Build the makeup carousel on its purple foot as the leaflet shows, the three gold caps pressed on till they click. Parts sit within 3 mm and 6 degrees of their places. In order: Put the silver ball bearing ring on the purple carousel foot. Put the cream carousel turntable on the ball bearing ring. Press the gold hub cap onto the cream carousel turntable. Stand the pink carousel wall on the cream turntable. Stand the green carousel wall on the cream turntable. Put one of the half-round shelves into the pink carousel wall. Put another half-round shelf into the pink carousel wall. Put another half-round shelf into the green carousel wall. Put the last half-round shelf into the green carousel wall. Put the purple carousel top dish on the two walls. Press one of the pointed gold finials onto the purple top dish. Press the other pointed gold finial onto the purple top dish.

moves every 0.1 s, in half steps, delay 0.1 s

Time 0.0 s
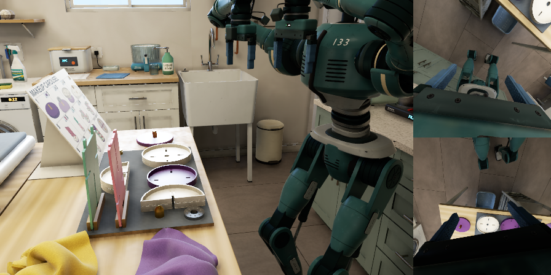C519 R527540533500600500550500413110e513499605 L557537482500600499450501587110e587500416

hold
R500494500 L500494500
R500482500e500482500 L500482500e500482500
R500464500e500464500 L500466500e500464500
R500452500e500454500 L500452500e500454500
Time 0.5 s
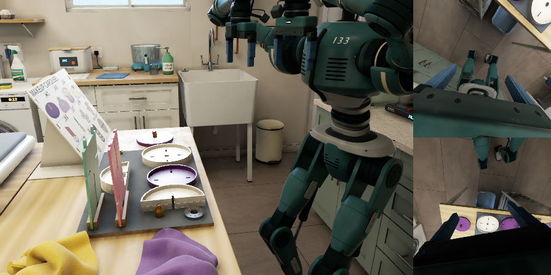C519 R527537533500600500550500413110e513497605 L557534482500600499450501587110e587498416

R500448500e500454498 L500448500e500452502
R500452500e500454500 L500452500e500454502
R500458500e500456500 L500458500e500456500
R500468500e500460502 L500466500e498462498
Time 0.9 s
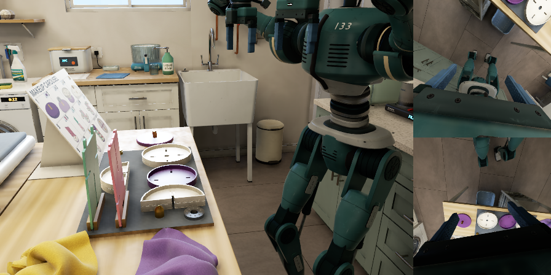C519 R527526533500600500550500413110e513487605 L557523482500600499450501587110e587488416

R500482500e500474502 L500482500e498476498
L500496500
hold
hold
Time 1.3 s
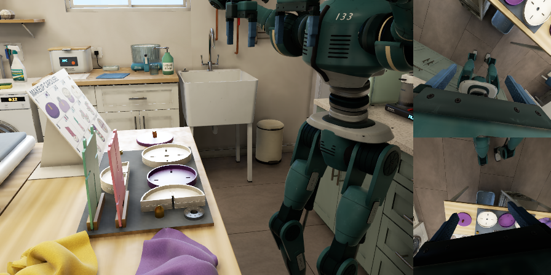C519 R527523533500600500550500413110e513482605 L557520482500600499450501587110e587483416

hold
hold
B501501499
B504505497
B507510494
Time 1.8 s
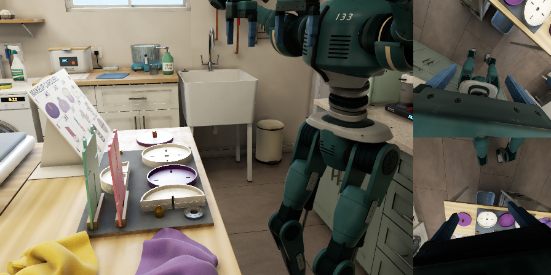C519 R527523532500600500550500413110e513482605 L557520482500600499450501587110e586483416

B510514491
B514518489
B517522486
B520525483
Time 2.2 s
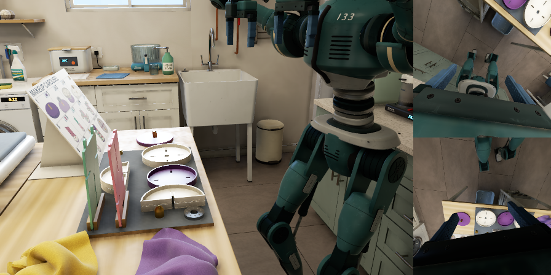C519 R526523527500600500547500412110e514482600 L555520475500600499453501588110e583483410

B522528481
B524531480
B526533479
B527535477
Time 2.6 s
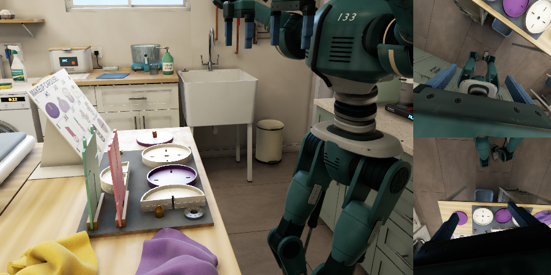C519 R523523516500600500542500409110e516482591 L549520463500600499458501591110e574483397

B528537476
B529537476
B530537476
B530537476
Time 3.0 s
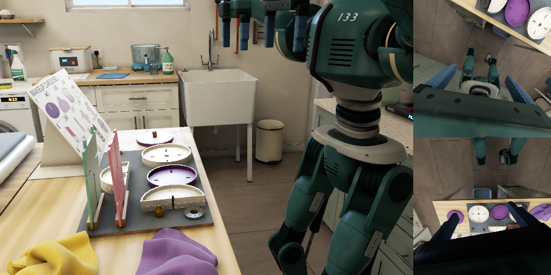C519 R519523503500600500535500406110e517482578 L541520448500600499465501594110e562483380

B529537476
B527535477
B525533478
B524531480
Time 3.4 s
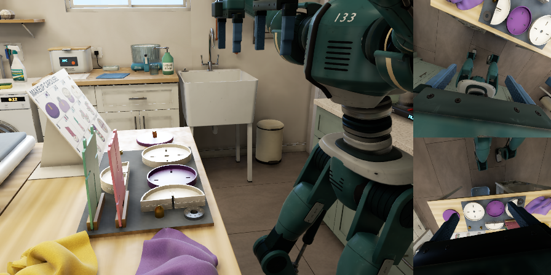C519 R514523490500600500529500404110e518482565 L532520434500600500471500596110e548483365

B522528482
B520525484
B517522486
B514518488
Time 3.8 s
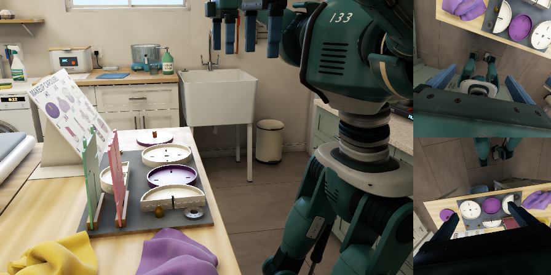C519 R510523480500600500524500403110e517482555 L525520423500600499477501597110e536483353

B510514491
B507509494
B504505497
hold
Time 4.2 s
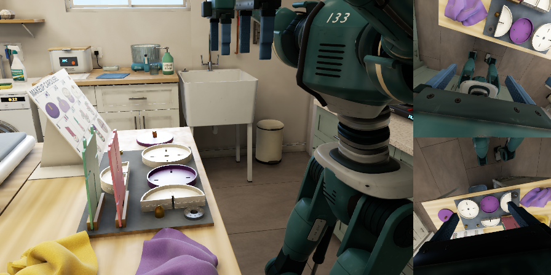C519 R508523476500600500521500402110e517482550 L522520419500600500479500598110e530483347

hold
hold
hold
hold
L504500478e518494479
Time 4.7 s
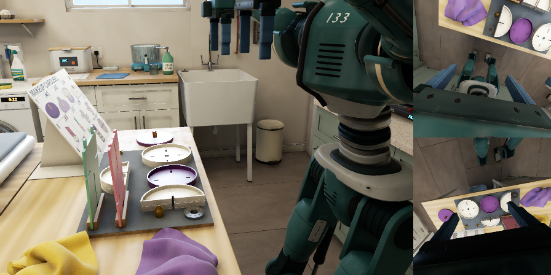C519 R508523476500600500521500402110e517482550 L522520419500600499479501598110e530483347

L510500455e539490454
L515500428e553502434
L518500410e561520424
L520500400e569528421
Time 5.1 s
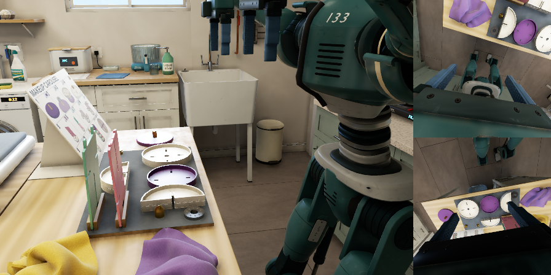C519 R508523476500600500521500402110e517482550 L523520410500600500479500598110e537482339

L520500400e585518426
L520500400e589520433
L520500402e586532440
L520500402
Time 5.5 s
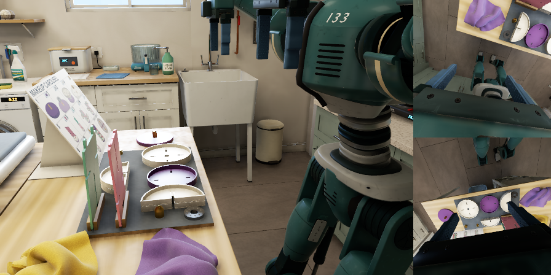C519 R508523476500600500521500402110e517482550 L528520389500600500479500598110e554487322

L520500402
L518500412498500502500
L514498425
L510498447
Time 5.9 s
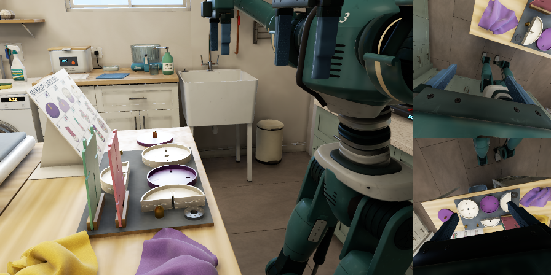C519 R508523476500600500521500402110e517482550 L532520368500600500479500598110e572496313

L506500469e530506493
L502500486e516496499
L501500496
hold
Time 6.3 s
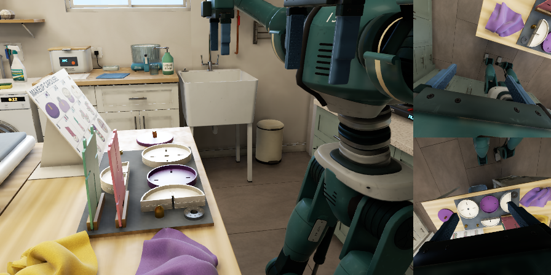C519 R508523476500600500521500402110e517482550 L534520360500600499479500598110e579499311

hold
R498500498
R493504493502494500500
R482510478504486501500
R468516462506476503500e457508458
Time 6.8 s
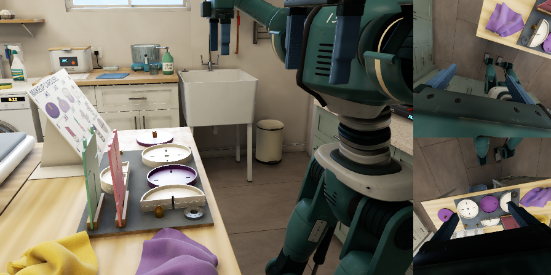C519 R507523476500600500523500403110e516482549 L534520360500600499479501598110e579499311

R461526446506466503500e442518441
R460536432504458501500e434528427
R462544418502454500500e434536417
R470550407500452500500e435552409
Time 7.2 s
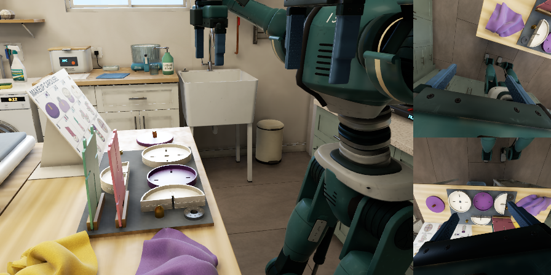C519 R500528465498600504545504411110e505485536 L534520360500600499479501598110e579498311

R481554405498454500500e443560408
R490552411496458497500e456562417
R498546422494464497500e468560427
R503536440494474497500e479550445
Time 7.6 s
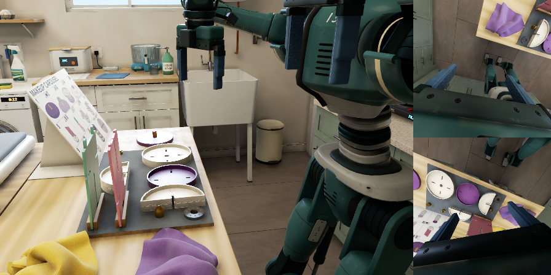C519 R495539445498600503572503431110e493496517 L534520360500600499479501598110e579499311

R503522462496484497500e489530470
R501510484
R501502496498498500500 L500500500
hold
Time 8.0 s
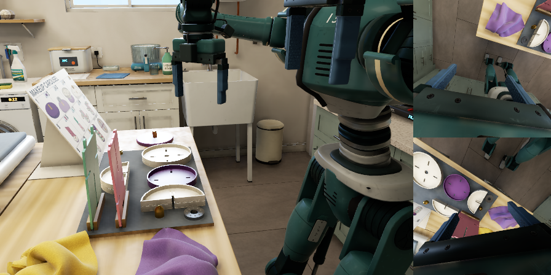C519 R495545436500600501581500441110e490504509 L534520360500600499479501598110e579499311

R500500500
R500500500500500500460
R500488498500502500460
R501470496500504500460e503476496
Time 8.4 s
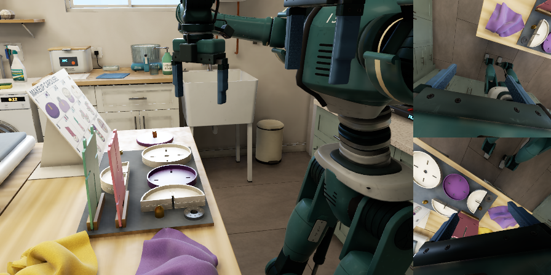C519 R495545436500600500581500442109e490504509 L534520360500600499479501598110e579499311

R498464487500510500463e506456489
R494466477500518500500e506456479
R493484462500530500500
R490508453500540502500
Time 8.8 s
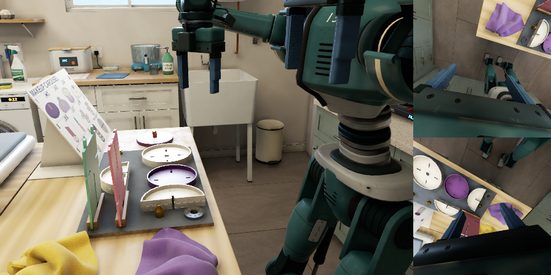C519 R495538433500600500576500436073e491497507 L534520360500600499479501598110e579498311

R490534455500550502500
R493554462500558500500
R495566471500562500500
R496572479500562500500
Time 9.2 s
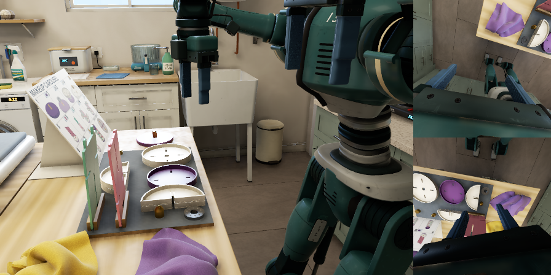C519 R493544424500600500549500413063e490497498 L534520360500600499479501598110e579498311

R499576486500562502500
R498576489500562502500
R499576494498562500500
R499576494498564500500
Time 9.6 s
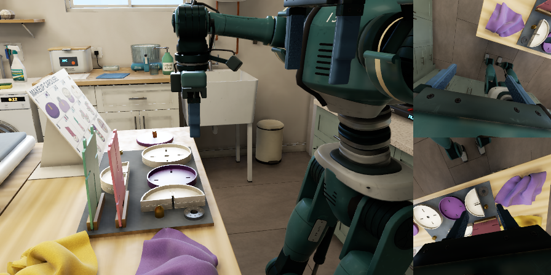C519 R492560420500600501504501400063e489504495 L534520360500600499479501598110e579498311

R499576496500564502500
R499576496500562502500
R498576498500562500500
R498576498500564500500
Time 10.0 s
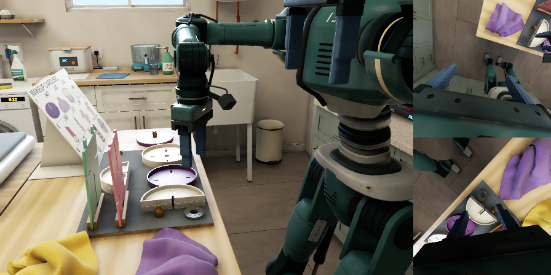C519 R492577419500600500458500409063e489512493 L534520360500600499479501598110e579498311

R500572498500562502500
R500570498500558502500
R500560500498550500500
R500548500498540500500
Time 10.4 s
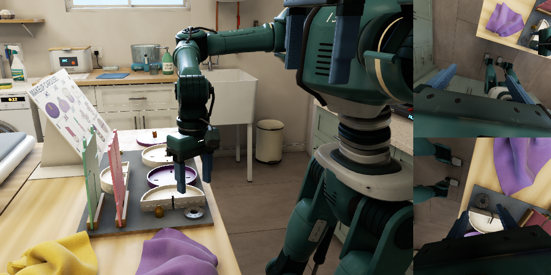C519 R492592419500600500422500437063e489521491 L534520360500600499479501598110e579498311

R500534502500528502500
R502522500500518500500
R500510500500510500500
hold
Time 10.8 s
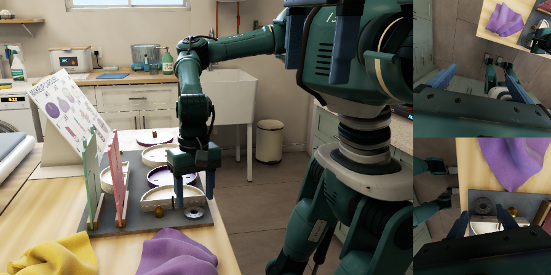C519 R492601419500600500410500457063e490526491 L534520360500600499479501598110e579498311

hold
R500500500
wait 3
R498512502
R493526503
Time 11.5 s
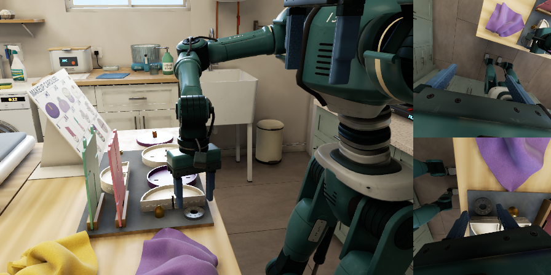C519 R492601419500600500409500458063e490526491 L534520360500600499479501598110e579498311

R495534503
R498534502
R500528500
R500520500
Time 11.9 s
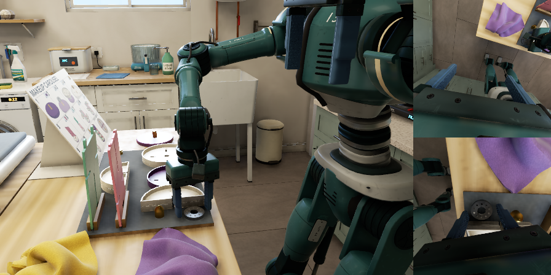C519 R491608420500600500409500458063e490530491 L534520360500600499479501598110e579498311

R500510500
R500506500500500500460
R500506500500500500460
R500506500500500500460
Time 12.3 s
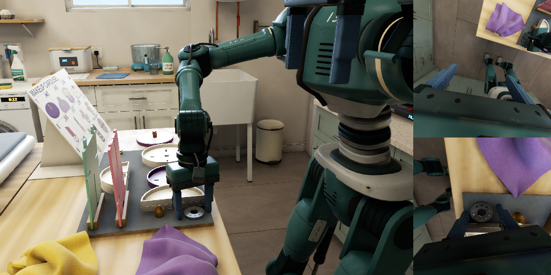C519 R491609419500600500409500458059e491531490 L534520360500600499479501598110e579498311

R500506500500500500460
R500506502500500500460
R500506502500500500490
R500506502500500500490
R500506502500500500490
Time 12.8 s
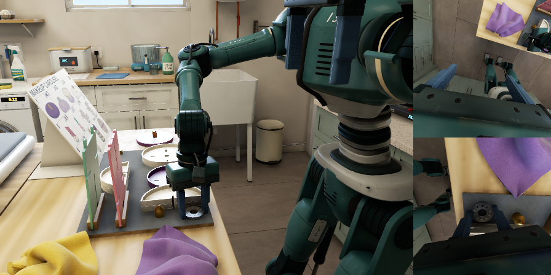C519 R491609419500600499409500458045e491531491 L534520360500600499479501598110e579498311

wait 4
R500486502
R500462502502502500500
R499428504500510500500
R500404510500520500500
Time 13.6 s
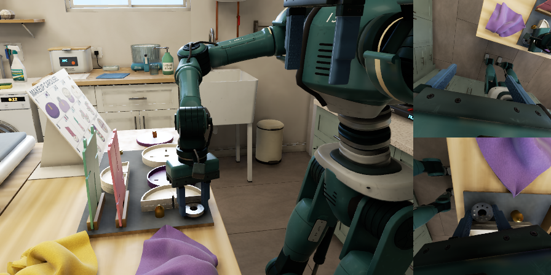C519 R491606420500600500409500458045e490529491 L534520360500600499479501598110e579498311

R498390524500530500500
R497388540500536500500
R497398562500538500500
R497414583502538498500
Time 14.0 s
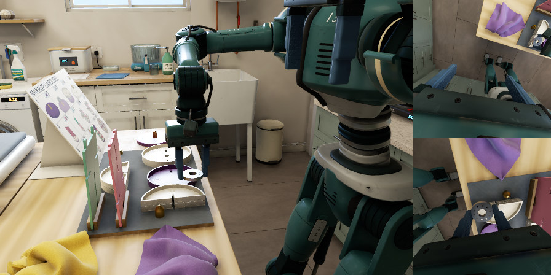C519 R491583425499600499403499477045e489517499 L534520360500600499479501598110e579498311

R495444605502538498500
R493474619500538498500
R492500623500538498500
R492516625502538498500
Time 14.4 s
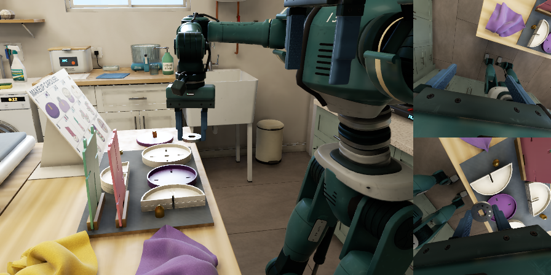C519 R490571446500600499400500506045e492511521 L534520360500600499479501598110e579498311

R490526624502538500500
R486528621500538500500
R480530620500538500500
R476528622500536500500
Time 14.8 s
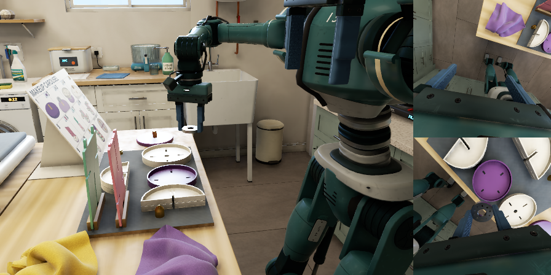C519 R488575472500600499406500534045e504514545 L534520360500600499479501598110e579498311

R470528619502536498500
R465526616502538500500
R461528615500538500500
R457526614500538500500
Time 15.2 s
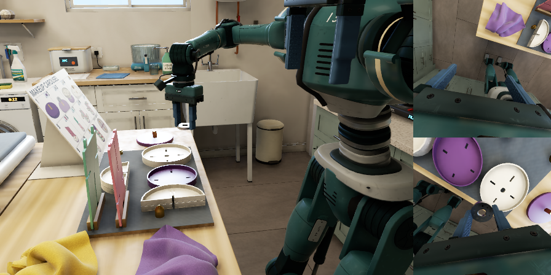C519 R481581497500600499419500558045e520516561 L534520360500600499479501598110e579498311

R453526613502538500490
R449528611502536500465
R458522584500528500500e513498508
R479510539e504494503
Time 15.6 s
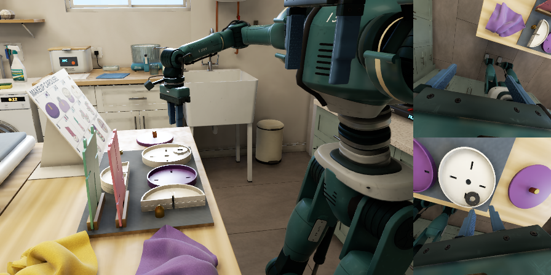C519 R471587522500600499438501579026e529517567 L534520360500600499479501598110e579498311

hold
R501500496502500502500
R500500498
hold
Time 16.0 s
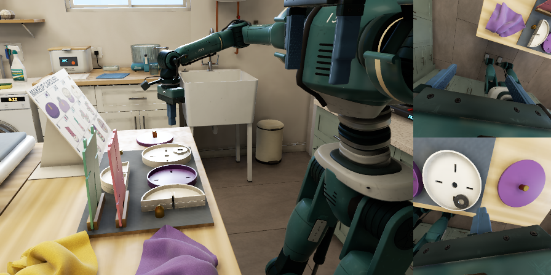C519 R469588526500600499443500582000e530516567 L534520360500600499479501598110e579499311

R500500500500500500540
R503494494500500500540
R506488487500500500540
R514502470500498500540
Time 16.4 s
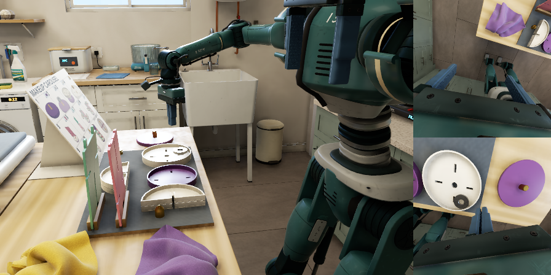C519 R469588526499600499443500582006e530516567 L534520360500600499479501598110e579499311

R521526451500494500540
R525544441500492498539
R524548445500490498500
R519540461500492500500
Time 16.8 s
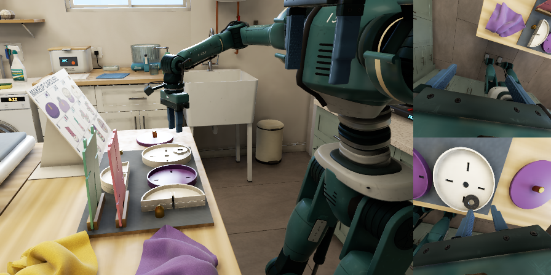C519 R473592517500600500440500580042e527517565 L534520360500600499479501598110e579499311

R512528478500494500500
R504514491
hold
hold
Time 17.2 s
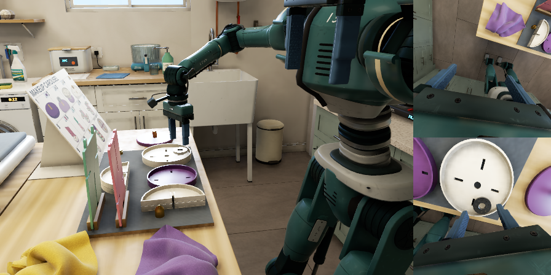C519 R476598511500600500437500577063e524519563 L534520360500600499479501598110e579499311

R500500500
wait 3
R500514502
R500530502
R500538502
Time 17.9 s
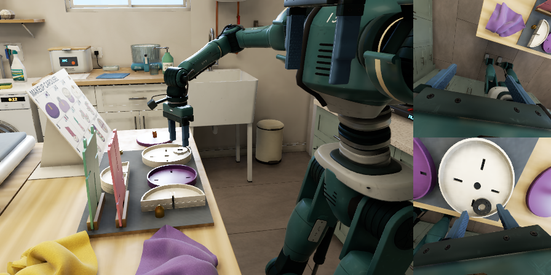C519 R476600511500600500437500577063e524520563 L534520360500600499479501598110e579499311

R500536500
R500528500
R502520500
R500510500
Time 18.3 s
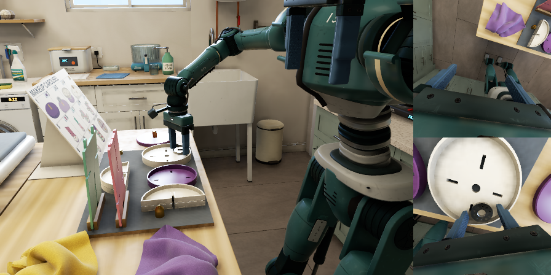C519 R476607511500600500437500577063e522522562 L534520360500600499479501598110e579499311

R500506500502500500460
R500506500502500500460
R500506502502502500460
R497506506502502502460
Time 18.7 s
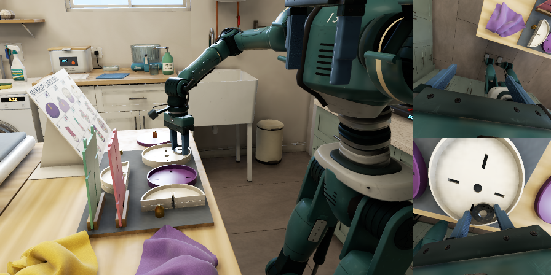C519 R476607511500600500436501577048e522522562 L534520360500600499479501598110e579499311

R497506504502500502460
R499506504502500500490
R499506504502500500490
R499506504502500500490
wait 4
R497488506
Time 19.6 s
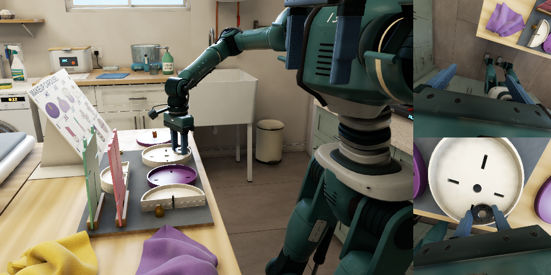C519 R476607511500600499437500577044e522522562 L534520360500600499479501598110e579499311

R496468511
R487454524
R480452541
R468460565
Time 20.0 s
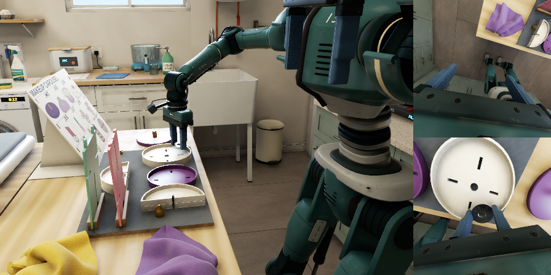C519 R475602514500600500437499577043e524520563 L534520360500600499479501598110e579499311

R460472584
R457482594e513490508
R456492598e507490505
R454500595500500500500
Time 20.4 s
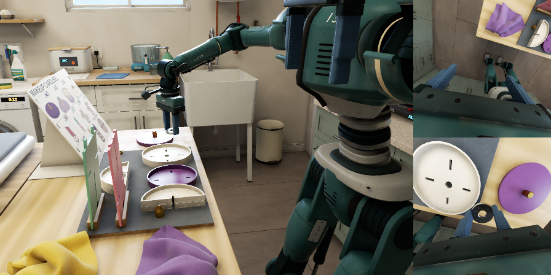C519 R467595530500600500437500577043e528518566 L534520360500600499479501598110e579498311

R457504592
R463510579
R471516562
R481518539
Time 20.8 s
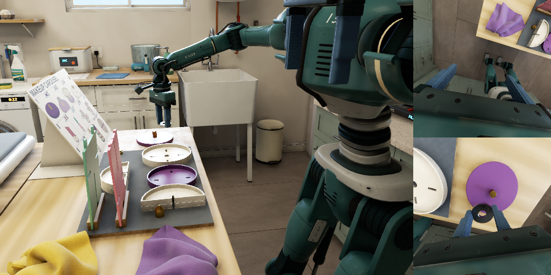C519 R458596550500600500437501577043e527518565 L534520360500600499479501598110e579499311

R490516521
R497510508
R500504502
hold
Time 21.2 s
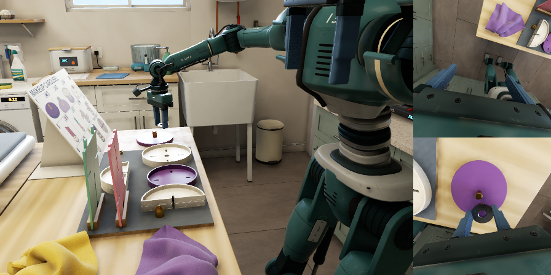C519 R455599556500600500437500577043e525519564 L534520360500600499479501598110e579499311

hold
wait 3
R491500492
R480500484
R472502477
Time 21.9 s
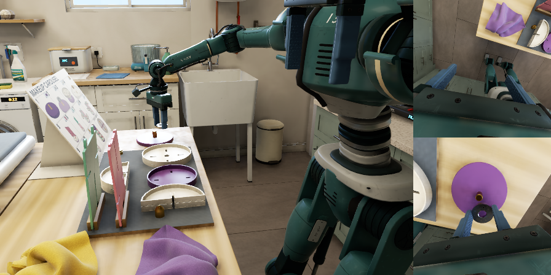C519 R454600554500600500437500577043e524520564 L534520360500600499479501598110e579499311

R472504477
R479506482
R488506490
R495506495
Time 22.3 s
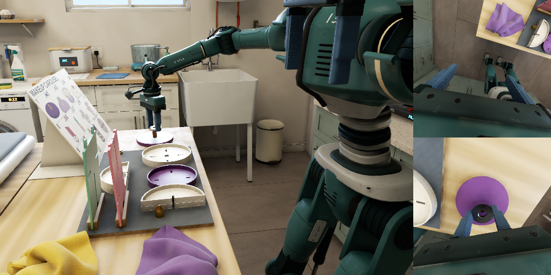C519 R449601550500600500437500577043e519521560 L534520360500600499479501598110e579499311

R498506498
R500508500
R500508500
R500508500
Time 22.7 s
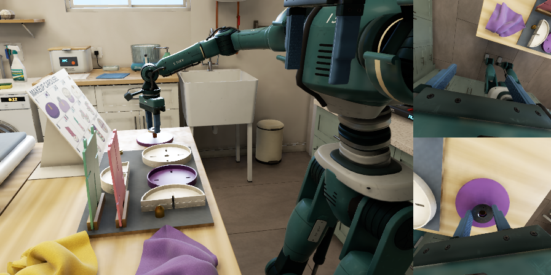C519 R448602550500600500437500577043e518522559 L534520360500600499479501598110e579499311

R500506500
R500504500
hold
hold
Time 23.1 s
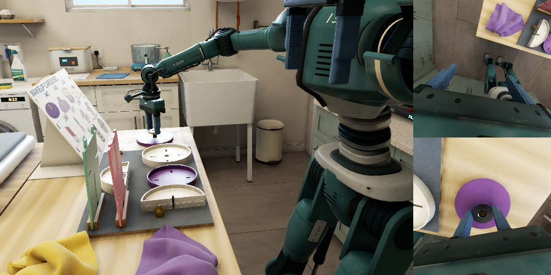C519 R448603550500600500437500577043e518522559 L534520360500600499479501598110e579499311

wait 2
R500514500
R500528500
R500526500
R500516500
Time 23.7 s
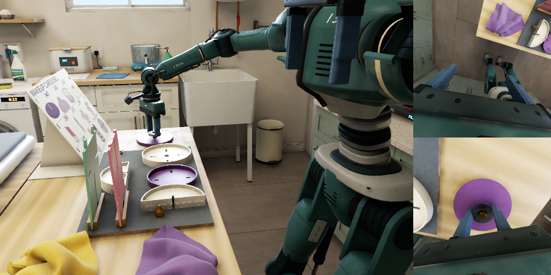C519 R448606550500600500437500577043e517523558 L534520360500600499479501598110e579499311

R500508500
hold
hold
R500500500500500500514
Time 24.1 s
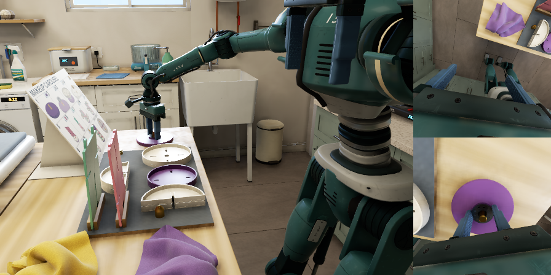C519 R448608550500600500437500577043e517524557 L534520360500600499479501598110e579499311

hold
hold
hold
hold
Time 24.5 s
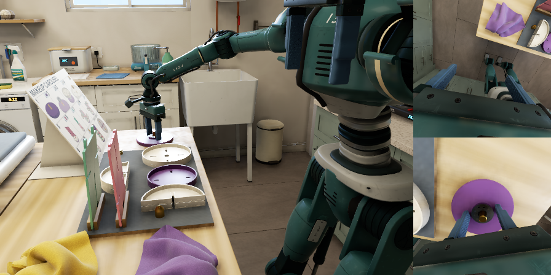C519 R448608550500600500437500577057e517524557 L534520360500600499479501598110e579499311

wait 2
R500498500
R500480500
R500462500
R501452496
R504454487498502500500
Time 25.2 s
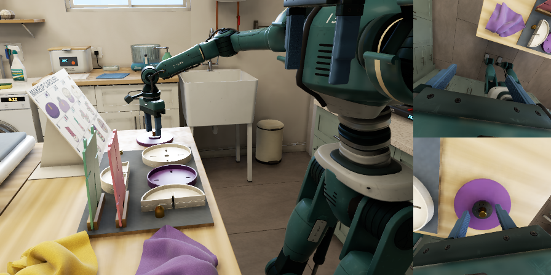C519 R448603550500600500437500577057e518523559 L534520360500600499479501598110e579499311

R513462464498508500500
R521476441500514500460e507482507
R527490418500520500500
R531502406500524500500
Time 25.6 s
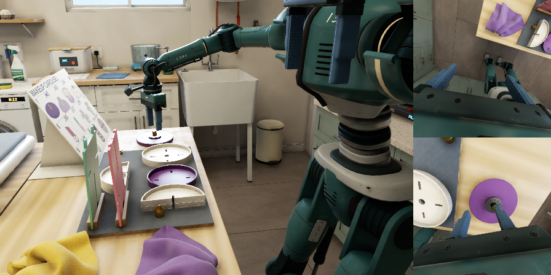C519 R451596540499600500442500582050e520519561 L534520360500600499479501598110e579498311

R532512414500524498500
R525516431500520500500
R516516456498514500500
R508516477498508500500
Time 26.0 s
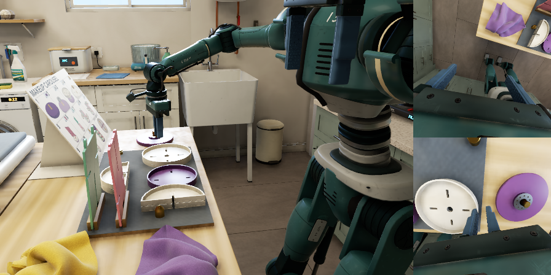C519 R457598523499600500456500590017e519519560 L534520360500600499479501598110e579498311

R504510491
R501504496
hold
hold
hold
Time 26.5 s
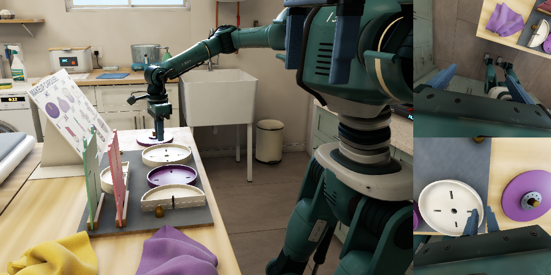C519 R458600521500600499458501591017e518520559 L534520360500600499479501598110e579498311

R500512500
R500524500502500500500
R500530502
R500528502
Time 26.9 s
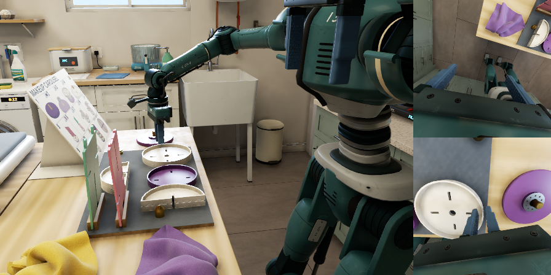C519 R458603521500600500458500591017e517521559 L534520360500600499479501598110e579498311

R500524500
R500516500
R500508500
hold
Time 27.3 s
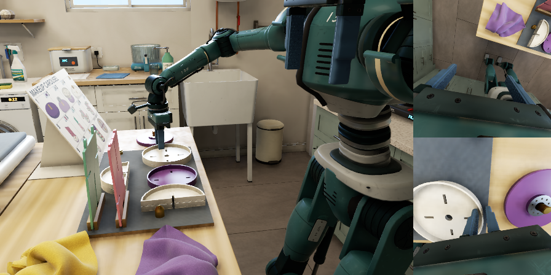C519 R458608522500600500458500591017e517523558 L534520360500600499479501598110e579498311

R500502500500500498483
hold
hold
hold
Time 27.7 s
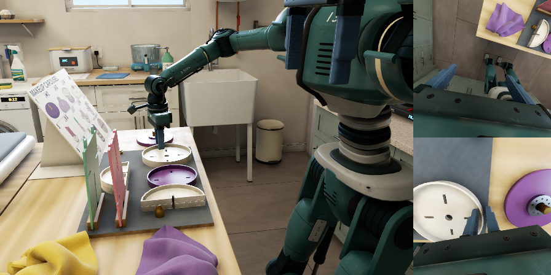C519 R458608522500600500458500591017e516523557 L534520360500600499479501598110e579498311

hold
hold
hold
hold
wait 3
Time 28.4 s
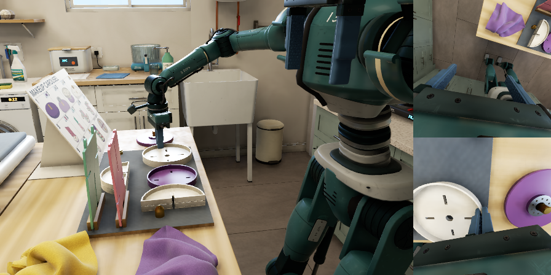C519 R458607522500600500459500591003e516523557 L534520360500600499479501598110e579498311

R501486504500500500500
R500468510500502500500
R497456526500510502500
R497454548500518500500
R498460577498532498500
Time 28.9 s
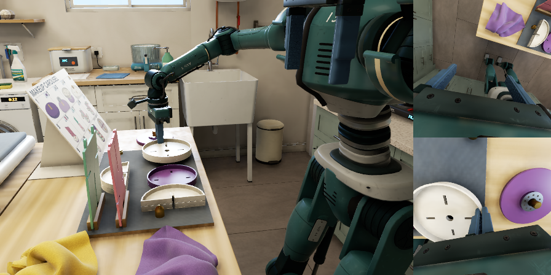C519 R458602524500600500461499592003e518521559 L534520360500600499479501598110e579498311

R497468595498546500500
R497480593500544500500
R497490575500536500500
R497500550500526500500
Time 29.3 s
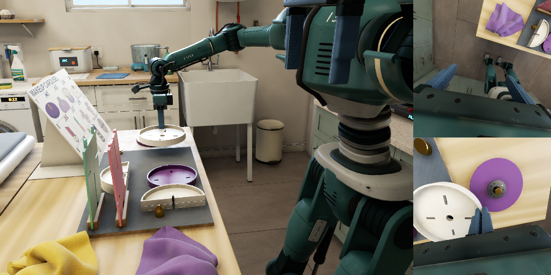C519 R457596543500600500489500599003e525518564 L534520360500600499479501598110e579498311

R499506526500516500500
R500506512
hold
hold
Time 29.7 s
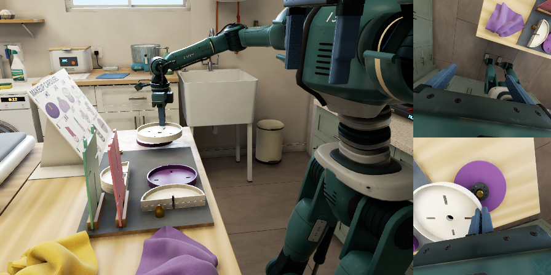C519 R457596550500600500502500600003e526519565 L534520360500600499479501598110e579498311

hold
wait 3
R493500517
R485500536
R479500551e483496491
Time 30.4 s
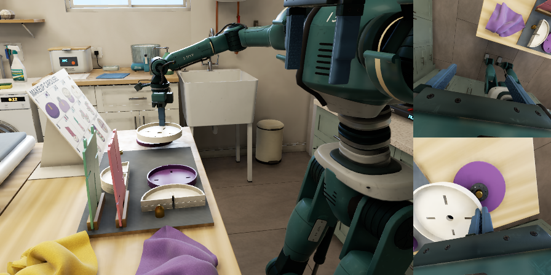C519 R456596551500600500502500600003e526519565 L534520360500600499479501598110e579498311

R476502557
R475502559
R478506555
R482506542
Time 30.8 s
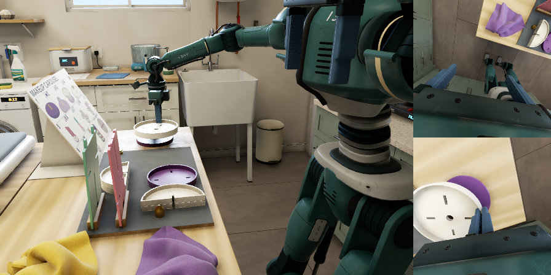C519 R451597563501600500502500600003e522519562 L534520360500600499479501598110e579498311

R489508526
R496506511
R499504504
R500506500
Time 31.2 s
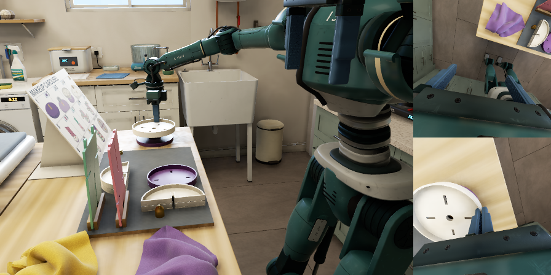C519 R448599570500600500502500600003e519521560 L534520360500600499479501598110e579498311

R500510500
R500510498
R500510498
hold
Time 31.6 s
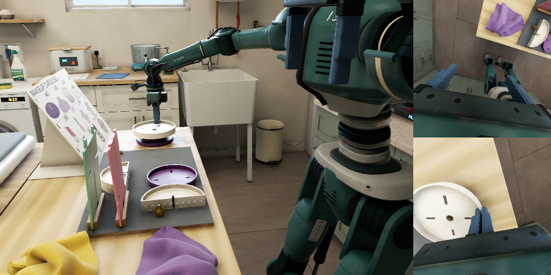C519 R449601570500600500502500600003e519522559 L534520360500600499479501598110e579498311

hold
hold
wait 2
R500506498
R500514498
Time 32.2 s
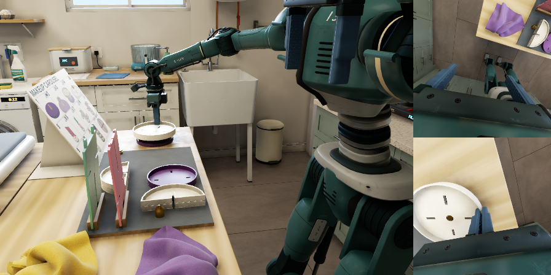C519 R449601570500600500502500600003e518522559 L534520360500600499479501598110e579498311

R500514498
R500508498
hold
hold
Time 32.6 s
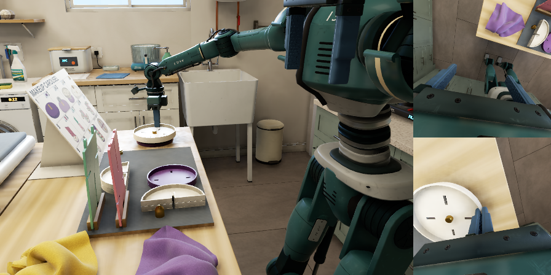C519 R449604570500600500502500600003e518523559 L534520360500600499479501598110e579498311

hold
R498500498500500500510
hold
hold
R502500502
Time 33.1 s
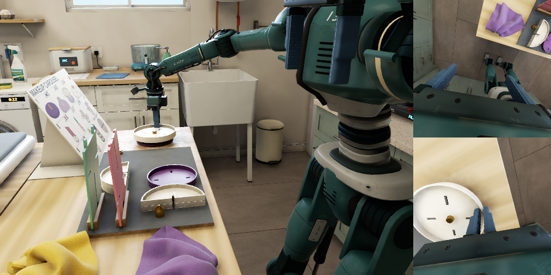C519 R448604569500600500502500600013e518523558 L534520360500600499479501598110e579498311

hold
hold
hold
R500480500
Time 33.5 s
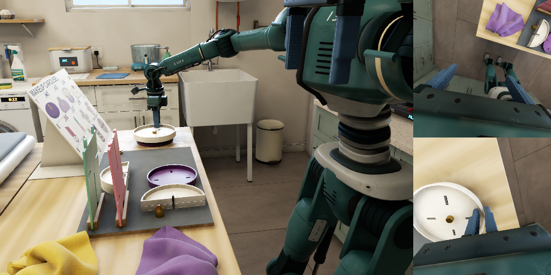C519 R449604569500600500502500600013e518523559 L534520360500600499479501598110e579498311

R499460496
R491452480
R482456462500502500528
R471466436
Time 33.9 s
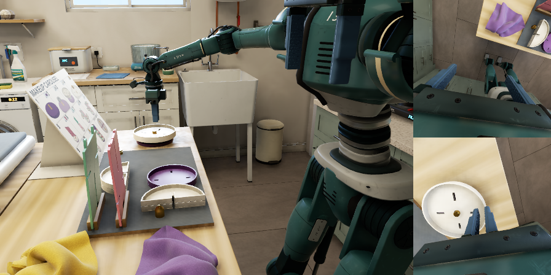C519 R447596567500600500502500600013e519520560 L534520360500600499479501598110e579498311

R463476412500504498500
R457488399
R456500396500504500500
R454506396500504502500
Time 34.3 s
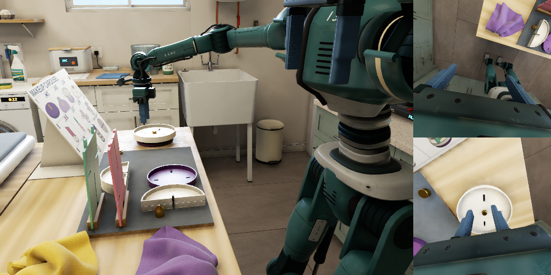C519 R439592548501600500504500600041e513519555 L534520360500600499479501598110e579498311

R455510398500504500500e452504440
R455514398500504500500e451506432
R457516401500504502500e450512428
R465520412
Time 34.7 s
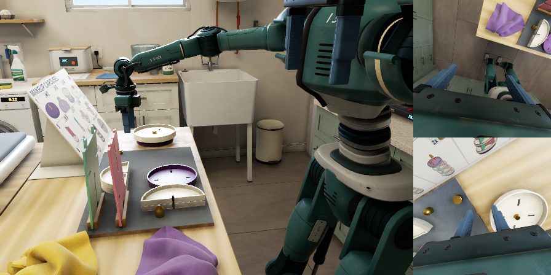C519 R430594526500600500508500600041e502521542 L534520360500600499479501598110e579499311

R472524432500502500500
R481524458
R490520478500502500500
hold
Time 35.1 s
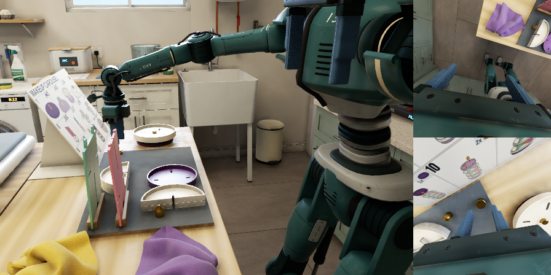C519 R424599513501600500509500600041e495524528 L534520360500600499479501598110e579498311

R498502498
hold
R500500500
hold
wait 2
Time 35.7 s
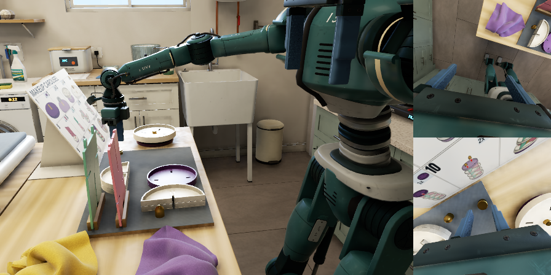C519 R424600513500600500510500600041e495525527 L534520360500600499479501598110e579498311

R500514502498500502500
R499530504
R499538504
R500536500
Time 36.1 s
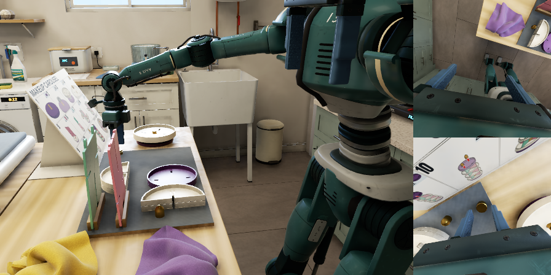C519 R424604513500600499510501600041e495527527 L534520360500600499479501598110e579498311

R500528498
R500520500
R500510500
R500504500
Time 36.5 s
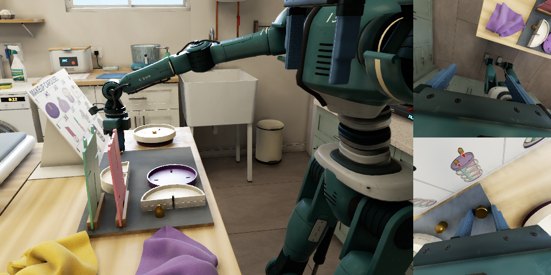C519 R424610513500600499510501600041e495531524 L534520360500600499479501598110e579498311

hold
hold
R500502500500500500460
hold
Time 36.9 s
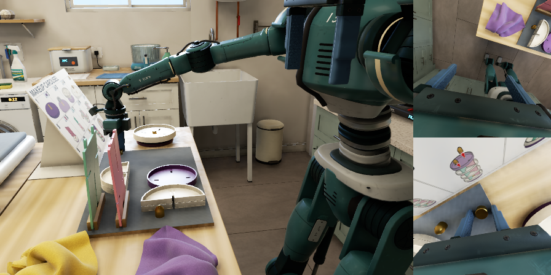C519 R424610513500600499510501600041e495531523 L534520360500600499479501598110e579498311

hold
hold
hold
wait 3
R502482502
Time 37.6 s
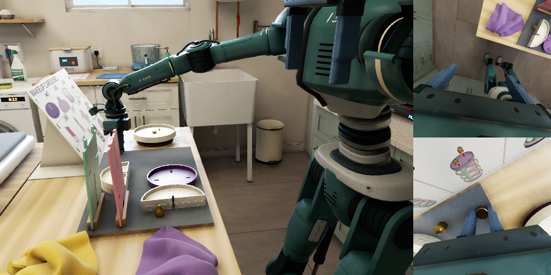C519 R424610513500600499510501600025e495531523 L534520360500600499479501598110e579498311

R505462507500498500500
R514450521500492500500
R528452538500484500500
R544458561500474500500
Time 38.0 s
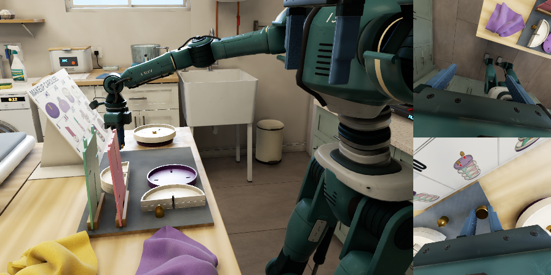C519 R425603515500600499507501600025e496527530 L534520360500600499479501598110e579498311

R559466578498466500500
R567476587498462498500
R567486589500462498500
R567494587500462498500
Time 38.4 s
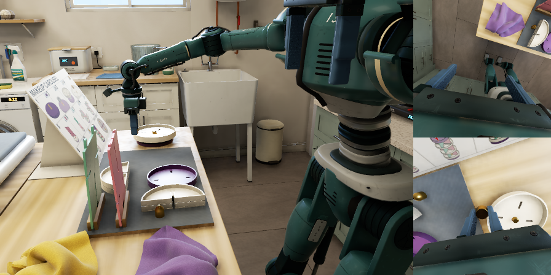C519 R437596531499600499484501599025e507521549 L534520360500600499479501598110e579499311

R566498585498462498500
R559506578498466498500
R547512563500472500500
R529516540500480500500
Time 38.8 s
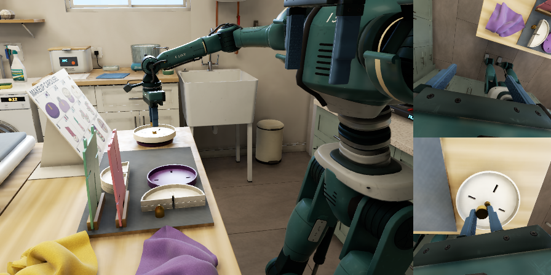C519 R451595549500600499458501591025e521519562 L534520360500600499479501598110e579498311

R515518519500488498500
R507512507
hold
hold
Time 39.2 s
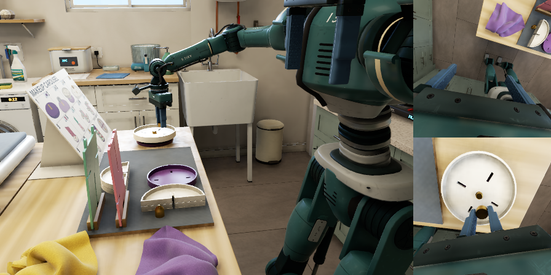C519 R455598554501600499448501586025e525519564 L534520360500600499479501598110e579498311

hold
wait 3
R489502494
R478504486
R473506481
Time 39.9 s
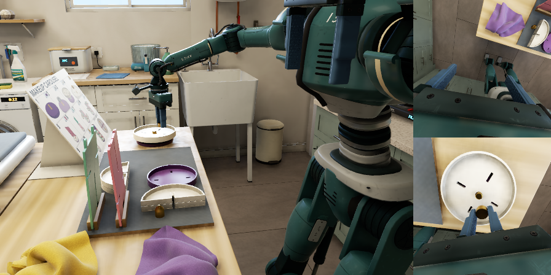C519 R455599554501600499449501586025e524519564 L534520360500600499479501598110e579498311

R473510483
R482510489500500502500
R491510494
R496508499
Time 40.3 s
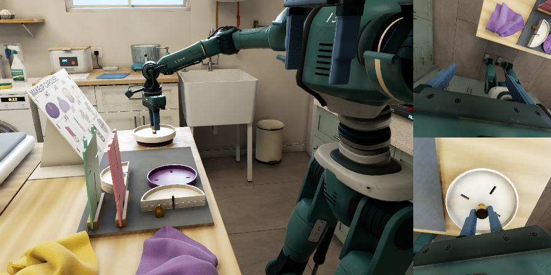C519 R449600551501600499449502586025e519521560 L534520360500600499479501598110e579498311

R498506500
R500506500
R500508500
R500508500
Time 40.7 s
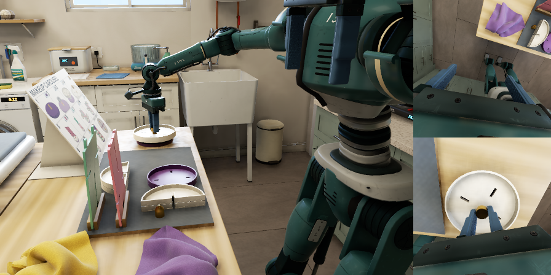C519 R449602550500600499449501586025e519522560 L534520360500600499479501598110e579498311

R500508500
hold
hold
hold
hold
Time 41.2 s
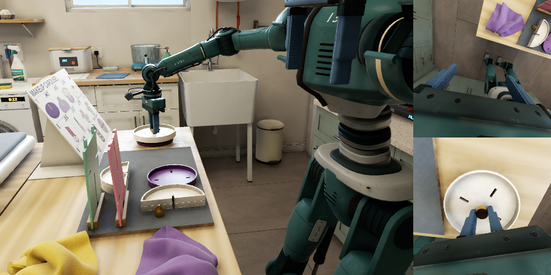C519 R449602551500600499449501586025e519522559 L534520360500600499479501598110e579498311

hold
R500500498
hold
hold
R500504500e492492497
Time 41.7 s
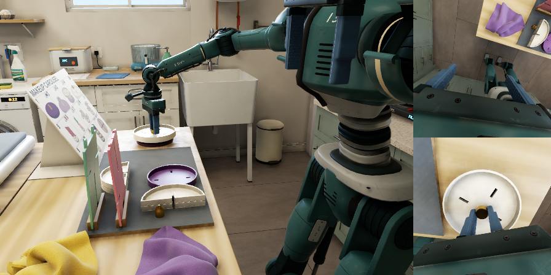C519 R449603551500600499449501586025e519522559 L534520360500600499479501598110e579498311

R500510500e496496497
R500512500
R500516498
R500520498
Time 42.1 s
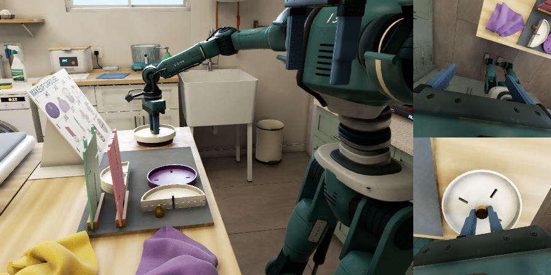C519 R449604551500600499449501586025e518522559 L534520360500600499479501598110e579499311

R500520498
hold
R500520498
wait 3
R500512498
R500506498
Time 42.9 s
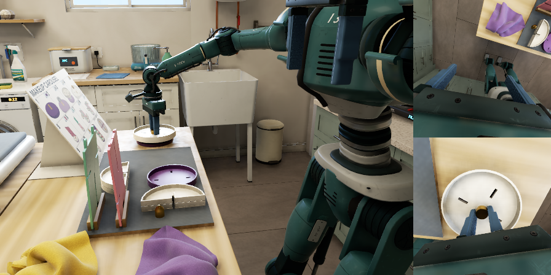C519 R449604551499600499449501586025e518522559 L534520360500600499479501598110e579499311

R500498498
R500492498
hold
hold
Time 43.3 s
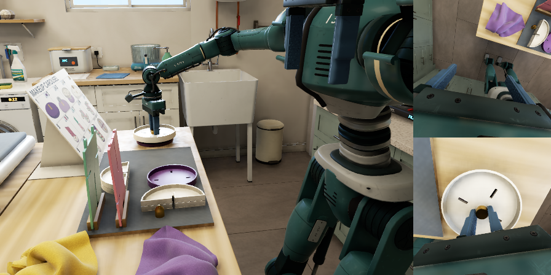C519 R449604550500600499449501586025e518522559 L534520360500600499479501598110e579499311

hold
hold
hold
R500494500
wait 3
R500498500
R500502500
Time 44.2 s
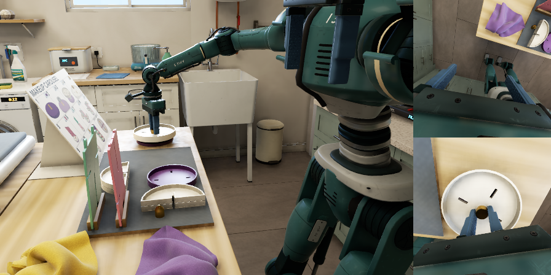C519 R449604550500600499449501586025e518521559 L534520360500600499479501598110e579499311

R500502498
R500500498
hold
R500502500500500498511
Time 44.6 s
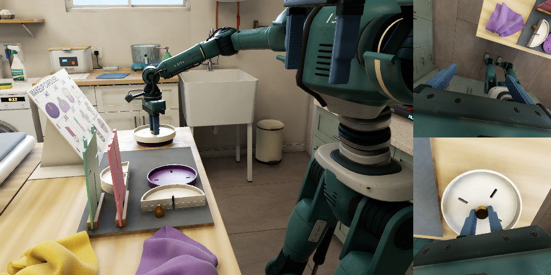C519 R449604551500600499449501586025e518522559 L534520360500600499479501598110e579499311

hold
R502502500
hold
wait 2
R502484500
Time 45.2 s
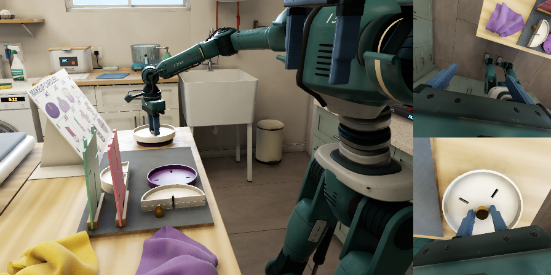C519 R449604550500600499449501586036e518522559 L534520360500600499479501598110e579499311

R501464496500498500500
R498448477498496502500
R498444455498492502488
R497442426497480506500
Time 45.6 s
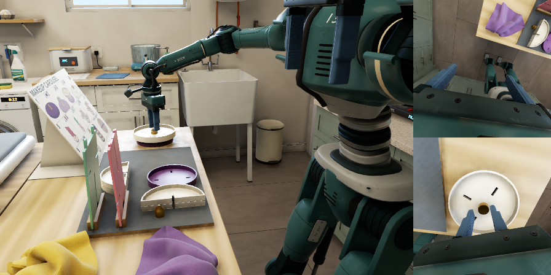C519 R449598549500600499447501585036e519520560 L534520360500600499479501598110e579499311

R496440400495470507500
R495442383493466507500
R496448377491466506500
R496454375491464506500e470486476
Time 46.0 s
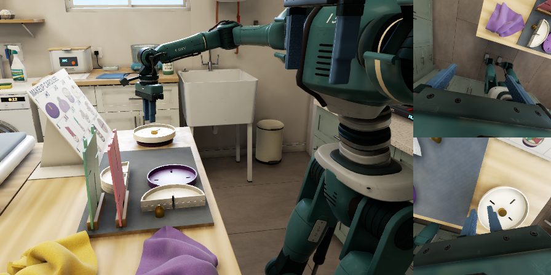C519 R448585529496600495432501573024e518516560 L534520360500600499479501598110e579499311

R497456373491464506500e463484469
R497458373489464504500e460488462
R499460374489464504500e457490456
R499462372489464504500
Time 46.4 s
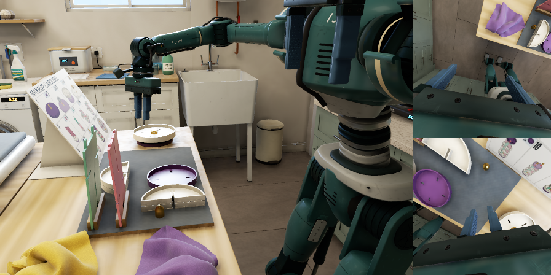C519 R448575502494599487415502553024e511514553 L534520360500600499479501598110e579499311

R499462372489464504500
R499464372489466502500
R499464372489466502500
R499464372487464502500
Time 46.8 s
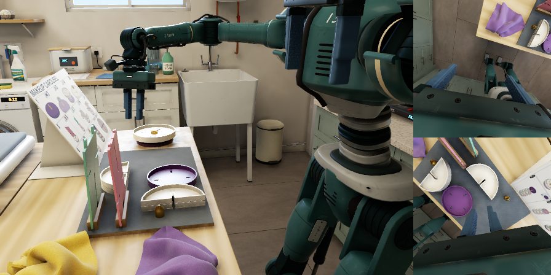C519 R447567474496597478404502528024e501512541 L534520360500600499479501598110e579499311

R501466372488464500500
R500468374488466500500e464492408
R502474378490468500500e471488403
R502480397490472500500e479498415
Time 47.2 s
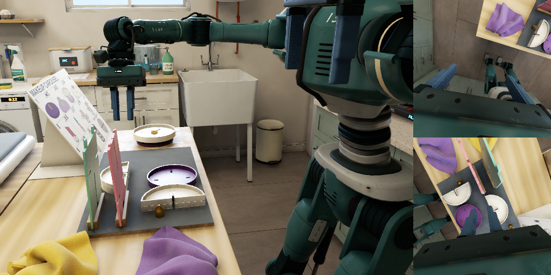C519 R447560447503595470400504502024e492511522 L534520360500600499479501598110e579498311

R502490419492478499500e487502428
R499496447494486501500e491502450
R499506471498492502500
R500504488498496500500
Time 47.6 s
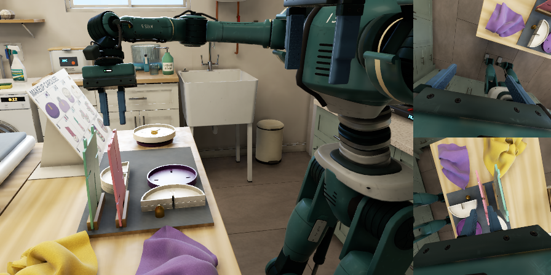C519 R448557429509594466401504485024e489510506 L534520360500600499479501598110e579499311

hold
R500502500
hold
hold
hold
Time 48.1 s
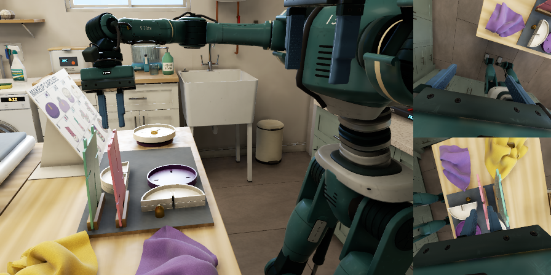C519 R448558427510593465402504483024e489511505 L534520360500600499479501598110e579499311

R494516501
R489532502502502500500
R494540501
R500538500500500500500
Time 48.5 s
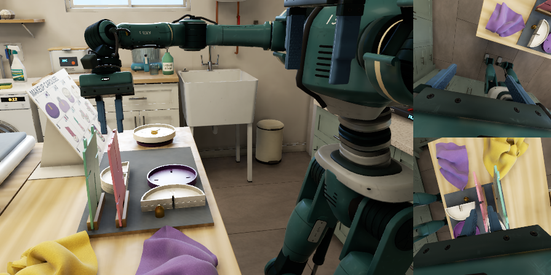C519 R446562427509593466401504483024e489513504 L534520360500600499479501598110e579499311

R502534500
R500526502
R500514502
R500504500
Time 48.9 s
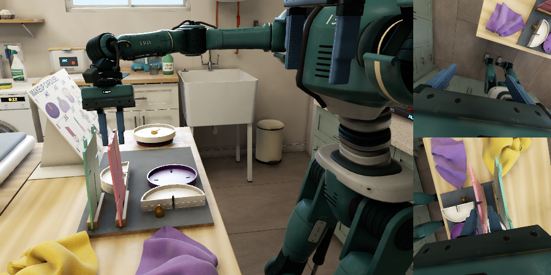C519 R447569427510593465401504483024e489516504 L534520360500600499479501598110e579499311

hold
R500498500500500500476
R500500500
hold
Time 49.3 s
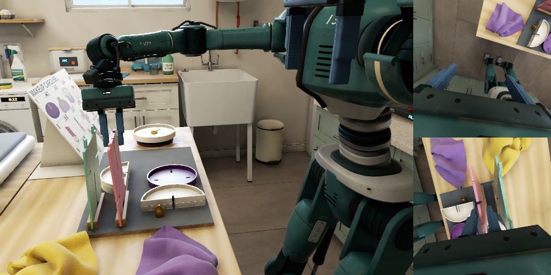C519 R447569427510593465401504483016e489517504 L534520360500600499479501598110e579499311

hold
hold
hold
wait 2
R498480500
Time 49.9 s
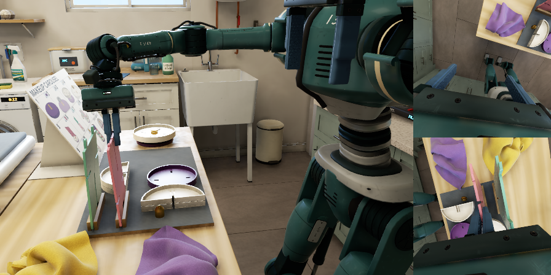C519 R447569427510593466402504483005e489517504 L534520360500600499479501598110e579499311

R498462500
R498450502
R499450508500502502500
R499454528500508500500
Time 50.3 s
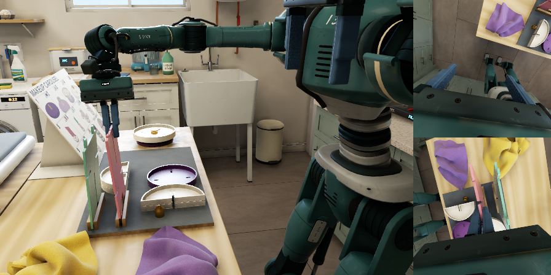C519 R446562427510593466402504483005e489514504 L534520360500600499479501598110e579499311

R501460551500518500500
R503468584498534500500
R503474606498548502500
R505482621500556500500
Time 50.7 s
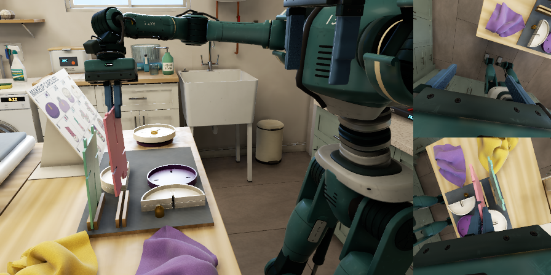C519 R447554438504593465400503497005e491509516 L534520360500600499479501598110e579499311

R506488623502558500500
R506494623502560500500e557486602
R506496623500560500500
R506498625500558500500
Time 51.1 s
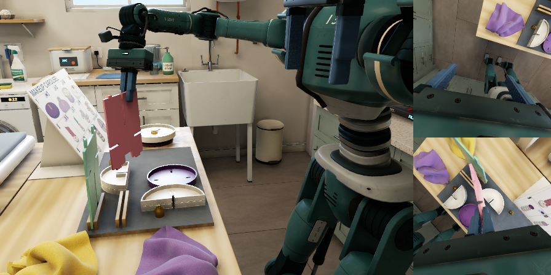C519 R448551464488593467408502540005e501507541 L534520360500600499479501598110e579499311

R508502625500558500500
R506502625502558500500
R508502625502558500500
R510504626502558500500
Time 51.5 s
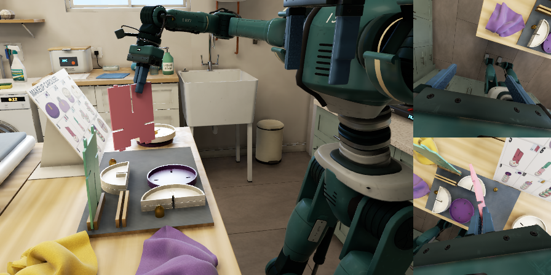C519 R449551491474593475434502575005e516508558 L534520360500600499479501598110e579499311

R509504628502560500500
R509506628500560500500
R510508626500558500500
R511510620502556500500
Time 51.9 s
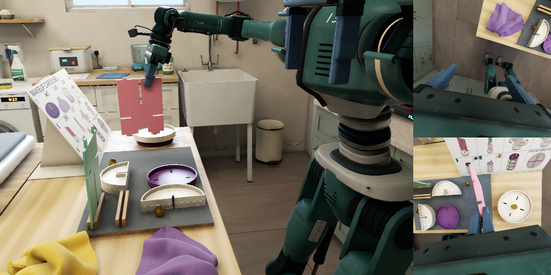C519 R451552519466593489473501596005e531511567 L534520360500600499479501598110e579499311

R510512612502552498500
R509514595502544498500
R507514574502534500500
R506514546502524500500
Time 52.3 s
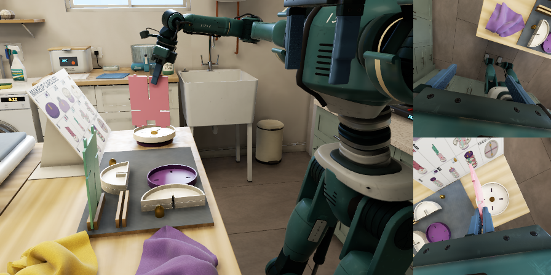C519 R453555543465594504511500599005e540513572 L534520360500600499479501598110e579499311

R504512523500514500500
R500508510500506500500
hold
hold
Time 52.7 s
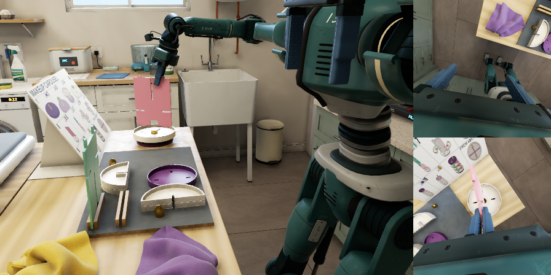C519 R454558550466594508523500597005e542513572 L534520360500600499479501598110e579499311

hold
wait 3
R498512498502502500500
R496524497
R498524498500502500500
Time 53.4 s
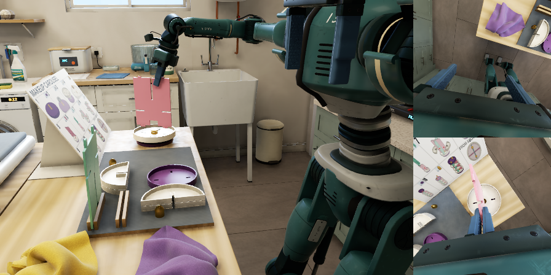C519 R454559549466594509524500597005e542513572 L534520360500600499479501598110e579499311

R500516498
R500512500
R500508500
R500508500
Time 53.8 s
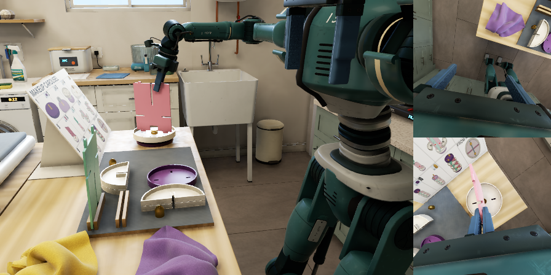C519 R453563549466594509525500597005e541513572 L534520360500600499479501598110e579499311

R500508500
R500510500
R500510500
hold
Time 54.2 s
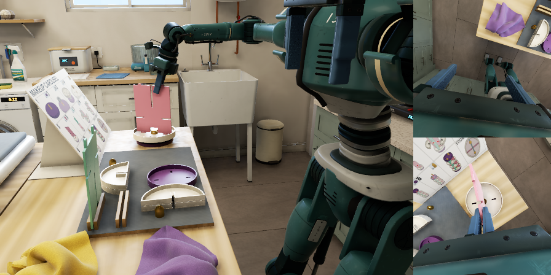C519 R453565549466594509525500597005e541514572 L534520360500600499479501598110e579499311

hold
hold
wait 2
R500500500500500500510
R500500500500500500508
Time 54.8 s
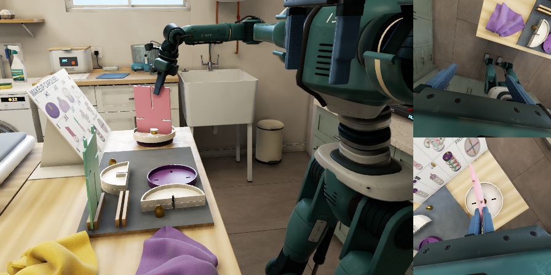C519 R453566549466594509525500597005e541514572 L534520360500600499479501598110e579499311

hold
hold
hold
hold
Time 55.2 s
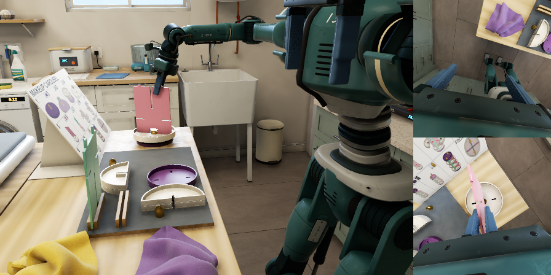C519 R453566549466594509525500597013e541514572 L534520360500600499479501598110e579499311

R500480500500500500511
R500462498
R501452496
R498452489500498500500
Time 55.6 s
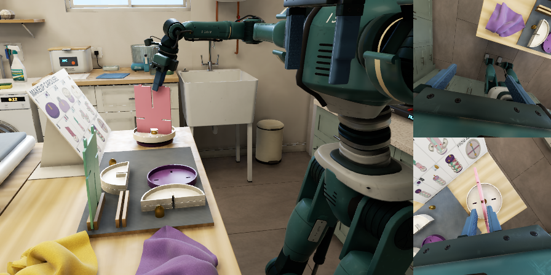C519 R453561549466594509525500597024e541513572 L534520360500600499479501598110e579499311

R494456468500492500500
R490464443500482500500
R484470412500464500500e460484483 Le500500500
R480478387500450498500e449480477
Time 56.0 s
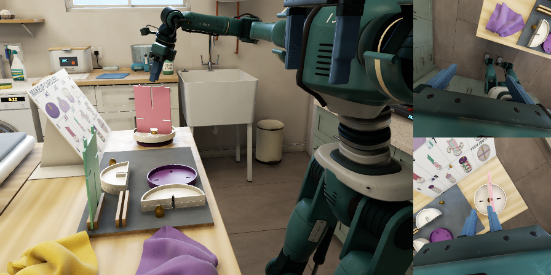C519 R452552540465593506515500599024e538512571 L534520360500600499479501598110e579499311

R478484376500444500500
R478494372500442500500
R478498372500440500500
R480502372500440500500
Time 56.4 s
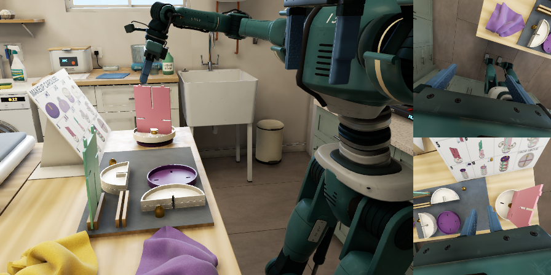C519 R447549513466594492473499596024e526509565 L534520360500600499479501598110e579499311

R480504372500440502500
R480504372500442502500e434488439
R480506372500442500500
R482506373500442500500
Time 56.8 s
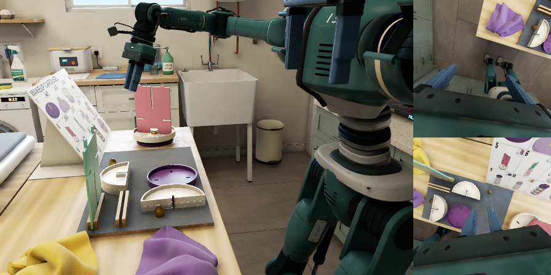C519 R443550486473594478434498575024e512507553 L534520360500600499479501598110e579499311

R484508373500442500500
R484508375498440502500
R484510377498440502500
R484510377500442502500
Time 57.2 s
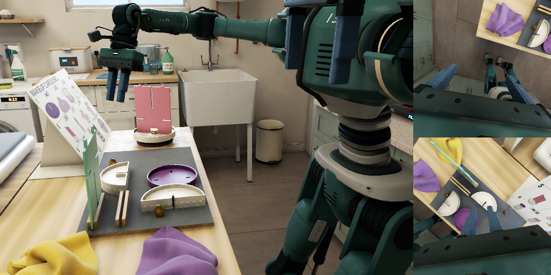C519 R439551459485594468408498539024e498507535 L534520360500600499479501598110e579499311

R485512381500444502500
R486514388500448502500
R488518408500456502500
R490518429500464502500
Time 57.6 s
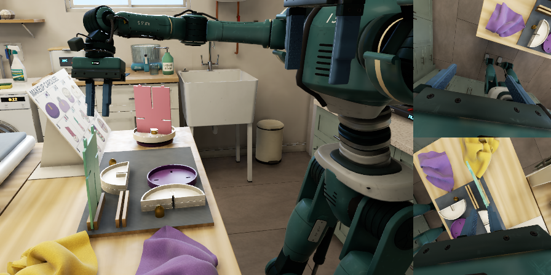C519 R436554434498594465400498500024e489510510 L534520360500600499479501598110e579499311

R493516458500476502500
R498514477500486502500
R497508491
R498502498500498500500
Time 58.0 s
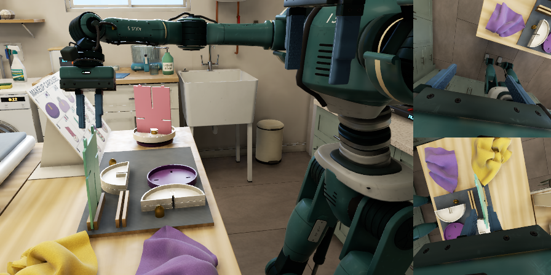C519 R435558425503594465401497484024e488512496 L534520360500600499479501598110e579499311

hold
hold
hold
R498516502
R496532501498500502500
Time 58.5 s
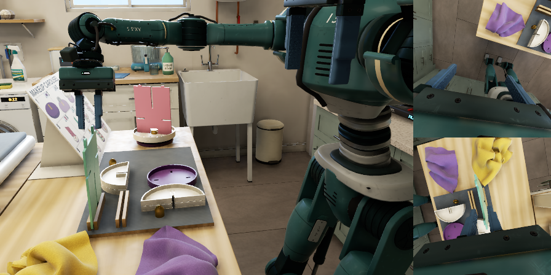C519 R435558425503594465401497483024e489512495 L534520360500600499479501598110e579499311

R498542502
R498540502
R498532500
R500524500
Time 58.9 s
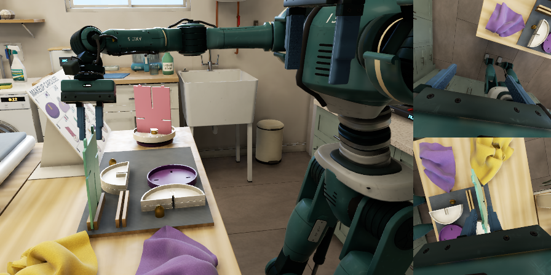C519 R434565425503593464401496483024e488516496 L534520360500600499479501598110e579499311

R500512500
hold
hold
R500500500500500500476
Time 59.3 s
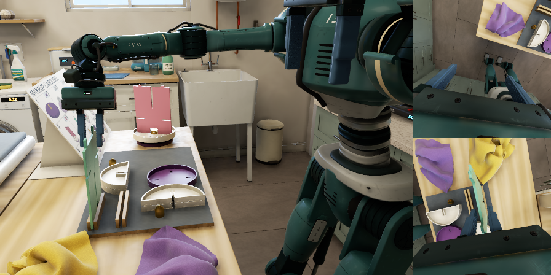C519 R434569425503593464401496483024e489518495 L534520360500600499479501598110e579499311

hold
hold
hold
hold
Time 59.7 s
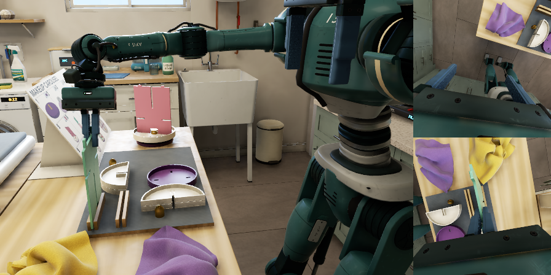C519 R434569425503593464401497483005e489518495 L534520360500600499479501598110e579499311

hold
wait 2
R500482500
R500460500
R501444504
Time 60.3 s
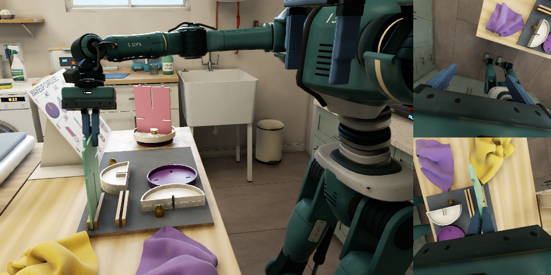C519 R434568425503593464401497483005e489517495 L534520360500600499479501598110e579499311

R504440511
R509434538500504500500
R513430565500508498500
R516430590498510498500e511464594
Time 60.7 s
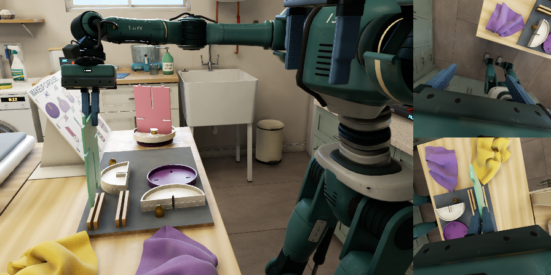C519 R435555429502593464401496484005e488511500 L534520360500600499479501598110e579499311

R520436603498512498500
R521442609500514498500
R522446612500514498500
R522448614500512498500
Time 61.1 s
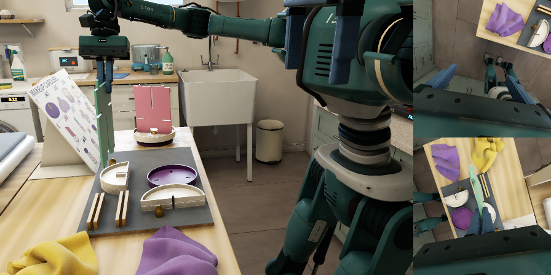C519 R439541450500593464400497493005e492505521 L534520360500600499479501598110e579499311

R522450614500512498500
R520452615498514498500
R520454615498514498500
R522454616500514498500
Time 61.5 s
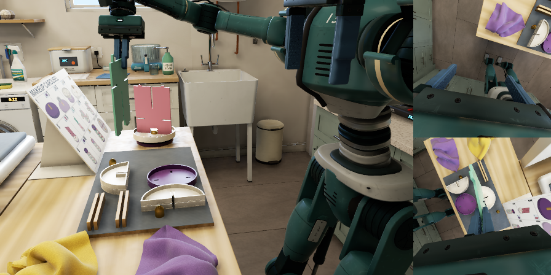C519 R444530474497593464400498503005e501502539 L534520360500600499479501598110e579499311

R522454616500512498500
R521456618500512498500
R521458618500514498500e550490548
R520464613500514498500
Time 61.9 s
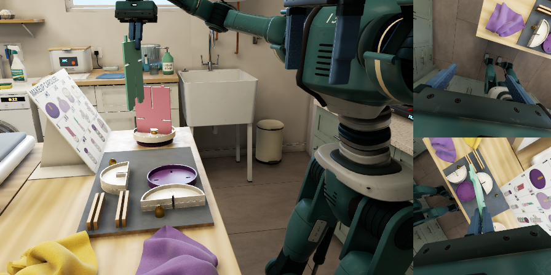C519 R449521499494593464401499513005e511501552 L534520360500600499479501598110e579499311

R520468605500512498500
R516478588500510498500
R514486570500508500500
R508496546
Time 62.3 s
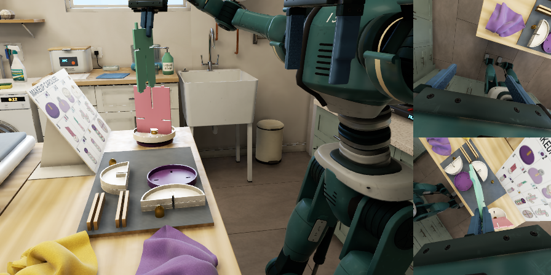C519 R453514522492593465402500522005e520500559 L534520360500600499479501598110e579499311

R504504525500502500500
R500504510
R500502502500502500500
hold
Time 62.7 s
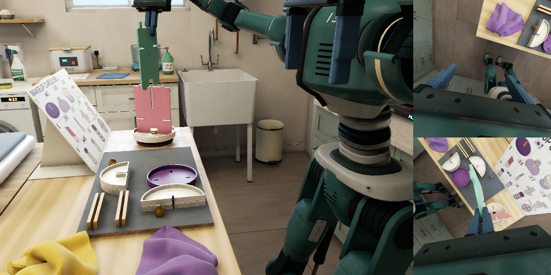C519 R454514529491593465403500524005e522501561 L534520360500600499479501598110e579499311

hold
hold
R497500518
R495500540
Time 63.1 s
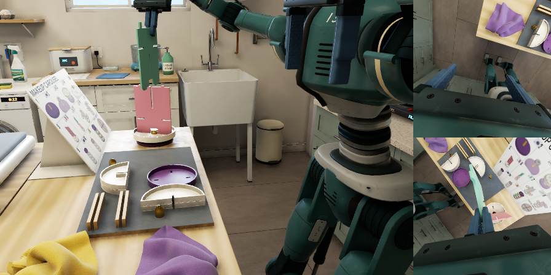C519 R454514529491593465403500525005e522501561 L534520360500600499479501598110e579499311

R492502555502500500500
R491502561
R489504563502502500500
R489508561504502501500
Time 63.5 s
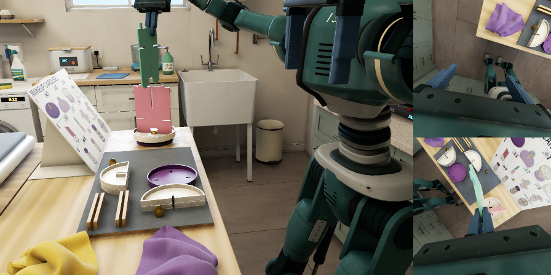C519 R452515541491593466403500525005e522501561 L534520360500600499479501598110e579499311

R490512557
R493518550
R496526532
R498532514502502500500
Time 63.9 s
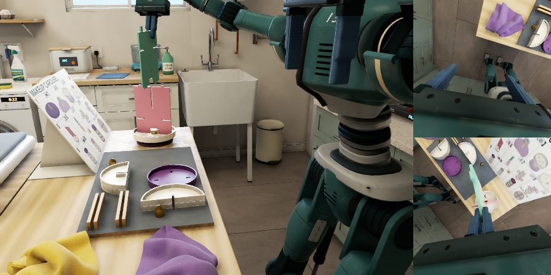C519 R450518552490594467403499526005e521501561 L534520360500600499479501598110e579499311

R499530504
R500522500
R500512500
hold
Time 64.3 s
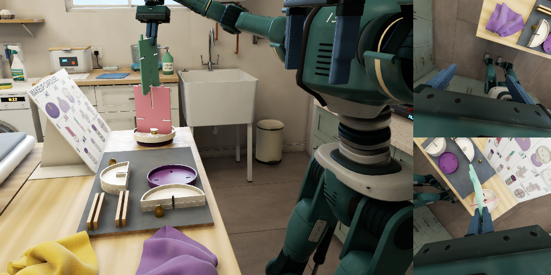C519 R450524553490594468404499526005e523503562 L534520360500600499479501598110e579499311

hold
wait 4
R499498504
R498500510
R501502508
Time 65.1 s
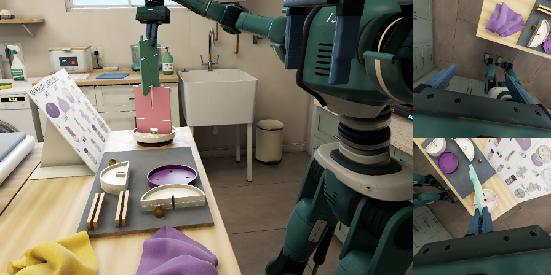C519 R450524554490594468404499526005e523504562 L534520360500600499479501598110e579499311

R502506502
R500506500
R500508500
R500508500
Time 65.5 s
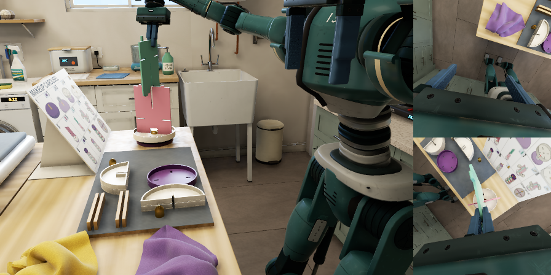C519 R450525555490594468404499526005e523504562 L534520360500600499479501598110e579499311

R500508500
hold
hold
hold
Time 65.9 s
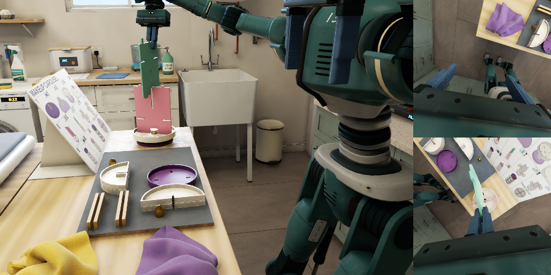C519 R450527555490594468404499526005e523504563 L534520360500600499479501598110e579499311

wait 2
R499510504496498499500
R499524506494496499500
R499542506
R500554502
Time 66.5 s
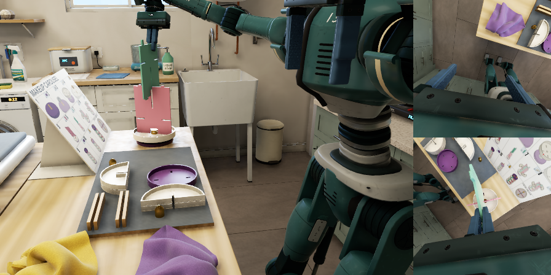C519 R450529555491594466403500525005e523505563 L534520360500600499479501598110e579499311

R500556500
R500552500
R500540500
R500524500
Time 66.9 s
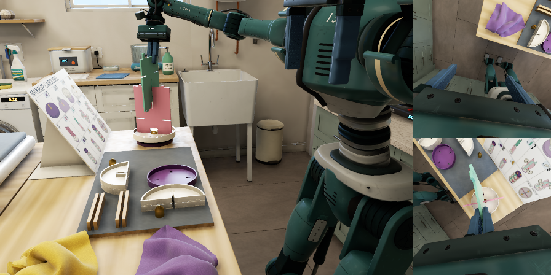C519 R450541556491593466403500525005e526509565 L534520360500600499479501598110e579499311

R502510500
hold
R500500500
hold
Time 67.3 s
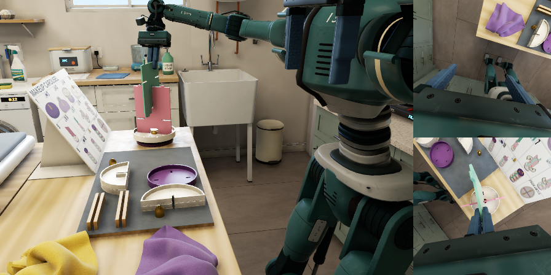C519 R450544556491593466403500525005e527510565 L534520360500600499479501598110e579499311

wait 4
R500500498
R500502498
R500504500
R500506500
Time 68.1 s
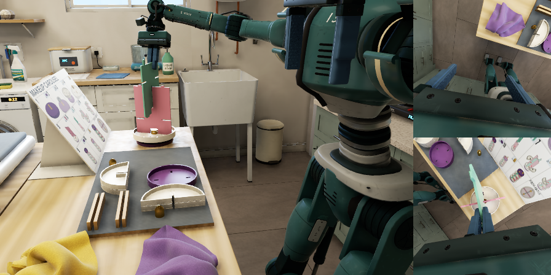C519 R450545555491593466403500525005e527510565 L534520360500600499479501598110e579499311

R500508500
R500508500
R500508502
R500508502500500500500
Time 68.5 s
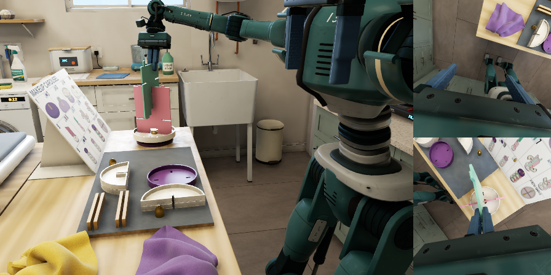C519 R450546555491593465403500525005e527511566 L534520360500600499479501598110e579498311

hold
hold
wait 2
R500498502
R500490502
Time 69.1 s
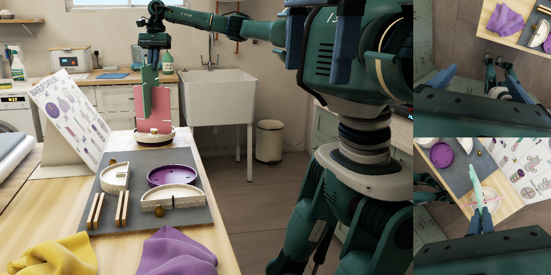C519 R450546555491593464403500525005e527511566 L534520360500600499479501598110e579499311

hold
R500494498
hold
R500498500
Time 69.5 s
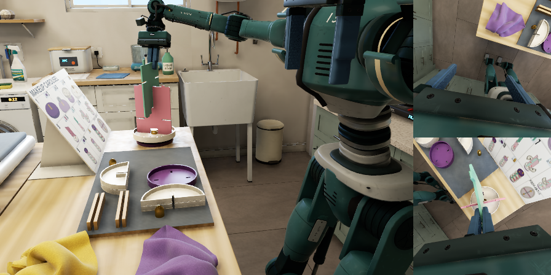C519 R450545555491593465403500525005e527510565 L534520360500600499479501598110e579499311

hold
hold
hold
hold
hold
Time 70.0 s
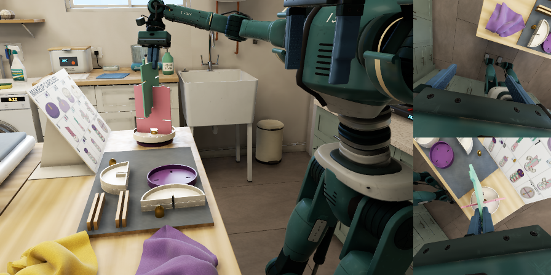C519 R450544555491593465403500525005e527510565 L534520360500600499479501598110e579499311

hold
R502500502
R501500504
R501502504
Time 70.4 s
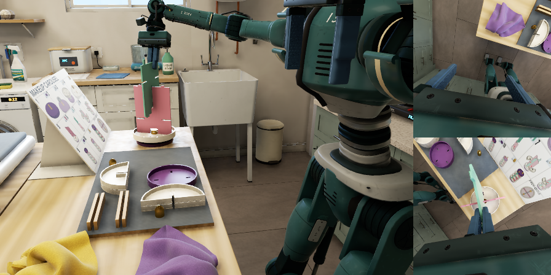C519 R450544556491593465403500525005e527510565 L534520360500600499479501598110e579499311

R500504500
R500506500
R500508500
R500508500
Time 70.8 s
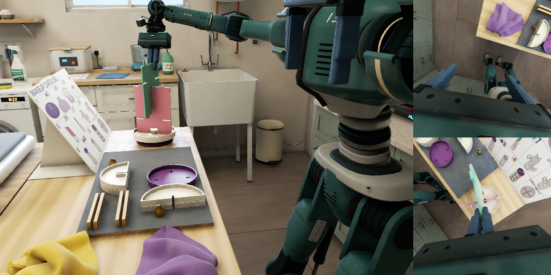C519 R450546556491593465403500525005e527511566 L534520360500600499479501598110e579499311

R500508500
hold
R500508502
hold
hold
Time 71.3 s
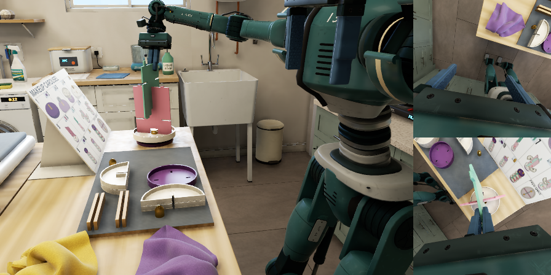C519 R450546556490593464403499525005e527511566 L534520360500600499479501598110e579499311

hold
R500500502
R500494502e500490498
R502492502500500500500
R501492504498500502500
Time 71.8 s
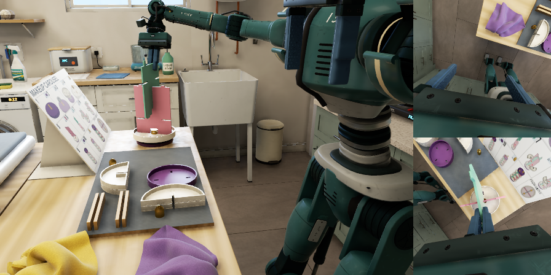C519 R450545556491593465403500525005e527510566 L534520360500600499479501598110e579499311

R501496504498500502500
hold
hold
hold
hold
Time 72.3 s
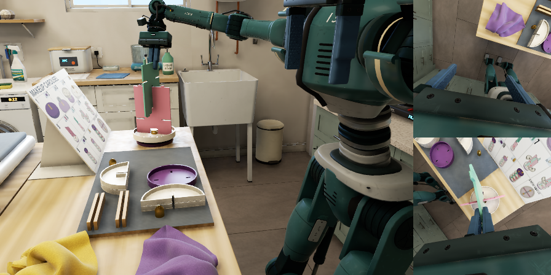C519 R450545557490593464403499525005e528510566 L534520360500600499479501598110e579499311

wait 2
R501502496
R499502494
R501504496
R500504500
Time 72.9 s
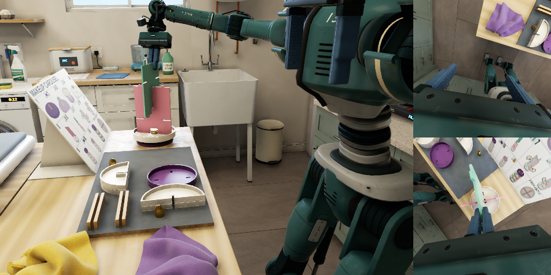C519 R450545556490593464403499525005e528510566 L534520360500600499479501598110e579499311

R500506502
R500508500
R500508500
R502506500
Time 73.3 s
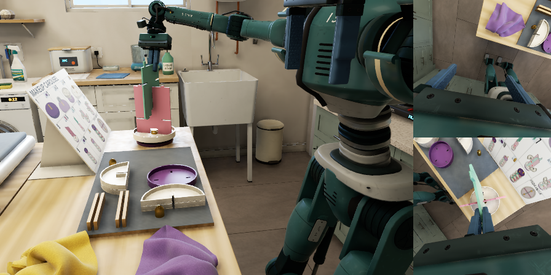C519 R450547556490593464403499525005e528510566 L534520360500600499479501598110e579499311

R500504500
hold
hold
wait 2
R500520498
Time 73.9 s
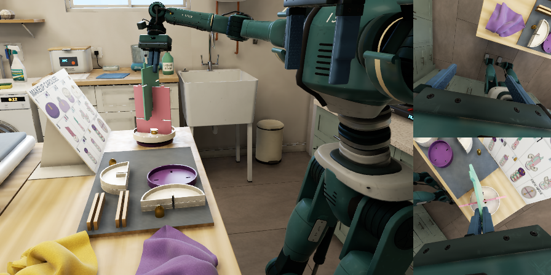C519 R450548556490593464403499525005e528510566 L534520360500600499479501598110e579499311

R499542496
R500558498502500498500
R500562500
R500550500
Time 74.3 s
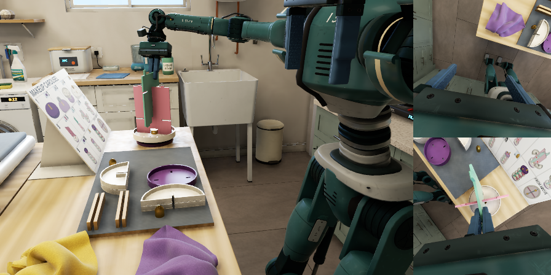C519 R450555555491593465403500525005e529512567 L534520360500600499479501598110e579499311

R500532500
R500518500
R500510500
R500506500
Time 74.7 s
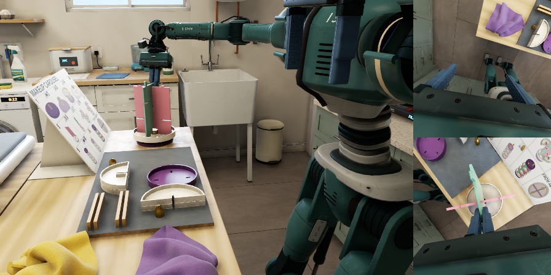C519 R450563555491593465403500525005e529514567 L534520360500600499479501598110e579499311

R500508500
R500510500
R500510500
hold
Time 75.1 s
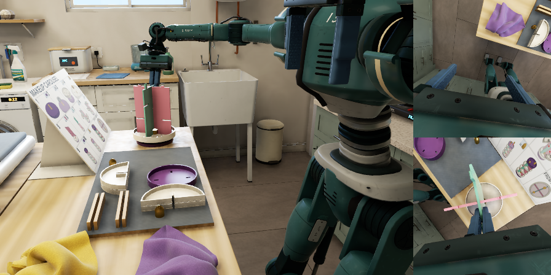C519 R450565555491593465403500525005e529514567 L534520360500600499479501598110e579499311

hold
hold
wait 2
R500506498500500500510
hold
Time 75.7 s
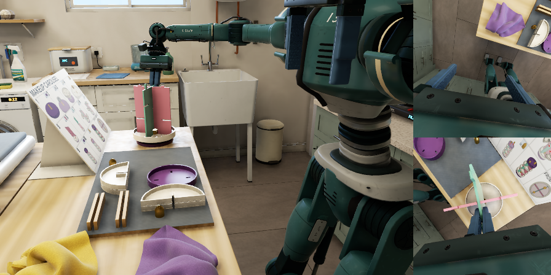C519 R450566556491593465403500525005e529514567 L534520360500600499479501598110e579499311

hold
hold
R500498500
hold
hold
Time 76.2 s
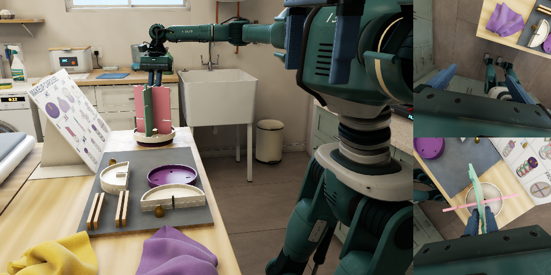C519 R450566555491593465403500525015e529515567 L534520360500600499479501598110e579499311

hold
R500480500
R500460500
R499444494
R497440485500500500503
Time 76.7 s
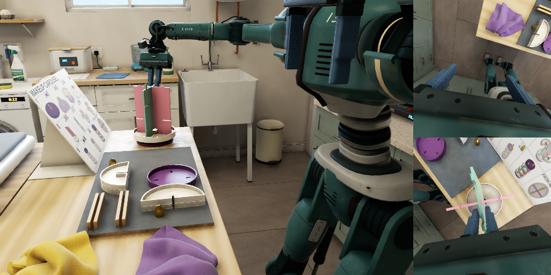C519 R450562555491593465403500525015e529514567 L534520360500600499479501598110e579498311

R488446463500498500500
R482462440502496498500
R475486412502494498500
R471506391502494498500e466496476
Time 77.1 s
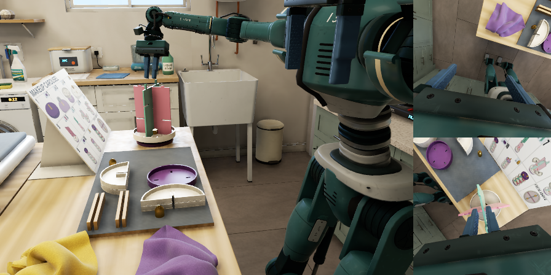C519 R448551548491593466403500523018e526512565 L534520360500600499479501598110e579499311

R470524383502494498500e459496470
R470534385504492501500
R470542387504492501500
R469548389502494500500
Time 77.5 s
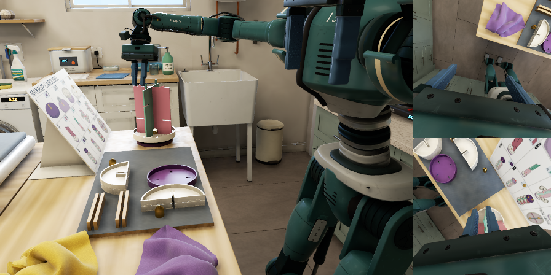C519 R441555524494594468402500518018e517511559 L534520360500600499479501598110e579498311

R471550391502494500500
R471552391504494499500
R471554391504492499500
R473556393502492500500
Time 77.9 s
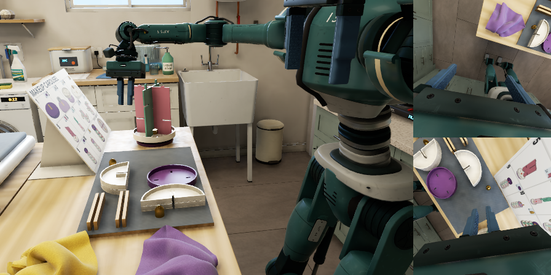C519 R435566500496595470401500514018e505514547 L534520360500600499479501598110e579498311

R474560396502494500500e457520423
R473564400504494501500e455520411
R474568406504494501500
R479572417502494500500
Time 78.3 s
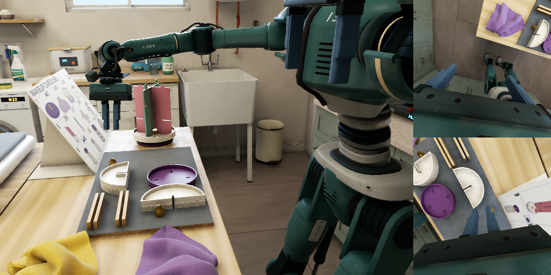C519 R429578477498596472400501508018e495519529 L534520360500600499479501598110e579498311

R483566438502494502500
R489558459502496502500
R494544479502498502500
R497530491502498500500
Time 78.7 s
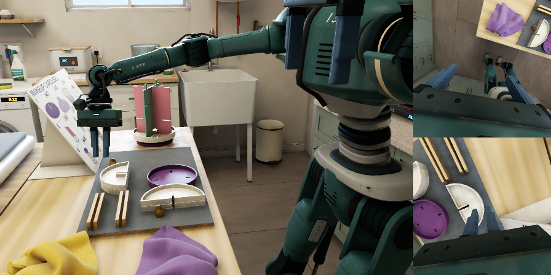C519 R425593463499596473400500504018e491526512 L534520360500600499479501598110e579498311

R498514500
hold
hold
hold
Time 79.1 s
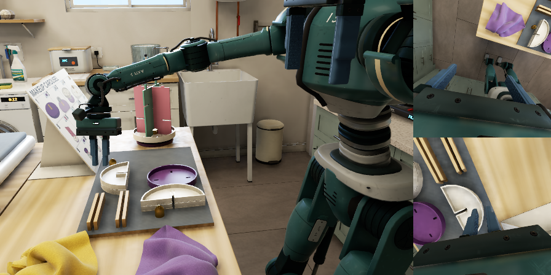C519 R425597462499597474400500503018e491528509 L534520360500600499479501598110e579499311

hold
R502510500
R502522502500502502500
R502530502
R502530502
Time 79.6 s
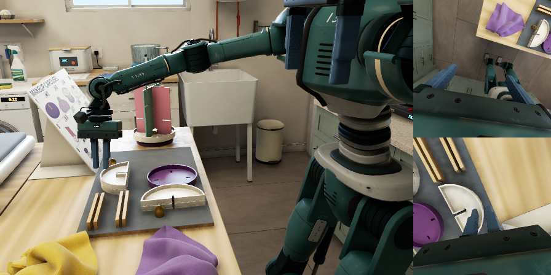C519 R425600462498597474400499504018e491529510 L534520360500600499479501598110e579499311

R500524500
R500516498
R500508500
hold
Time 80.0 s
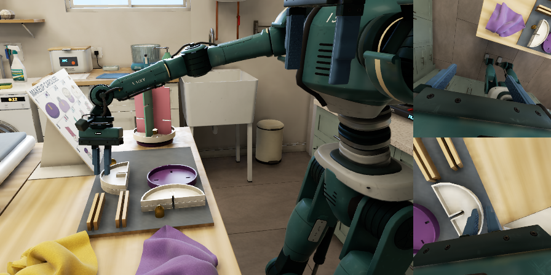C519 R425604462498597474400499504018e491532508 L534520360500600499479501598110e579499311

R500504500500500500482
hold
hold
hold
hold
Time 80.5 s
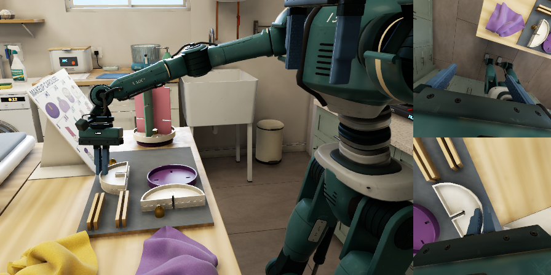C519 R425604462498596474400499504004e491532508 L534520360500600499479501598110e579499311

hold
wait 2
R504488503
R507472505500504498500
R518458515500514500500
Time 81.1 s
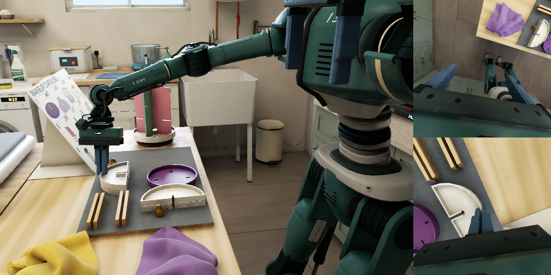C519 R425603462498597474400499504003e491531509 L534520360500600499479501598110e579499311

R532454524500528500500
R545458535500546500500
R552464538498558500500
R556470541498564500500
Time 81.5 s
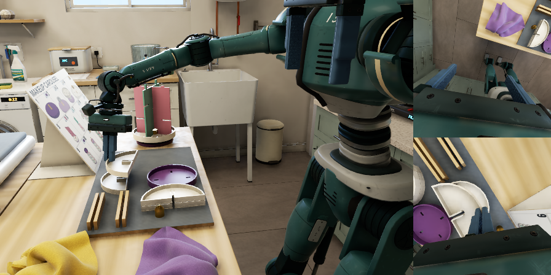C519 R432594467493597475403499525003e494525525 L534520360500600499479501598110e579499311

R557474543500566498500
R557476543500568498500
R559478543500568498500
R559480543500568500500e537480552
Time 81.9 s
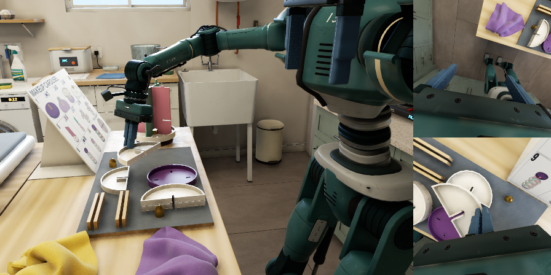C519 R444588476481596481426499567003e502519542 L534520360500600499479501598110e579499311

R559482545500568500500e537484545
R561482546500568500500e535486541
R561484546498568500500
R560484548500568498500
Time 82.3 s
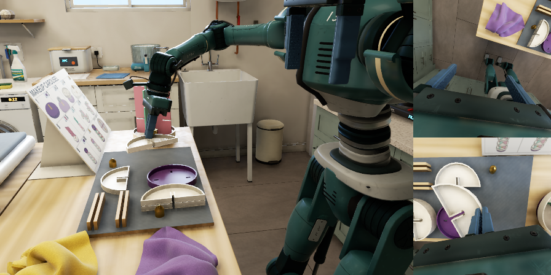C519 R457584486474596492467499595003e510516552 L534520360500600499479501598110e579498311

R560484548500568498500
R563486546500568500500
R564486548500568500500
R564486550500568498500
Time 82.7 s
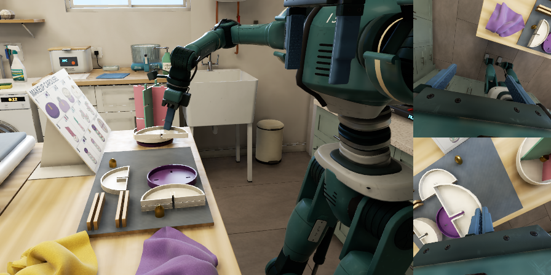C519 R470581496473596505517500599003e518515559 L534520360500600499479501598110e579499311

R562488550500566498500
R562492552500566498500
R561492554500568498500
R559494557500568500500
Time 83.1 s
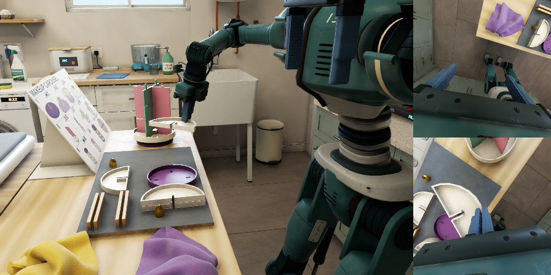C519 R484578507479596517562500578003e527515565 L534520360500600499479501598110e579499311

R554496561500568500500
R543502567500568498500
R530510569500566498500
R506520568502566500500
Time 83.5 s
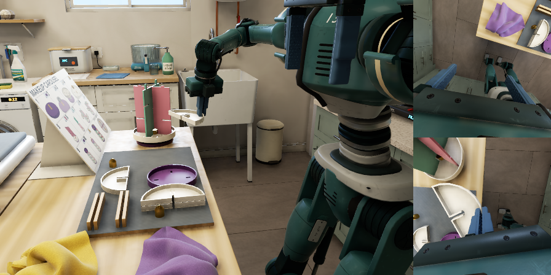C519 R495578520491597524592499538003e538515571 L534520360500600499479501598110e579499311

R483528562502566500500
R465532548500566500500
R453532534500562500500
R456528520500552500500e462502487
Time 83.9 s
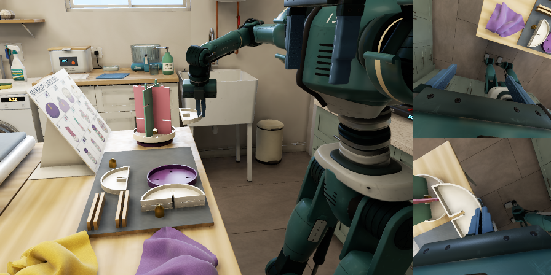C519 R493583533504596526599499489003e541516572 L534520360500600499479501598110e579499311

R463522514502540500500e466500488
R474514508502526502500e477498492
R483508503500516502500
R491502503500508502500
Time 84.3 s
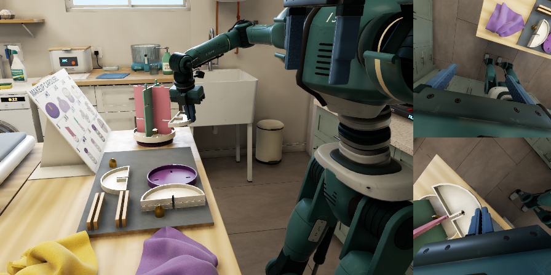C519 R485588537512596524591499459003e534516569 L534520360500600499479501598110e579499311

hold
hold
hold
hold
R496500501
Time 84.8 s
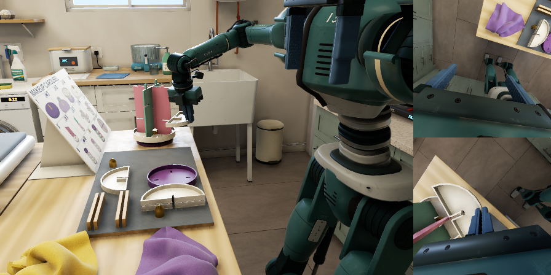C519 R484589537512596523590499456003e534516569 L534520360500600499479501598110e579499311

R489502502498502500500
R489502502
hold
R496498501
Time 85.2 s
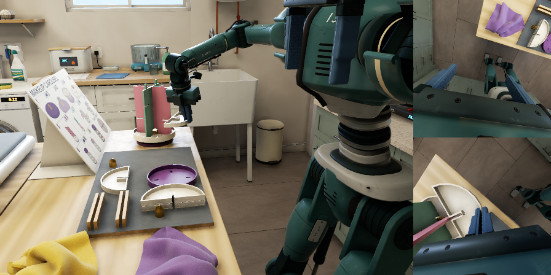C519 R482589538513597522589498455003e533516569 L534520360500600499479501598110e579499311

R496498501
R494500501
R494500501
R496500501
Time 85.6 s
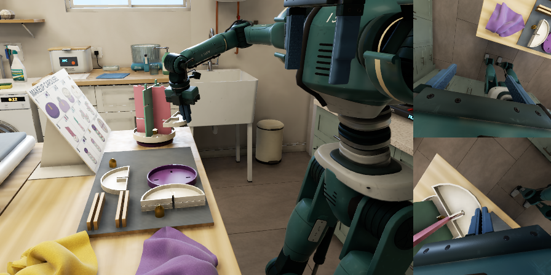C519 R481589538513597522589499455003e532516568 L534520360500600499479501598110e579499311

hold
hold
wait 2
R483498503
R468498508
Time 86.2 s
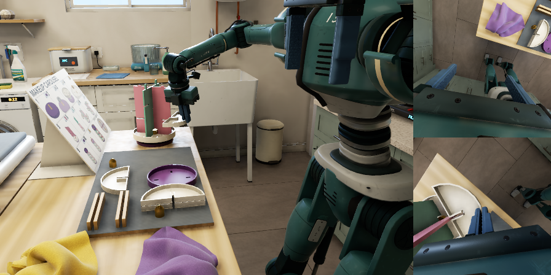C519 R481589538513597522589499455003e532516568 L534520360500600499479501598110e579499311

R466498508
R475498506
R485500503
R493500503
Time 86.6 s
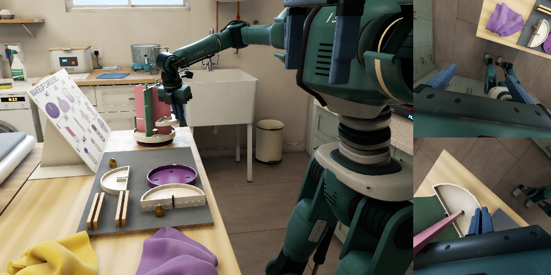C519 R474588540513597522589498455003e528516566 L534520360500600499479501598110e579499311

R498500502
R498500500
R498502500
R498502500
hold
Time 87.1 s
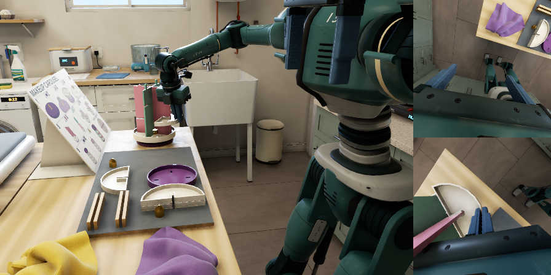C519 R474589540513597522589499455003e528516566 L534520360500600499479501598110e579499311

R498500502
R496500501
R494500501
hold
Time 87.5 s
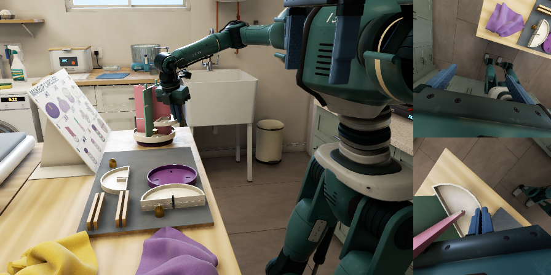C519 R473589540513597522589499455003e527516566 L534520360500600499479501598110e579499311

R498498500
hold
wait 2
R489500504
R479500506
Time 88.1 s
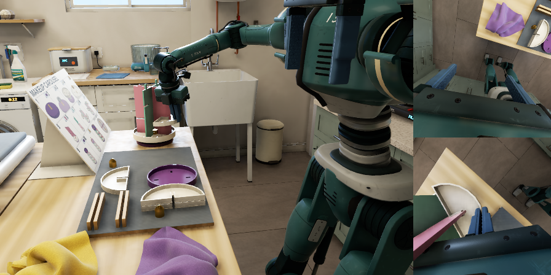C519 R472589540513597522589498455003e527516566 L534520360500600499479501598110e579499311

R472500507
R472500507
R477500504
R483500503500500502500
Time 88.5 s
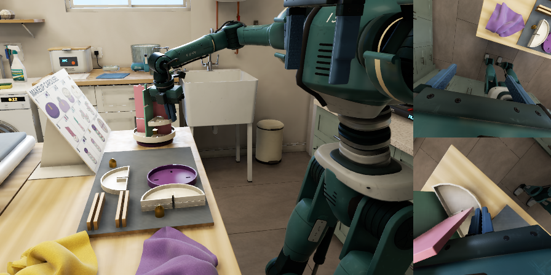C519 R467589542513597522589498455003e524517564 L534520360500600499479501598110e579499311

hold
hold
hold
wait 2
R503498507500490500500
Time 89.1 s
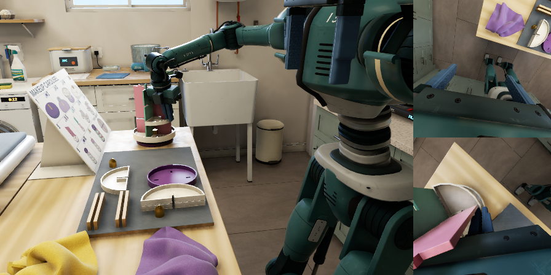C519 R465589542512597522589499455003e523517563 L534520360500600499479501598110e579499311

R506498513500478500500
R506500521500464500500
R507500528500454500500
R504500531500450500500
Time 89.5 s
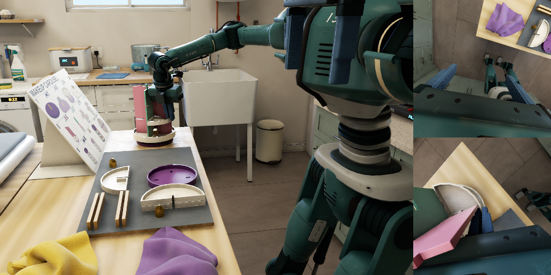C519 R466589545509597524595499469003e526517565 L534520360500600499479501598110e579499311

R503500531500450500500
R498500532500452500500
R496500532500450500500
R494500531500450500500
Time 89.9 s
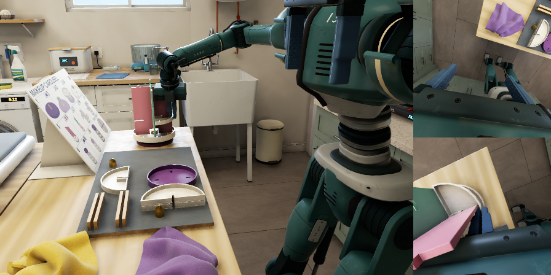C519 R467589551500597525600499505003e532516568 L534520360500600499479501598110e579499311

R491500529500450500500
R487500528500450500500
R485500528500450500500
R483500527500450500500
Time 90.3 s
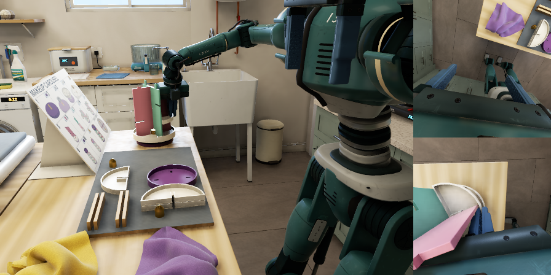C519 R465589558491597523591499542003e538516571 L534520360500600499479501598110e579499311

R481500525500450500500
R478500522500450500500
R476500520500452500500
R479500516500456500500
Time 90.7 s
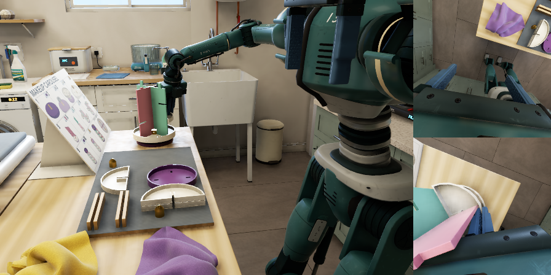C519 R461589564483597518569499572003e540516572 L534520360500600499479501598110e579499311

R482500511500464500500
R486500508500476500500
R491500504500484500500
hold
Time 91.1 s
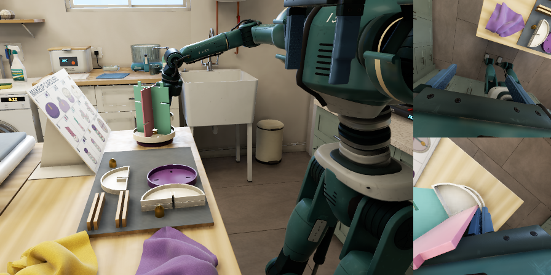C519 R457589566478597513548499588003e540516572 L534520360500600499479501598110e579499311

hold
hold
hold
hold
R500500500500500500510
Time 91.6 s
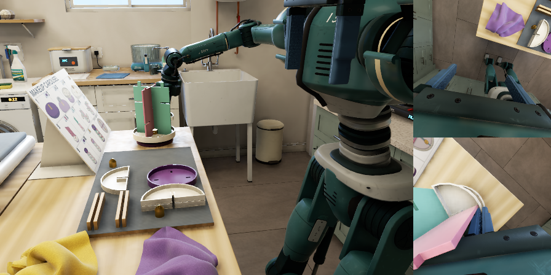C519 R457589567478597513545499589003e540516572 L534520360500600499479501598110e579499311

hold
hold
R500500500
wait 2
R504484499
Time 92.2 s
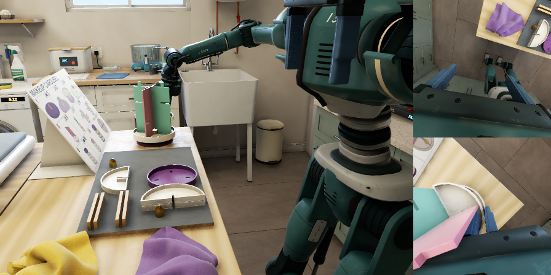C519 R457589567478597513545499589013e540516572 L534520360500600499479501598110e579499311

R511468498
R526460503500496500500
R541462507500490500505
R557468512498482500500
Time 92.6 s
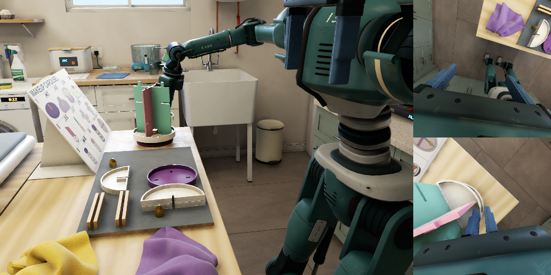C519 R461582567477597512543498590014e544515573 L534520360500600499479501598110e579499311

R562474505498474500500e571502513 Le500500500
R556488470500468500500
R544500427500462500500
R531512396500454498500
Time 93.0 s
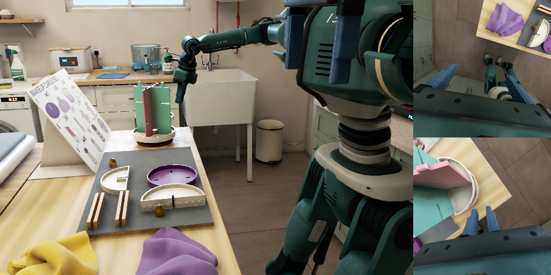C519 R473578563475596507524499597018e558515576 L534520360500600499479501598110e579499311

R518518379498448498500
R507522371498448500500
R501524372498448500500
R491524372498448500500
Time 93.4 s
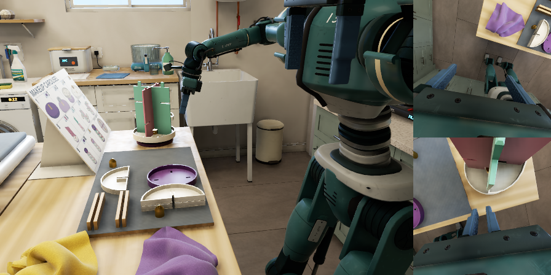C519 R476582537474597498486499599018e556514575 L534520360500600499479501598110e579499311

R478522374498448500500
R466522376498448500500e396508467
R452520382500448500500e389504453
R441518388500448500500
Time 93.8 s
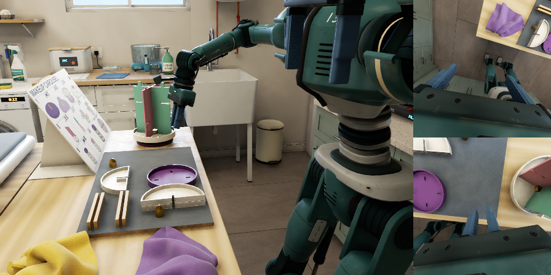C519 R471587511478597487449500586018e537516571 L534520360500600499479501598110e579498311

R432518394500448500500
R422518403498448500500
R415516409498448500500
R410516415498448500500
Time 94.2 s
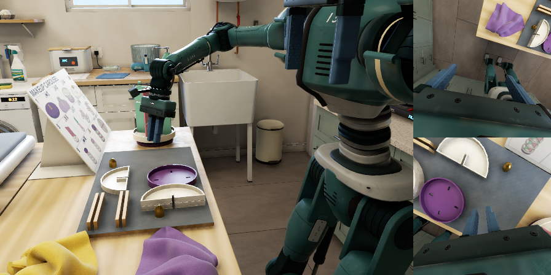C519 R455591488485597480420500560018e514518556 L534520360500600499479501598110e579498311

R407516418500448500500
R410518425500450502500
R417520430500454502500
R429522442500462500500
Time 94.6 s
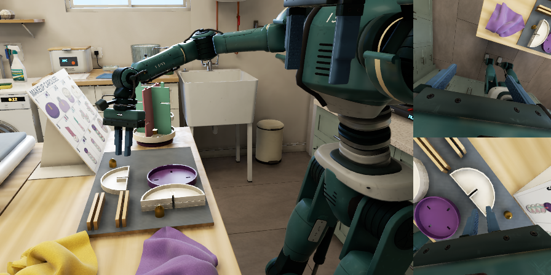C519 R436595471494597475403500526018e497523534 L534520360500600499479501598110e579498311

R443524455500468500500
R464524473500478502500
R482520487500486502500
R492512499
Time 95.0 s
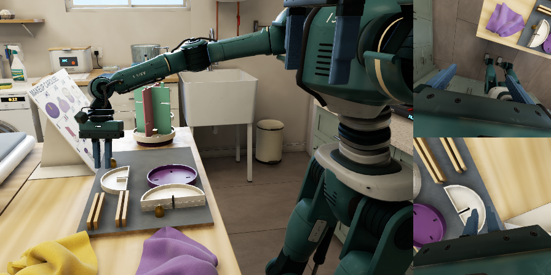C519 R426599462499597474400500505018e491528511 L534520360500600499479501598110e579498311

hold
hold
R500500502500500500500
R500500502
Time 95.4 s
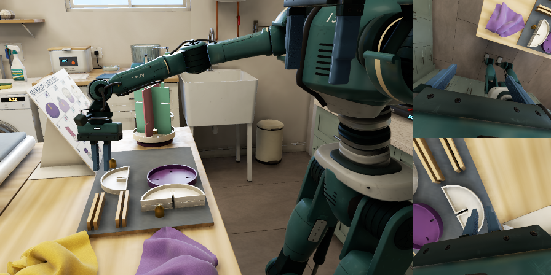C519 R425600462499597474400500503018e491529509 L534520360500600499479501598110e579498311

hold
hold
R500512502500502500500
R499524504
R499530504
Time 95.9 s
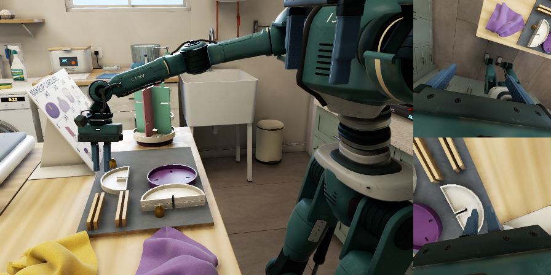C519 R425602462499597474400500504018e491530509 L534520360500600499479501598110e579498311

R500528502
R500524500
R500518498
hold
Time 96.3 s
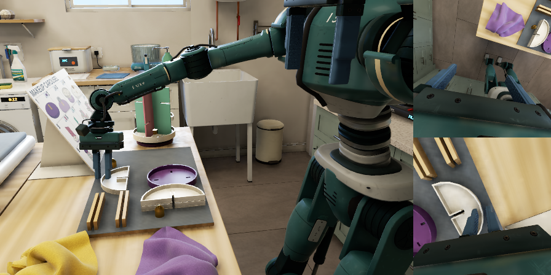C519 R425608463499597474400500504018e491533506 L534520360500600499479501598110e579498311

hold
R500504500500500500482
hold
hold
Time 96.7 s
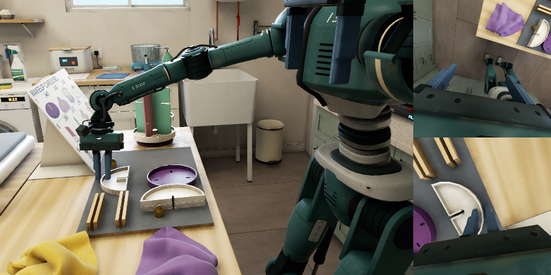C519 R425608462499597474400500504012e491534506 L534520360500600499479501598110e579498311

hold
hold
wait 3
R500488502
R501470506500498500500
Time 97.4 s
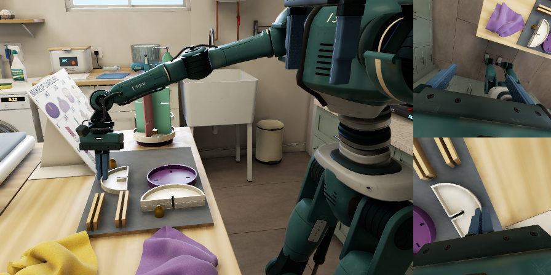C519 R425608462499597474400500504003e491534506 L534520360500600499479501598110e579498311

R503452519500490500500
R506448534500480500500
R510450555498464498500
R515456574498450498500
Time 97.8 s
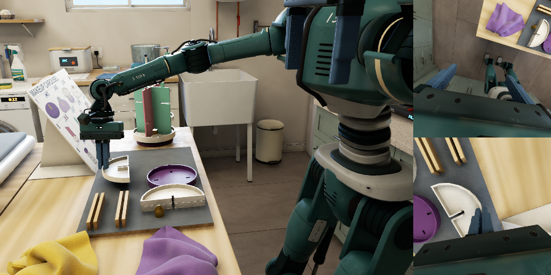C519 R426599466500597474400499497003e491529512 L534520360500600499479501598110e579498311

R517464586500442498500
R517472595500438500500
R519478597500438500500
R519482599500438498500
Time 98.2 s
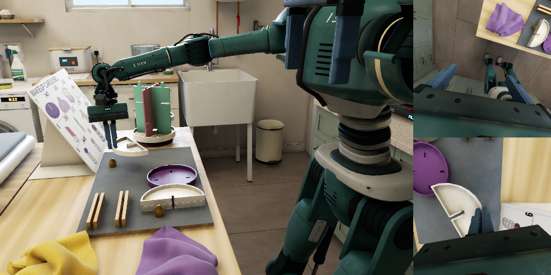C519 R429591484511597477410500457003e493525522 L534520360500600499479501598110e579498311

R517486595500440498500
R516490588500444500500
R515494574502454500500
R512498559502464498500
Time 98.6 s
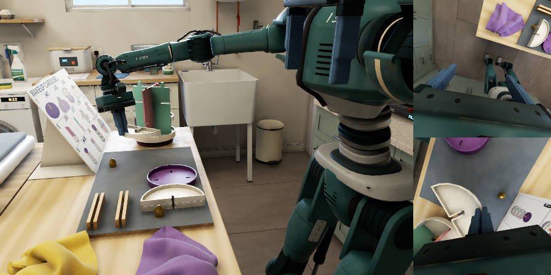C519 R433588505520597483437499422003e495523528 L534520360500600499479501598110e579498311

R507502540500474498500
R506504523500484500500
R504504511
hold
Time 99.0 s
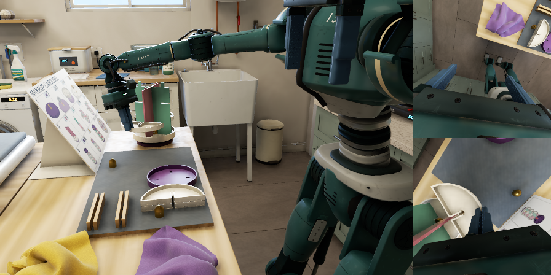C519 R435588514523597488454500411003e496523530 L534520360500600499479501598110e579498311

hold
hold
hold
R497502504500502500500
R496502509500504500500
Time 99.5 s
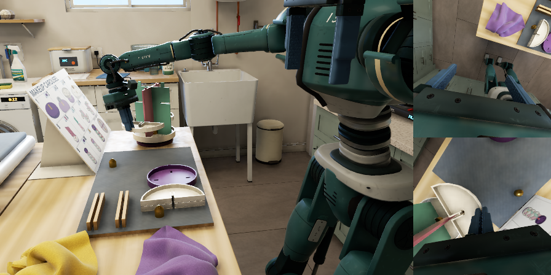C519 R435589515523597488454500411003e496523530 L534520360500600499479501598110e579498311

R498502512500504500500
R500500510
R503500509
hold
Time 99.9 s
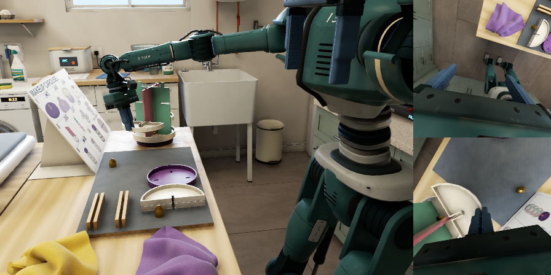C519 R435589517522597488452500412003e496523530 L534520360500600499479501598110e579498311

R501500504
R501500504
R503500507
R503500507
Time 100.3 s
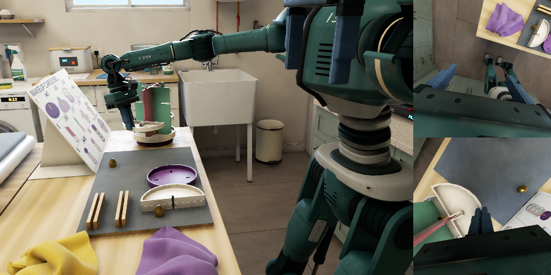C519 R435589518522597488453500412003e496523531 L534520360500600499479501598110e579498311

hold
hold
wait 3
R503498517
R506498532
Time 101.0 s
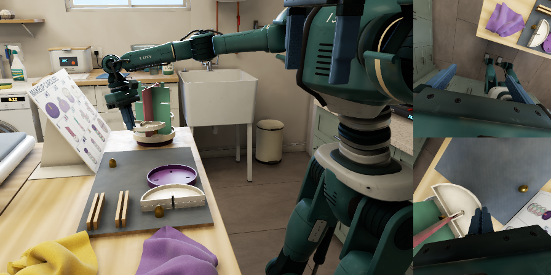C519 R435589518522597488452500412003e497523532 L534520360500600499479501598110e579498311

R508498534
R508498524
R505500515
R501502508
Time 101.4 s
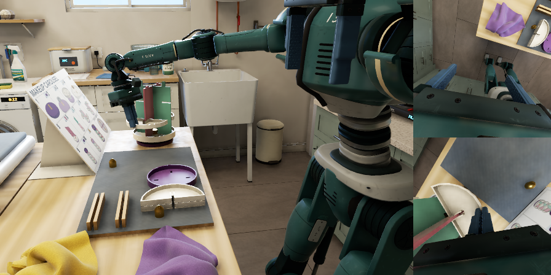C519 R437589524523597488452500412003e498523535 L534520360500600499479501598110e579498311

R499502504
hold
hold
R502500502
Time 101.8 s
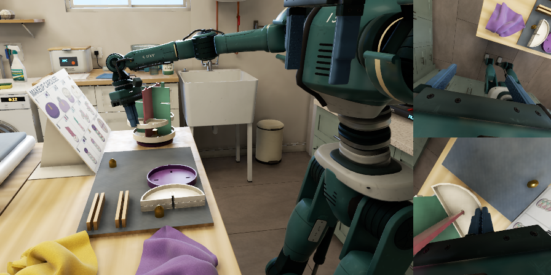C519 R437589526523597488452500412003e498523535 L534520360500600499479501598110e579498311

R502502502
hold
R501500504
R501498506
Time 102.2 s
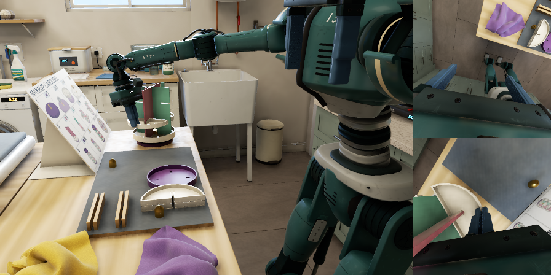C519 R437589526522597488452500412003e499523536 L534520360500600499479501598110e579498311

R501498506
hold
hold
hold
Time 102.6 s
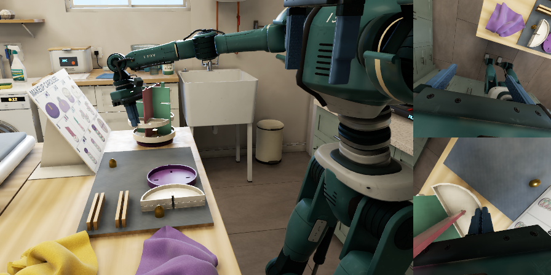C519 R437589527522597488452500412003e499523536 L534520360500600499479501598110e579498311

hold
R502500511
R506500521
R507502530
R507500528
R506500523
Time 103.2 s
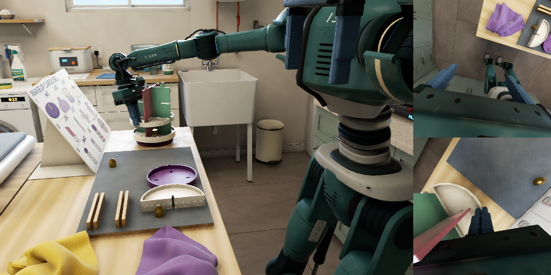C519 R438589530522597488452500412003e500523538 L534520360500600499479501598110e579498311

R505500517
R503500509
hold
hold
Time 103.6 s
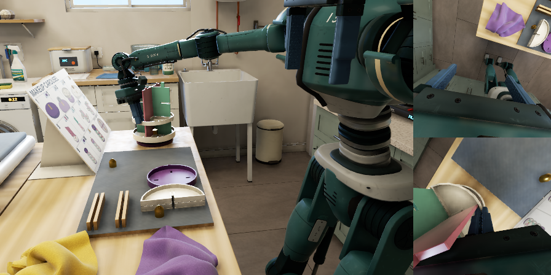C519 R439589534522597488452500412003e501523540 L534520360500600499479501598110e579498311

hold
hold
R500500500500500500510
hold
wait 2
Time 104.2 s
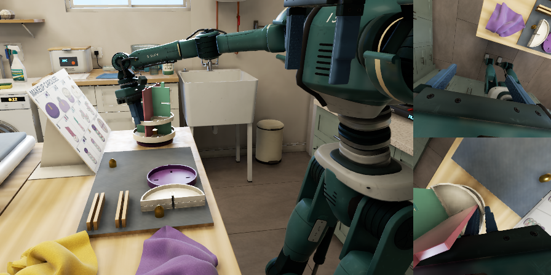C519 R439589534522597488452500412013e501523540 L534520360500600499479501598110e579498311

hold
hold
R496486501
R492472501
R488464486500504500500
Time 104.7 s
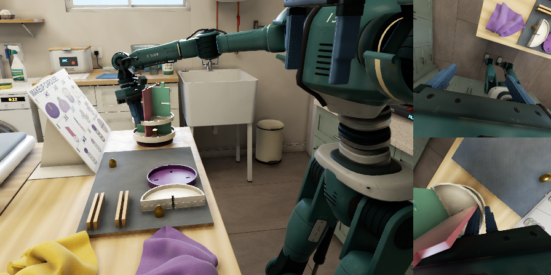C519 R439588534522597488452500412013e501523539 L534520360500600499479501598110e579498311

R486464467500512500505
R478462441498528500500e487478481
R478464421498546498500
R484468408498558498500
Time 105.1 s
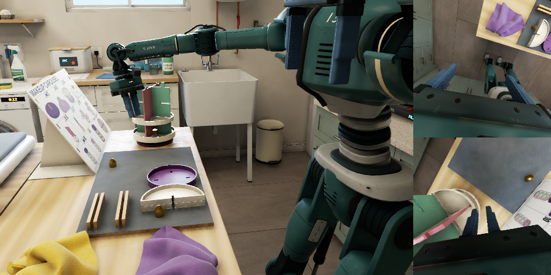C519 R436580528521597485443499418018e499519537 L534520360500600499479501598110e579499311

R495474402498564500500
R514478401498568500500
R528482401496568499500
R539488406496568499500
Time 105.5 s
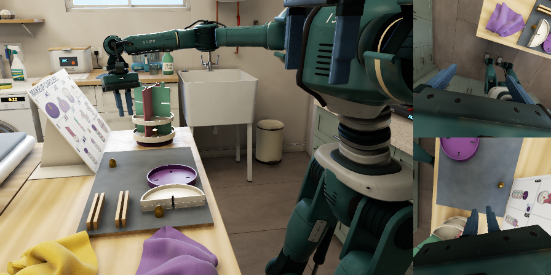C519 R435574507513596476413500451018e500516539 L534520360500600499479501598110e579499311

R547492409496568499500
R553494412496568499500
R556496415496568499500
R558498417496568501500e511488516
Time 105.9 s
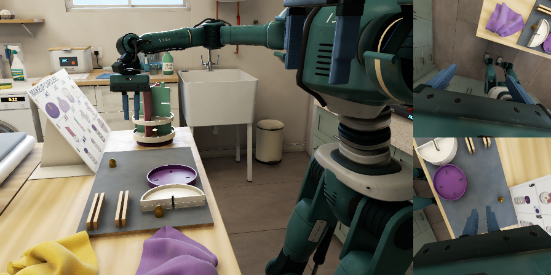C519 R445572487500596471400499499018e505515547 L534520360500600499479501598110e579499311

R559500419496568501500e502486502
R561502422496568501500e493490493
R563506422496568499500e480492474
R561512424496568501500
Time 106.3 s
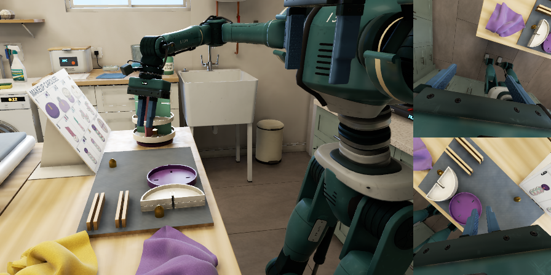C519 R458572469484595472412499547018e506513548 L534520360500600499479501598110e579498311

R560520426498568502500
R560530429498568502500
R557544435498568502500
R546560445498566502500
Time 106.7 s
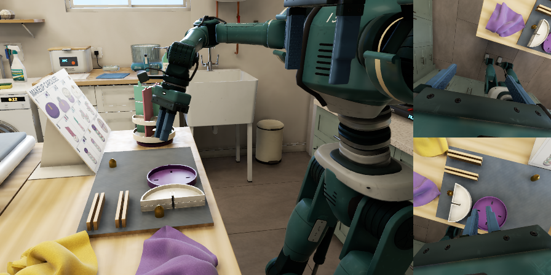C519 R471576454471594482445499584018e498514537 L534520360500600499479501598110e579498311

R538570458498562502500
R525568474500554502500
R512558488500542502500e491536452
R505542497500530502500
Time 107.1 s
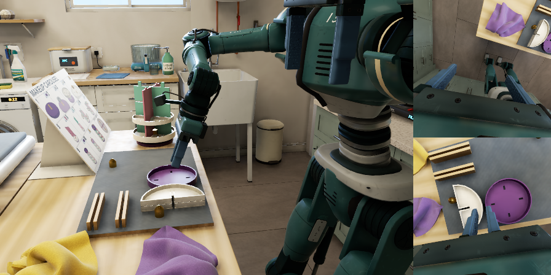C519 R479590444465594496487500599018e492523520 L534520360500600499479501598110e579498311

R502526500500518502500
R502512500
R500504502500502500500
hold
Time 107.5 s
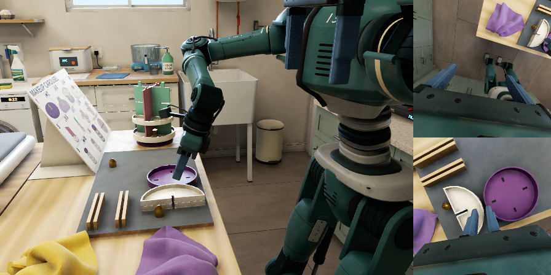C519 R480596444464593501502500600018e491527515 L534520360500600499479501598110e579499311

hold
hold
R498510500
R498522500498500500500
R500530500
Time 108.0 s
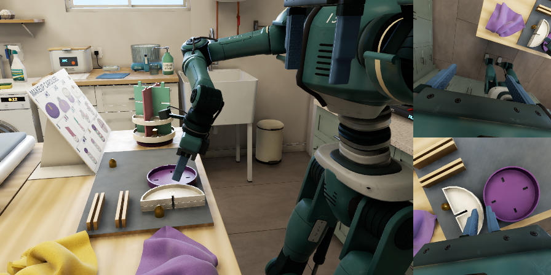C519 R479598444464593501503500600018e492528515 L534520360500600499479501598110e579499311

R500530500
R500522498
R500516500
R500508500
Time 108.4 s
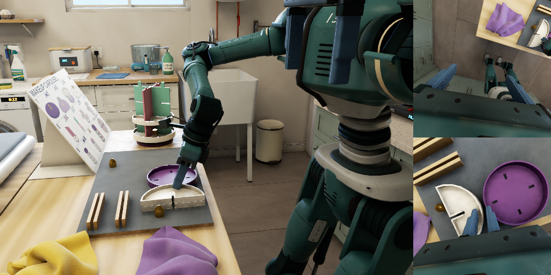C519 R479603444464593501503500600018e492531515 L534520360500600499479501598110e579499311

hold
hold
R500504500500500500482
hold
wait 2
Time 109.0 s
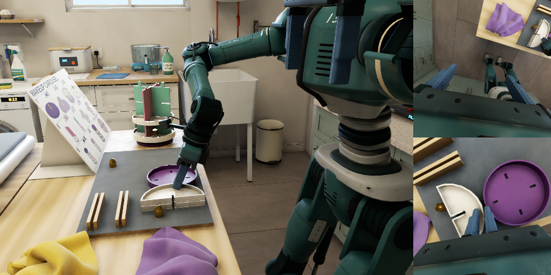C519 R479604444464593500503501600010e492531515 L534520360500600499479501598110e579499311

hold
hold
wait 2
R501486504
R502468511500502498500
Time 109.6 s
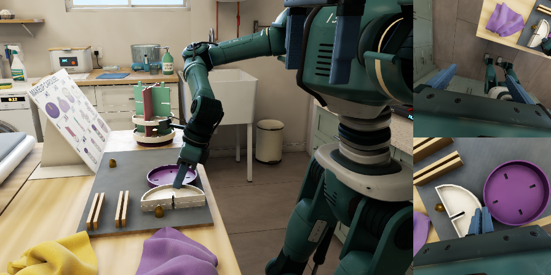C519 R479604444464593500502501600003e492531515 L534520360500600499479501598110e579499311

R501452527500512500500
R507448550500526500500
R511446573500544500500e509470548
R514450592500558500500
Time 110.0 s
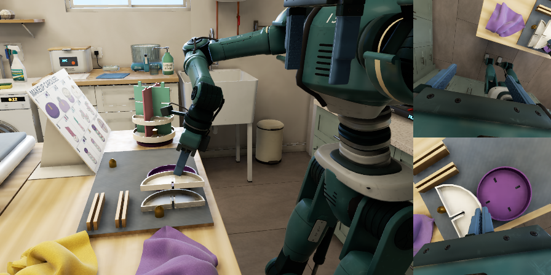C519 R480595450464593503512501599003e493527521 L534520360500600499479501598110e579499311

R514452602502566500500
R517458607502568500500
R519462609500568500500
R518464611500566500500e545480575
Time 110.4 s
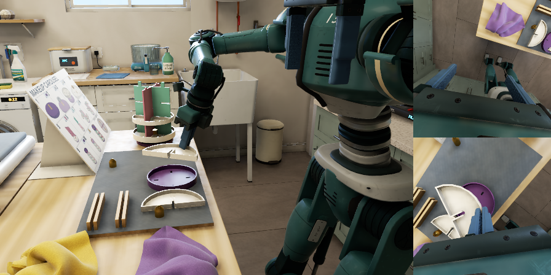C519 R483585471469593519555501584003e498523534 L534520360500600499479501598110e579499311

R518466611502568500500e550478574
R519468609502568500500e556478573
R518472611500568498500
R516472611500568498500
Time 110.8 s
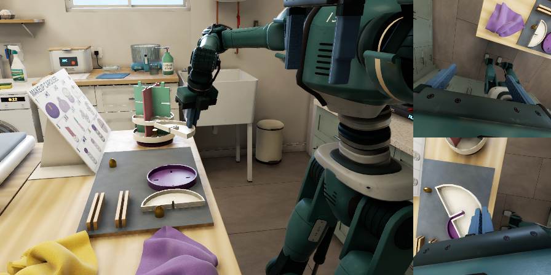C519 R487578494482593531588501547003e509519551 L534520360500600499479501598110e579499311

R513474610502568500500
R507476609502566500500
R499482606500564500500
R490488598500560500500
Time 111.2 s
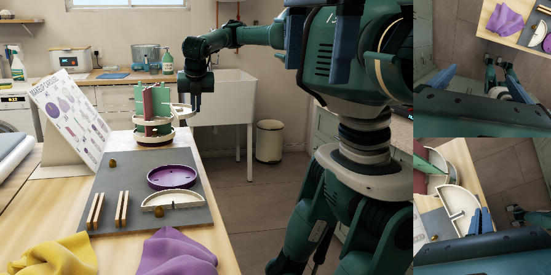C519 R490572518500593536600501499003e525516564 L534520360500600499479501598110e579499311

R479498580502552500500
R474506556502542500500
R474510532502528500500
R481508515502516500500
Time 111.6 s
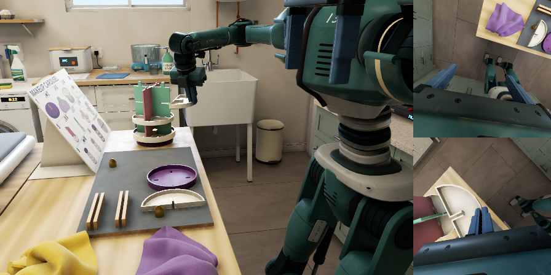C519 R487571535514593533592500460003e533516569 L534520360500600499479501598110e579499311

R489504504
R496502499
hold
hold
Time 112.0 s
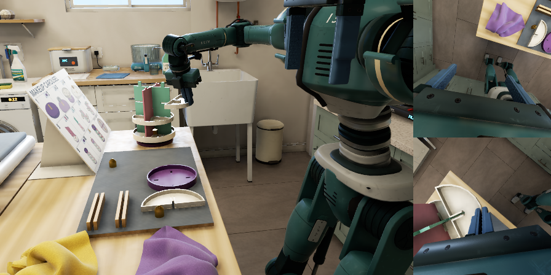C519 R484572537516593533589501454003e531516568 L534520360500600499479501598110e579499311

hold
R493500503498502502500
R487502504
R489502504498502500500
R493500503
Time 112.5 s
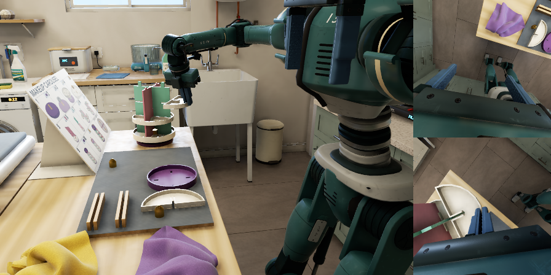C519 R483573537516594532588501453003e531516568 L534520360500600499479501598110e579499311

R496500501
R496500501
R494500501
R494500501
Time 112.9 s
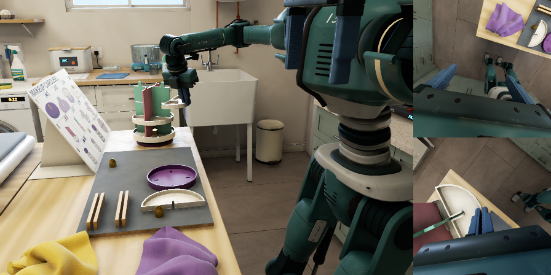C519 R481573538516594531588500453003e530516567 L534520360500600499479501598110e579499311

hold
hold
hold
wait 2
R485498505
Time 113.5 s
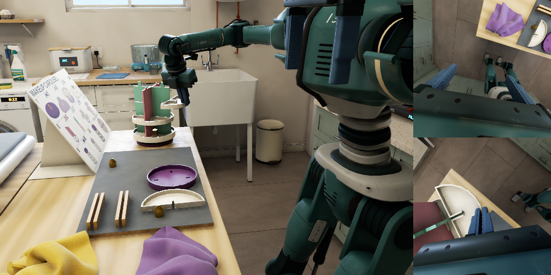C519 R481573538516594531588500453003e530516567 L534520360500600499479501598110e579499311

R470496509
R466498508
R474498508
R487498504
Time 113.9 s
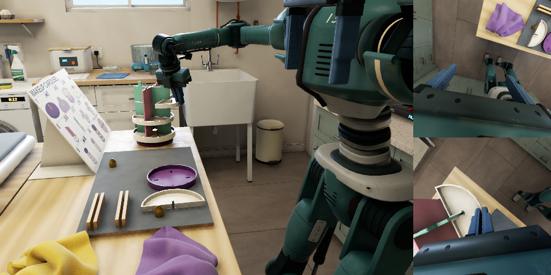C519 R475573539517594531588500453003e527516566 L534520360500600499479501598110e579499311

R495500503
R498500502
R498502500
R498500500
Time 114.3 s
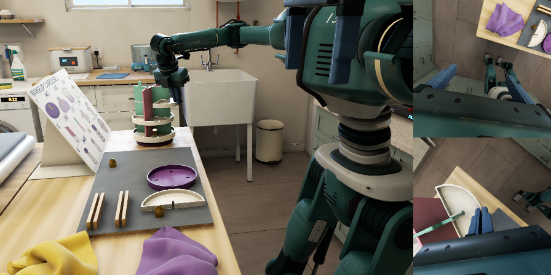C519 R474572540516594531588500453003e526516565 L534520360500600499479501598110e579499311

R498500500e498494500
R498500502e498492500
R498502502
R496500501
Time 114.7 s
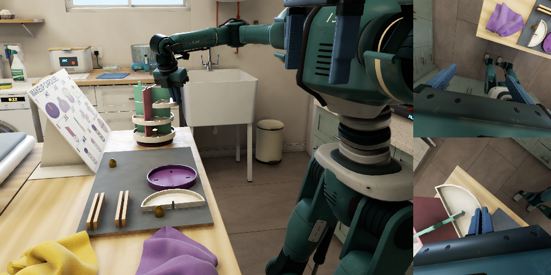C519 R473573540516594531588500453003e526515565 L534520360500600499479501598110e579498311

R494500501
hold
hold
hold
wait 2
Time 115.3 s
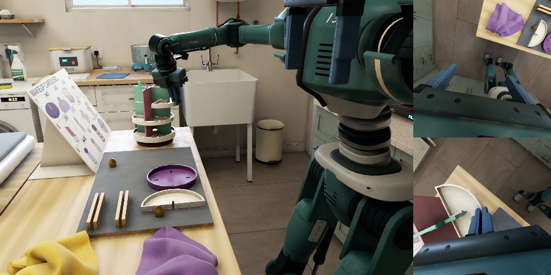C519 R472573540516594531588500453003e525516565 L534520360500600499479501598110e579499311

R489498502
R479498504
R472500507
R472500507
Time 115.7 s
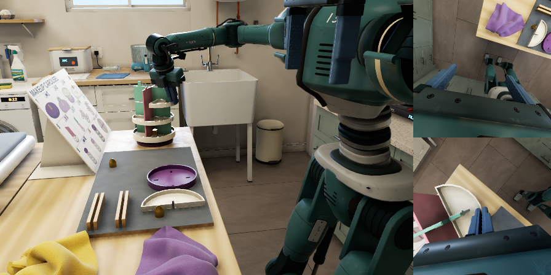C519 R469573541517594531588500453003e524516564 L534520360500600499479501598110e579499311

R479500506
R485500505
hold
hold
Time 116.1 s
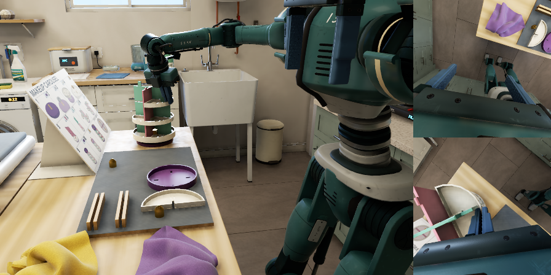C519 R465573542517594531588500453003e521516562 L534520360500600499479501598110e579499311

hold
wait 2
R503500507500490500500
R506500513500478500500
R506500521500464500500
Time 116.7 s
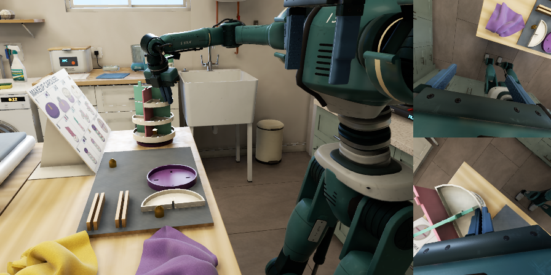C519 R465573543516594532589500455003e522516562 L534520360500600499479501598110e579499311

R507500528500456500500
R506500532500452500500
R502500533500450500500
R500500533500450500500
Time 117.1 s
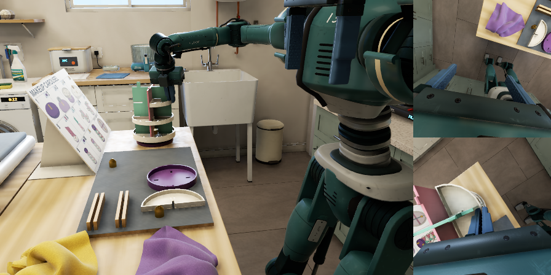C519 R467572548505594535599500484003e529515566 L534520360500600499479501598110e579499311

R498500532500450500500
R494500531500450500500
R492500531500450500500
R488500530500450500500
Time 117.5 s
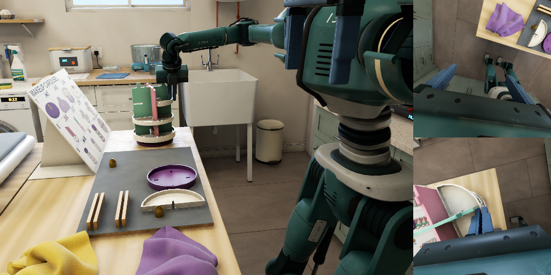C519 R467572555492594534598500522003e537515571 L534520360500600499479501598110e579499311

R486500530500450500500
R483502527500450500500
R481502525500450500500
R478502522500450500500
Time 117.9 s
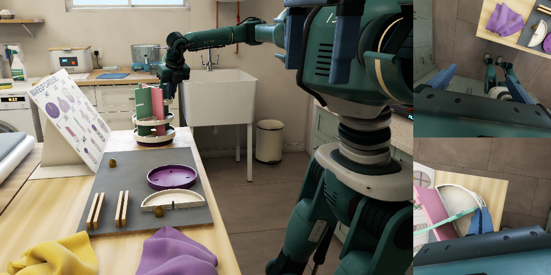C519 R464572561480594529583500556003e544514573 L534520360500600499479501598110e579499311

R478500522500452500500
R478500518500458500500
R481502515500466500500
R486502508500476500500
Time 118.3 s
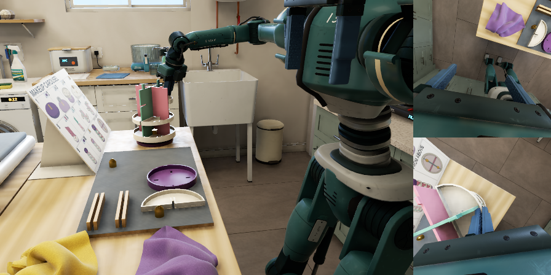C519 R459572566471594520558500581003e547514574 L534520360500600499479501598110e579499311

R491502504500484500500
hold
R498502500500498500500
hold
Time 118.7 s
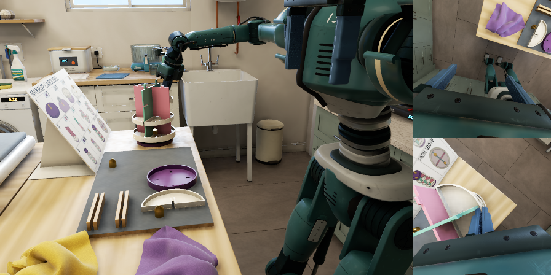C519 R457572567469594517547500588003e547514574 L534520360500600499479501598110e579499311

hold
hold
R500502500500500500510
hold
hold
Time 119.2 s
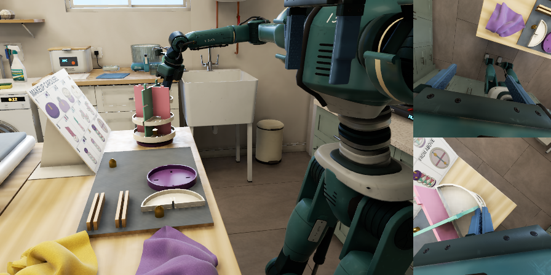C519 R457573567469593517547500588007e547514574 L534520360500600499479501598110e579499311

hold
hold
hold
R505482497
R513466494
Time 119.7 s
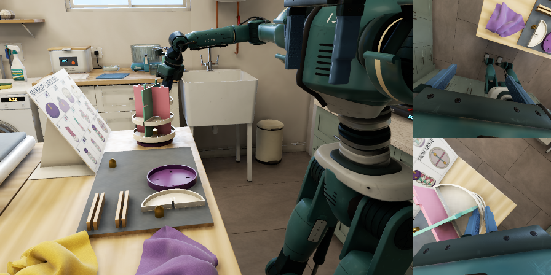C519 R457572567469594517547500588013e547514574 L534520360500600499479501598110e579499311

R529460499
R540466505498498500500
R540478501498498498500
R539492487e532504504 Le500500500
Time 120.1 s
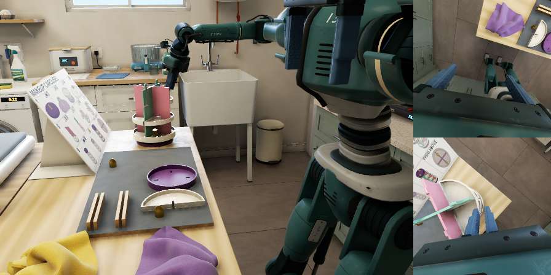C519 R464565567468594516547501588013e553513575 L534520360500600499479501598110e579499311

R543508455498498498500e528506503
R548518423498494498500e522502504
R550528401499494496500e508498501
R549534389497494495500e490500498
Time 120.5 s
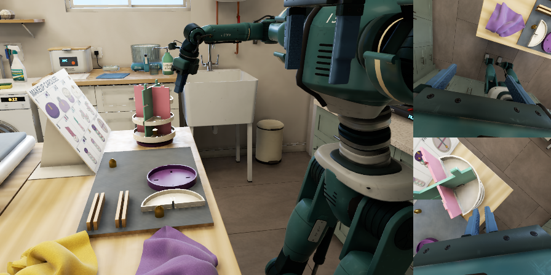C519 R473567555470594515544500590013e559514576 L534520360500600499479501598110e579499311

R544536382497494493500
R540536381497494495500
R534536380497494495500
R530536379497494495500
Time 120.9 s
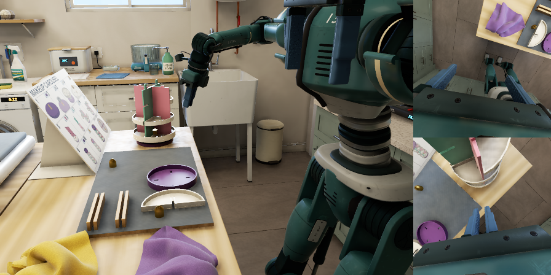C519 R483574530472595512540501592013e554514575 L534520360500600499479501598110e579499311

R524534376499494496500
R519534375499494496500e384516455
R513532374497494495500e379516437
R504530375497494495500e380522421
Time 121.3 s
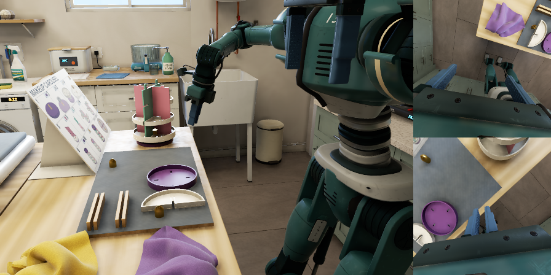C519 R488582503475596510536500593013e533517568 L534520360500600499479501598110e579499311

R500530374497494495500e387530406
R496530375499494496500e397526398
R493530373497494495500
R488530374497494495500
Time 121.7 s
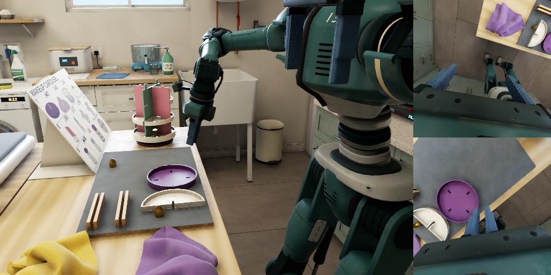C519 R487588477478597508532500595013e508522549 L534520360500600499479501598110e579498311

R488530378497492495500
R490532386
R492532407498494498500
R493532428e484520434
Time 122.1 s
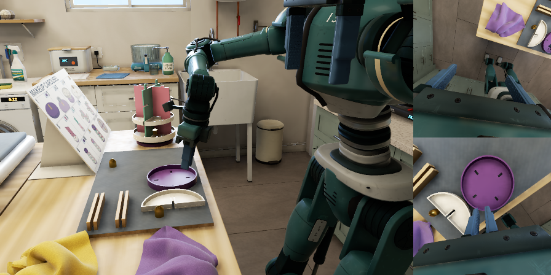C519 R485595451481598506528500596013e495529525 L534520360500600499479501598110e579498311

R494526456e491512458
R498520479498498500500e497508481
R499512494
hold
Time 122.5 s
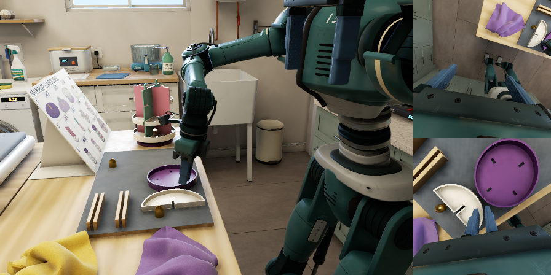C519 R484600443482598505526500596013e492532514 L534520360500600499479501598110e579499311

R498500500
hold
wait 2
R500512498
R502522498500502500500
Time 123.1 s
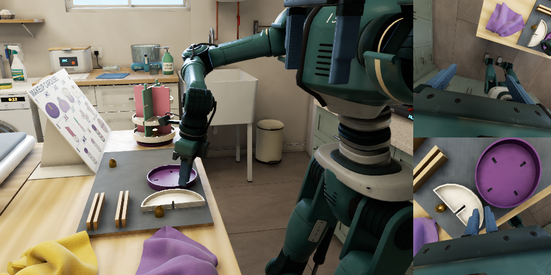C519 R484601443481598504526501597013e492533514 L534520360500600499479501598110e579499311

R502528498
R500528500
R500524500
R500518500
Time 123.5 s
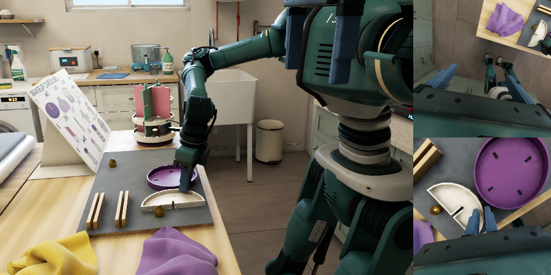C519 R484606443482598504527501596013e493536513 L534520360500600499479501598110e579499311

hold
hold
R500504500500500498487
hold
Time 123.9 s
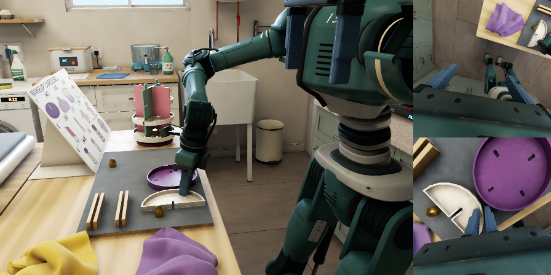C519 R484608443481598504527501596013e493537513 L534520360500600499479501598110e579499311

hold
hold
hold
hold
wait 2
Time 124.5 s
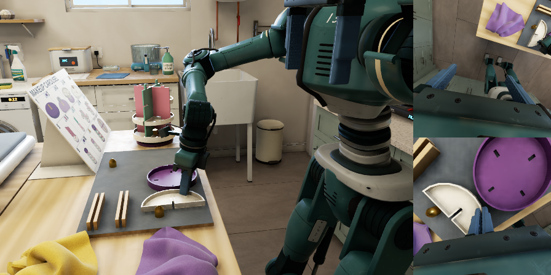C519 R484608442482598504527501596003e493537513 L534520360500600499479501598110e579499311

R500486502
R499468506500496500500
R489450514500486500500
R481440525500474500500
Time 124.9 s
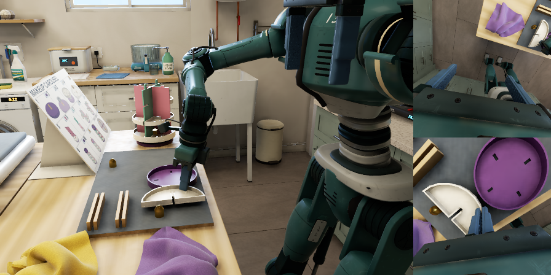C519 R484603443482598504525501597003e493535514 L534520360500600499479501598110e579499311

R474434534500458500500
R468436541500444500500
R463438548500438500500
R462440552500436500500
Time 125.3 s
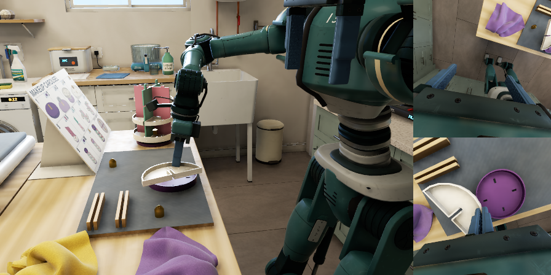C519 R478590451481598498491501600003e494526524 L534520360500600499479501598110e579499311

R462442554500436498500e527454566
R460446554500436498500
R457448555500436500500
R459450560500436500500
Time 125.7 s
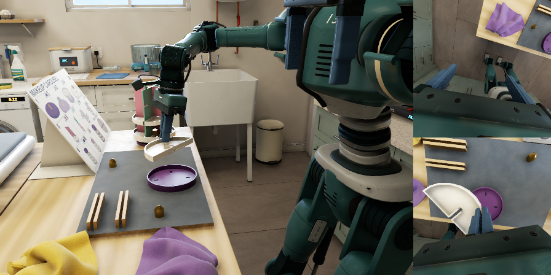C519 R469577463485598489446501584003e499517538 L534520360500600499479501598110e579499311

R456454561500436500500
R456460563500436500500
R454466565500436500500
R451472566500434500500
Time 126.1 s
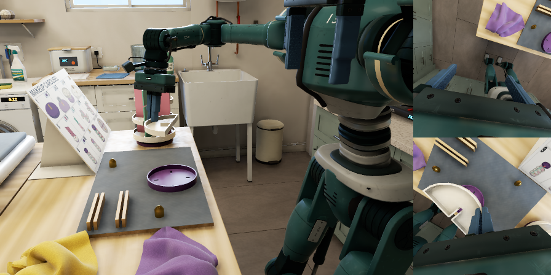C519 R460568476491598483414501550003e506514547 L534520360500600499479501598110e579499311

R451480568502434500500
R451488570502436500500
R451496570500436500500
R451504570500436500500
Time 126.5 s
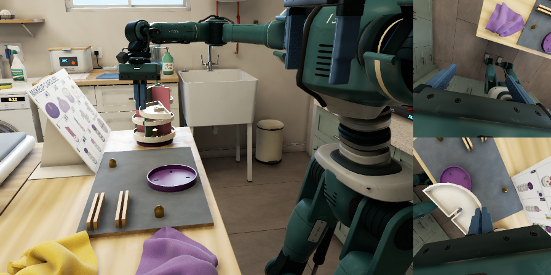C519 R449564491500598481400501505003e507513549 L534520360500600499479501598110e579499311

R451510570500434502500e483500483
R451516570500436502500e478500476
R451522566502438500500e474504463
R456526563502442500500e471510458
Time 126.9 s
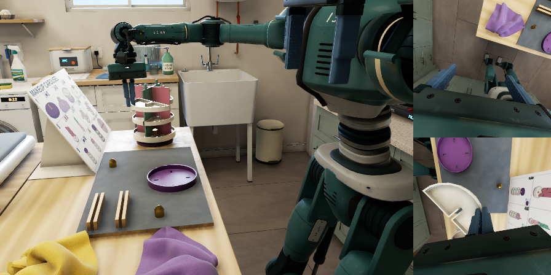C519 R439567506508598483409500459003e504514545 L534520360500600499479501598110e579498311

R462524550502450500500e471506456
R470522539502460500500
R481514527502472502500
R489510516502484502500
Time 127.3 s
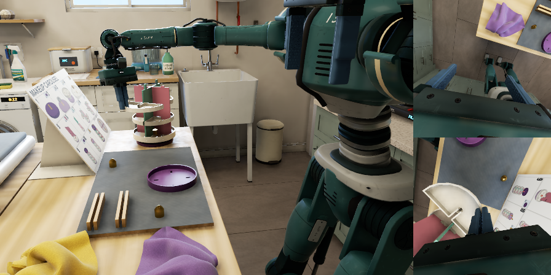C519 R431571516513598487428500431003e498515536 L534520360500600499479501598110e579499311

R495504507500492500500
hold
R500500500
hold
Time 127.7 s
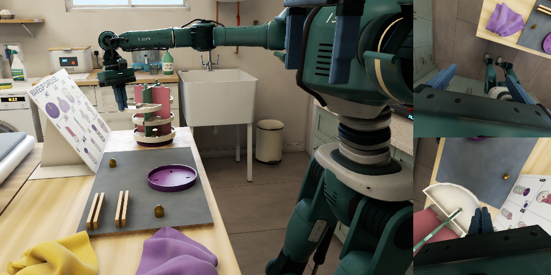C519 R430572518514598487432500427003e497516534 L534520360500600499479501598110e579498311

hold
R501502504
R503504509498498502500
R502502511
R503500509
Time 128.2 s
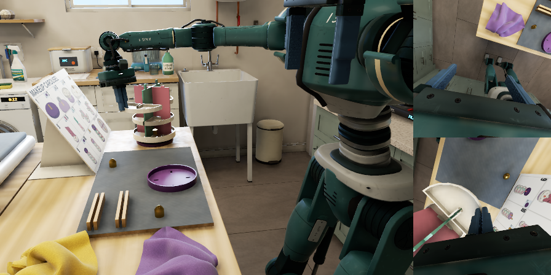C519 R430573519513598487432500427003e497516535 L534520360500600499479501598110e579498311

R503500507
R501500504
R501500504
R501500504
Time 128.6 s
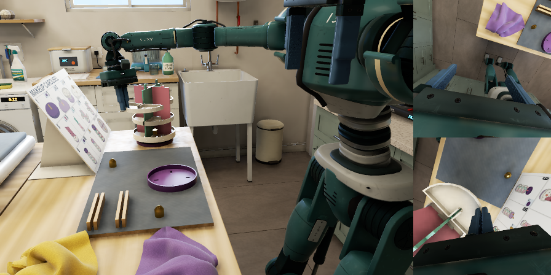C519 R431573520513598487432499426003e498516536 L534520360500600499479501598110e579498311

R503500507
R503498507
hold
hold
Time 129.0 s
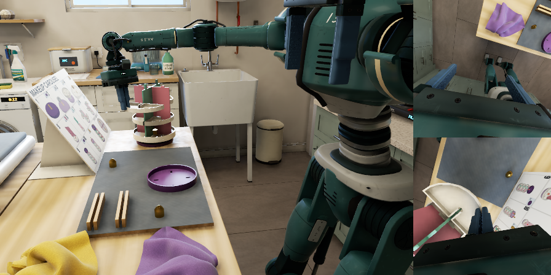C519 R431573522513598487432499426003e499516537 L534520360500600499479501598110e579499311

R500500500
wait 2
R505500517
R509498530
R510498532
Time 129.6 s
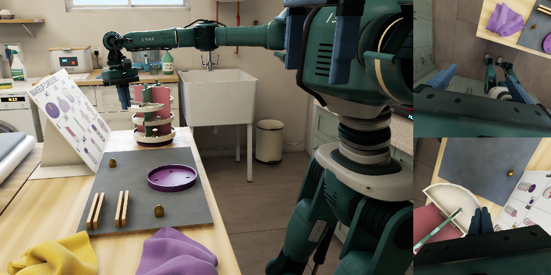C519 R432573524513598487432499426003e499516537 L534520360500600499479501598110e579499311

R508498526
R505500515
hold
hold
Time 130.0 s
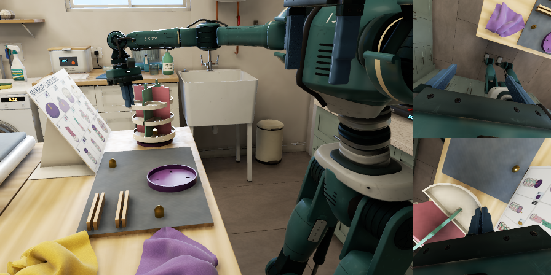C519 R433573529513598486432499426003e501516541 L534520360500600499479501598110e579499311

R500500502
R500502502
R502502502
hold
R502502502
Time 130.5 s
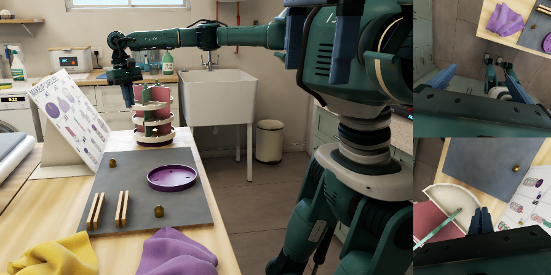C519 R433573529513598487432499426003e501516541 L534520360500600499479501598110e579498311

R501500504
R501500506
R501500506
hold
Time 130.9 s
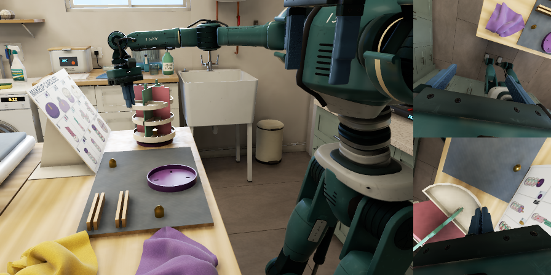C519 R434573530513598487432499426003e501516541 L534520360500600499479501598110e579499311

hold
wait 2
R503500509
R507500519
R507500528
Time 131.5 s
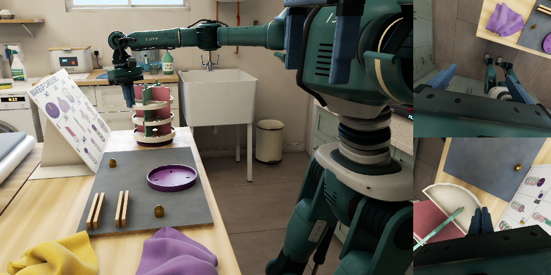C519 R434573531513598487432499426003e501516542 L534520360500600499479501598110e579499311

R507500528
R506500521
R505500515
R503500509
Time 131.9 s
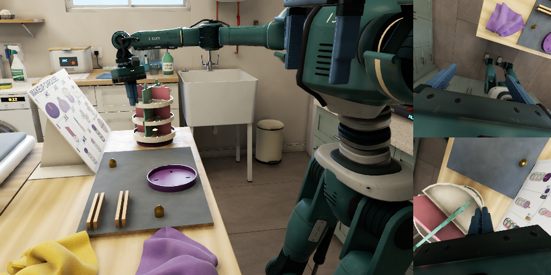C519 R435573536513598486432499426003e503516544 L534520360500600499479501598110e579499311

hold
hold
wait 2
R500500500500500500510
hold
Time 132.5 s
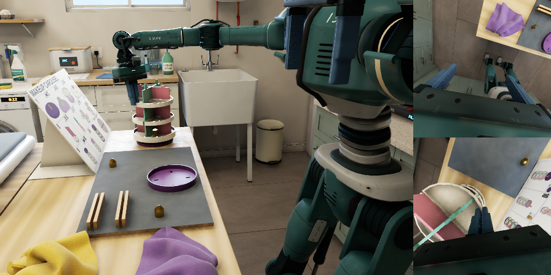C519 R436573537513598486432499426003e503516544 L534520360500600499479501598110e579499311

hold
hold
hold
hold
R498484502
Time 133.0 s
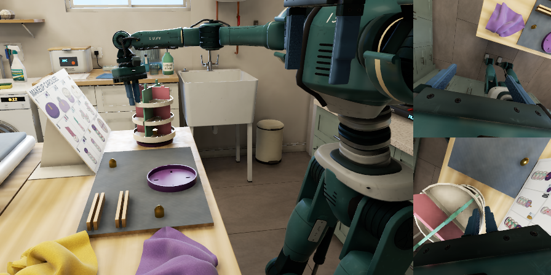C519 R436573537513598486432499426013e503516544 L534520360500600499479501598110e579499311

R496468501
R492460490500504500500
R488466475502508500505
R491478462502514500500
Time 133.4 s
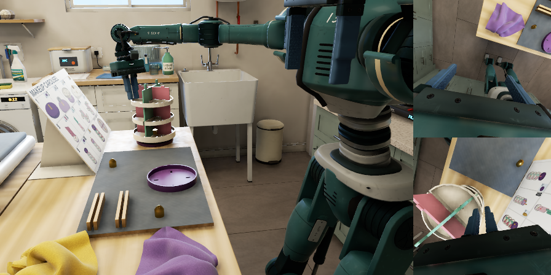C519 R434566536513598486431499428013e503514543 L534520360500600499479501598110e579498311

R497494449502522502500
R511516431504538503500
R526534413506550503500
R538546405508558503500
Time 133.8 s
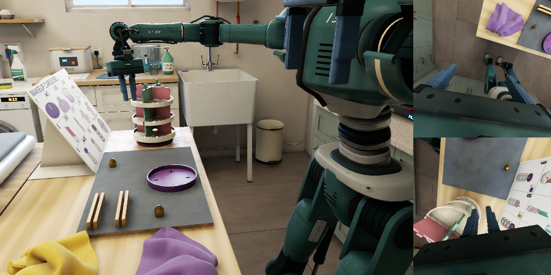C519 R435567523508599487417500444018e503513544 L534520360500600499479501598110e579498311

R544550402508564503500
R546556403508566501500
R548558405506566501500e497512495
R550558405506564501500e487512483
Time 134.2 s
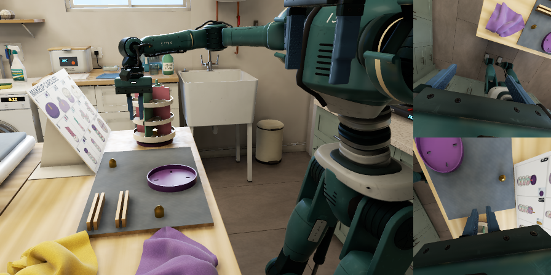C519 R445578502501600491401500488018e507517548 L534520360500600499479501598110e579498311

R549558407508564499500e479514472
R546560413507562497500
R543558420506558499500
R536554435504550499500
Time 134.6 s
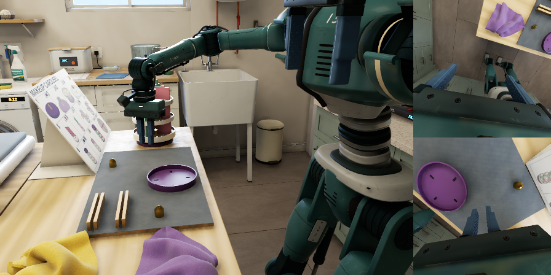C519 R455591483499600496406500533018e503520543 L534520360500600499479501598110e579499311

R527546450504540499500
R516534470502528498500
R509524485500516498500
R503512496500508498500
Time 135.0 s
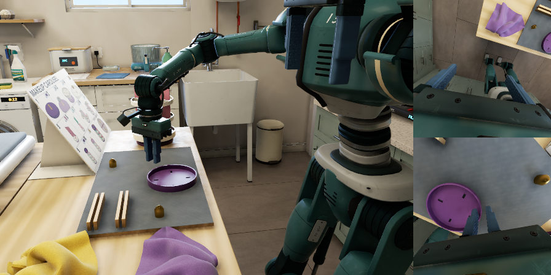C519 R460600474499600499417500557018e499525536 L534520360500600499479501598110e579499311

hold
hold
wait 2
R500512500500500502500
R502524500
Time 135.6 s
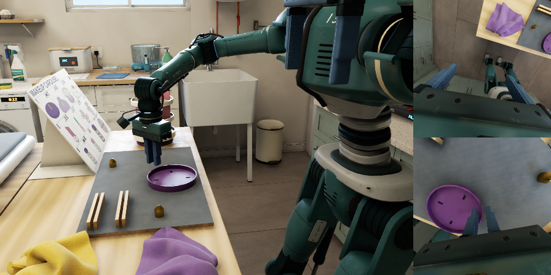C519 R460601473500600500419500558018e498526535 L534520360500600499479501598110e579499311

R502530500
R500528500
R500524500
R500516500
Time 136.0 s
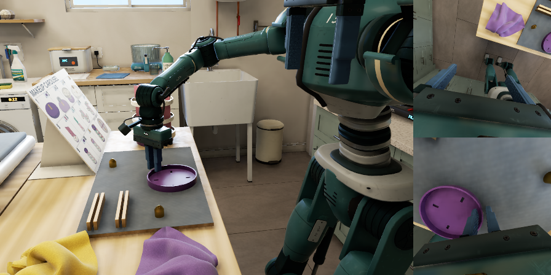C519 R460606473500600500419500558018e499529534 L534520360500600499479501598110e579499311

R500508502
hold
hold
R500504502502500500482
hold
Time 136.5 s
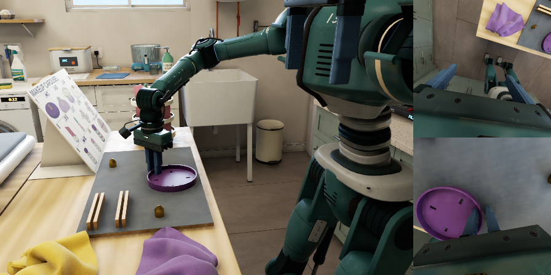C519 R460608473499600499419500558018e499529534 L534520360500600499479501598110e579499311

R500504502
R500504502500500500500
hold
R502504500
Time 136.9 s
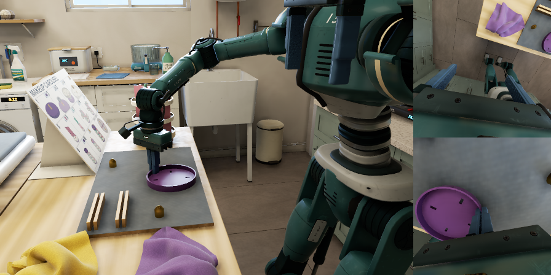C519 R460608474499600500419500558002e499529534 L534520360500600499479501598110e579499311

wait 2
R502486502
R500464510
R497436530500504500500
R497418552500508500500
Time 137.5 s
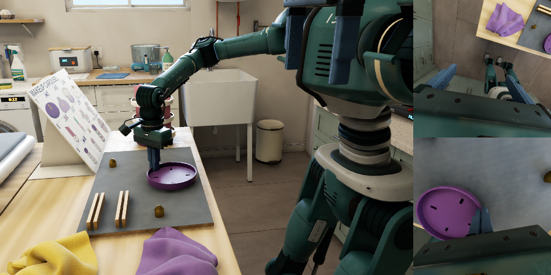C519 R460605474499600500419499558001e499528535 L534520360500600499479501598110e579499311

R493412572500512500500
R493416584500514500500
R492420590500516498500
R491424594500516498500e543464553
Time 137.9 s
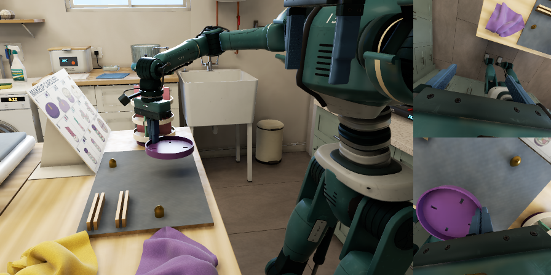C519 R459587489499600500424499564001e506520547 L534520360500600499479501598110e579499311

R493426596500516500500
R493428596500516500500
R491428596500516500500
R490430598500516498500
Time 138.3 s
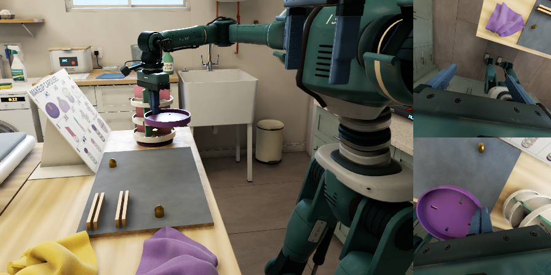C519 R457571509499600500432499573001e515514557 L534520360500600499479501598110e579499311

R492434600500516498500
R492436600500514500500
R492440602500514500500
R492444602502516500500
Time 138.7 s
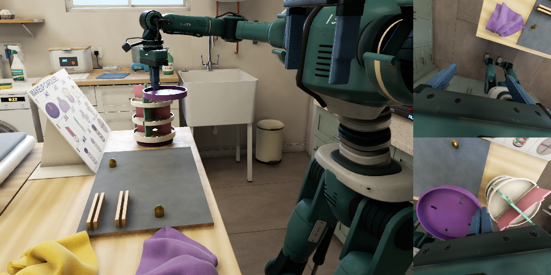C519 R456556531499600500440500580001e523511563 L534520360500600499479501598110e579499311

R493458592502514500500
R494474580500510500500e511490506
R495496560500508500500e504490503
R496512542502506500500
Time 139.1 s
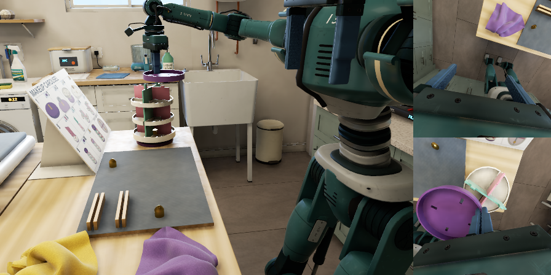C519 R454547551499600500448500586001e526509565 L534520360500600499479501598110e579498311

R498520524502506500500
R498520510
hold
R500504500
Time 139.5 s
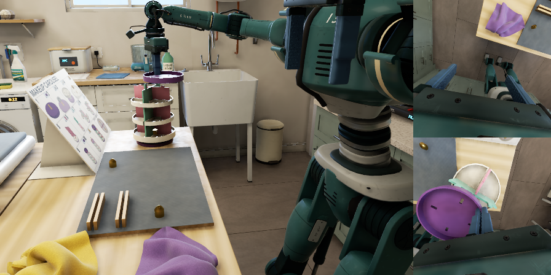C519 R453550557499600501452499588001e527509565 L534520360500600499479501598110e579499311

hold
hold
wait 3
R484500511498500500500
R465500524
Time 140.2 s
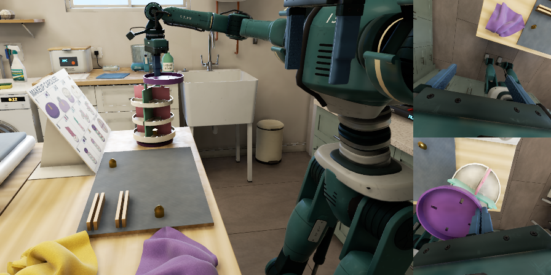C519 R453551557499600501452499588001e527509566 L534520360500600499479501598110e579499311

R452502532
R449504533498500498500
R460506527
R474508518
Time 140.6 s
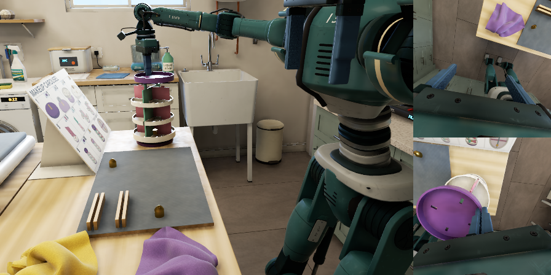C519 R443552564500600499452501588001e518508559 L534520360500600499479501598110e579499311

R488508510
R495508503
R500508500
R500508498
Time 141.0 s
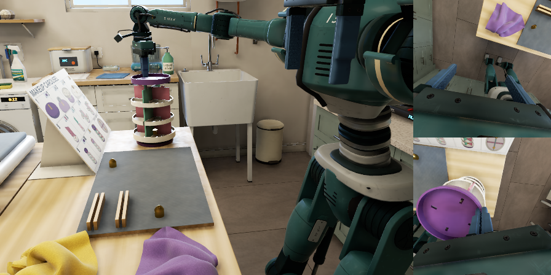C519 R441554566500600499452501588001e514508556 L534520360500600499479501598110e579499311

R500508500
R500508500
R500506500
hold
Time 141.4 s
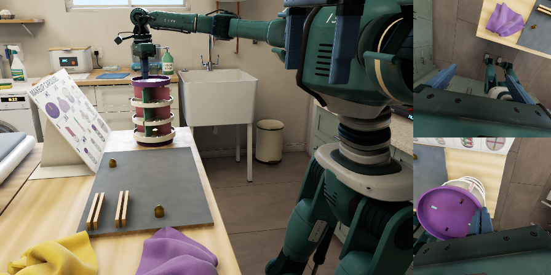C519 R441555566500600499452501588001e514509556 L534520360500600499479501598110e579499311

hold
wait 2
R500506500
R500514500
R500514500
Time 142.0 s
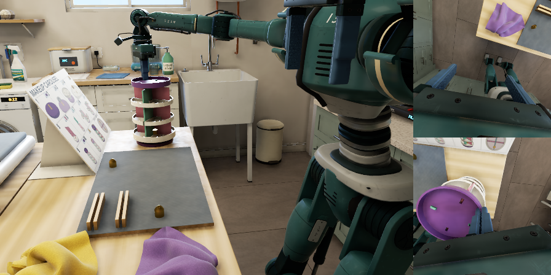C519 R441557566500600499452501588001e514509556 L534520360500600499479501598110e579499311

R500508500
hold
hold
hold
R500502500500502500511
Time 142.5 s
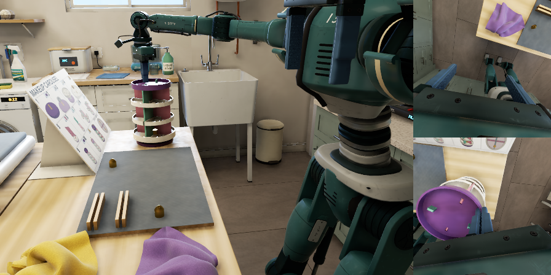C519 R440558566500600499452501588001e515510556 L534520360500600499479501598110e579499311

hold
R502500500500500500500
hold
R500500500
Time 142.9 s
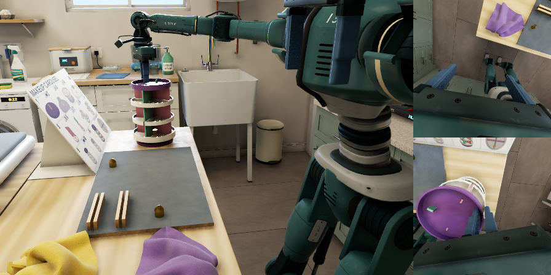C519 R441558566500600499452500588012e515510557 L534520360500600499479501598110e579499311

hold
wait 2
R500482500
R499464496
R497456483500498500500
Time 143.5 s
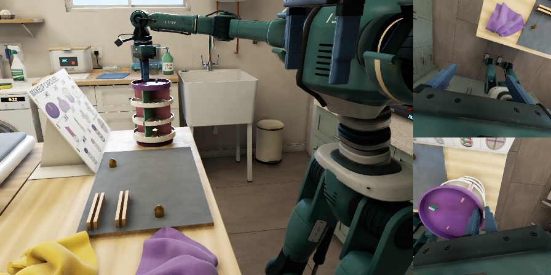C519 R441556566500600499452501588012e515510557 L534520360500600499479501598110e579499311

R494460464500496500524
R486472432500490500500
R481486405500482500500
R476500386500478500500
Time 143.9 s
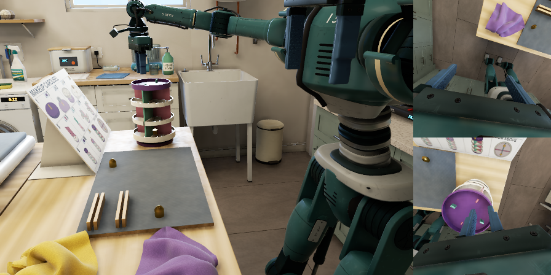C519 R439548555500600499448500585031e513507555 L534520360500600499479501598110e579499311

R475512378500476500500
R476520376500476500500
R476524376500476500500
R475534378498474500500
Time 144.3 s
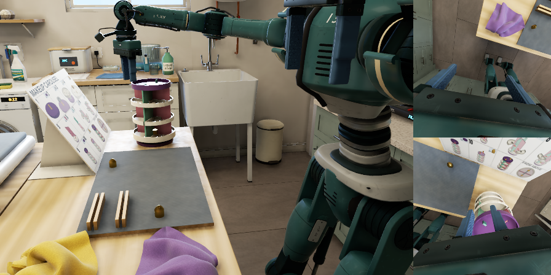C519 R433551529500600500433500575036e507507548 L534520360500600499479501598110e579499311

R477544382498474500500
R479558391500476500500
R480572399500476502500e466520441
R483588414500474502500
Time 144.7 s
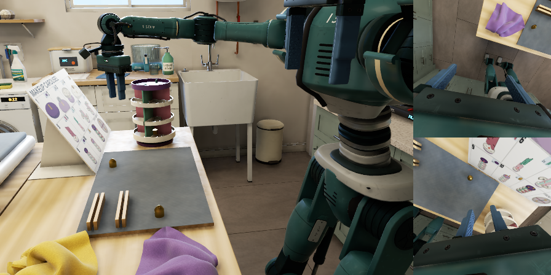C519 R429562504500600500421500561036e498511536 L534520360500600499479501598110e579499311

R487600428500474500500
R489610447500476500500
R493610462500478502500
R496596479500480502500
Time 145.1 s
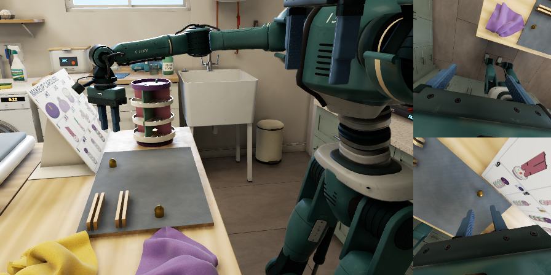C519 R426584490500600500411500545036e493519524 L534520360500600499479501598110e579499311

R497576491500484500500
R498552498500490500500
R500532500500494502500
R500516500
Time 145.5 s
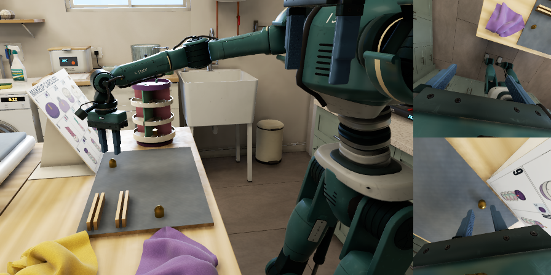C519 R425599488500600500407500536036e492527518 L534520360500600499479501598110e579499311

R500504500
hold
hold
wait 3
R500514502
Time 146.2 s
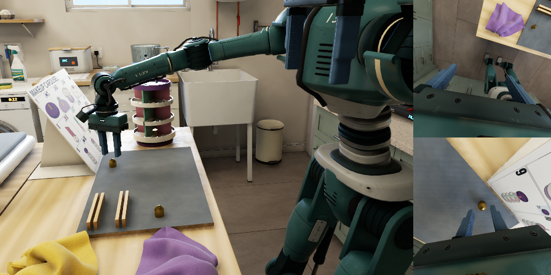C519 R425600488499600500406500535036e492528518 L534520360500600499479501598110e579499311

R500526502
R502534502500500498500
R500532500
R500526498
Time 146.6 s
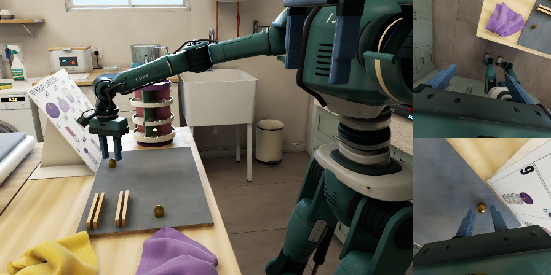C519 R425604488500600500406500535036e492531516 L534520360500600499479501598110e579499311

R500520500
hold
R500504500
R500500500
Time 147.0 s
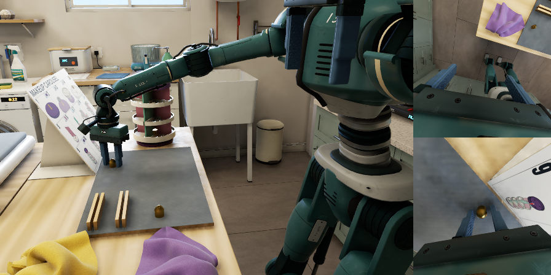C519 R425609488500600500406500535036e492533514 L534520360500600499479501598110e579499311

R500500500500500500464
hold
hold
hold
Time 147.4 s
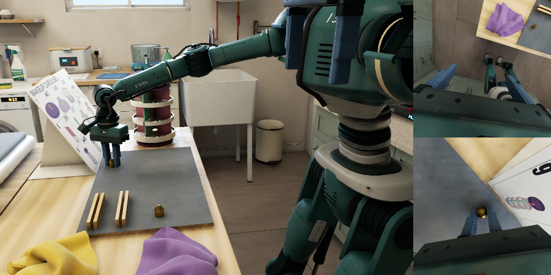C519 R425609488500600500406500535022e492533514 L534520360500600499479501598110e579499311

hold
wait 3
R500480502
R502454502
R503422509
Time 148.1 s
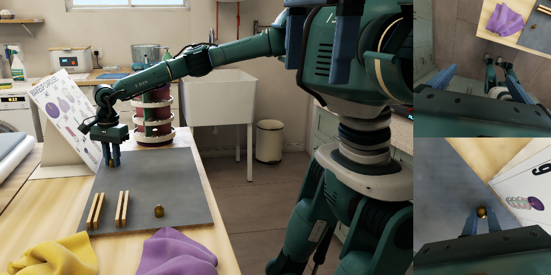C519 R425607488500600500406500535021e492532515 L534520360500600499479501598110e579499311

R507400518500498500500
R511388530
R517390542500498498500
R522396557498496498500
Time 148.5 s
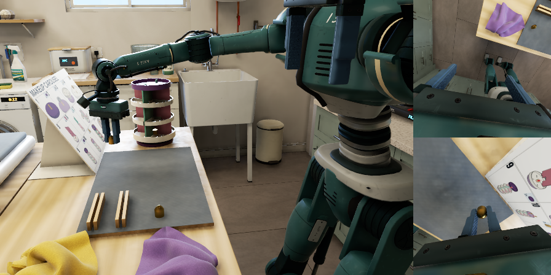C519 R427587492499600500406499534021e493522525 L534520360500600499479501598110e579499311

R526402568
R530410579500498498500
R531418585500498498500
R534426592500496498500
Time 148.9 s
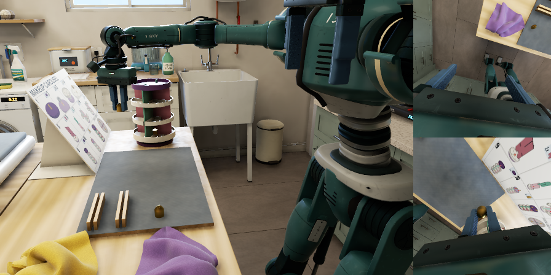C519 R432566506500600500405500532021e500513539 L534520360500600499479501598110e579499311

R537434596
R537442600500498498500
R537450598500498498500
R533466587
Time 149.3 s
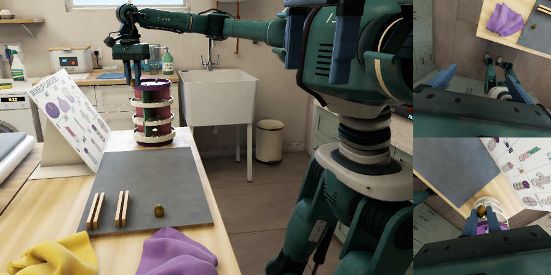C519 R440551526500600500405500530021e509508551 L534520360500600499479501598110e579499311

R529484574500498500500
R520506557
R514522537502498500500
R507528519
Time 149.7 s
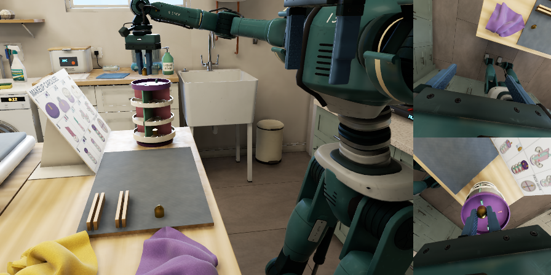C519 R446547543500600499404500529021e517508559 L534520360500600499479501598110e579499311

R503522507
R502514502
hold
hold
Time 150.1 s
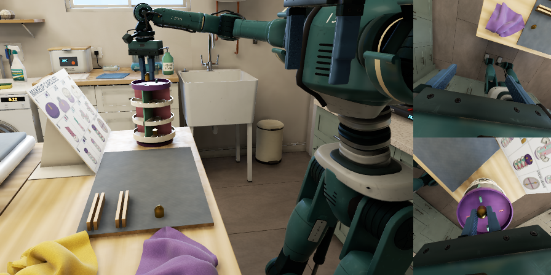C519 R447552545500600500404500528021e519510560 L534520360500600499479501598110e579499311

hold
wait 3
R494500487
R491502474
R491506474
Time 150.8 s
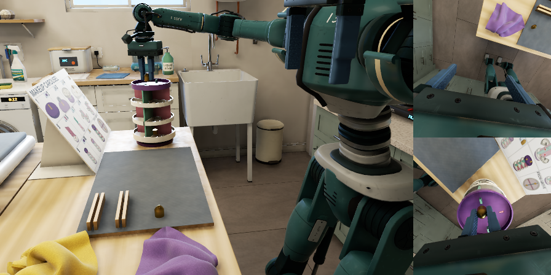C519 R446552543500600500404500528021e519510560 L534520360500600499479501598110e579499311

R493508482
R497508493
R500508498
R502508500
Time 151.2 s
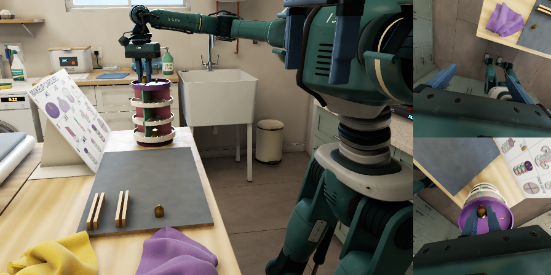C519 R445554540500600500404500528021e517510558 L534520360500600499479501598110e579499311

R500508500
R500510500
R500510500
hold
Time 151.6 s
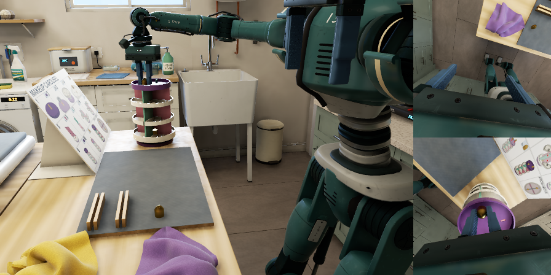C519 R445556540500600500404500528021e517511559 L534520360500600499479501598110e579499311

hold
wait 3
R500506500e500494500
R500512500
R500514500
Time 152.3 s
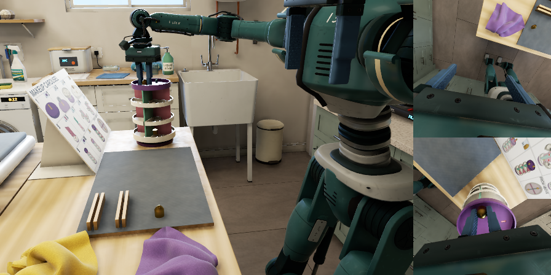C519 R445557540500600500404500528021e517510559 L534520360500600499479501598110e579498311

R500516500
R500522502500500498500
R501524504
hold
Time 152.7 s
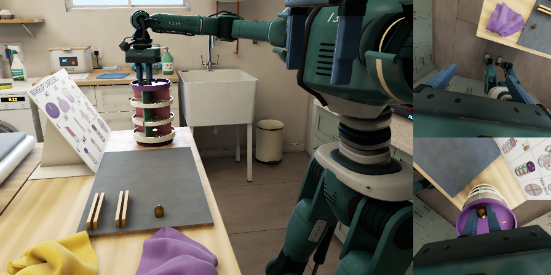C519 R445558539500600500404500528021e517510559 L534520360500600499479501598110e579498311

R501522506
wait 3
R501512506
R501504506
R501498504
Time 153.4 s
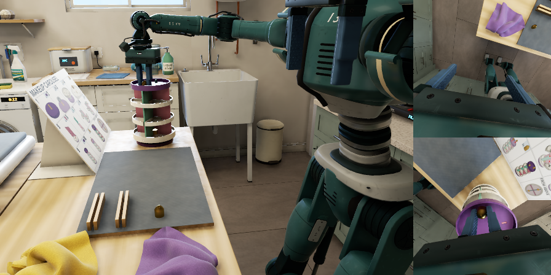C519 R445558540500600500404500528021e517511559 L534520360500600499479501598110e579499311

R502494502
R502492500
hold
hold
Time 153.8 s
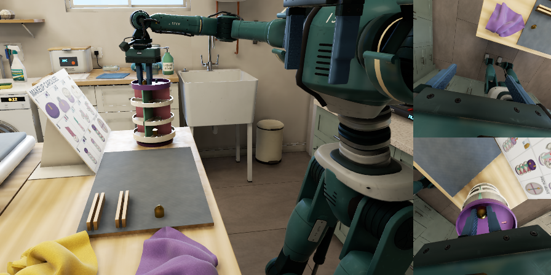C519 R445558540500600500404500528021e517510559 L534520360500600499479501598110e579498311

hold
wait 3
R500500498
R500504498
R500506500
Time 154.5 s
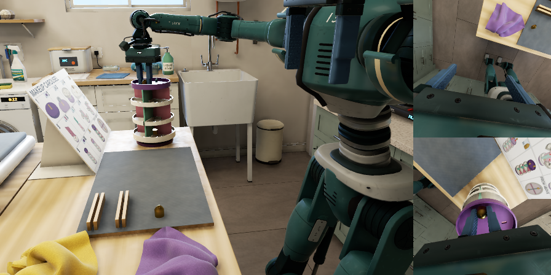C519 R445557540501600500404500528021e517510559 L534520360500600499479501598110e579498311

hold
R500502500
R500502500500500500511
hold
hold
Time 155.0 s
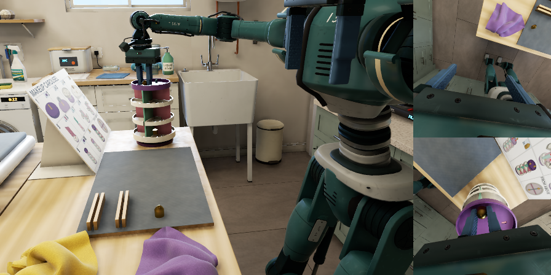C519 R445558540500600500404500528025e517510559 L534520360500600499479501598110e579498311

hold
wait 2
R500482500
R500462498
R502458490
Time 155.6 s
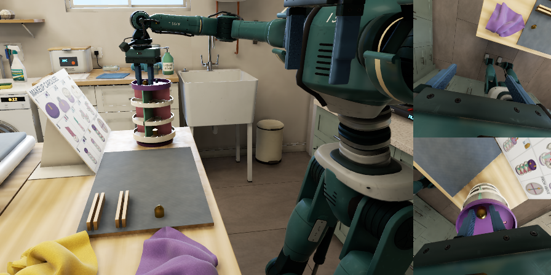C519 R445557540501600500404500528032e517510559 L534520360500600499479501598110e579498311

R506468477
R512484447
R517500418500500500505
R521518394500502500500
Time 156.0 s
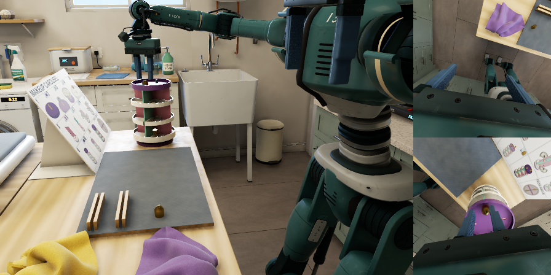C519 R447550534500600500404500528032e516508558 L534520360500600499479501598110e579498311

R525530383
R526540379498502500500e472506475
R526544379498502500500e467506468
R526546381e461506458
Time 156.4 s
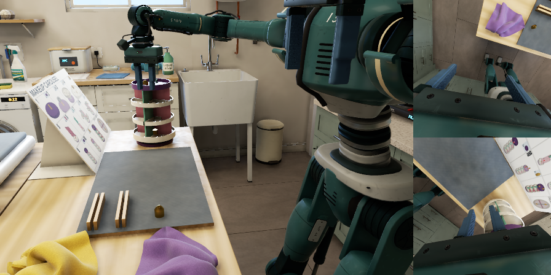C519 R452556510500600500404500529032e512510554 L534520360500600499479501598110e579498311

R525548383500502500500
R525548383
R525552383498502500500
R525552383
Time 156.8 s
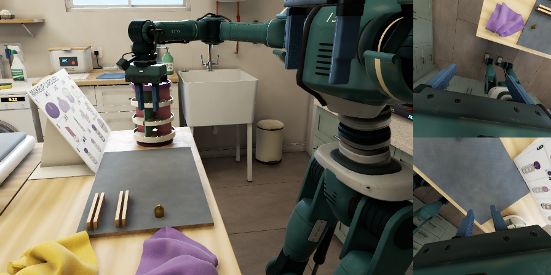C519 R457566485500600500405500531037e503512544 L534520360500600499479501598110e579498311

R525552383500502500500
R525552385500502502500
R525552385e469522415
R525554385498502500500e472522406
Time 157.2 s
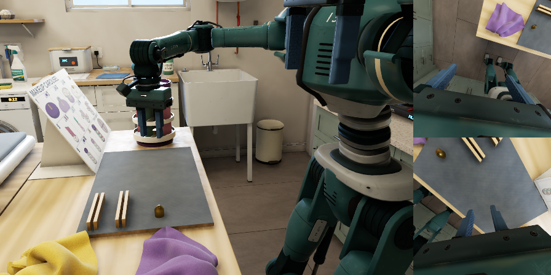C519 R463577460500600500405500532037e494518527 L534520360500600499479501598110e579498311

R525554387
R524556391500502502500
R523554396
R520548414498502502500
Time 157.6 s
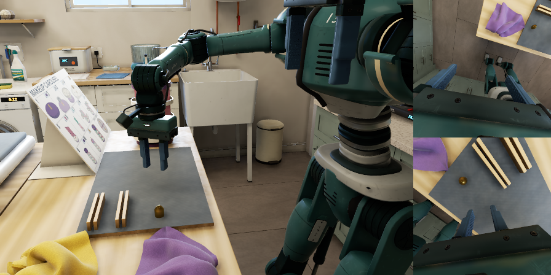C519 R468589435501600500406500534037e489523506 L534520360500600499479501598110e579499311

R514542433
R509532459
R504522478
R501512492
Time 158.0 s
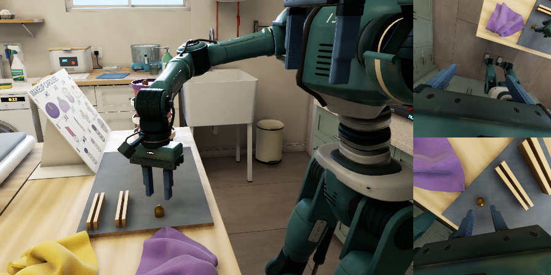C519 R472598420500600499406500535037e490529491 L534520360500600499479501598110e579499311

hold
hold
hold
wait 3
R496512499502502500500
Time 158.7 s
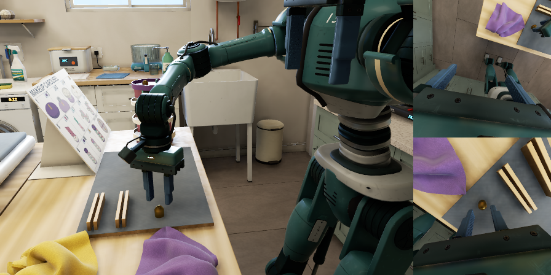C519 R472600419500600499406500534037e490530490 L534520360500600499479501598110e579499311

R494526499
R498534500
R500534502
R500526502
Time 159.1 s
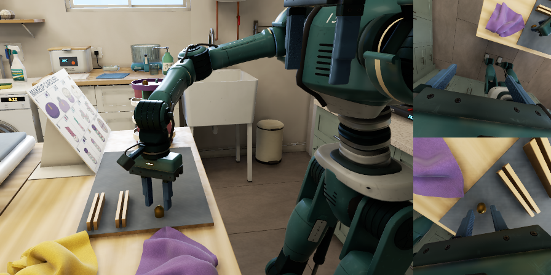C519 R471604419500600500406500535037e491532489 L534520360500600499479501598110e579499311

R498518500
R500510498
hold
hold
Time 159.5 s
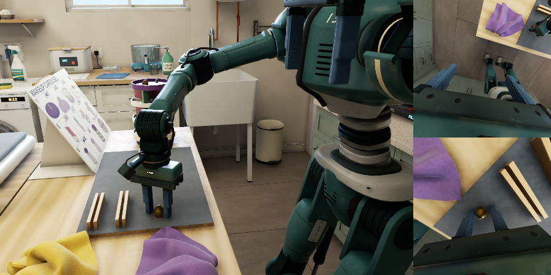C519 R471609419500600500406500535037e492534488 L534520360500600499479501598110e579499311

R500500500500500500463
hold
hold
hold
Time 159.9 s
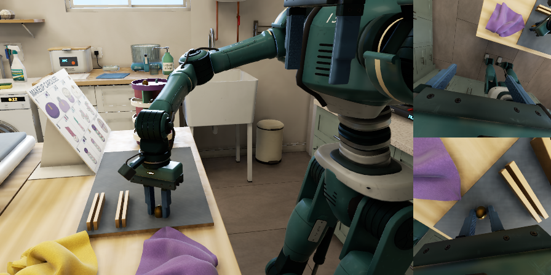C519 R471609419500600500406500535023e492534488 L534520360500600499479501598110e579499311

hold
hold
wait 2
R499482504
R498462514
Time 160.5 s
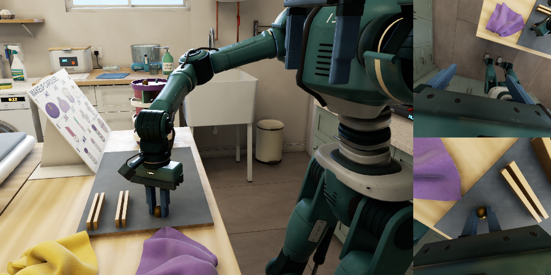C519 R471608419500600500406500535021e492534488 L534520360500600499479501598110e579499311

R495442540
R492432568
R488428591
R487430603500498498500
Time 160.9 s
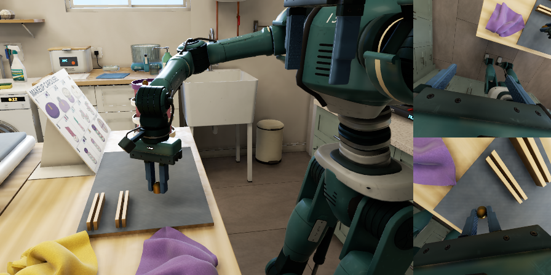C519 R470595429499600500406499535021e490528498 L534520360500600499479501598110e579499311

R486432609
R486436611
R486440613502498498500
R486442613
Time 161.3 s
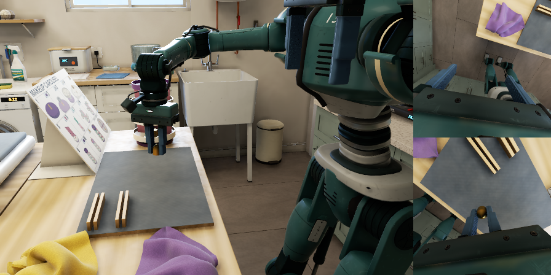C519 R467581453499600499406500534021e492520520 L534520360500600499479501598110e579499311

R486442613
R485442615
R485444615500498498500
R485444615e552474570
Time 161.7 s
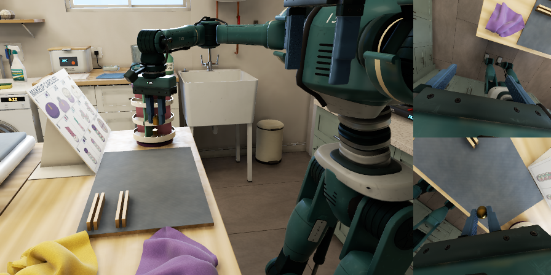C519 R464569477499600500406500533021e500514540 L534520360500600499479501598110e579499311

R487446616
R487448616502498500500
R485450617
R483450617
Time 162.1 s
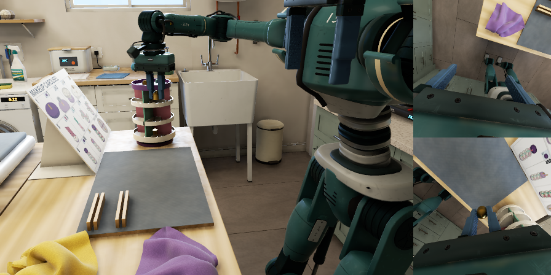C519 R461557502500600500405500532021e512510554 L534520360500600499479501598110e579499311

R485452617500498498500
R487454618
R486460620
R484464621
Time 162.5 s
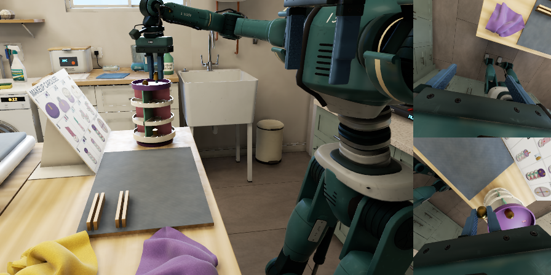C519 R458547528500600500405500531021e521509562 L534520360500600499479501598110e579499311

R484472623502498500500
R484482621
R487500607e509492504
R488516589
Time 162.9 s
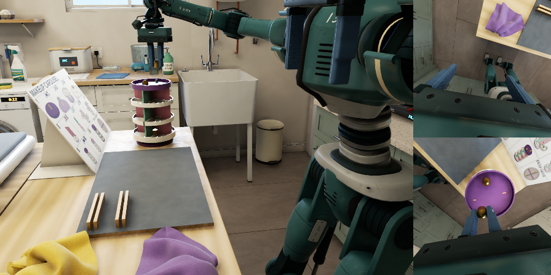C519 R455542554501600500405501530021e525508564 L534520360500600499479501598110e579499311

R491534563
R495546540502498500500
R498542520
R499528508
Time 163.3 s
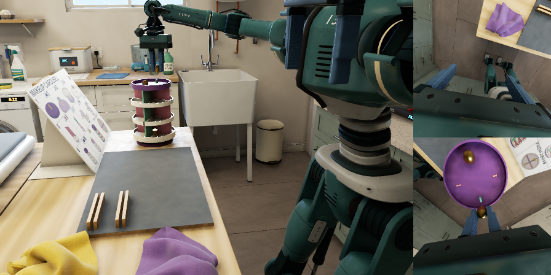C519 R453549566501600500404500529021e526509565 L534520360500600499479501598110e579499311

R498514502
hold
hold
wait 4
R499502486
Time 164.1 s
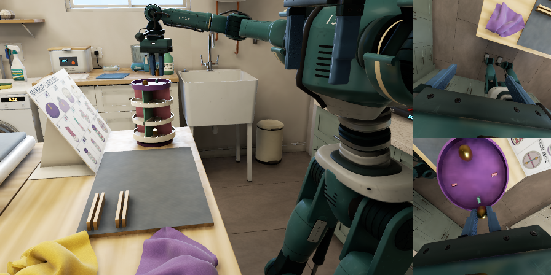C519 R453552566500600501404500529021e526510565 L534520360500600499479501598110e579499311

R497504473
R494506475
R495508483
R497508491
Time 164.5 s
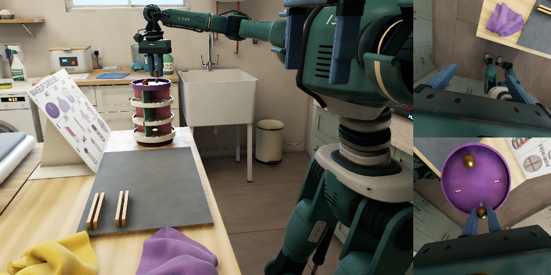C519 R452553562500600501404500529021e526510565 L534520360500600499479501598110e579499311

R500506498
R500506500
R500510500
R500510500
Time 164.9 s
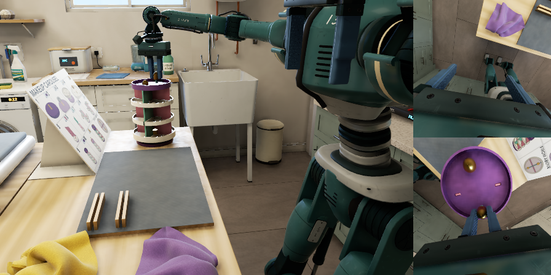C519 R452554561500600501404500529021e526510565 L534520360500600499479501598110e579499311

R502510500
hold
hold
hold
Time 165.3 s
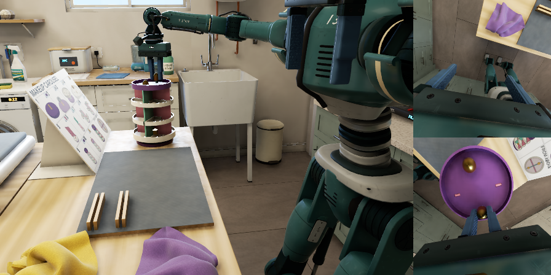C519 R452555561500600501404500529021e526510565 L534520360500600499479501598110e579499311

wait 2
R500498500
R500490500
R500488500
hold
R500500500
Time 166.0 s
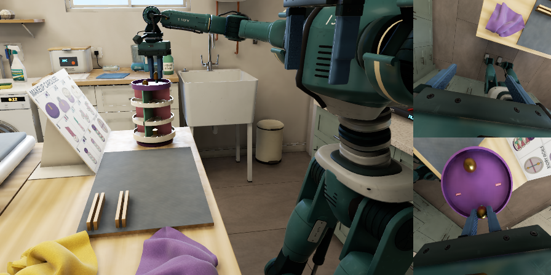C519 R452554561500600500404500529021e526510565 L534520360500600499479501598110e579499311

R498504502
R500508502
R500510500
R500510500
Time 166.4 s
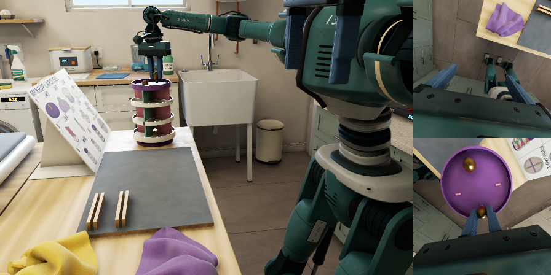C519 R452554561500600501404500529021e526510565 L534520360500600499479501598110e579499311

R500510500
hold
hold
hold
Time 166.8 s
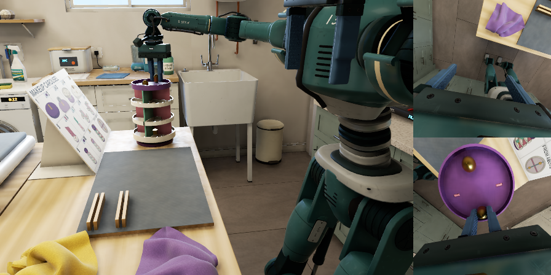C519 R452556561500600501404500529021e526511565 L534520360500600499479501598110e579499311

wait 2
R500506500
R500512500
R500516500
R500516500
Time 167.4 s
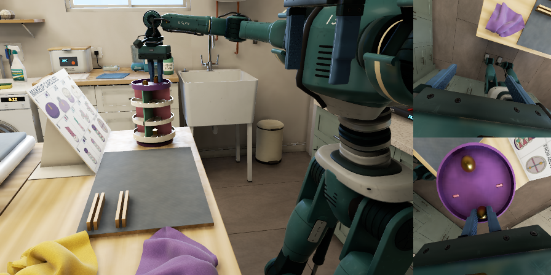C519 R452557561500600501404500529021e526511565 L534520360500600499479501598110e579499311

R500520500
R500522500
R500524500
hold
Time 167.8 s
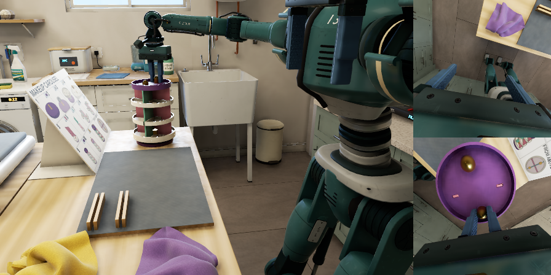C519 R452558561499600501404499529021e526511565 L534520360500600499479501598110e579499311

hold
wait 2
R500510500
R500504500
R500498500
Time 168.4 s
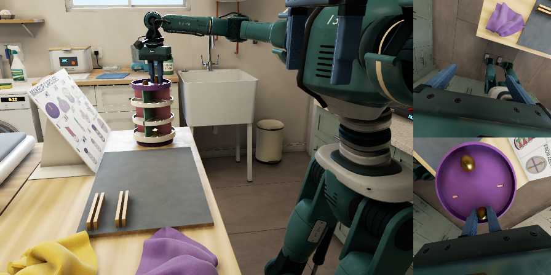C519 R452558561500600501404499529021e526511565 L534520360500600499479501598110e579499311

R500492500
hold
hold
hold
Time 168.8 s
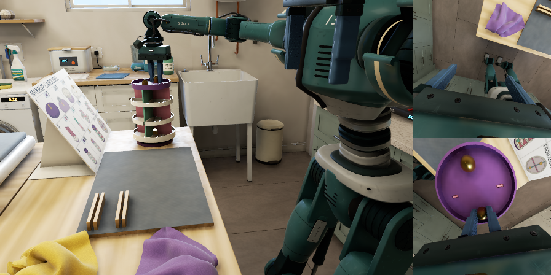C519 R452558561500600501404500529021e526511565 L534520360500600499479501598110e579499311

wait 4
R500500500
R500502500
R502504500
R502504498
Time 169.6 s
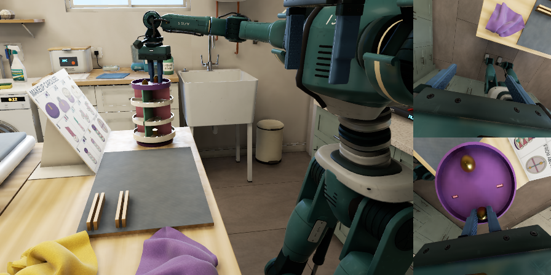C519 R452558561500600501404500529021e526511565 L534520360500600499479501598110e579499311

hold
R500502500500500500511
hold
hold
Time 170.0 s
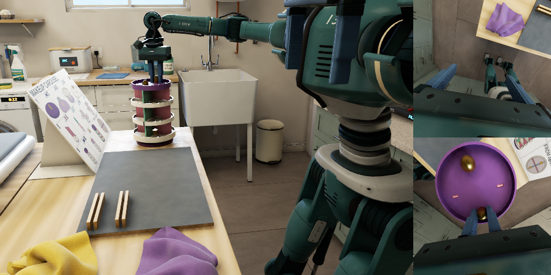C519 R452558561500600501404499529022e526511565 L534520360500600499479501598110e579499311

hold
hold
hold
R500480500
R500458498
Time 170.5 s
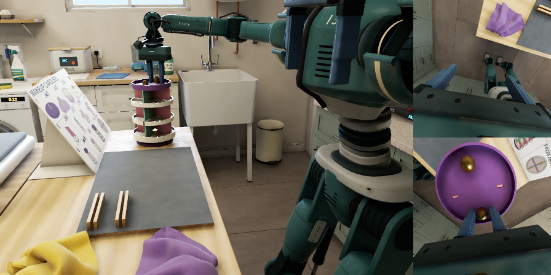C519 R452558561500600501404500529032e526511565 L534520360500600499479501598110e579499311

R502446488
R505444472
R510450443
R517460416500500500528
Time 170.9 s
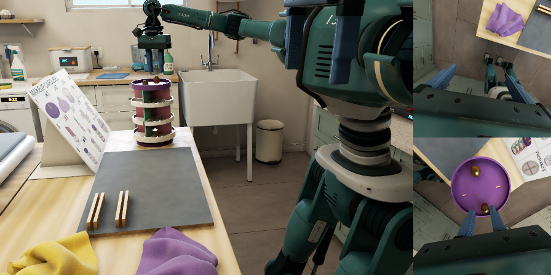C519 R453546557500600501404499529032e526509565 L534520360500600499479501598110e579499311

R523472398
R524482392e487486492
R524492389
R522498388
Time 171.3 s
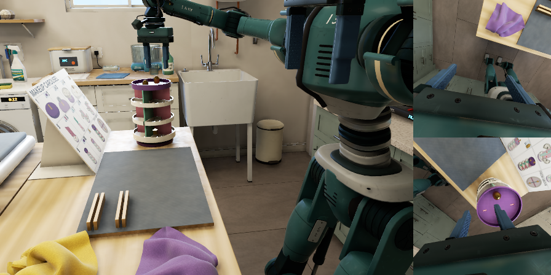C519 R458541536499600501404499529058e524507564 L534520360500600499479501598110e579499311

R522504388
R522506392
R521512406
R518516424
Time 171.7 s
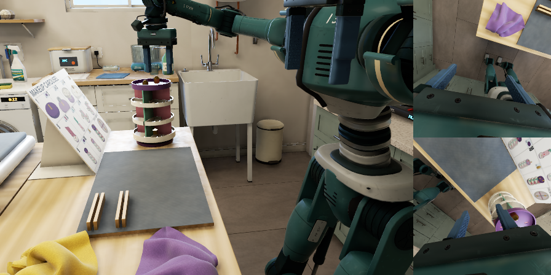C519 R462542512500600501404499529060e518506559 L534520360500600499479501598110e579499311

R511518451
R505518474
R502512490
hold
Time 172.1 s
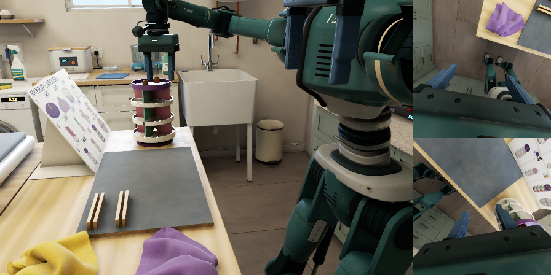C519 R465546503500600501404500529060e514507556 L534520360500600499479501598110e579499311

hold
hold
hold
hold
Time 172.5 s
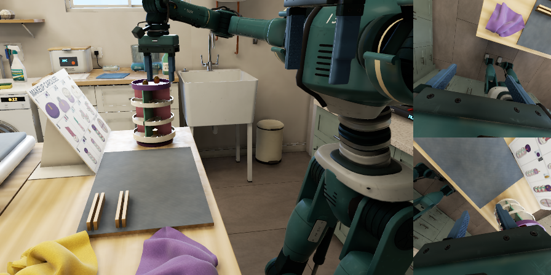C519 R465546503500600501404500529060e514507556 L534520360500600499479501598110e579499311

hold
hold
hold
hold
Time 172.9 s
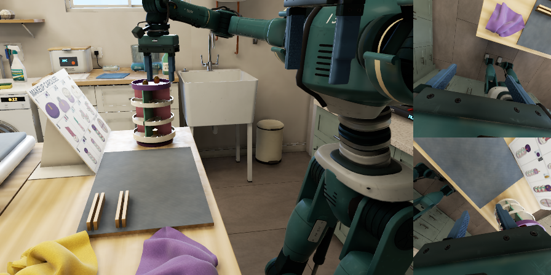C519 R465546503500600501404500529060e514507556 L534520360500600499479501598110e579499311

done
